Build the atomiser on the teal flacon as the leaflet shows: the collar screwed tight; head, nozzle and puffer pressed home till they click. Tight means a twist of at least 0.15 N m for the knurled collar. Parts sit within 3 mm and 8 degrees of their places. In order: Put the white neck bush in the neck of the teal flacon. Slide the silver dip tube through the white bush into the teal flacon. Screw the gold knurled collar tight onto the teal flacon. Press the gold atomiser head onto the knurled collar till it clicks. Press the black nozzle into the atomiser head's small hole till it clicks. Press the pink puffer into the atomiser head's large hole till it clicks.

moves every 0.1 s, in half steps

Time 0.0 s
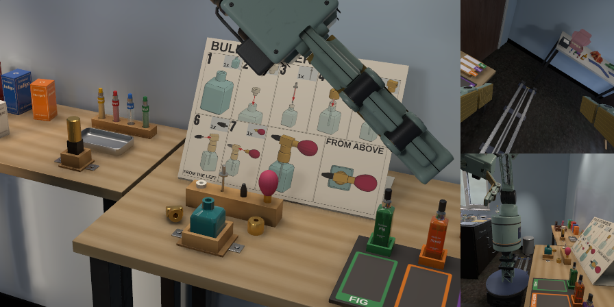C526 R549571402570563467485467407176e419426450

hold
B500503500
B500511500
B500523500
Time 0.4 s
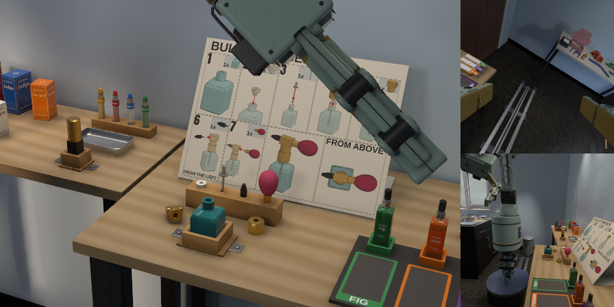C526 R548572402570563467485467407176e417426450

B500535500
B500545500
B500553499
B500558499
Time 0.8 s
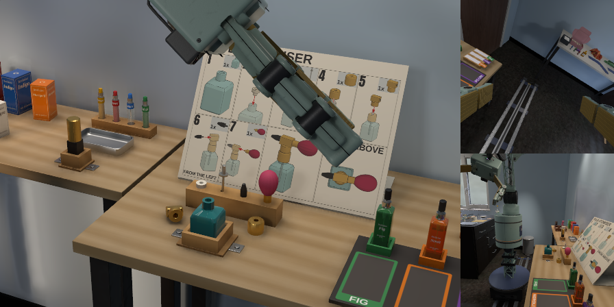C526 R531571409570563467485467407176e401426457

B500562499
B500563500
B500561500
B500558500
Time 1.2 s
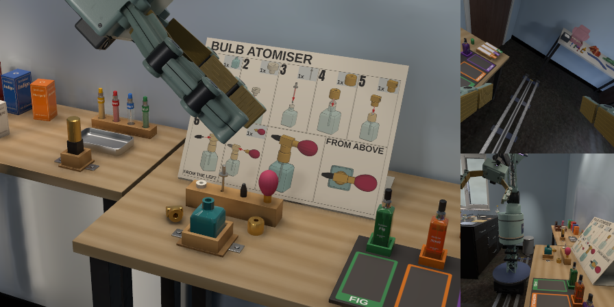C526 R503571420570563467485467407176e376426467

B500552499
B500545499
B500535500
B500525500
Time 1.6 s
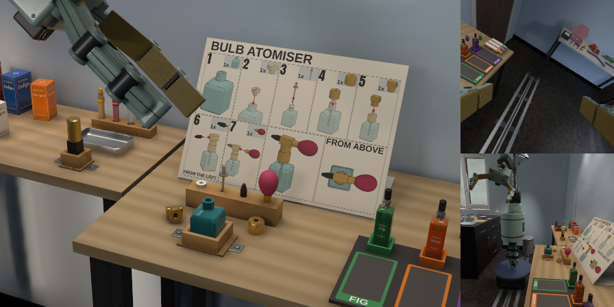C526 R488571427570563467485467407176e358426475

B500513500
hold
hold
hold
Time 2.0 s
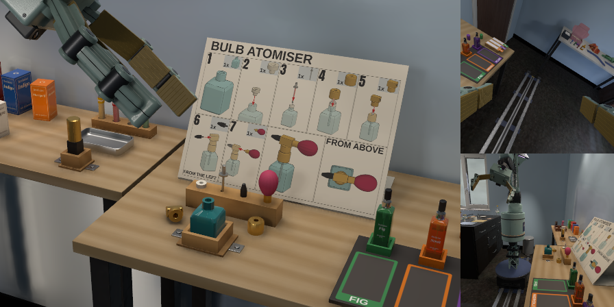C526 R485571428570563467485467407176e355426476

hold
hold
hold
R497508521498494504460
R495516544495486506460
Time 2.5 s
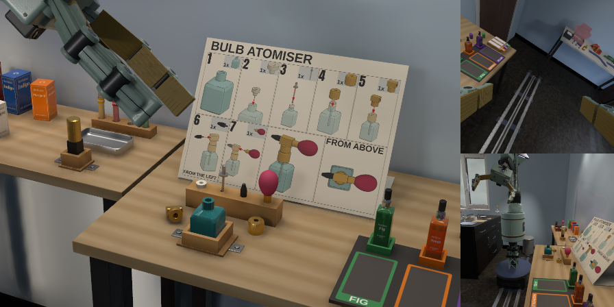C526 R485572431570564468488466407176e355426476

R493524572484468515460
R491532584471450524500
R492532587461434530460
R493528581456426532460
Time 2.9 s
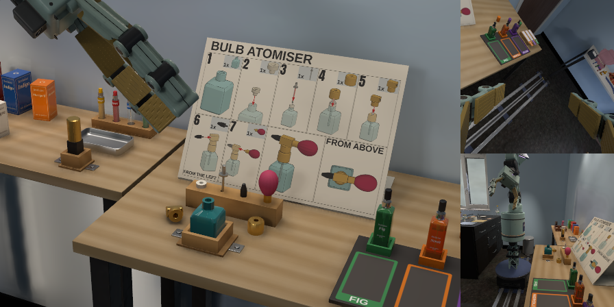C526 R483578446569568477523449417138e356425480

R492526574452422531460
R493524572453420529460
R494524568454422527460
R493524565453424524460
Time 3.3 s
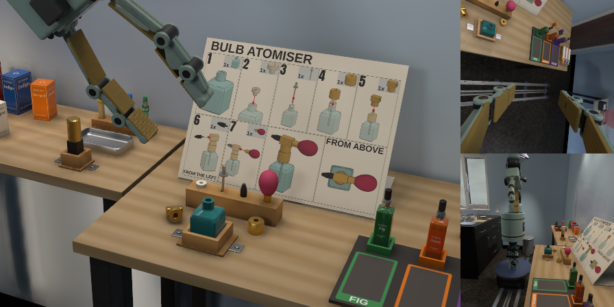C526 R481584461563577490573437474090e356425483

R493526570452424522460
R494526568453424520460
R494524568453424520466
R492526567453426520500
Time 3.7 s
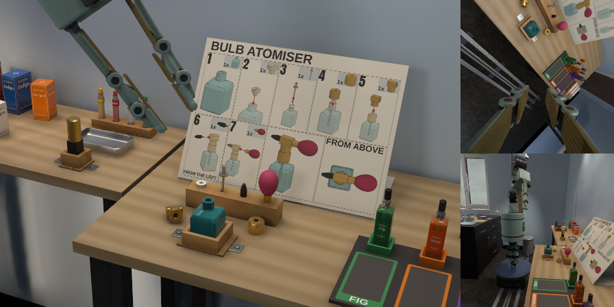C526 R480588475555583494578451540034e359426487

R492528569451424519500
R492530569452422517500
R492530567452420517500
R492528563450420516500
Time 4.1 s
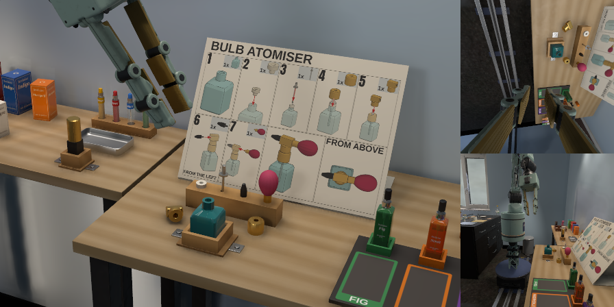C526 R479593487548587492550480584034e363428494

R491526562450420516500
R492526563450422516500
R493524561450422516500
R495526562450420516500
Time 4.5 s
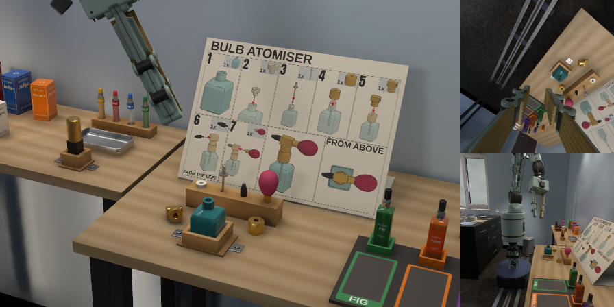C526 R477598500544589486493519598034e367431504

R494524559450422516500
R494524559450422516500
R494524559448422515500
R495524557448422515500
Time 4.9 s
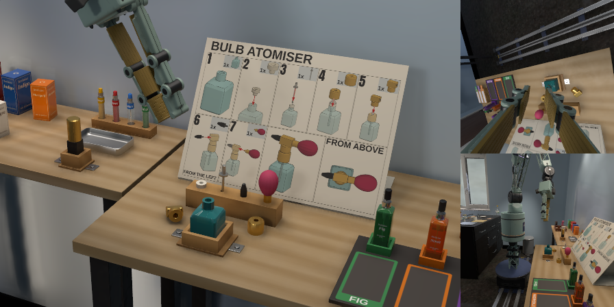C526 R476604514544586477434549557035e371434515

R497526558448422515500
R497526558447422515500
R496526560447424515500
R496526560447424513500
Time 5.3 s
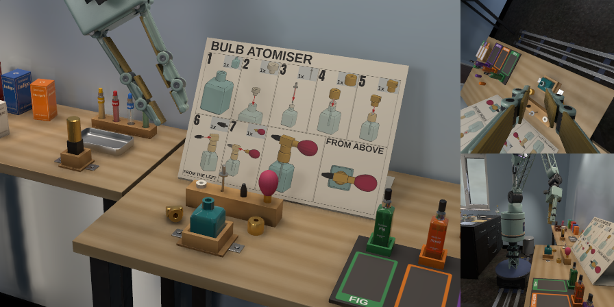C526 R475609527550581470414550490034e375439528

R497526558446424512500
R497530558445424514500
R500534562445424514500
R499540564446426512500
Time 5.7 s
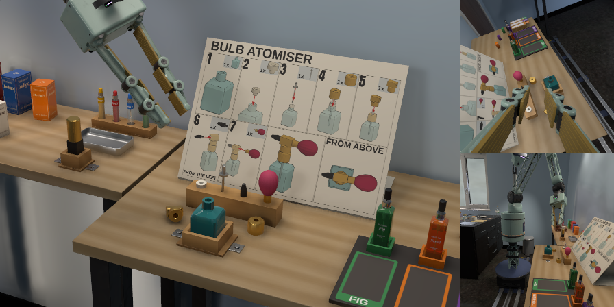C526 R475616539560574469434524429035e379446541

R502550565454434509500
R508560563463446509500
R512560541477468507500
R514548518491488505500
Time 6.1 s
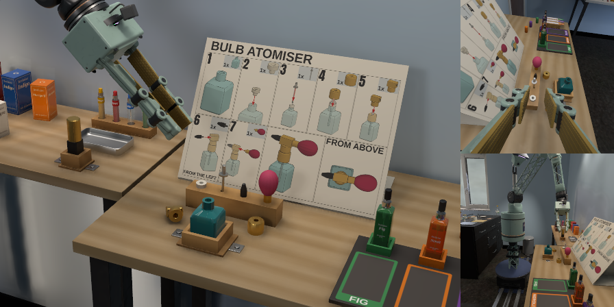C526 R476628550565570472460500408035e386456553

R509528500499498502500
hold
R500500500
hold
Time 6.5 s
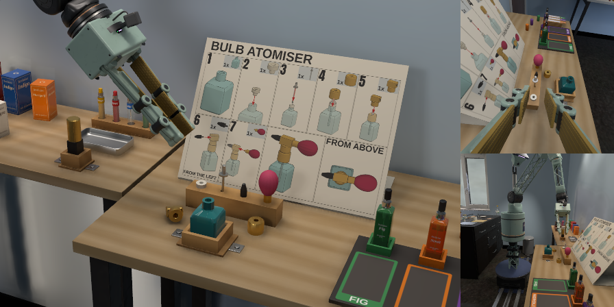C526 R477630550565571472461499408035e389459554

hold
hold
R505510498
R512522497
R522538495
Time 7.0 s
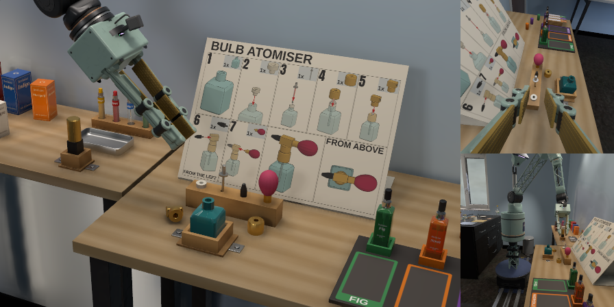C526 R478632550565571472461500408035e390461554

R528546493501498498500
R530554492
R528558491
R526554492
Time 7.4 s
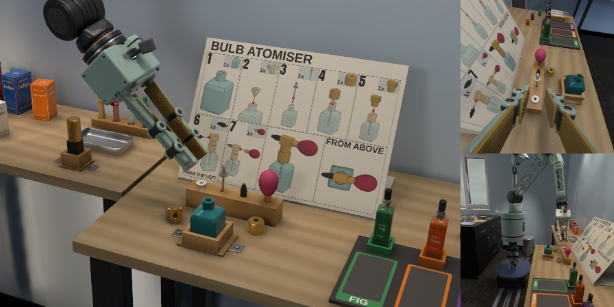C526 R484642548565571472461500408035e400471555

R521544492
R513532495
R510524498
R505512498
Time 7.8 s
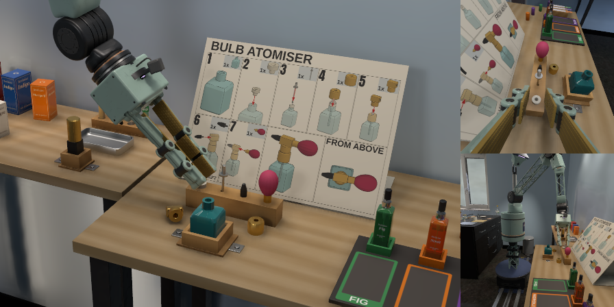C526 R488652547565570472461500408034e405478556

hold
hold
R500500500502500501473
R500500500
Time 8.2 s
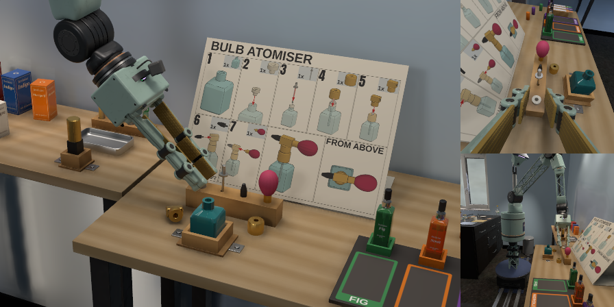C526 R488652547565571473461500408035e406478556

R500500500500500500500
hold
hold
hold
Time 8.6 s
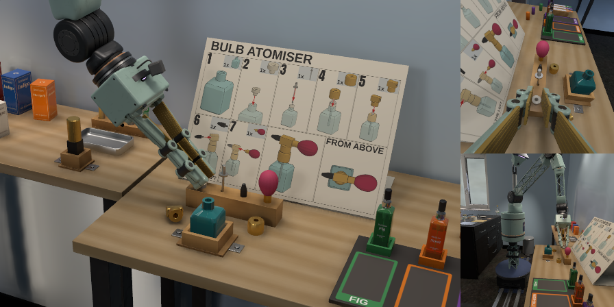C526 R488652547565571473461500408020e406478556

hold
R500500500
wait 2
R500482500
R500464496
R500444480
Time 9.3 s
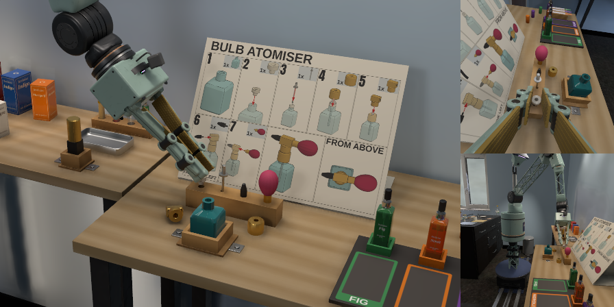C526 R488647546566570473461501408019e404475554

R506434459
R510432432
R512440410
R515452399
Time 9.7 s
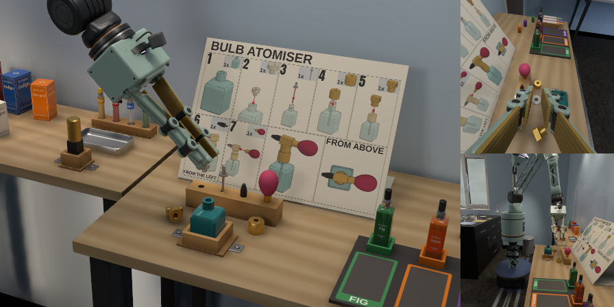C526 R491633531565571474462501408019e399463541

R514464400
R510484418
R507506439
R505526467
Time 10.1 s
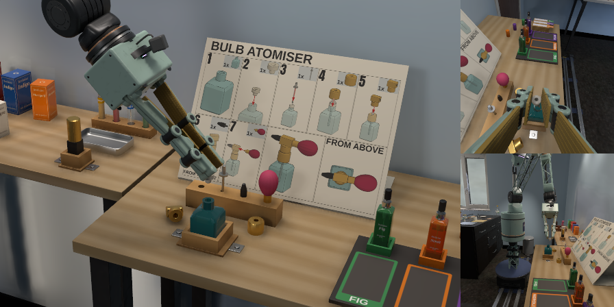C526 R492631516565571474462501408019e400459527

R502534486
R501526498
hold
hold
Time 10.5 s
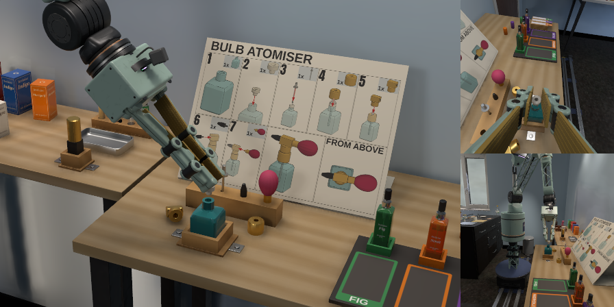C526 R493635514566570473461500408019e404463528

hold
hold
hold
R498506499
R499512497
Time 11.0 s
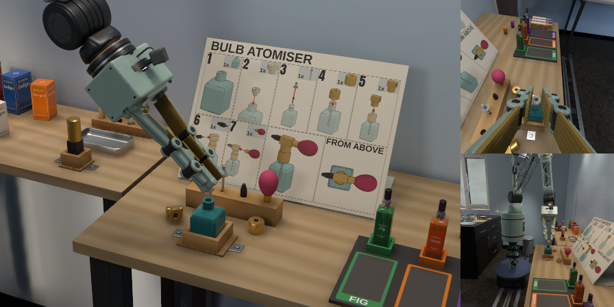C526 R493636514565571473461500408019e404463527

R501512498
R500512500
R499510502
R500508500
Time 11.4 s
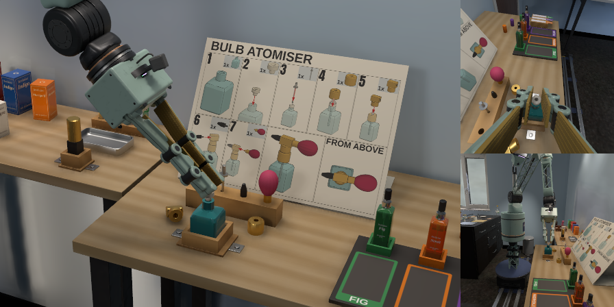C526 R493638514565571473461501408019e405465528

R500508500
R500510500
R500512500
R500516500
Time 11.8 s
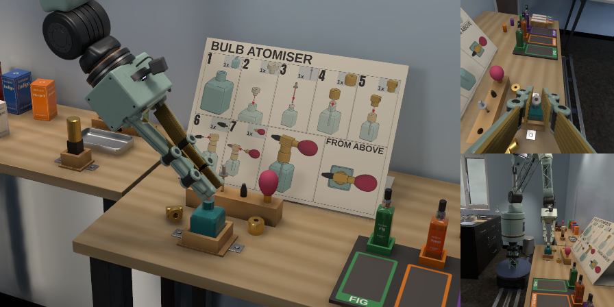C526 R493640514566570473461501408019e406466528

R500520500499500502500
R500522500
R500524500
R499524497
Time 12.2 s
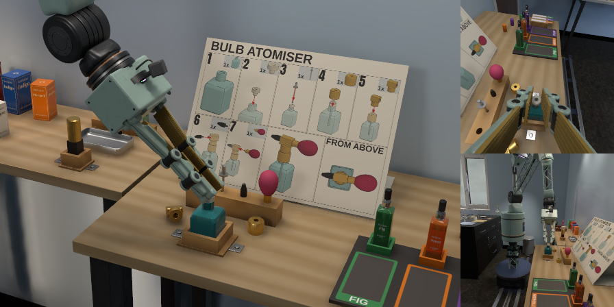C526 R493641514566570472461500408019e407468529

hold
hold
hold
R500512500
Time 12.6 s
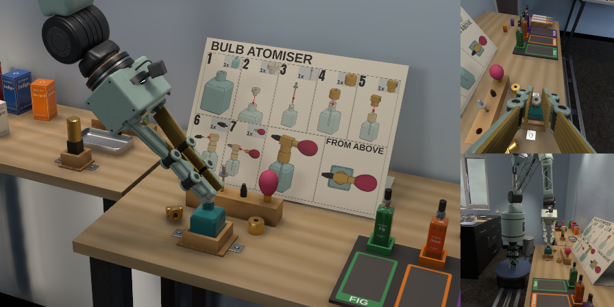C526 R493641514566569472461500408019e408468529

R500502500500500504515
R499500497
hold
hold
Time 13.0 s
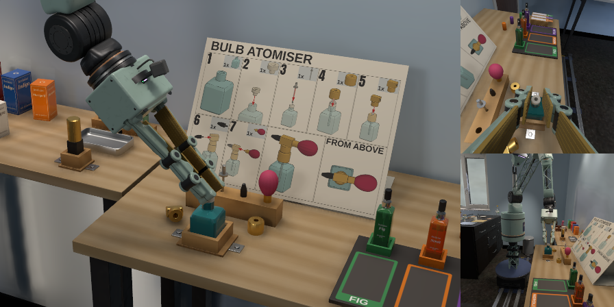C526 R493641514565571472461500408031e407467528

hold
hold
R499496502
R491480505
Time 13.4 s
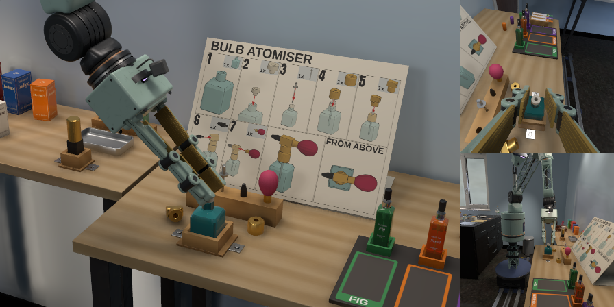C526 R492640514565571472461500408034e407467528

R482460514500498500500
R482448533500492500500
R488448558500484500490
R500458589500478500500
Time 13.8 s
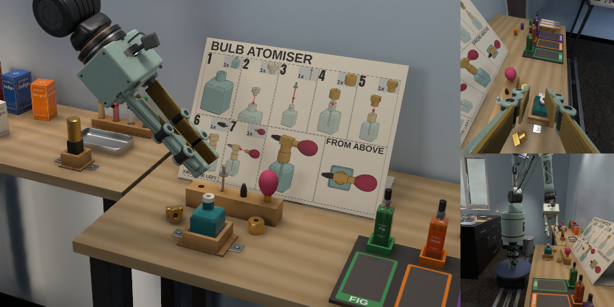C526 R489631521567570476467500406034e399459530

R509470606502474501500
R519488600502474501500
R521506576502478501500
R521524545502486501500
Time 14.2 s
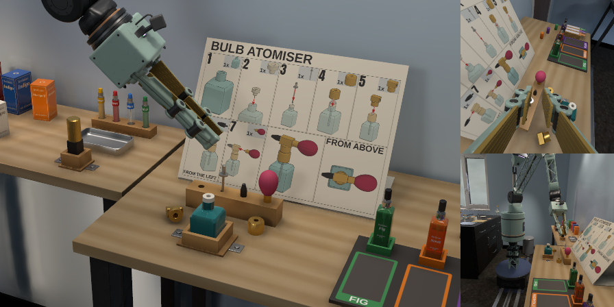C526 R493628542569571488484499401024e395457536

R519534520503492499500
R512522503
R504510500
hold
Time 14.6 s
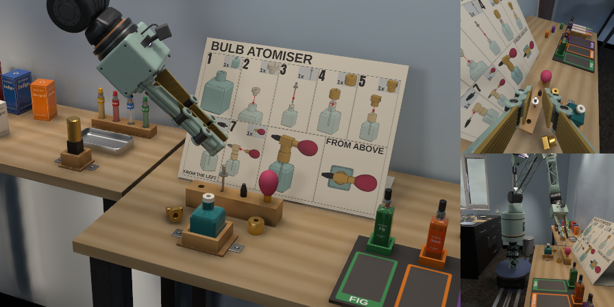C526 R495632543570571490486500401024e398461537

hold
hold
hold
R505514498
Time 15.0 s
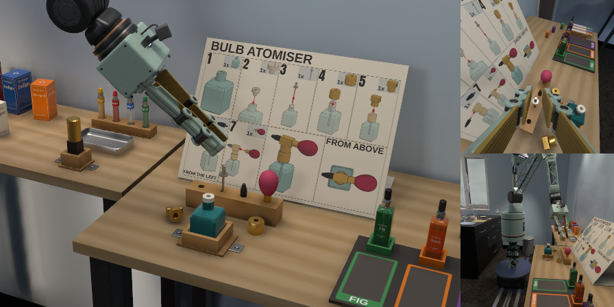C526 R495632543570571491487500401024e398461537

R510526498
R516540499
R516542499
R515536496
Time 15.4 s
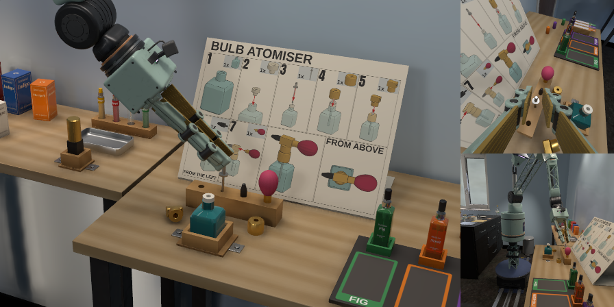C526 R498640542570571491486500401024e404467538

R512526499
R504512500
hold
hold
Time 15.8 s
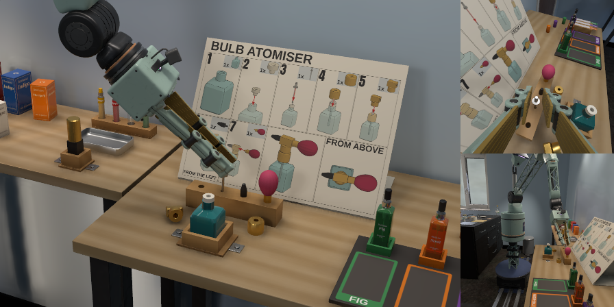C526 R499643542570571491487500401024e407470538

R500500500500500500476
hold
hold
hold
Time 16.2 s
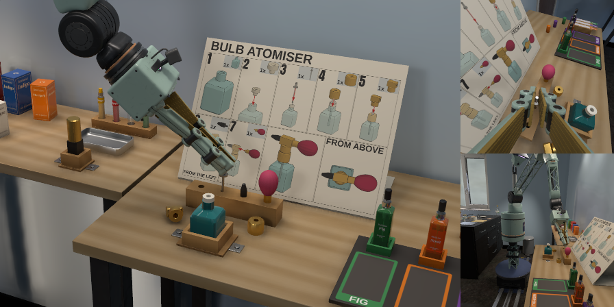C526 R499643542570571491487500401007e407470538

hold
hold
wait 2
R500482500
R500464500
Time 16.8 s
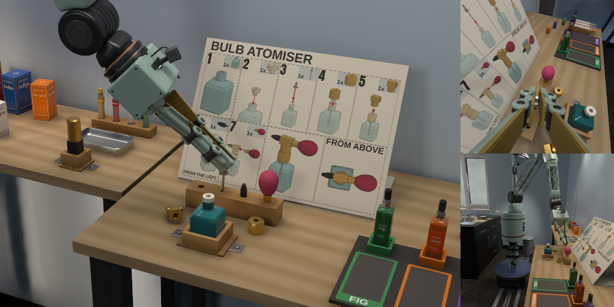C526 R499640542570570491487500401006e406469538

R498450499
R499446497499502502500
R498438486499510502500
R496430471498520499500
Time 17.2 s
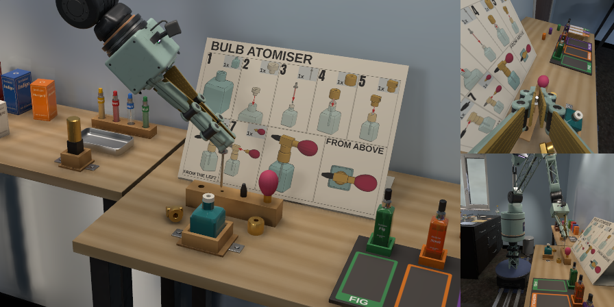C526 R499628540569571488482500402006e398460535

R490432451498532499500
R486438431498542499500
R481446418496546498500
R480454411496548498500
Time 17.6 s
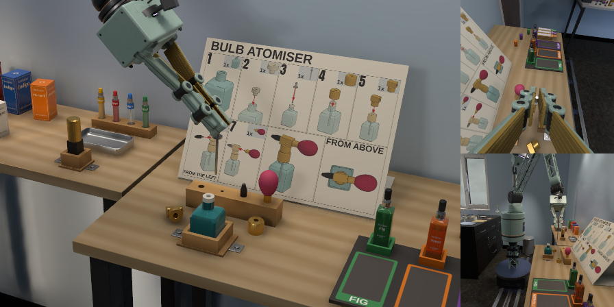C526 R495615526564571469456501410006e390452533

R482474421496542498500
R485496438496530500500
R491518463494518499500
R495530482496510498500
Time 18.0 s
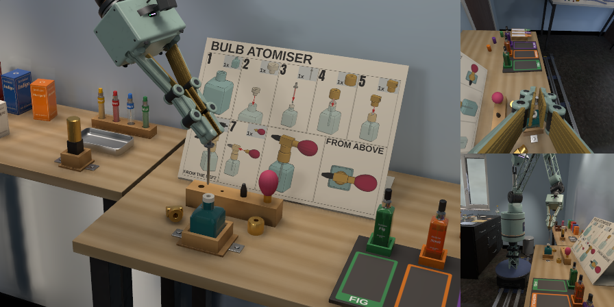C526 R493615514557570457440500420006e390452531

R500524496
R499512497
hold
hold
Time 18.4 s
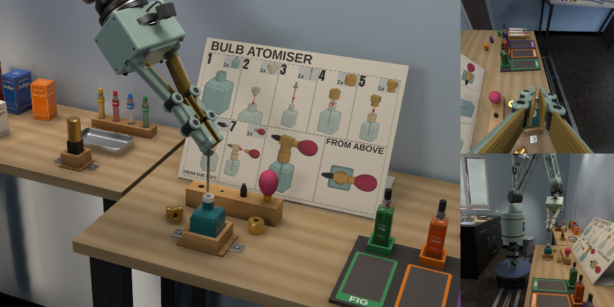C526 R493617514557569456439500421006e393454533

hold
hold
R503498499
hold
hold
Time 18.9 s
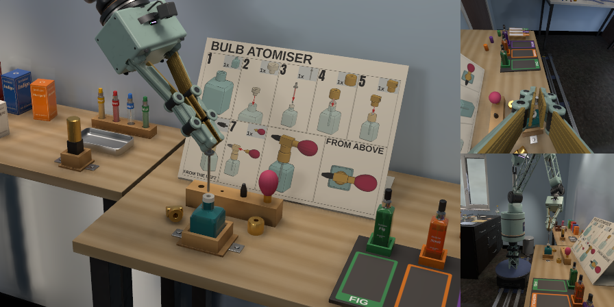C526 R493617514557569456439500421006e393454532

hold
R499506502
R499512502
R502514501
R500512500
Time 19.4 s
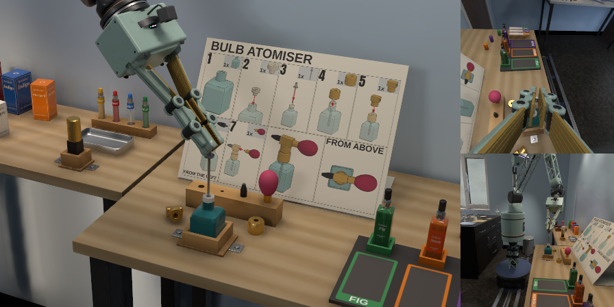C526 R493619514557569456439500421006e394455533

R500516500
R500522500
R500532500
R500538500
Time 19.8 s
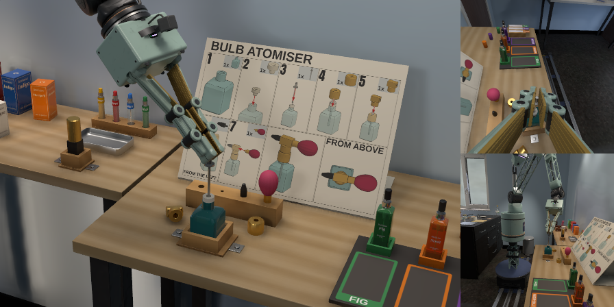C526 R493624514557569456439500421006e397458534

R500542500
R500544500
R499542502
R499538502
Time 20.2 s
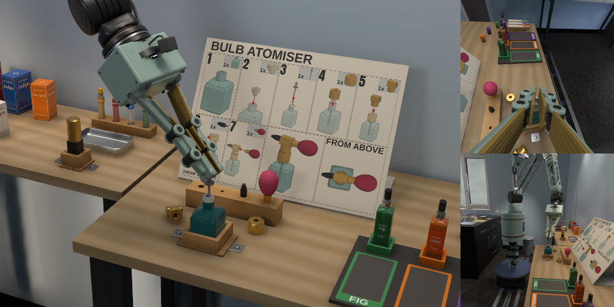C526 R493633514557569456439500421006e403465536

R500530500
R500520500
R498512499
R498508499
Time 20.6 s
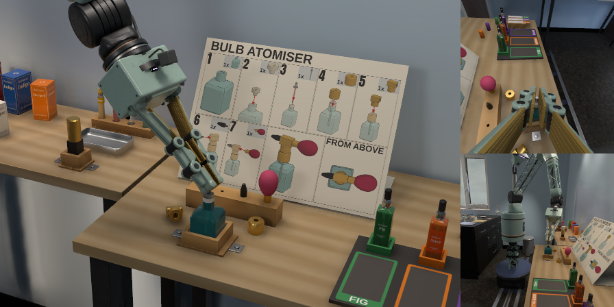C526 R493638514557569456439500421006e405469537

hold
hold
R500502500500500500518
R500502500500500500500
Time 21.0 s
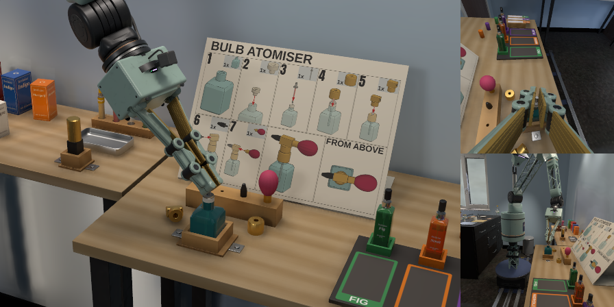C526 R493638514557569456439500421006e406469537

hold
hold
hold
hold
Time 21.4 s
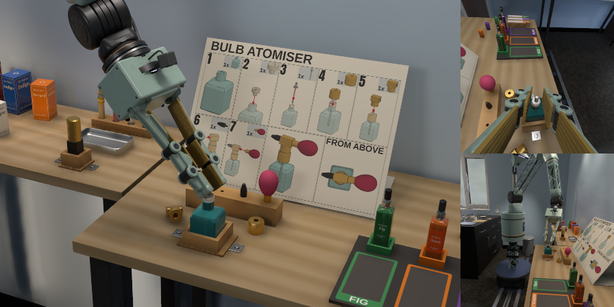C526 R493638514557569456439500421024e406469537

R496490503
R489472508
R490458513504508502500
R498456514512520503500
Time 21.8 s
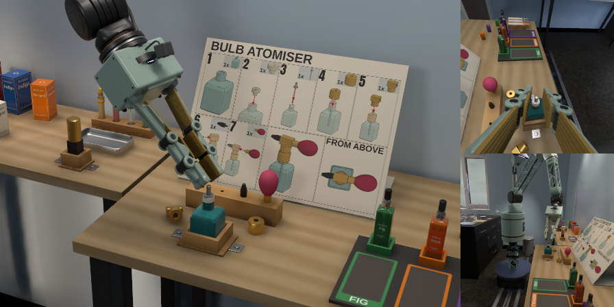C526 R491633516557570456438501422024e402465538

R515466516519528507500
R524482514523534507500
R534496512525536508500
R536506508525536508500
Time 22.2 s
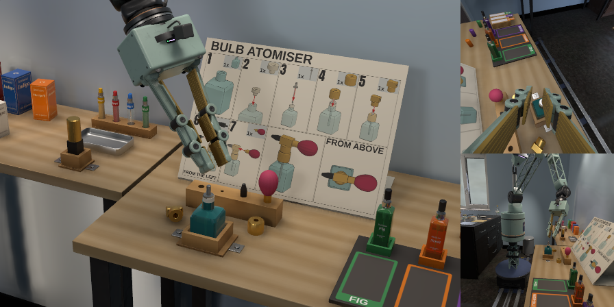C526 R496629518543579455421508439024e400462535

R537510506528538507522
R535516506528540507500
R535520506530542507500
R537524506532544506500
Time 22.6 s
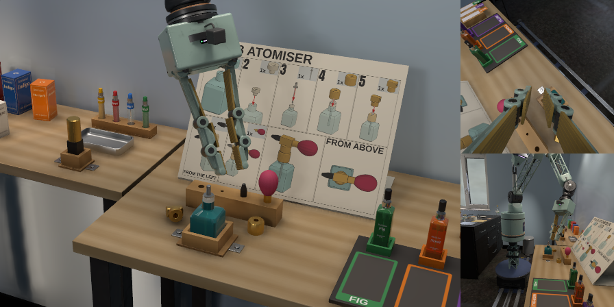C526 R503631520525589462406512468033e407468530

R537530506534546507500
R537538506537550506500
R537544506539554507500
R533552505540556508500
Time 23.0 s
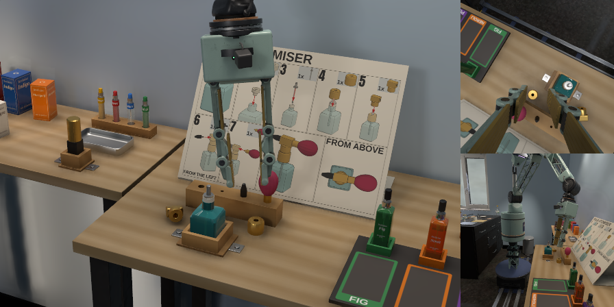C526 R510638522510596476401511502046e418479522

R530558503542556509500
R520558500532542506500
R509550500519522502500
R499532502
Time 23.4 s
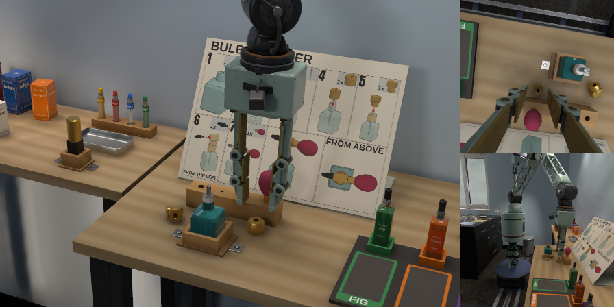C526 R516649522499600497407500537046e427490513

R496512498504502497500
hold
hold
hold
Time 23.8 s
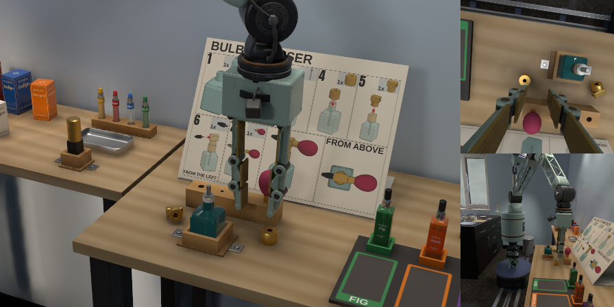C526 R516652522500600500408500539046e427490512

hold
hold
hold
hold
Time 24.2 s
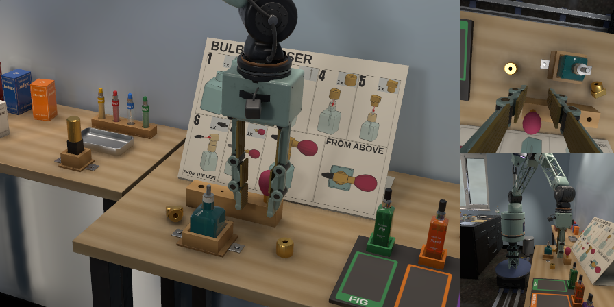C526 R516651522500600500408500538046e427490512

hold
R512494484500494500500
R525488465500488500500
R538480443500478500500
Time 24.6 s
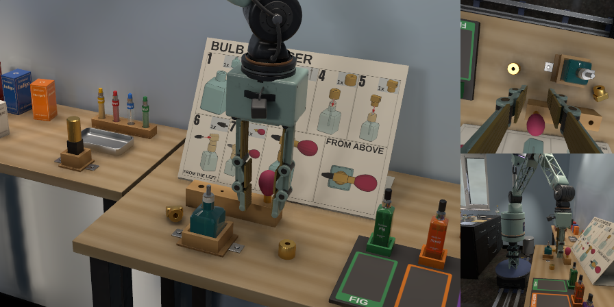C526 R518650519500600500406500534046e427491510

R546480431500470500500
R545488433500470500500
R537502445500476500500
R522520468499486497500
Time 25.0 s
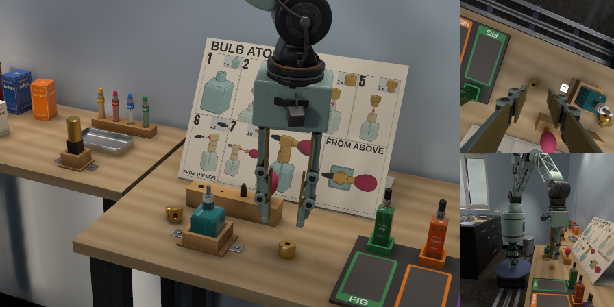C526 R527647507499600500401499516046e431496501

R510528485499494497500
R504524497
hold
hold
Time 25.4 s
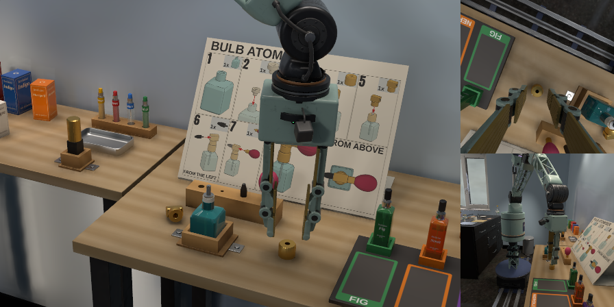C526 R529652504500600500401500512046e433499500

R499498502
hold
hold
R500510500
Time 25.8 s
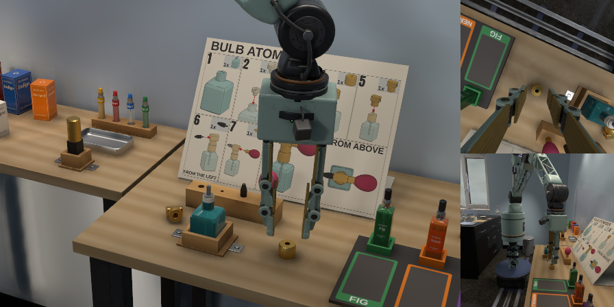C526 R529652504500600500401500512046e432499500

R500524500
R500536500
R500536500
R499532502
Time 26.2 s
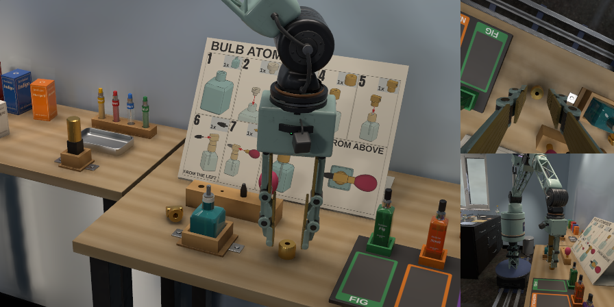C526 R529658504500600500401500512046e434502500

R501524503
R502512501
hold
hold
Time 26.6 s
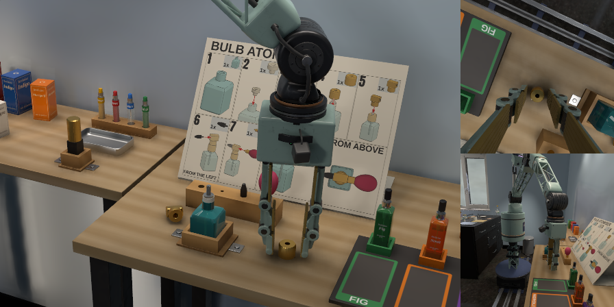C526 R529661504500600500401500512046e435505501

R500500500500500500471
hold
hold
hold
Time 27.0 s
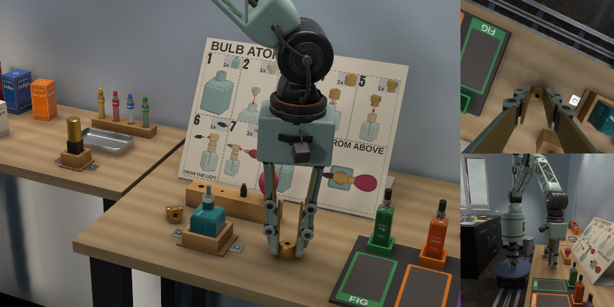C526 R529661504500600500401500512029e435505501

hold
hold
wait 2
R500480500
R497458501500494500500
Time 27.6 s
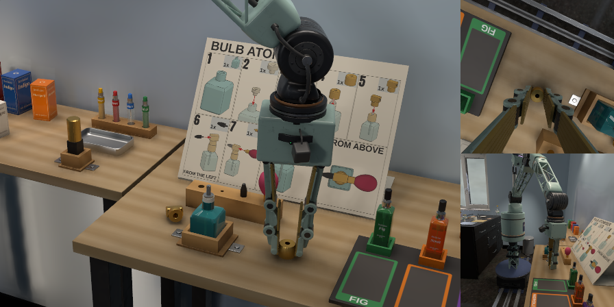C526 R529660504500600500401500512028e435504501

R485436504500474500500
R474428508500452500500
R460426510499434502500
R449430514498424504500
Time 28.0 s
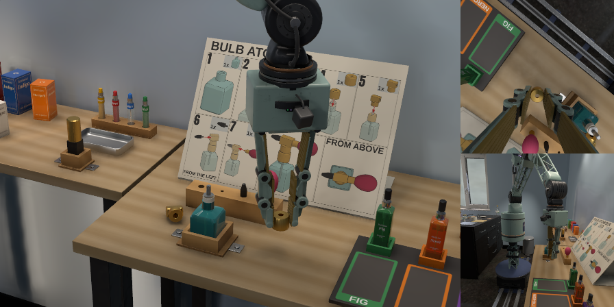C526 R524645505502600500402502480028e428490501

R441438516498420504500
R437440517500420504500
R435444516500418504500
R435448516500418504500
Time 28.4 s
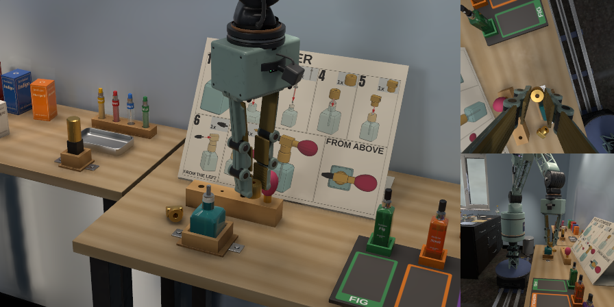C526 R511633509502600500430502428028e417474503

R432454517500422504500
R434462517500430504500
R444484515500444504500
R456504513497460505500
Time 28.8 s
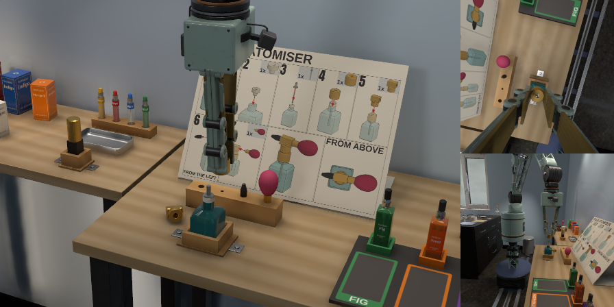C526 R499625512502600500471501404028e407463505

R474526508500476504500
R488536503500488504500
R496528500
hold
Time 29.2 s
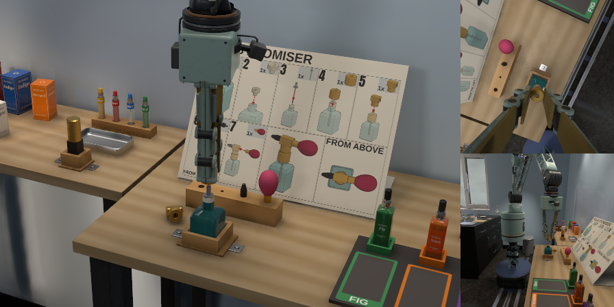C526 R494631513499600500486500401028e409465506

hold
R500498500501500498500
hold
hold
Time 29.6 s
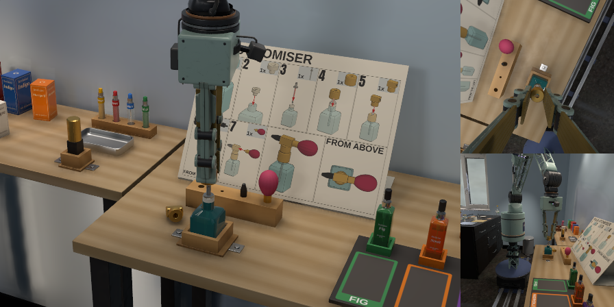C526 R494631513500600500486500401028e409464506

R503510499
R503522499
R503526499
R500522500
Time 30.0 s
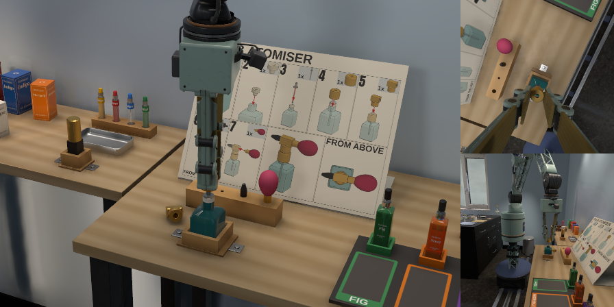C526 R494634513500600500486500401028e411467506

R500518500
R500516500
R500512500
R500510500
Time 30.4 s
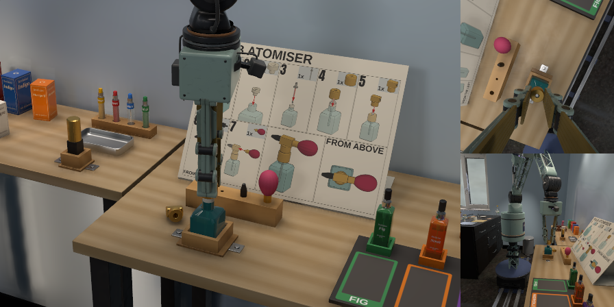C526 R494638513500600500486500401028e412468506

R500512500
R500510500
R500508500
R500506500
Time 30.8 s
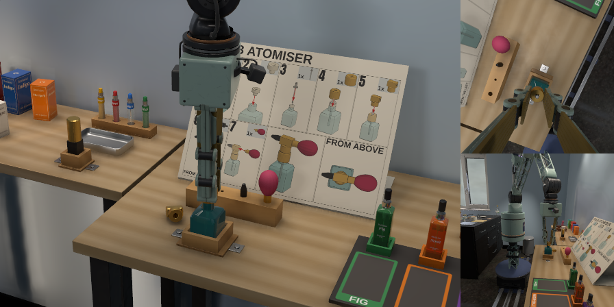C526 R494640513500600500486500401028e413470506

R500504500
R500504500
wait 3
R499502502
hold
hold
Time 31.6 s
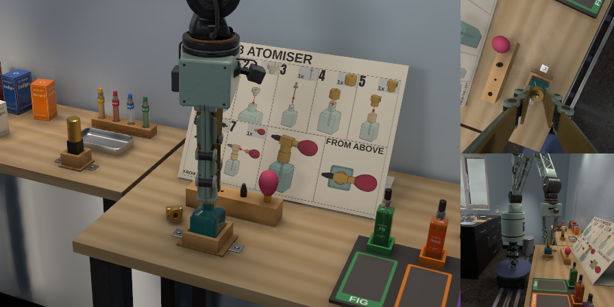C526 R494640513500600500486500401028e413470506

R498502499
hold
R499502497
hold
R501500498
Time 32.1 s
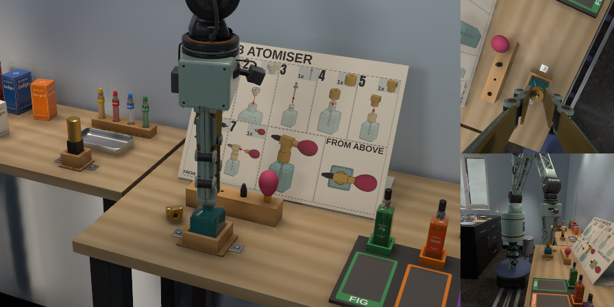C526 R494640513500600500486500401028e413470506

R503500499
hold
R501500503
hold
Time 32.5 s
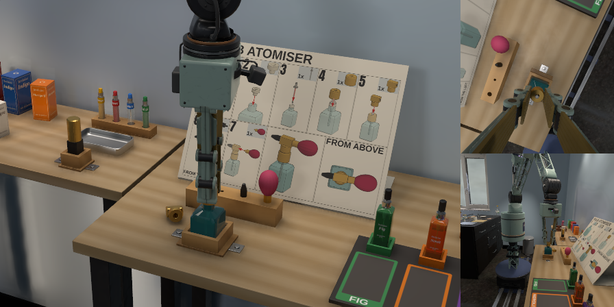C526 R494640513500600500486500401028e413470506

R501502503
R500504500
R498508499498506499500
R498506499501534498500
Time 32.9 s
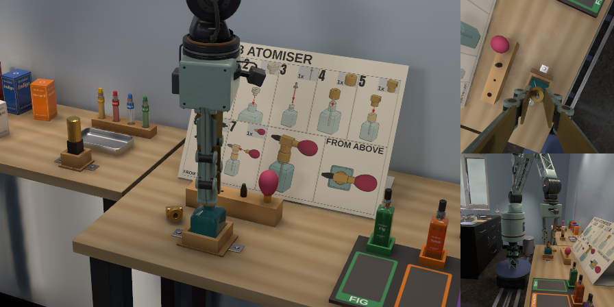C526 R494641513500600500484500401028e414470506

R500504500500564500500
R500502500500580500500
R500502500500584500500
R500502500501584498500
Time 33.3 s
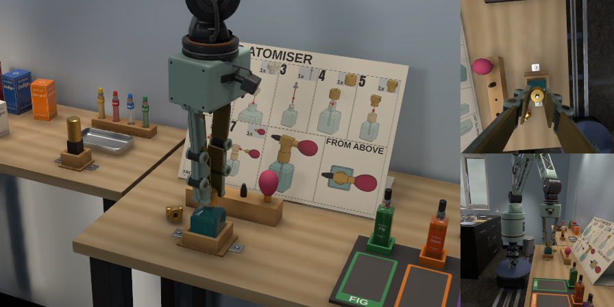C526 R494641513501600499436500423028e414470507

R501502498503582499500
R500502500502582501500
R500502500502582501500
R502502501501582498500
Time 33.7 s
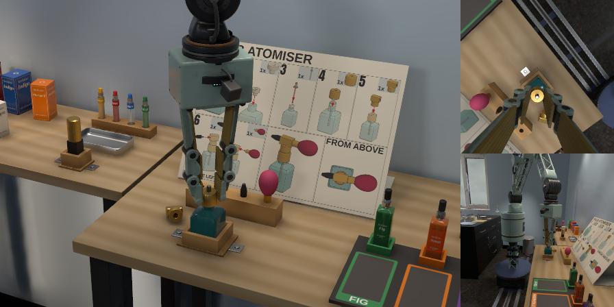C526 R494641513500600500403500474028e414470506

R501502498501584498500
R501502498501584498500
R500502500501582498500
R502502501500582500500
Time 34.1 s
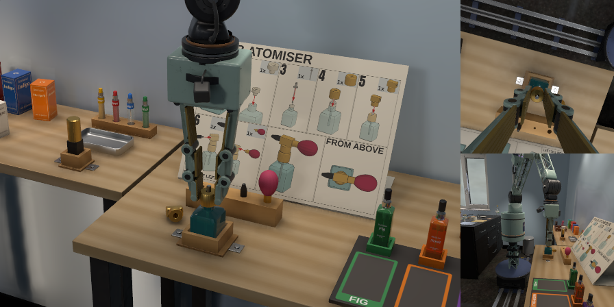C526 R494641513500600500406500535028e414470506

R502502501500582500500
R501502498501582498500
R501502498501584498500
R501502498500584500500
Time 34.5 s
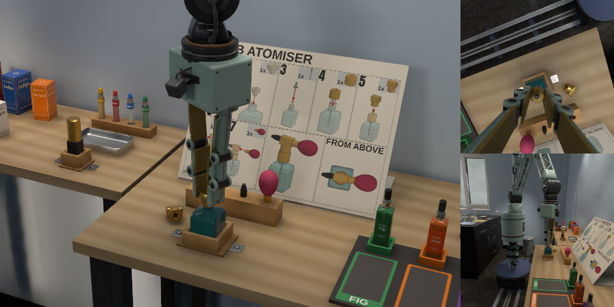C526 R494641513500600500444500583028e414470506

R500502500500582500500
R500502500498582499500
R500502500500582500500
R500502500500584500500
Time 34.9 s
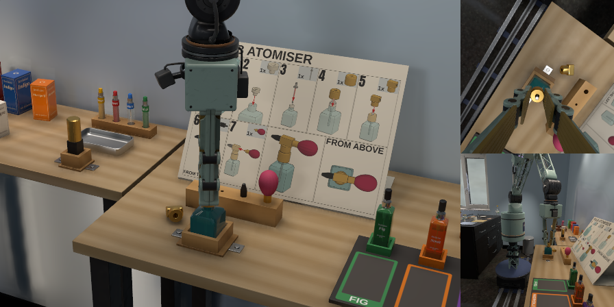C526 R494641513500600500502500600028e414470506

R501502498501584498500
R502502501500582500500
R502502501500582500500
R500502500501582498500
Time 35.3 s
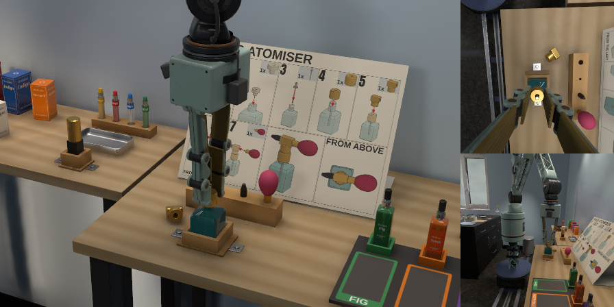C526 R494641513500600499560500580028e414471507

R500502500501582498500
R501502498500582500500
R502502501500582500500
R500502500501584498500
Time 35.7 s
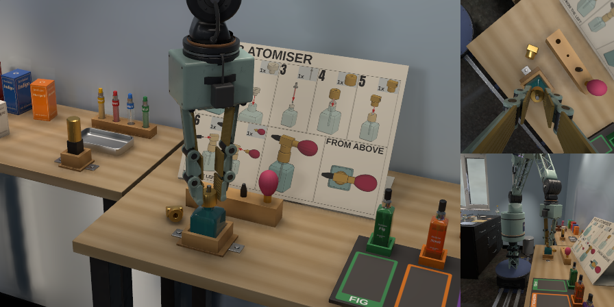C526 R494642513500600499595500531028e414471507

R500502500501584498500
R501502498501582498500
R502502501501582498500
R502502501501582498500
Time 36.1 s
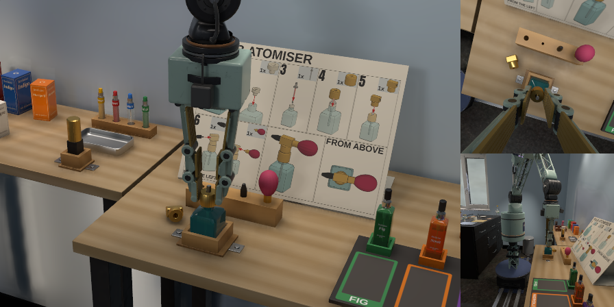C526 R494642513500600500596500470028e414471507

R500502500501582498500
R501502498501582498500
R501502498501584498500
R502502501500584500500
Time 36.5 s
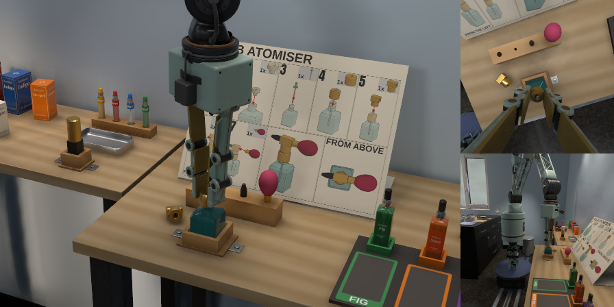C526 R494642513500600500561500421028e414470506

R502502501500572500500
R502502501501542498500
hold
hold
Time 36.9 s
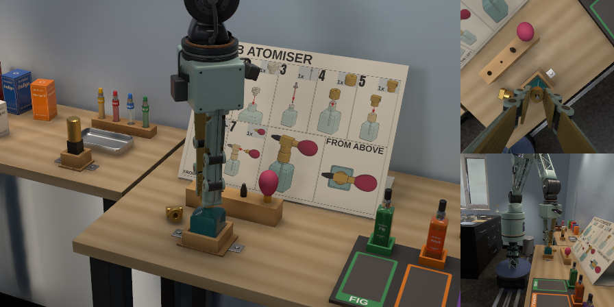C526 R494642513501600500530500405028e414470506

R500500500500500500500
hold
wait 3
R500500500500500500510
R500500500500500500509
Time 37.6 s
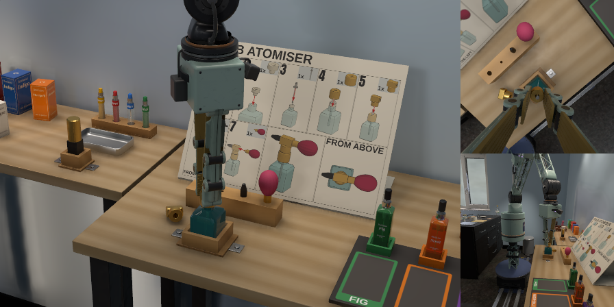C526 R494642513501600500530500405028e414470506

hold
hold
hold
hold
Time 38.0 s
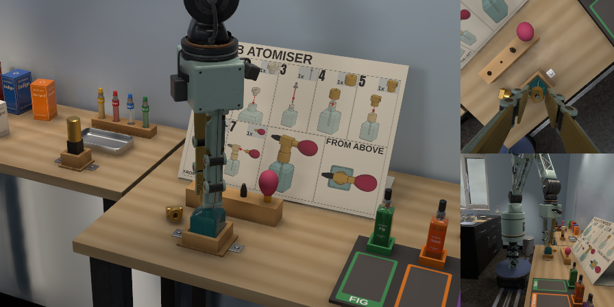C526 R494642513501600500530500405037e414470506

R500502500500480500500
R503502499500448500500
R503502499500424500500
R500500500500416500500
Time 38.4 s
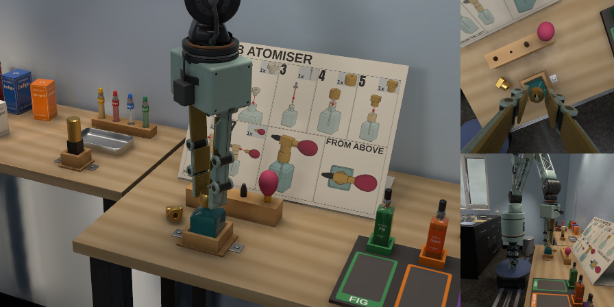C526 R494642513501600500565500424037e414471506

R500500500498416499500
R500500500498418499500
R500500500499418502500
R500500500499418502500
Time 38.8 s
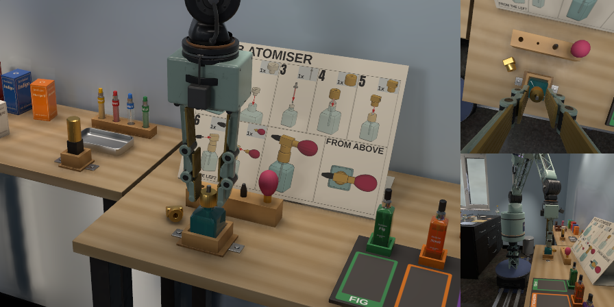C526 R494642513500600500597500476037e414471506

R500500500500418500500
R500500500500418500500
R500500500500418500500
R500502500500418500500
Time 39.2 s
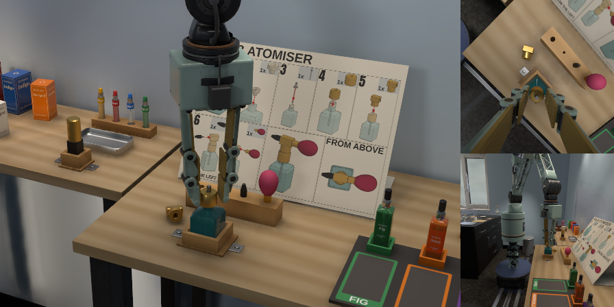C526 R494642513500600500596500529037e414471506

R500500500500416500500
R500500500500416500500
R500500500500418500500
R500500500498418499500
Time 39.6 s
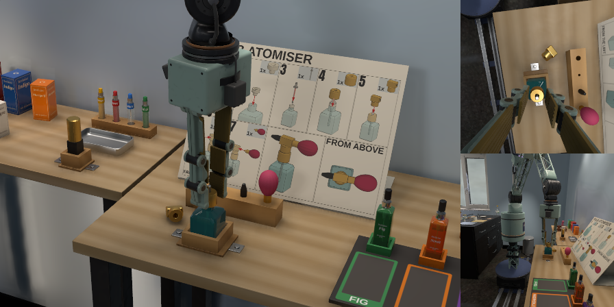C526 R494642513500600500561500579037e414471506

R500500500498418499500
R500500500500418500500
R501500498499418502500
R500500500499418502500
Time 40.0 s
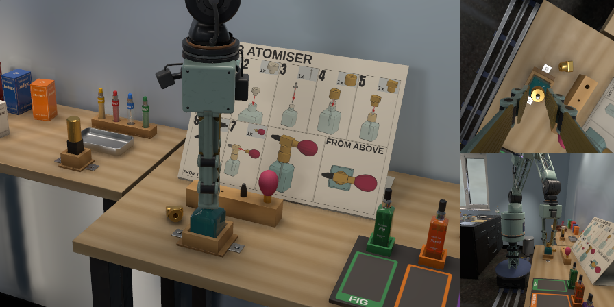C526 R494642513500600500496500600037e414471506

R499500502500418500500
R500500500500418500500
R500500500500416500500
R500500500500416500500
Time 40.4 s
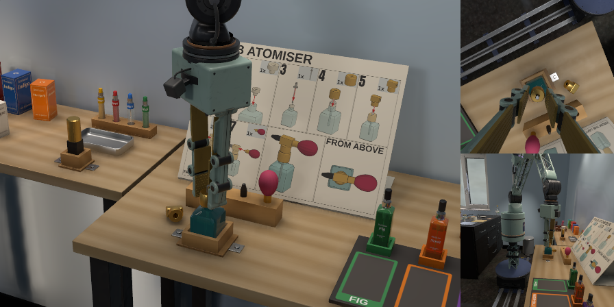C526 R494642513500600500445500584037e414471506

R500500500500418500500
R500500500500418500500
R500500500500418500500
R500500500498418499500
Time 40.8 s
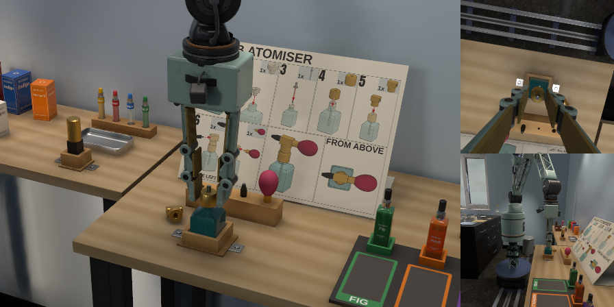C526 R494642513500600500404500529037e414471506

R500500500498418499500
R500500500500418500500
R501500498500418500500
R500500500500418500500
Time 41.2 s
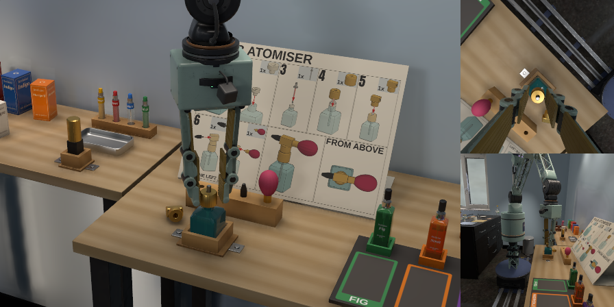C526 R494642513501600500403501476037e414471506

R499500502500418500500
R500500500500418500500
R500500500500418500500
R500500500500416500500
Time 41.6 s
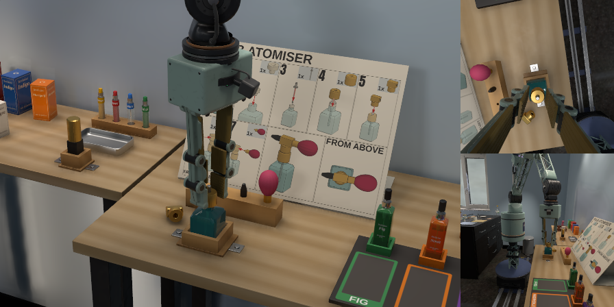C526 R494642513501600500441500420037e414471506

R500500500500416500500
R500500500498418499485
R500500500498442499500
R500500500500476500500
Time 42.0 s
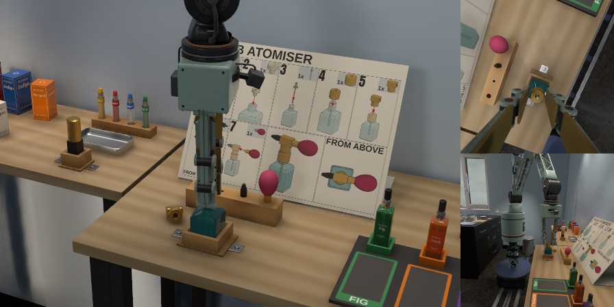C526 R494642513501600500486500401033e414471506

hold
hold
hold
hold
R500500500500524500490
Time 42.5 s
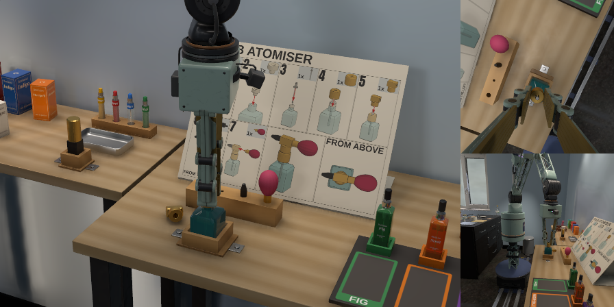C526 R494642513501600500486500401028e414471506

R500500500500558500500
R500500500500578500500
R500500500500582500500
R500500500500582500500
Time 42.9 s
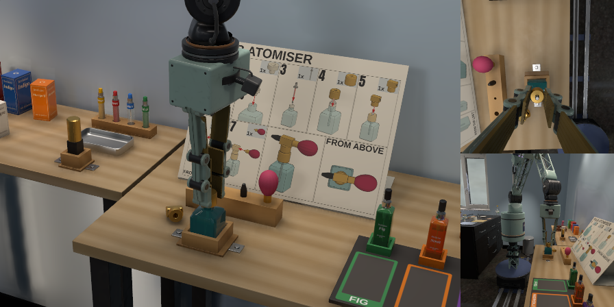C526 R494642513501600500440500420028e414471506

R500500500500582500500
R500500500500584500500
R502500501501584498500
R502500501503582499500
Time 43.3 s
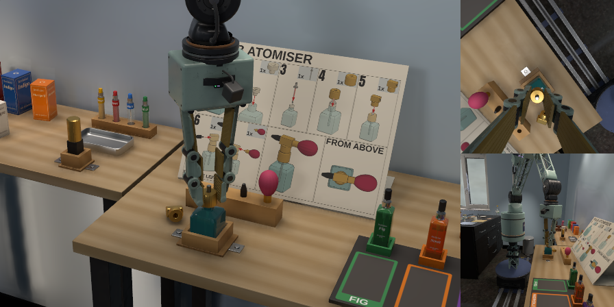C526 R494642513500600499407500463028e414471507

R502500501503582499500
R500500500500582500500
R500502500501582498500
R502500501501582498500
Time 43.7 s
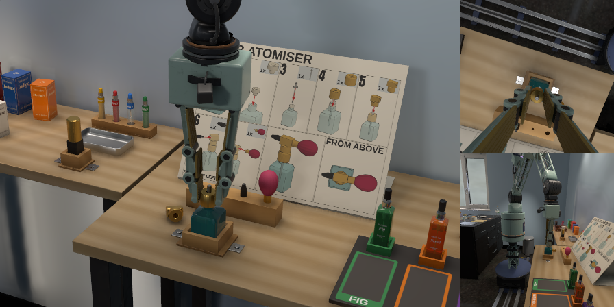C526 R494642513500600499405500530028e414471507

R502500501501584498500
R502502501501584498500
R502502501501582498500
R503500499501582498500
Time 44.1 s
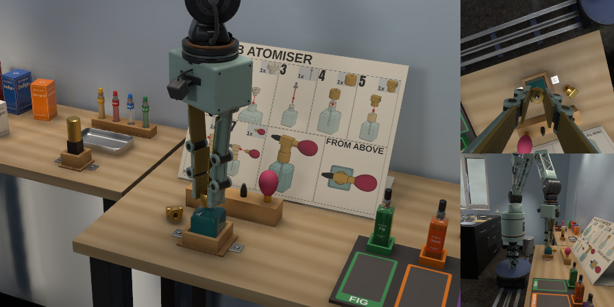C526 R494642513500600500440500580028e414471506

R503500499501582498500
R503502499501582498500
R503502499500584500500
R503502499499584497500
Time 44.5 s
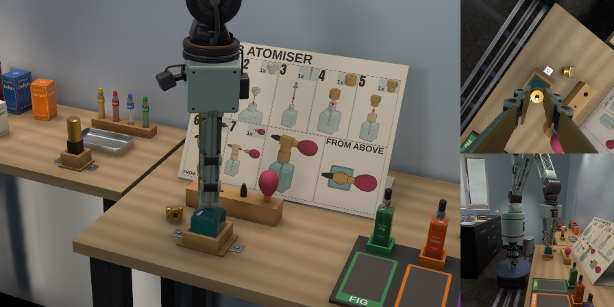C526 R494642513499600500497500600028e414471506

R503502499499582497500
R503502499501582498500
R503502499500582500500
R501502498501582498500
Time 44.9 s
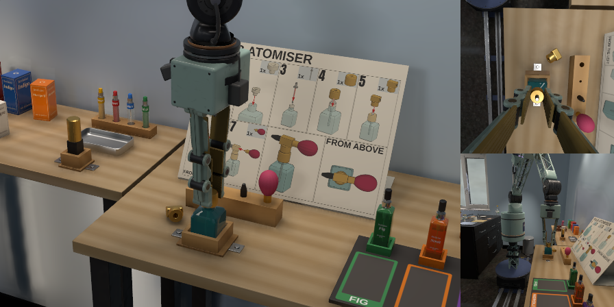C526 R494642513500600500549500587028e414471506

R501502498499582497500
R501502498499584497500
R503502499500584500500
R503502499501582498500
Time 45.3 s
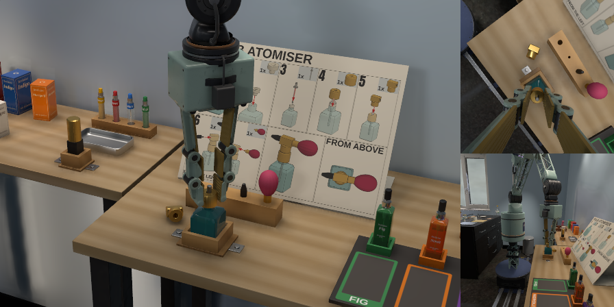C526 R494642513500600500591500542028e414471507

R501502498501582498500
R501502498499582497500
R501502498501584498500
R501502498500584500500
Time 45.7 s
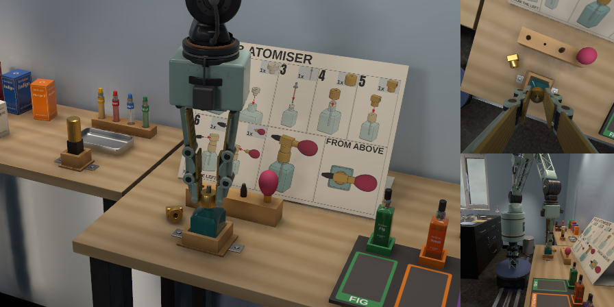C526 R494642513500600500597500475028e414471506

R501502498501582498500
R501502498499582497500
R501502498498582499500
R500502500498582499500
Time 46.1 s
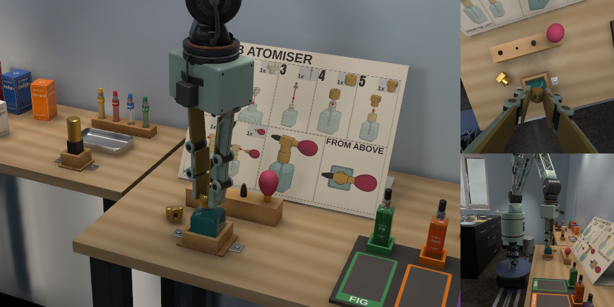C526 R494642513500600500570500429028e414471506

R500502500499578497500
R500502500499552497500
R501502498501520498500
hold
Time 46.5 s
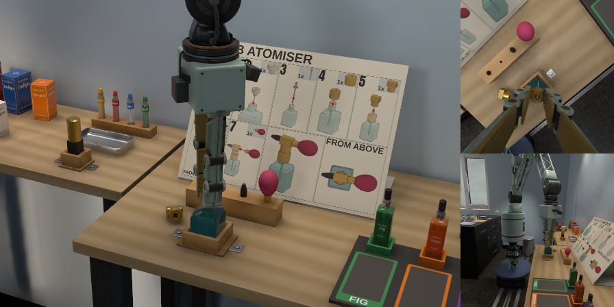C526 R494642513500600500531500405028e414471506

hold
hold
R500502500498500499510
R500502500500500500509
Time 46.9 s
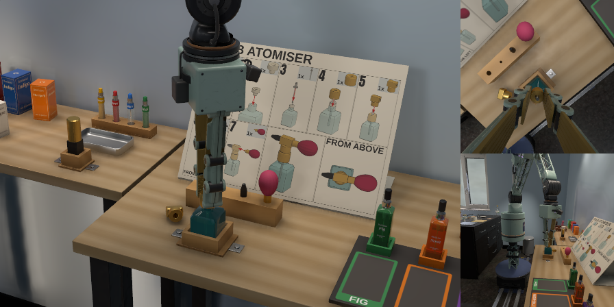C526 R494642513500600500531500405028e414471506

hold
hold
R500498500499490497500
R500500500498460499500
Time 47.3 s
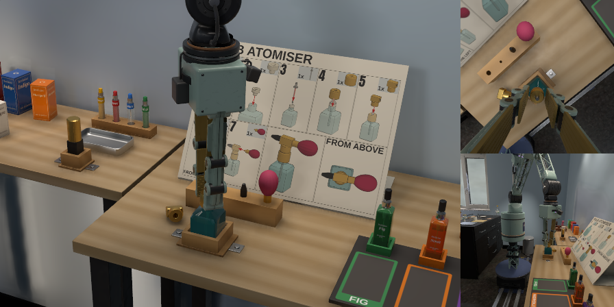C526 R494642513501600500533500406037e414471506

R500500500500430500500
R502500501500418500500
R500500500500416500500
R499500502500418500500
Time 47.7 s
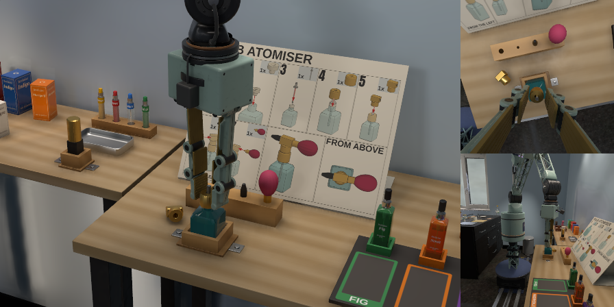C526 R494642513501600500578499438037e414471506

R500502500500418500500
R500498500500418500500
R500500500500418500500
R500500500500416500500
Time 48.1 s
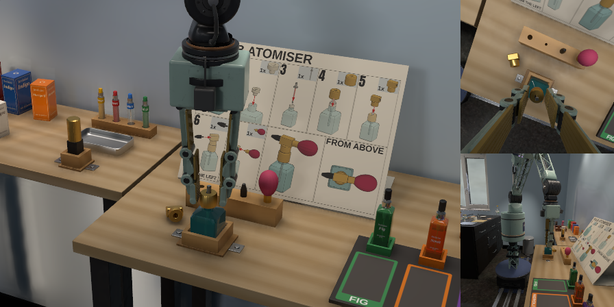C526 R494642513501600500599499486037e414471506

R500500500500416500500
R500500500498418499500
R500500500498418499500
R500500500499418502500
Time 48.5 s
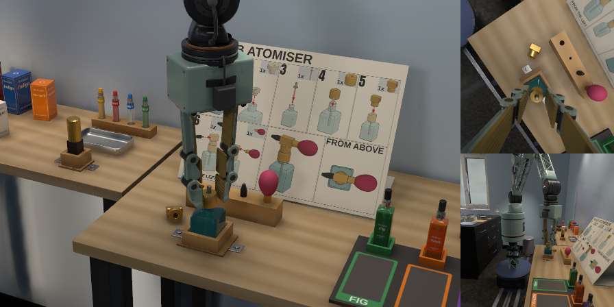C526 R494642513501600500588499547037e414471506

R501500498499418502500
R500500500500418500500
R500500500500418500500
R500500500500418500500
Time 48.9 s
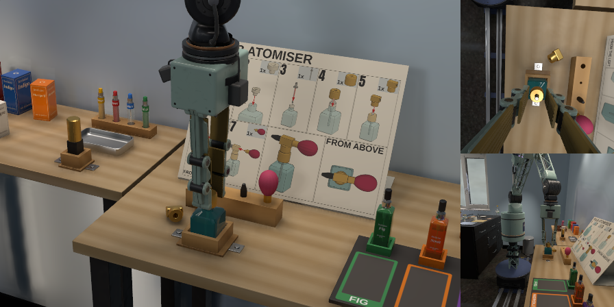C526 R494642513500600500538500592037e414471506

R500502500500418500500
R500500500500416500500
R500500500498416499500
R500500500498418499500
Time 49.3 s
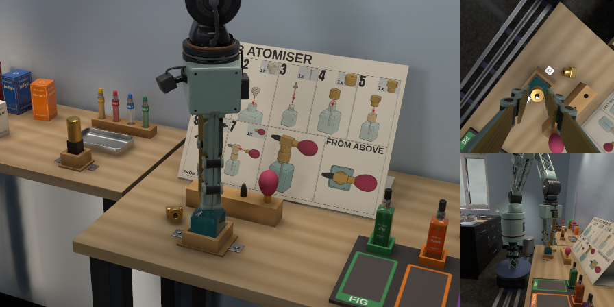C526 R494642513500600500485500599037e414471506

R500500500500418500500
R500500500500418500500
R500500500500418500500
R500498500500418500500
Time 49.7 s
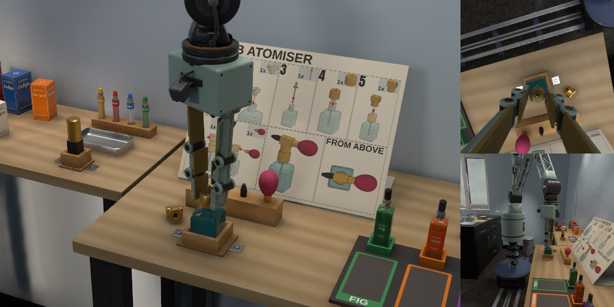C526 R494642513501600500425500567037e414471506

R500500500500418500500
R500500500500418500500
R500500500498418499500
R500500500498416499500
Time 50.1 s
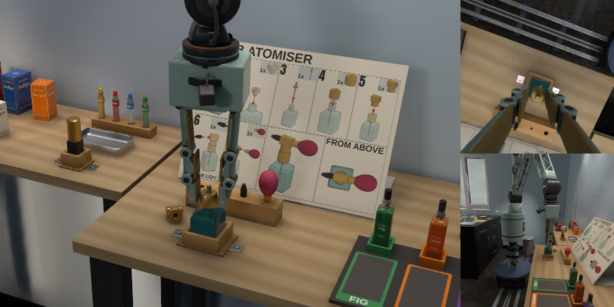C526 R494642513501600500401501511037e414471506

R500500500500416500500
R500500500499418502500
R500500500499418502500
R500500500500418500500
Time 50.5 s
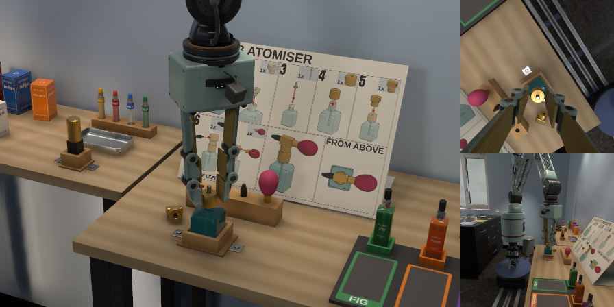C526 R494642513500600500409500458037e414471506

R501500498500418500500
R500500500500418500500
R499502502500418500500
R498500499500418500500
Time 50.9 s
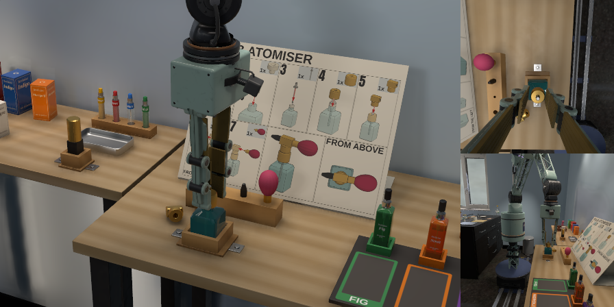C526 R494642513500600500450500413037e414471506

R500500500500432500485
R500500500500466500500
R500500500
R500500500500500500500
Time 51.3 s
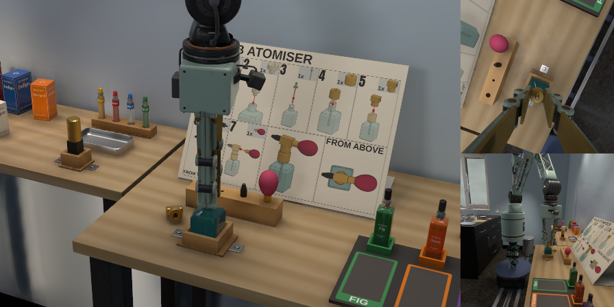C526 R494642513500600500486500401029e414471506

hold
hold
R500500500500516500490
R500500500500548500500
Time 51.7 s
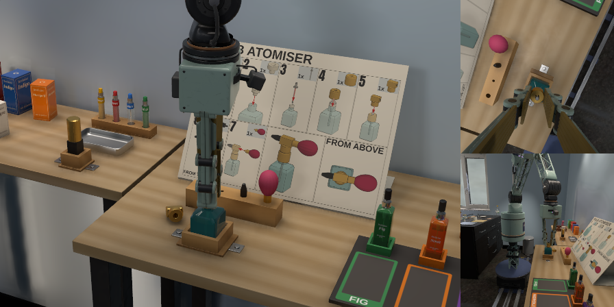C526 R494642513500600500482500402028e414471506

R500500500500574500500
R500500500500582500500
R500500500500582500500
R500500500500582500500
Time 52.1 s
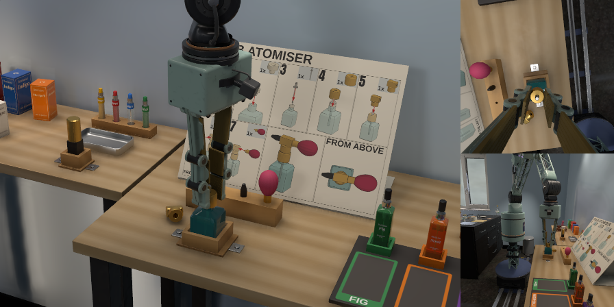C526 R494643513500600500431500427028e414471506

R500500500500582500500
R502500501500582500500
R502500501500584500500
R502500501500584500500
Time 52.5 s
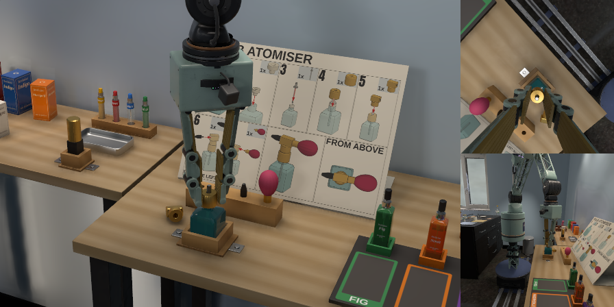C526 R494643513500600500402500480028e414471507

R500500500501582498500
R500500500501582498500
R503500499501582498500
R503500499500582500500
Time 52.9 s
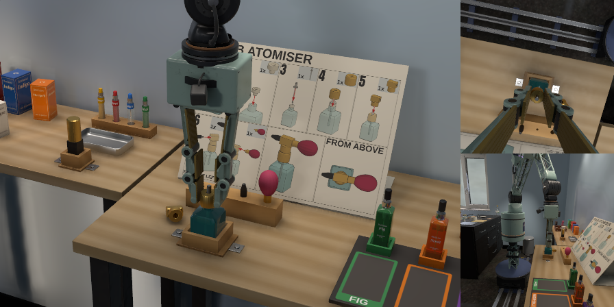C526 R494643513500600500409500541028e414471506

R502500501500582500500
R502500501501584498500
R502500501501584498500
R503500499501582498500
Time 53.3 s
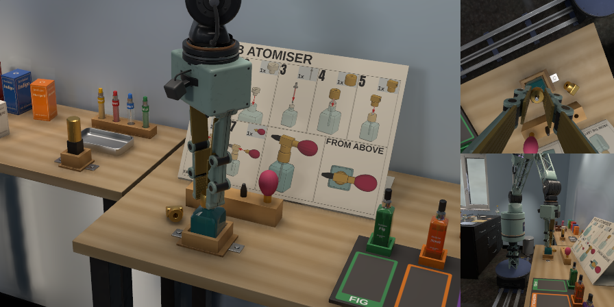C526 R494643513500600500443500582028e414471506

R503500499501582498500
R503500499501582498500
R503500499501582498500
R501500498500582500500
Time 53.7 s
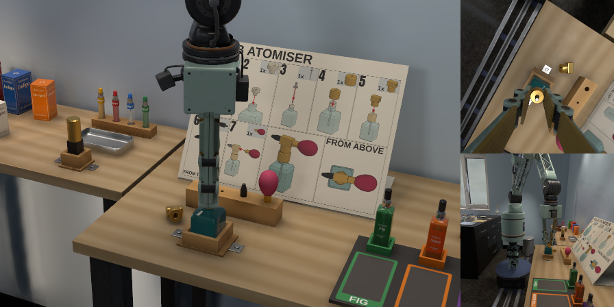C526 R494643513500600500508500600028e414471506

R501500498498584499500
R500500500498584499500
R500500500501582498500
R501500498501582498500
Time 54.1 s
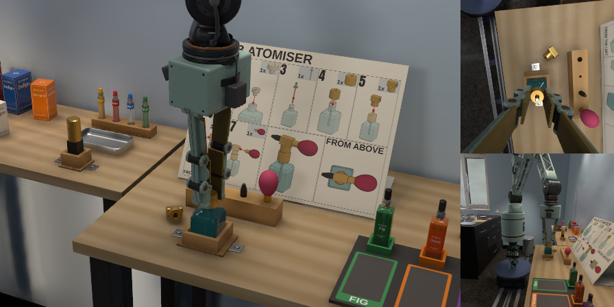C526 R494643513500600500564500577028e414471506

R503500499500582500500
R502502501500582500500
R502502501501582498500
R500502500501584498500
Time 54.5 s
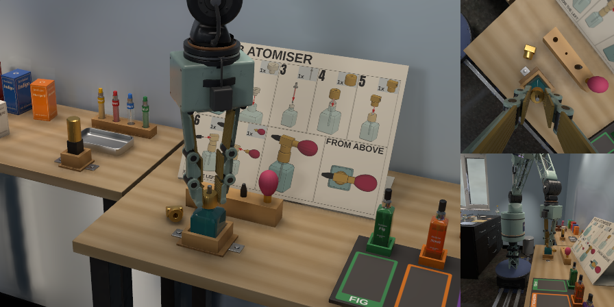C526 R494643513500600499597500526028e414471507

R503500499501584498500
R503500499501582498500
R500500500501582498500
R500500500501582498500
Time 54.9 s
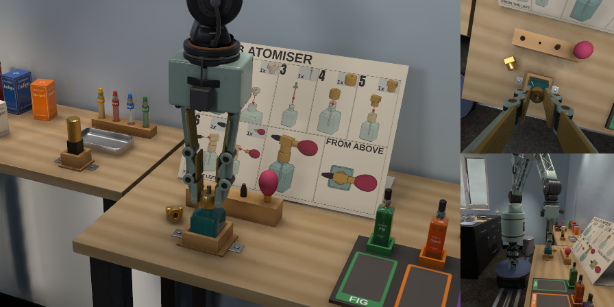C526 R494643513500600500594500465028e415471507

R500500500501582498500
R503500499501584498500
R503500499501584498500
R502500501501582498500
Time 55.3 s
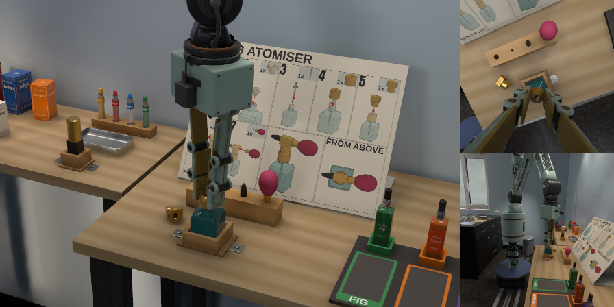C526 R494643513499600500555500417028e415472506

R500500500499560497500
R500500500499528497500
hold
hold
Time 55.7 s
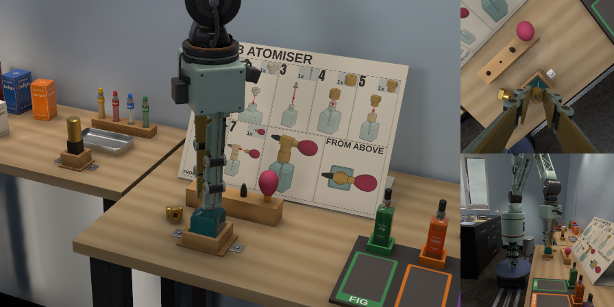C526 R494643513500600500531500405028e414471506

R500500500500500500510
R500500500498500499509
hold
R500500500
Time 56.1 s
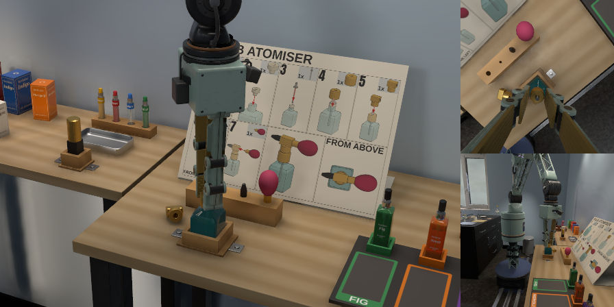C526 R494643513500600500531500405038e414471507

R501500498500492500500
R500500500500462500500
R500500500500434500500
R500500500500420500500
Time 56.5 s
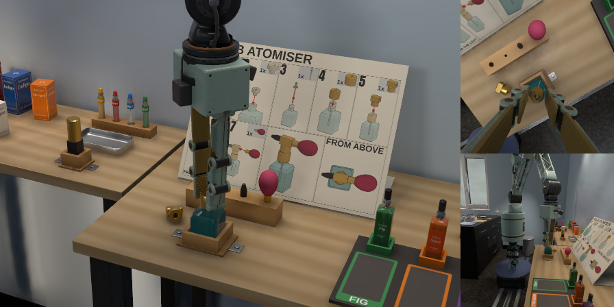C526 R494643513500600500554499416037e414471507

R500500500500418500500
R500500500500418500500
R500500500500420500500
R500502500500420500500
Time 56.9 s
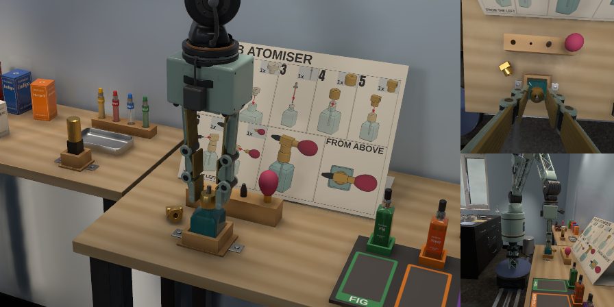C526 R494643513501600500592499462037e414471506

R500500500500418500500
R500500500500418500500
R500500500500418500500
R500500500500418500500
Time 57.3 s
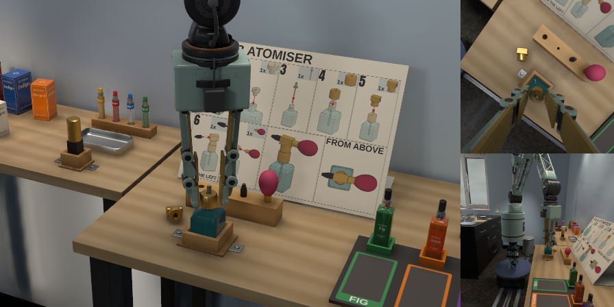C526 R494643513501600500599499514037e414471506

R500500500498420499500
R500500500498420499500
R500500500499418502500
R500500500499434502485
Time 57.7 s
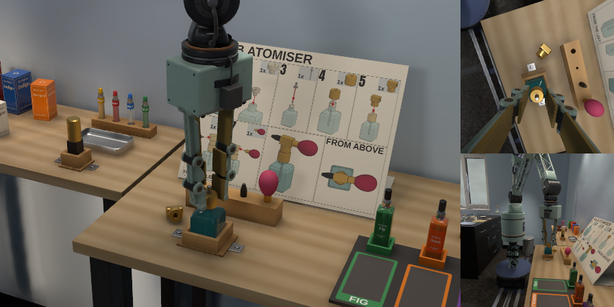C526 R494643513501600500568500574037e414471506

R500500500500466500500
hold
hold
hold
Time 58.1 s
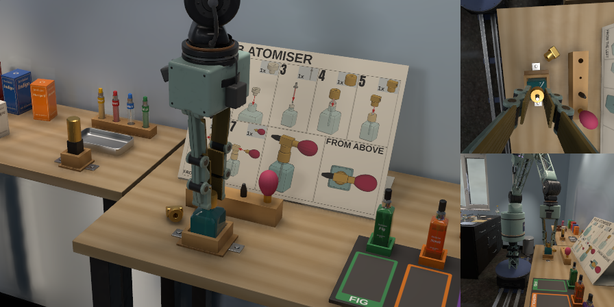C526 R494643513501600500556500583029e414471506

hold
R500500500500516500500
R500500500500548500490
R500500500500572500500
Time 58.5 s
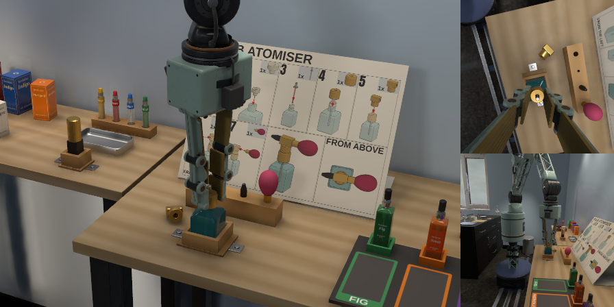C526 R494643513501600500573499568029e414471506

R500500500500580500500
R500500500500580500500
R500500500500582500500
R500500500500582500500
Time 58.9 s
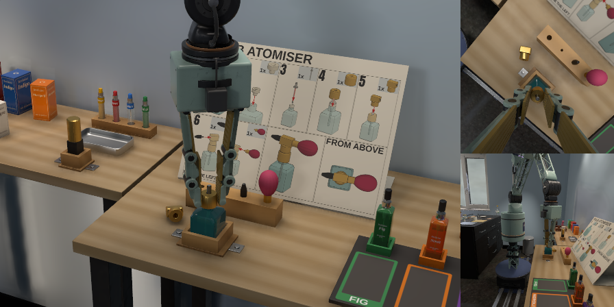C526 R494643513500600500599500514029e414471506

R502500501500582500500
R502500501500582500500
R503500499501582498500
R501500498501580498500
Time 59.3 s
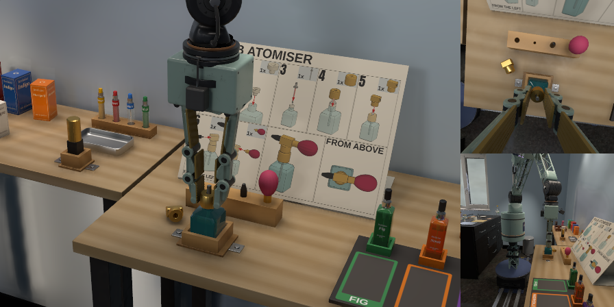C526 R494643513500600499592500462029e415471507

R503500499501582498500
R502500501501582498500
R502500501501582498500
R503500499501582498500
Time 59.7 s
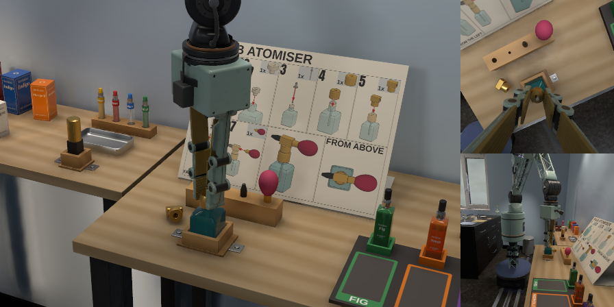C526 R494643513500600500549500413029e414471506

R501500498500562500500
R501500498500530500500
hold
hold
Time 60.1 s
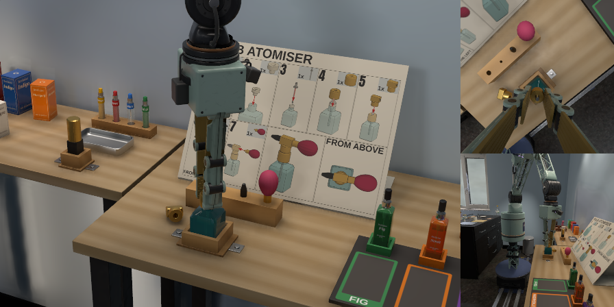C526 R494643513500600500531500405029e414471506

R501500498498502499517
hold
hold
hold
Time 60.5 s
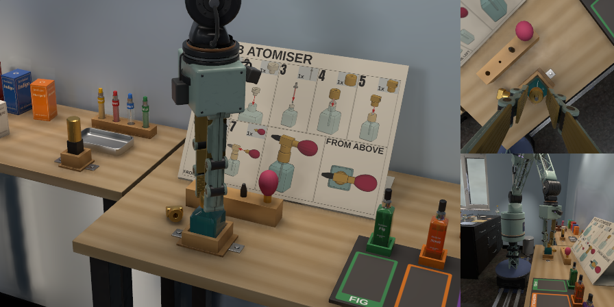C526 R494643513500600500531500405042e414471506

R499500502500500500500
hold
R500492500
R500472500
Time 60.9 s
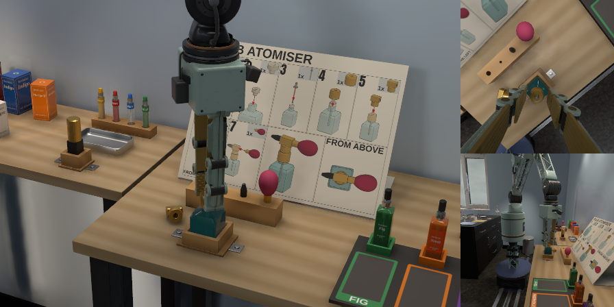C526 R494642513500600500531500405046e414471506

R496450503500492500500
R490430511500470500500
R480428524500448500500
R467450537499434502500
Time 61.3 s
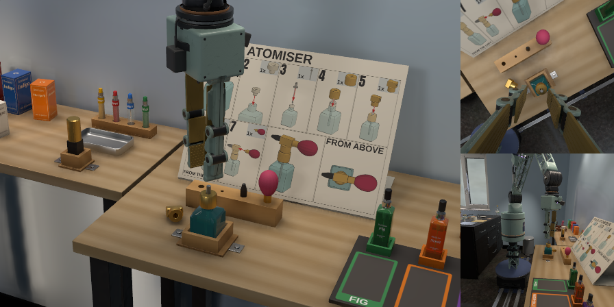C526 R491628516501600500555499416046e407463507

R460486547499426502495
R458522551499420502500
R458548547499416502500
R465566541501414503500
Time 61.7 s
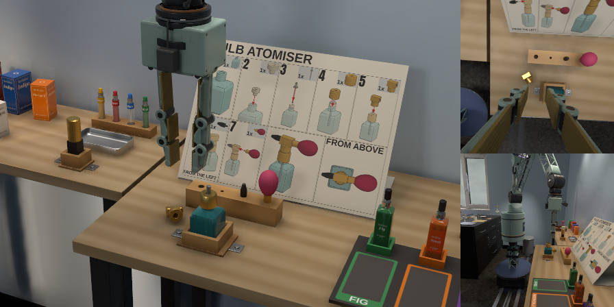C526 R483632526501600499589499455041e404460514

R474572532501418503500
R480574524501424503500
R485570517502436501500
R492560507502460501500
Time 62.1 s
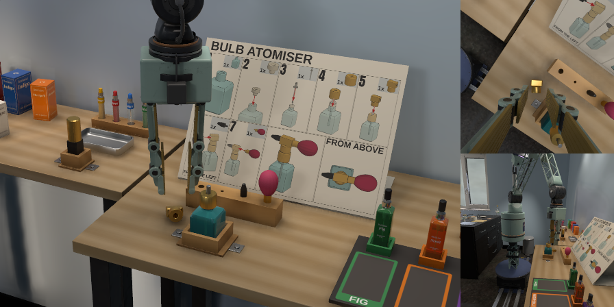C526 R479649531500600500599500513041e410468519

R496544503501484498500
R499524502501496498500
hold
hold
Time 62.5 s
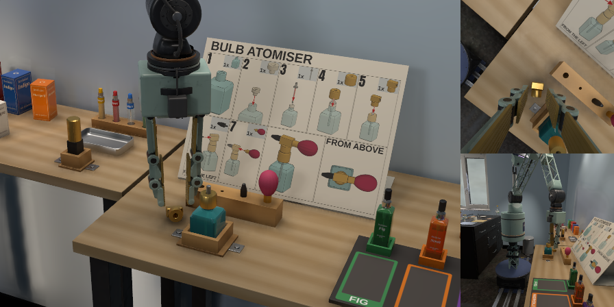C526 R478654532500600500598500517041e413471519

R500510500
R500522500
R500534500
R500534500
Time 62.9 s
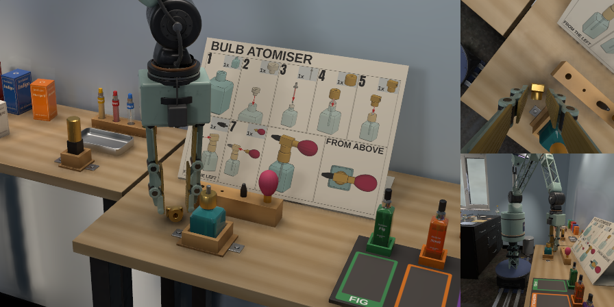C526 R478659532500600500599500517041e415474520

R500530500
R500522500
R500512500500498500500
hold
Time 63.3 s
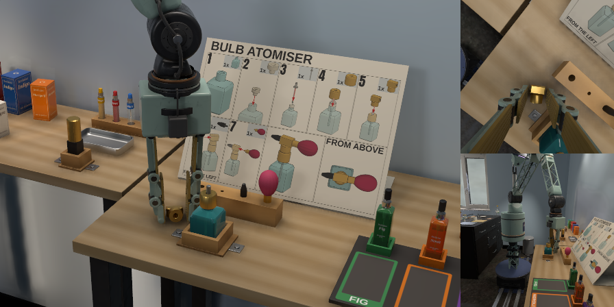C526 R478663532500600500598500518041e417478520

R500500500500500500500
R499498502500500500475
hold
R500500500
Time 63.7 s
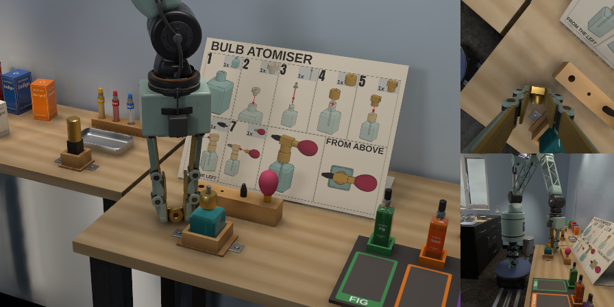C526 R478662532500600500598500518032e417477520

hold
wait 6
R498502499
hold
hold
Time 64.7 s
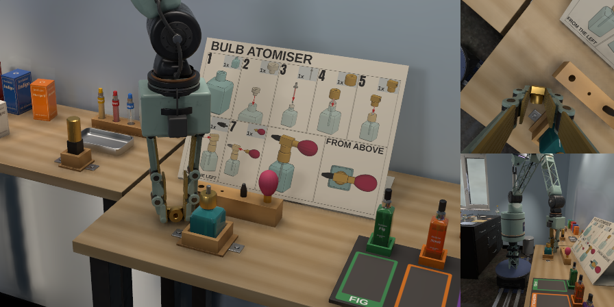C526 R478663532500600500598500518031e417477520

hold
R498488499500494500500
R495476497500484500500
R487474494500464500500
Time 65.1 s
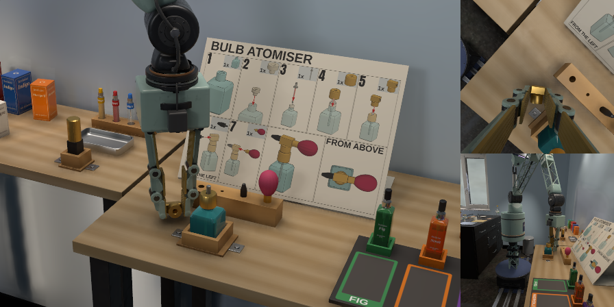C526 R478660531500600500597500523031e416475520

R481486493500446500500
R476494491499434502500
R475496488499428502500
R473500487499426502500
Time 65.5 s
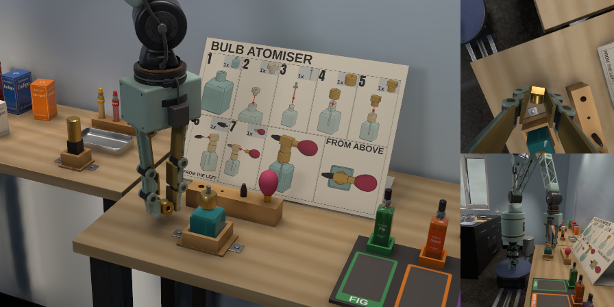C526 R473658529501600500576500564031e413472519

R473504487499428502500
R478508490499438502500
R484512492499452502500
R491518496499472502500
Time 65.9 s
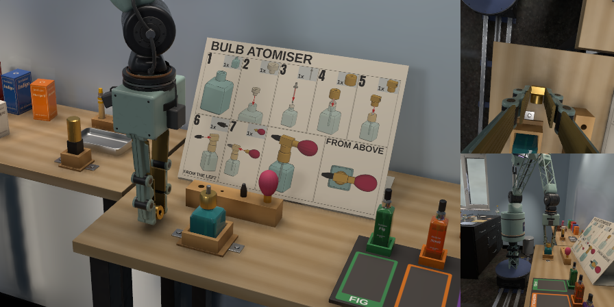C526 R468660527500600500540500592031e413471518

R496522498500486500516
R498518499
hold
hold
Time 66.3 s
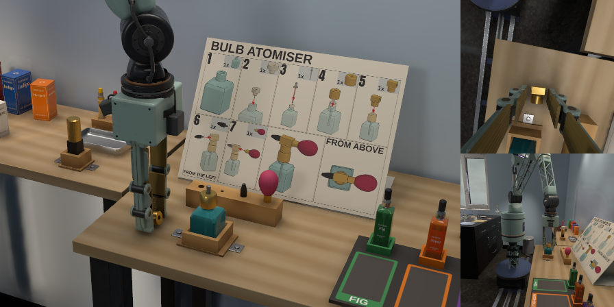C526 R467663527500600500534500594048e414473518

hold
hold
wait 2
R495482502501500498500
R491468505503502495500
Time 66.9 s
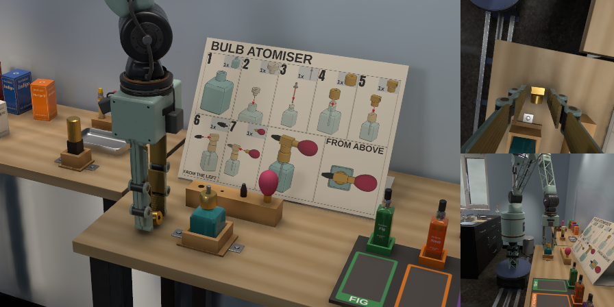C526 R467660527501600500534499594048e413472518

R488470507506508483500
R490486506508512473500
R491492500506510474500
R494494499502506481500
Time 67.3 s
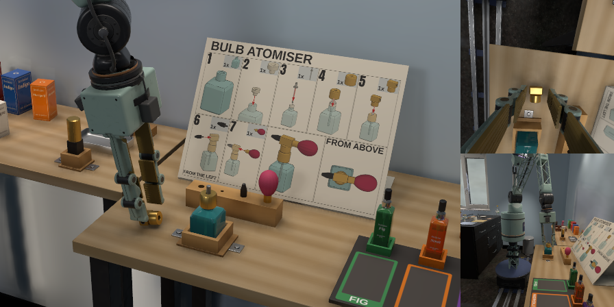C526 R465657528516599504539490591048e407465517

R497498507502504486500
R497498505502504487500
R496498498500504487500
R495498496497506488500
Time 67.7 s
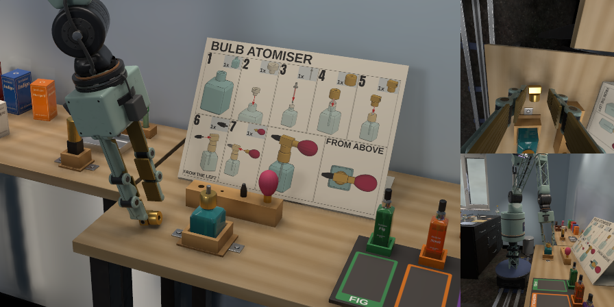C526 R464657528528596504541484590048e406463518

R495498502494506484500
R493496506490504473500
R489494504485504462500
R487492505478502458500
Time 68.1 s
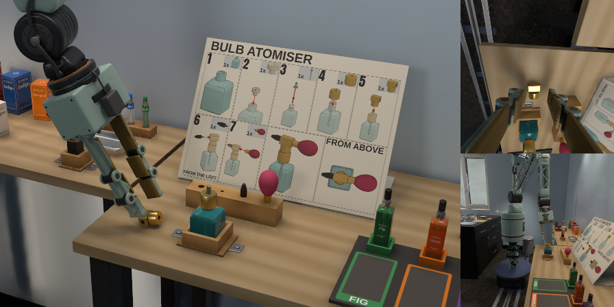C526 R463655529547588496540482590048e405464526

R488494503469500459500
R489496504463498461500
R488498503460496463500
R493504501465498470500
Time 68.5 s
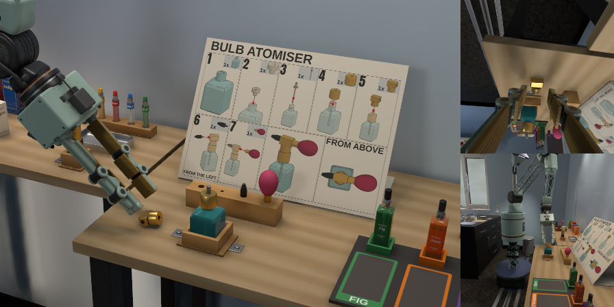C526 R460654529568570479534494594048e407475547

R502514501476500480500
R504516500485500489500
hold
hold
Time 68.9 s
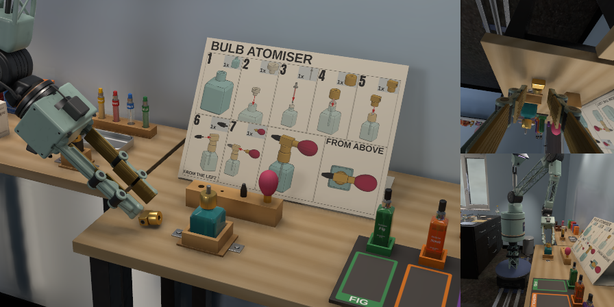C526 R460656529573563474534500594048e410486557

hold
R507512499
R512522497500498500500
R513528495
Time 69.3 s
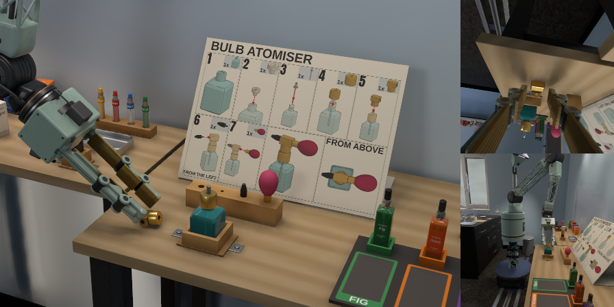C526 R462659529573563474534500594048e412488557

R509524495
R505514498
R503504499
hold
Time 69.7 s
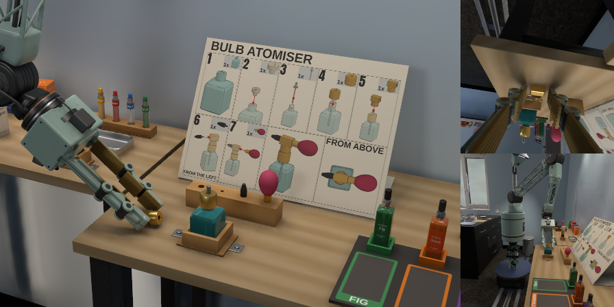C526 R463662529573563474533500594048e415492557

R500500500500500500468
hold
hold
hold
hold
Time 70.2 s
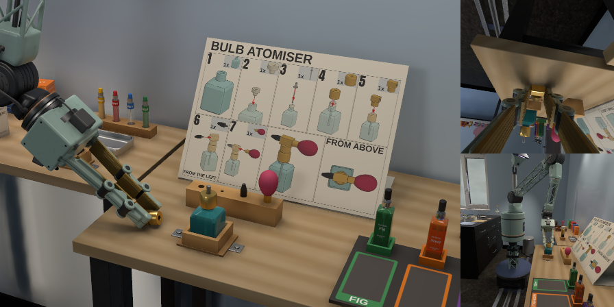C526 R463662529573563474533500594032e415492557

hold
hold
hold
R500480500501500498500
R502460501504504495500
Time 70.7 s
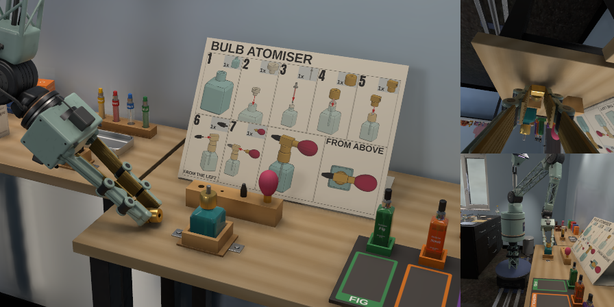C526 R463659529574562474533499594031e414491557

R505438498514522484500
R511428496524542472500
R513428495533558458500
R514434493540568448500
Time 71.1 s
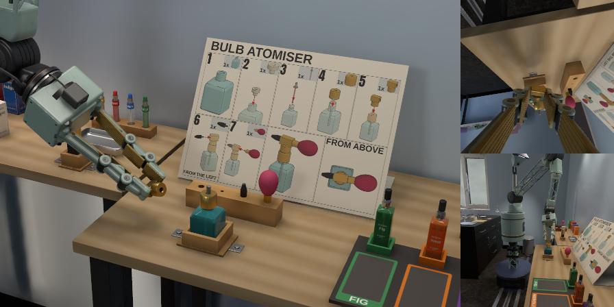C526 R465645528576553463558470576031e406482560

R518440495541570442500
R519444493540568439500
R519448493541566437500
R520450492540564435500
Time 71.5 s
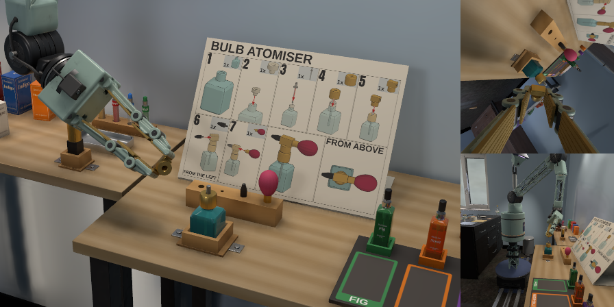C526 R469634526573538443564431534031e402484570

R520452494541562433500
R523454493539560432500
R524456491539558432500
R526460492540556430500
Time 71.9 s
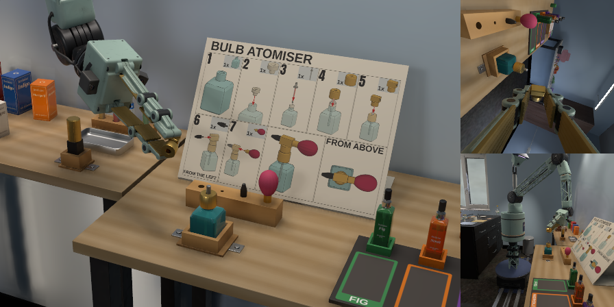C526 R474624525557527423527405486031e401487574

R527464490537556431500
R529466490535558430500
R532470489534558432500
R532474489534558432500
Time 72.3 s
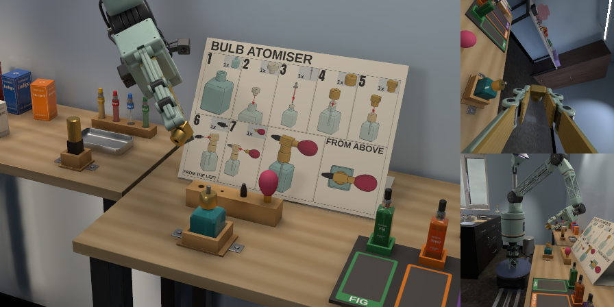C526 R481616523529529409459418461031e406489570

R535478488532560433500
R539484488529560434500
R542496487528564436500
R540508486527566438500
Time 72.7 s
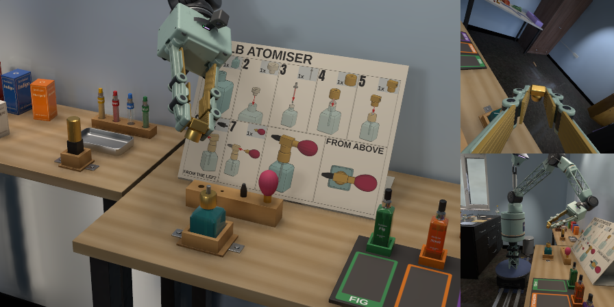C526 R489614520501542409412458480031e413493561

R538524485524568440500
R533536487519572445500
R527550490518572453500
R520560492514564460500
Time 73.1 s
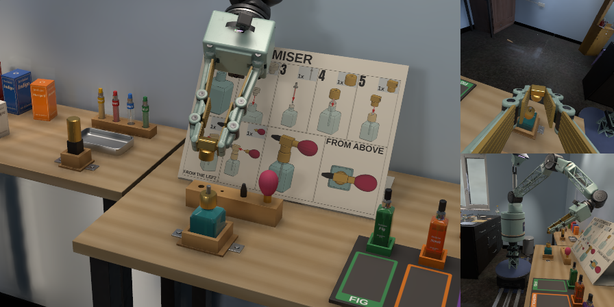C526 R494620519477557421403490522031e425504550

R512560494509542476500
R504552497504520491500
R501530498
R501512498499500497500
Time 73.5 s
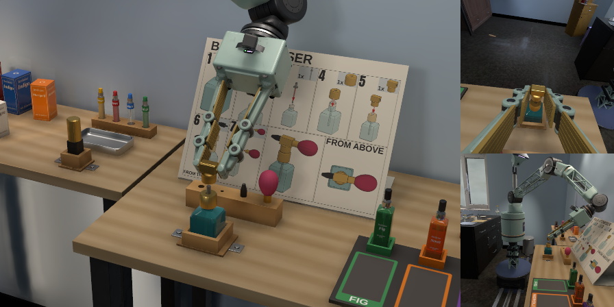C526 R496631518467563429409499542031e430513545

hold
hold
R498504499
R497508501501500503500
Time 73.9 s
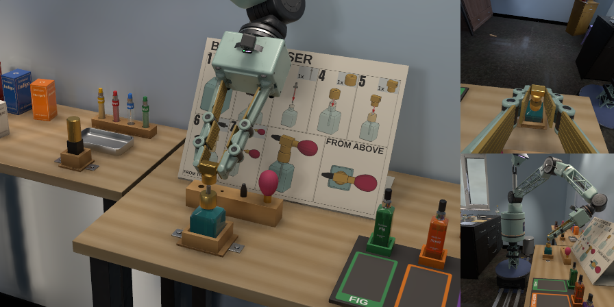C526 R496631518468563429409500542031e430512545

R500510500
R500510500
R500512500
R500512500
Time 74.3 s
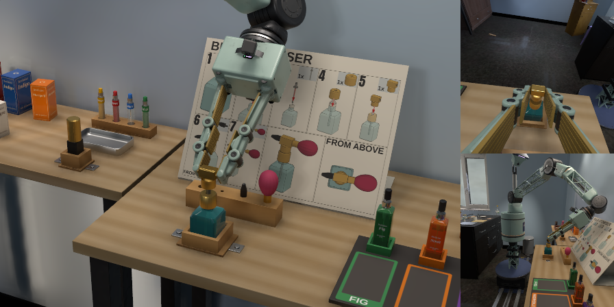C526 R496633518467563430409499542031e431514545

R500514500
R500514500
R500514500
R500512500
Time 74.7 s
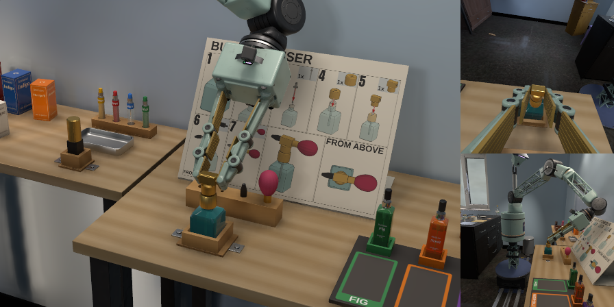C526 R496636518467563429409499542031e432516545

R500512500501498498500
R500516500
R500518500
R500520500
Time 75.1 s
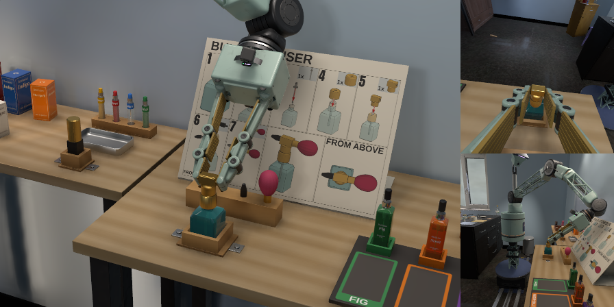C526 R496637518468562428409500541031e432517546

R500520500
hold
hold
R500510500503500499500
R500502500502500501516
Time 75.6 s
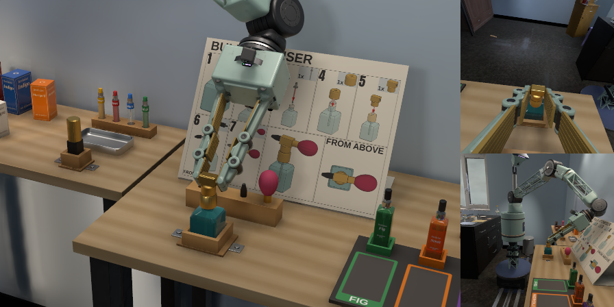C526 R496637518468562428409500541031e432518546

R498500499
hold
R500498500
R503496504
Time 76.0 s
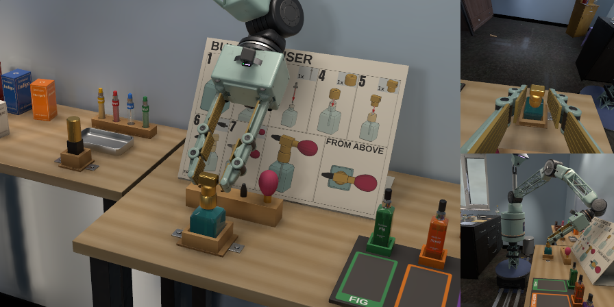C526 R496637518468562429409499541048e432517546

R506480512501498498500
R508462520497490496500
R511456527488464492500
R512462530478438490500
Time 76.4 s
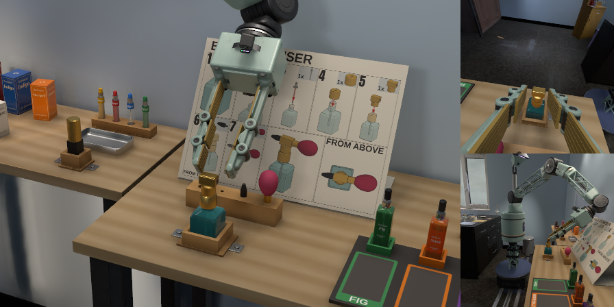C526 R498631521477561424405503531048e428511550

R509470537478420490500
R512482539483412494477
R511492543490414502500
R510504545497418507500
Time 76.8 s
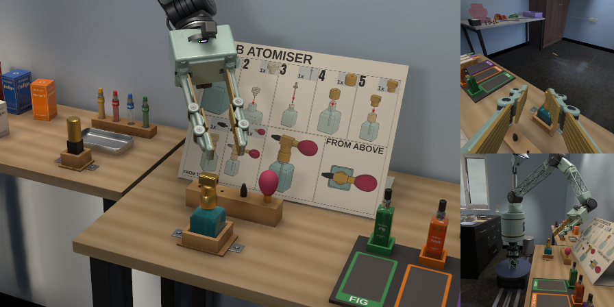C526 R500626529528550418404507472037e412492563

R508512539503424512500
R507522537510428516500
R507528532513434519500
R507532528516438523500
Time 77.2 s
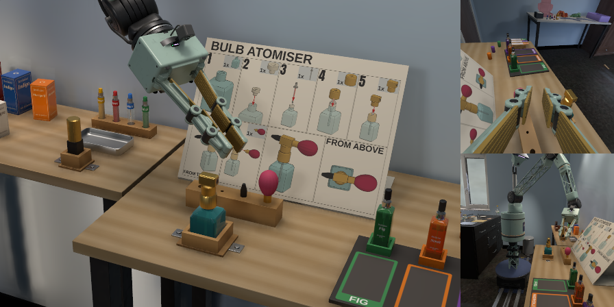C526 R502630537560556443431500427025e404478559

R509538522518440526500
R507540512518452524500
R509544504514470518500
R511536501508484511500
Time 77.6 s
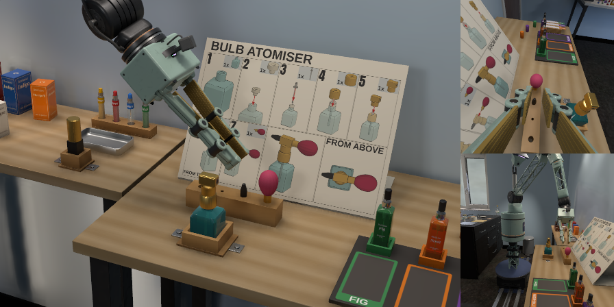C526 R504639540566569470459499409025e405472547

hold
hold
hold
hold
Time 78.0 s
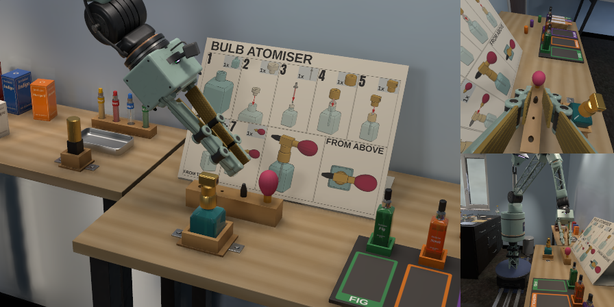C526 R505641540565571473462500408025e406472545

R505514498
R511528496
R516540494
R516542494
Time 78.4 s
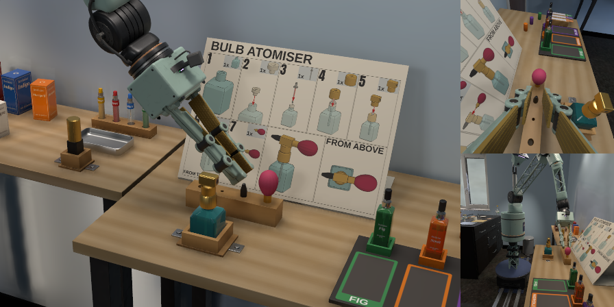C526 R506645539565571473462500408025e409477545

R515538496
R511528496
R504512497
hold
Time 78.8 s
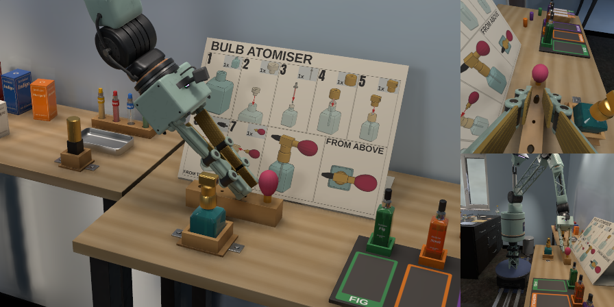C526 R509652538565571473462500408025e413482545

R500500500
R500500500500500500475
hold
hold
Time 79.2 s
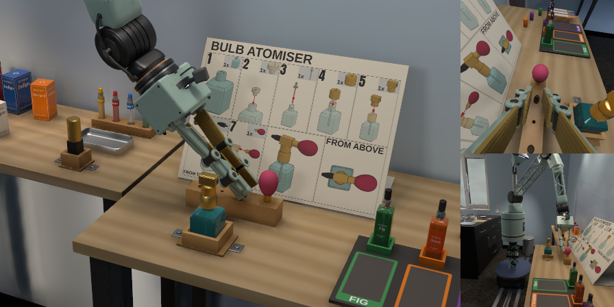C526 R509652538565571473462500408018e413482545

hold
hold
hold
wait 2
R500484500
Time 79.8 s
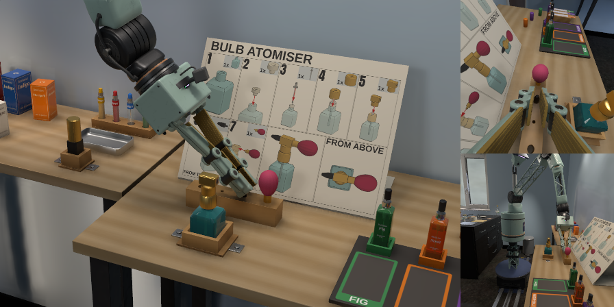C526 R509652538565571473462500408011e413482545

R498468499497498501500
R489456495483484503500
R479456492466466506500
R469464490448452506500
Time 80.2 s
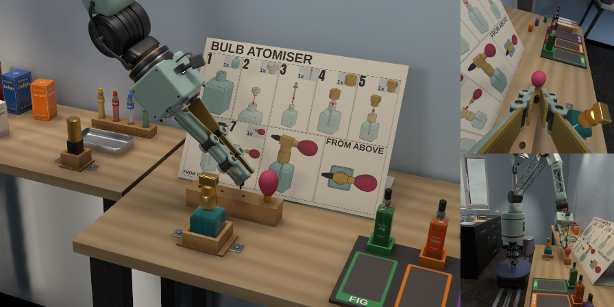C526 R507645538566570473470492405011e409476544

R462474486438442508500
R460486486434438509500
R459488485432436508500
R458492487432436508500
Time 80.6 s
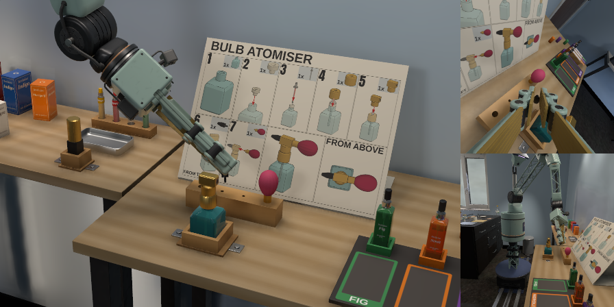C526 R498639534575561475518445419011e407473544

R456494486434438509500
R455494483433438510500
R457496484433436510500
R457498484433436510500
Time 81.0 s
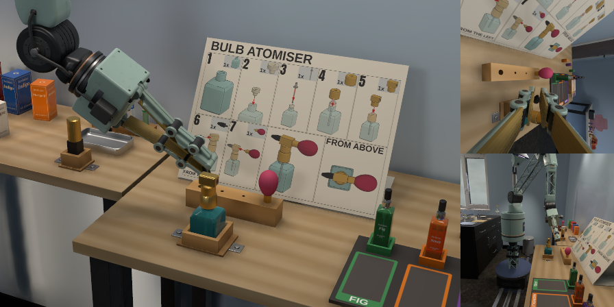C526 R489638531581556483551419471011e408473541

R458498482436436509500
R458498482436436509500
R458498480438438510500
R460500481442442510500
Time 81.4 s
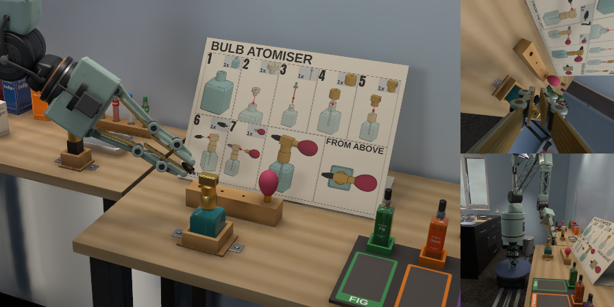C526 R480637528582557495554424536011e409471532

R466500477447448510500
R478500476456456508500
R490500473469468505500
R508500473480480504500
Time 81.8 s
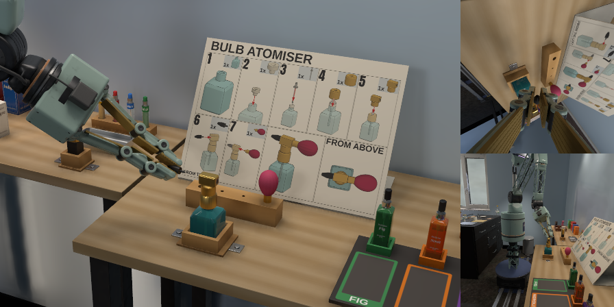C526 R474637524580560501541444572011e409468522

R522500477488488503500
R519500487
hold
hold
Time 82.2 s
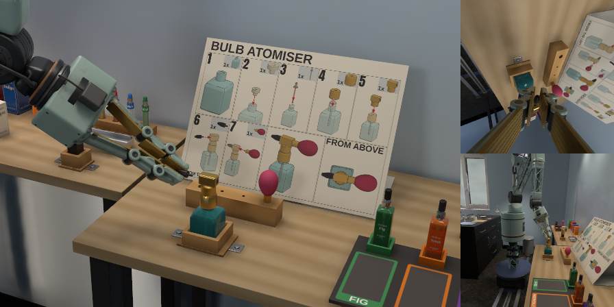C526 R478637520579561503536450579011e409467517

hold
R506500496
R512500493
R512500493
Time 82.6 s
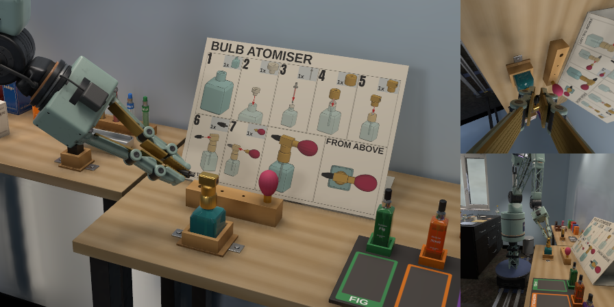C526 R479637519579561502536450579011e409467517

R512500494
R511500496
R511500496
R509498495501498503500
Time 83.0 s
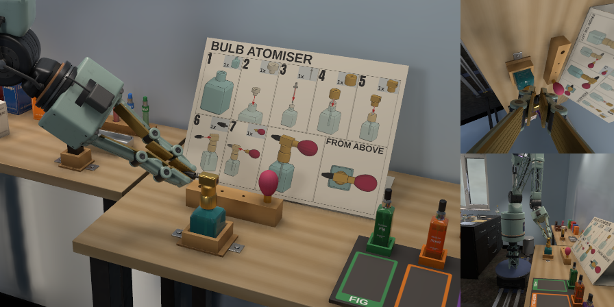C526 R481637518579561503536450579011e410467515

R509496495502498505500
R509496495504496506500
R509496495504496506500
R510496494504496506500
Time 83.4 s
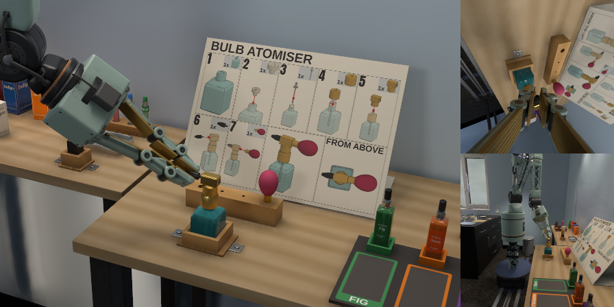C526 R482636517577564505536450579011e408464512

R509496495504498506500
R508498497502498505500
R509500495
R509502495
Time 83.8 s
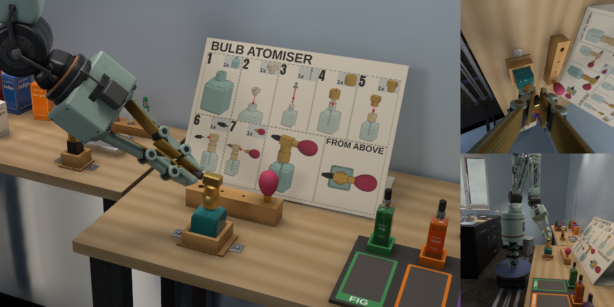C526 R484635517574567507537450578011e406462509

R511502496
hold
hold
hold
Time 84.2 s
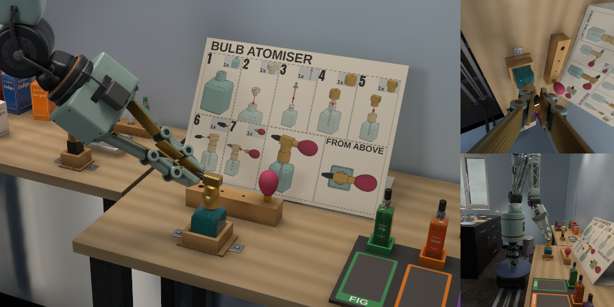C526 R485635516574566507537450579011e406462508

R499502502499502497500
R496504505498504495500
R493506506495504491500
R491506505495504491514
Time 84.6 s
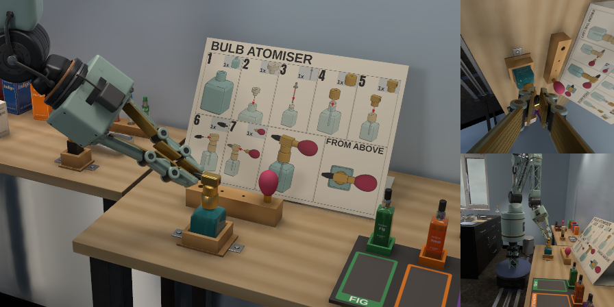C526 R484636517577564505536450579011e408464511

R494506504
R499502502499502497500
hold
R497498501
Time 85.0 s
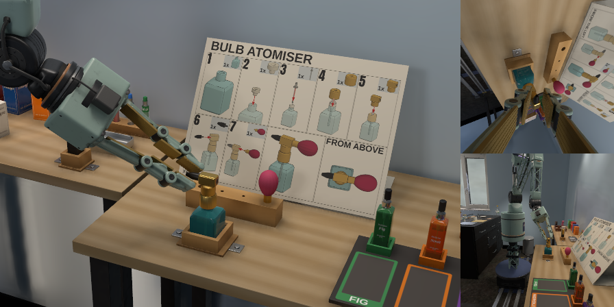C526 R483637517579561503536450579025e410467513

R483482499
R471464500503502499500
R473450505517514497500
R487450514534528494500
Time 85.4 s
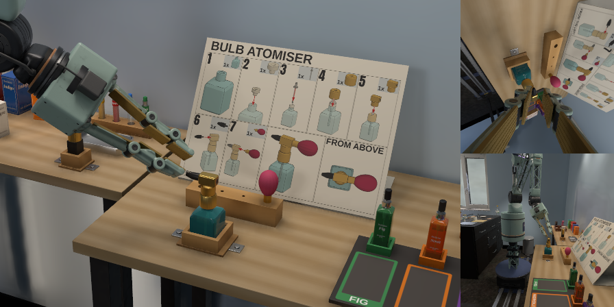C526 R479629518580560503540443571025e405461514

R509458522551542491500
R527470526561550487500
R542484529567554485500
R544490528569556484526
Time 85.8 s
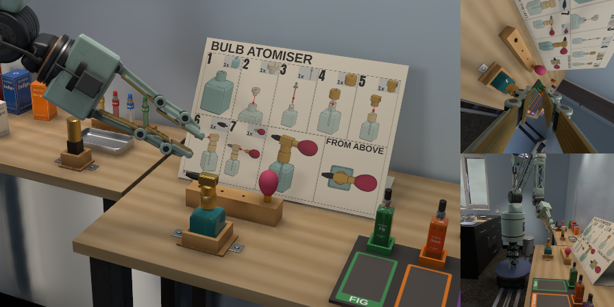C526 R485623523585553498552417521025e402460521

R546496529571560485500
R548500529571560485500
R550504530572562483500
R552510527575564482500
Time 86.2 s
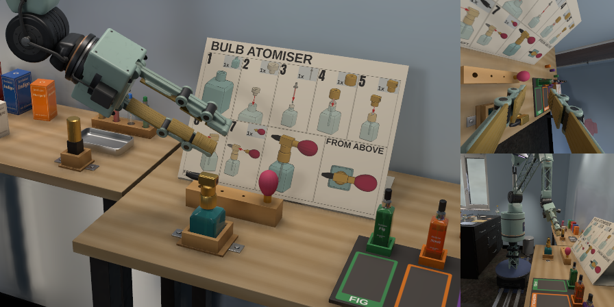C526 R494623528587548488540417461051e404465533

R552514527577564483500
R548518525577564483500
R546524524576562485500
R545532521576562485500
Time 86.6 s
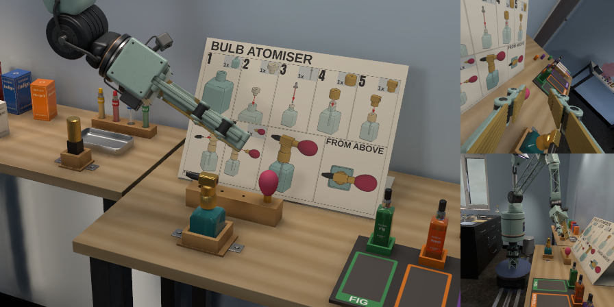C526 R506627534583549474495459409051e406472544

R544538514571558485500
R541542511564552486500
R534544503544534492500
R526540497522516495500
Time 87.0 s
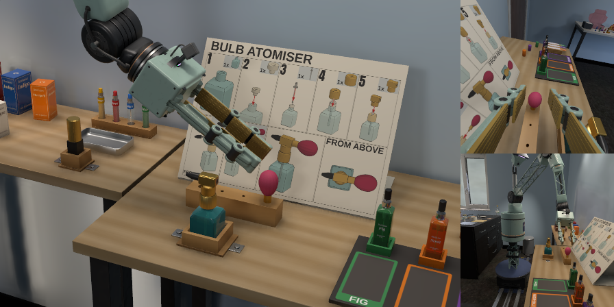C526 R514636536577554467462498407052e410479548

R515526496509504500500
R504510497502500501500
hold
hold
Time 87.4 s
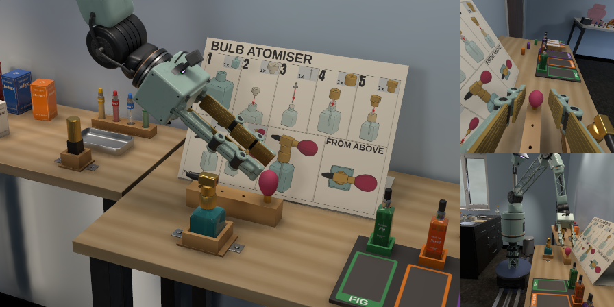C526 R515638536577555467461500408052e412482548

R506512496
R513524495
R519536493
R519538493501498498500
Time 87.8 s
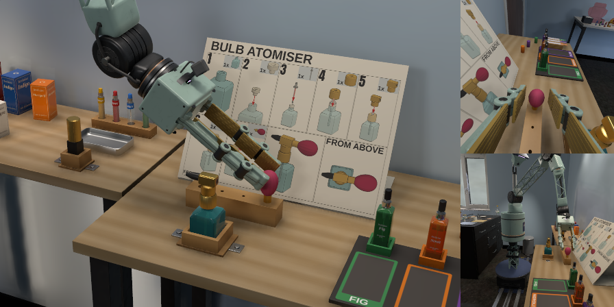C526 R517643535577555467461500408052e415485547

R516534494
R511524496
R505512498
hold
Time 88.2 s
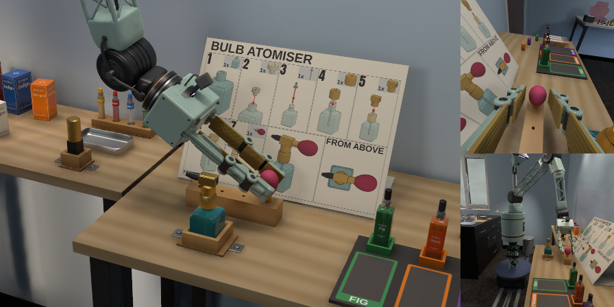C526 R520648534578554468462500408052e418491547

hold
R500498500500500500475
hold
hold
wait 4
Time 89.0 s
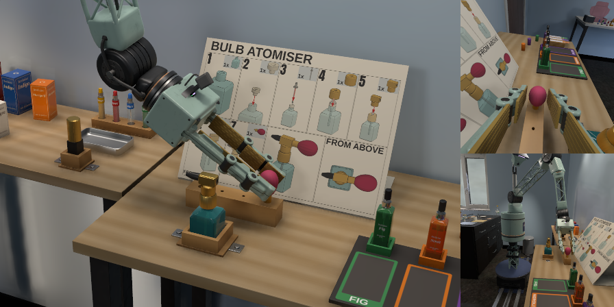C526 R520648534578554468462500408040e418491547

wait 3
R500500500500500500492
hold
hold
R500484500
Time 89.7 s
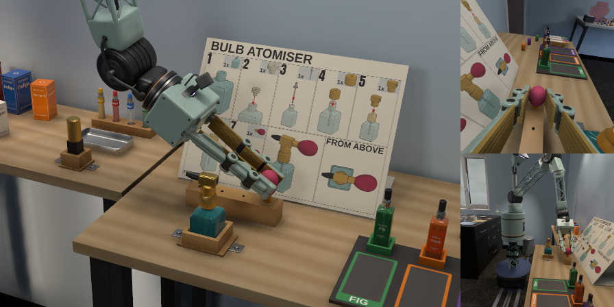C526 R520648534578554468462500408032e418491547

R499470497503500504500
R500460491513500510500
R502464481524498520500
R504472473535496530500
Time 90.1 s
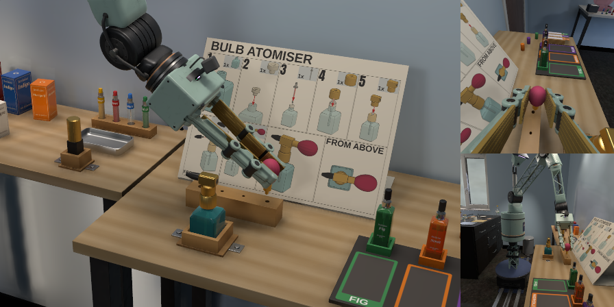C526 R520641531573563474461507408032e414481540

R503482470542494538500
R504488469544492538500
R503490466544490538500
R504492464545488537500
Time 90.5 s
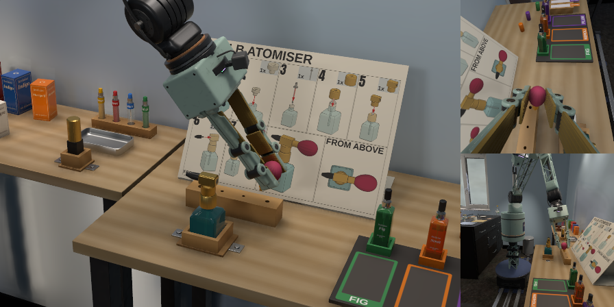C526 R521639525554584498461523411032e411469519

R506492465545488535500
R507492466546486533500
R506494465544484534500
R509494467545482530500
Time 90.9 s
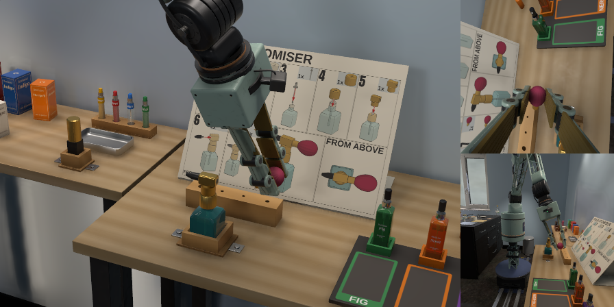C526 R521637517531591528462539416032e415471497

R504498464544480530500
R502500463545478526500
R501500465545476526500
R499500464543474525500
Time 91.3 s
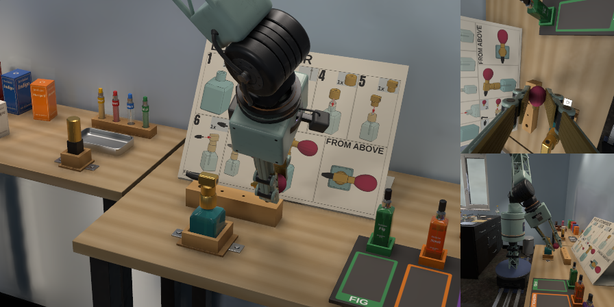C526 R522637511510584553464553423032e425488478

R497500465541472522500
R493502468540472519500
R487502472535472519500
R480504477530474516500
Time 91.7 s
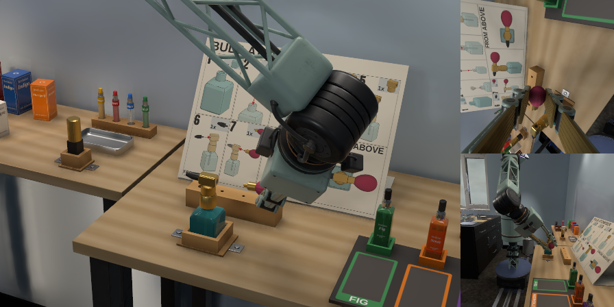C526 R520636503483567572471567431032e436513464

R469502490522480515500
R466502502515488511500
R477502507
R490500502
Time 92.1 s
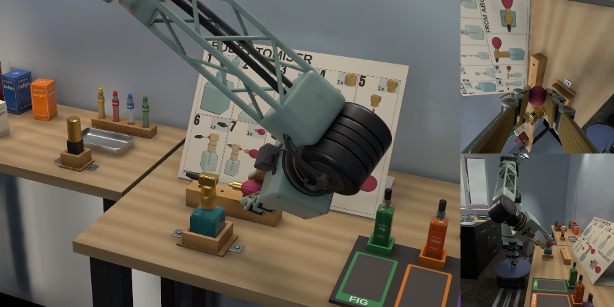C526 R515637503474559576472571435032e439524461

hold
hold
R494502504
R488502507502500501500
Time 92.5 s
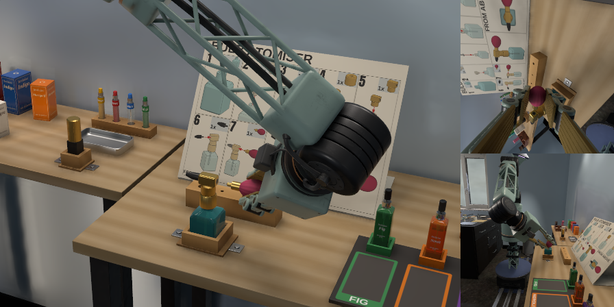C526 R514637504474559576472571435032e439524461

R482500509
R480498508
R481498507
R487500505
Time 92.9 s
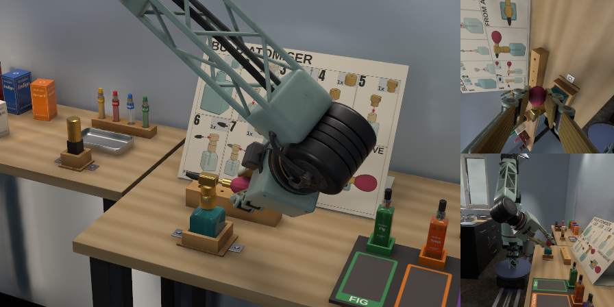C526 R510637505474559577472571436032e438520462

R489500504496498498500
R491496505497498496500
R491494505496498494500
R492494503496498494500
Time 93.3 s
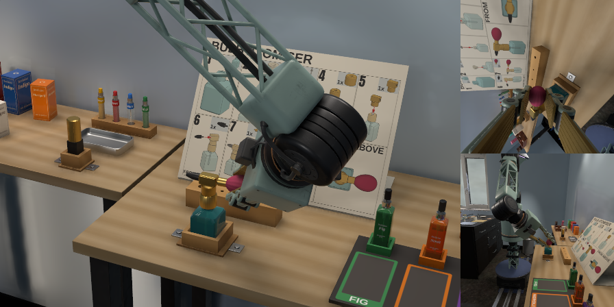C526 R508636506475560576474571435032e436515463

R491494505496498494500
R492494503498500495500
R492496503499500497500
R492498503
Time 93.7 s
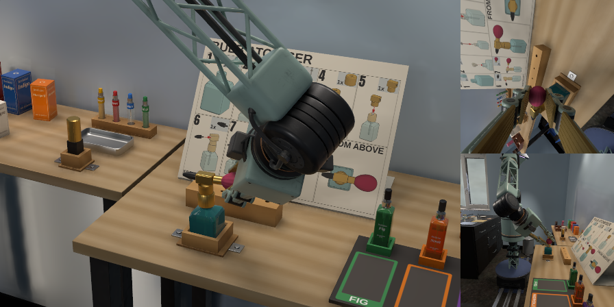C526 R506635507477563575477571433032e434510464

R494500504
R495500502
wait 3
R501502498501500503500
R506504496502500505500
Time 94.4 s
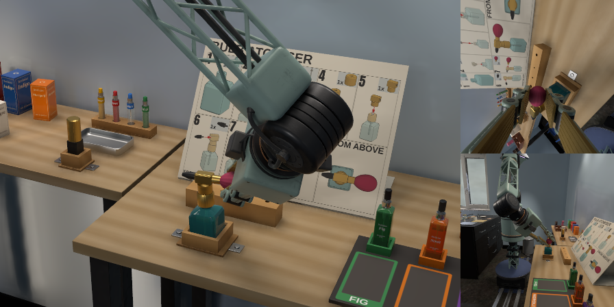C526 R506635507477562575477571433032e434510464

R509506495503500508500
R509508495505502509519
hold
R503502499501502503500
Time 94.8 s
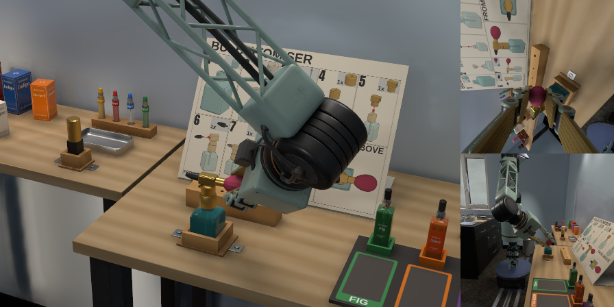C526 R507637506474559576473571435032e437517462

hold
hold
hold
R501496498
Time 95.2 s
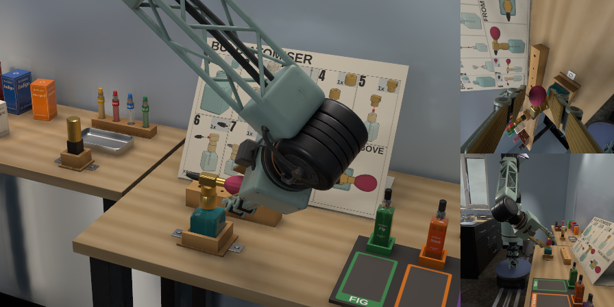C526 R507637506474559576472571435052e437517462

R505484485
R508464469
R505438452496500498500
R500420440491500496500
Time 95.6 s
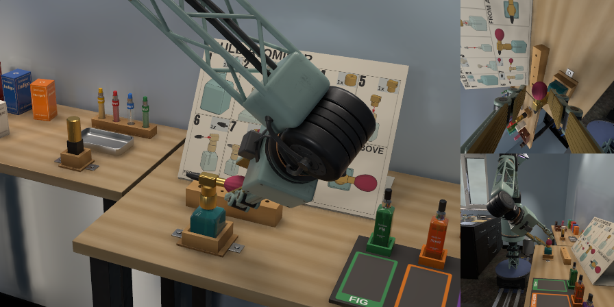C526 R509630500474560576472570435051e435513460

R490404433486500496500
R481400433485498495500
R473396436482498496500
R469396439480498495500
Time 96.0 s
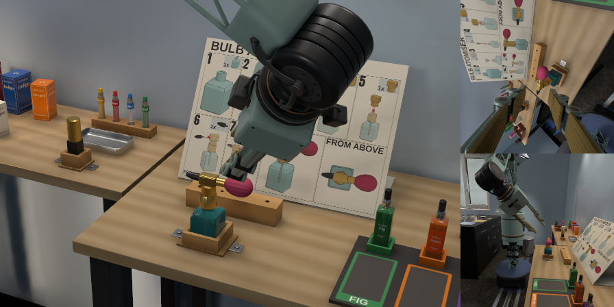C526 R506612488477567570475566429051e424494456

R469408450482498496500
R471426464486498498500
R474454485489498499500
R480480506493496501500
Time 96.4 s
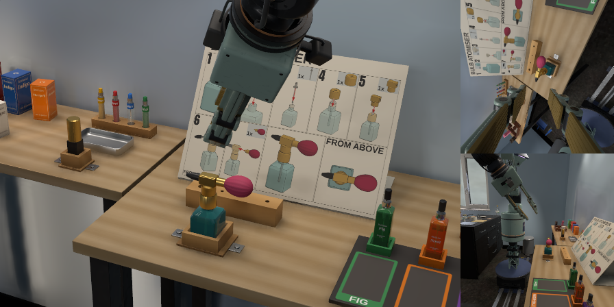C526 R499592478480576562477557422051e414477457

R490518531493496501500
R499546548494498499500
R506566563
R512572563
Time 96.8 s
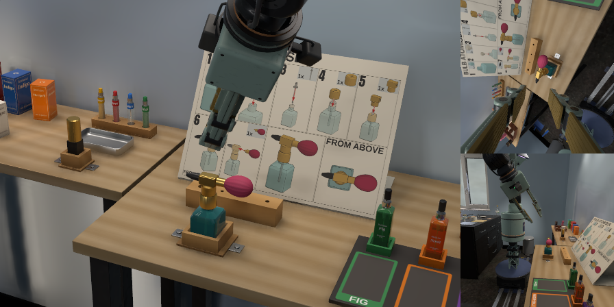C526 R498600488480578559478555419051e415477463

R511564552
R509544537
R504520515
hold
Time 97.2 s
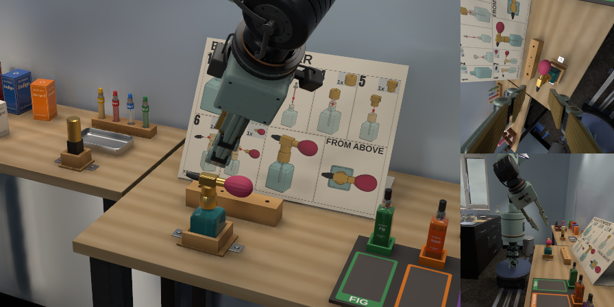C526 R500611496479578558478554419051e419482467

R500496500
hold
hold
hold
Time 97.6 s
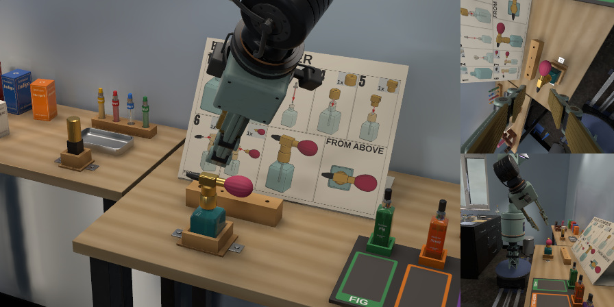C526 R500610496480579559478555419051e419481467

hold
hold
hold
hold
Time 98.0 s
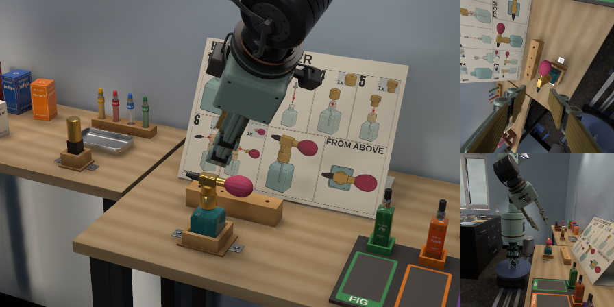C526 R500610496480579559478555419051e419481467

hold
hold
hold
hold
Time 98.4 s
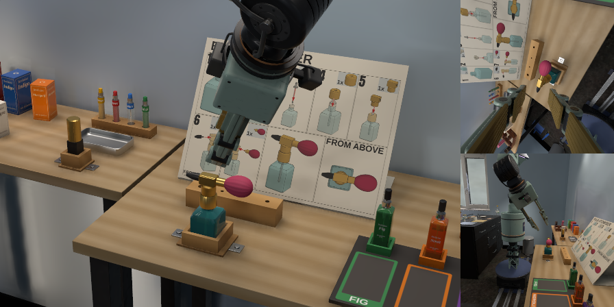C526 R500610496480579559478555419051e419481467

done
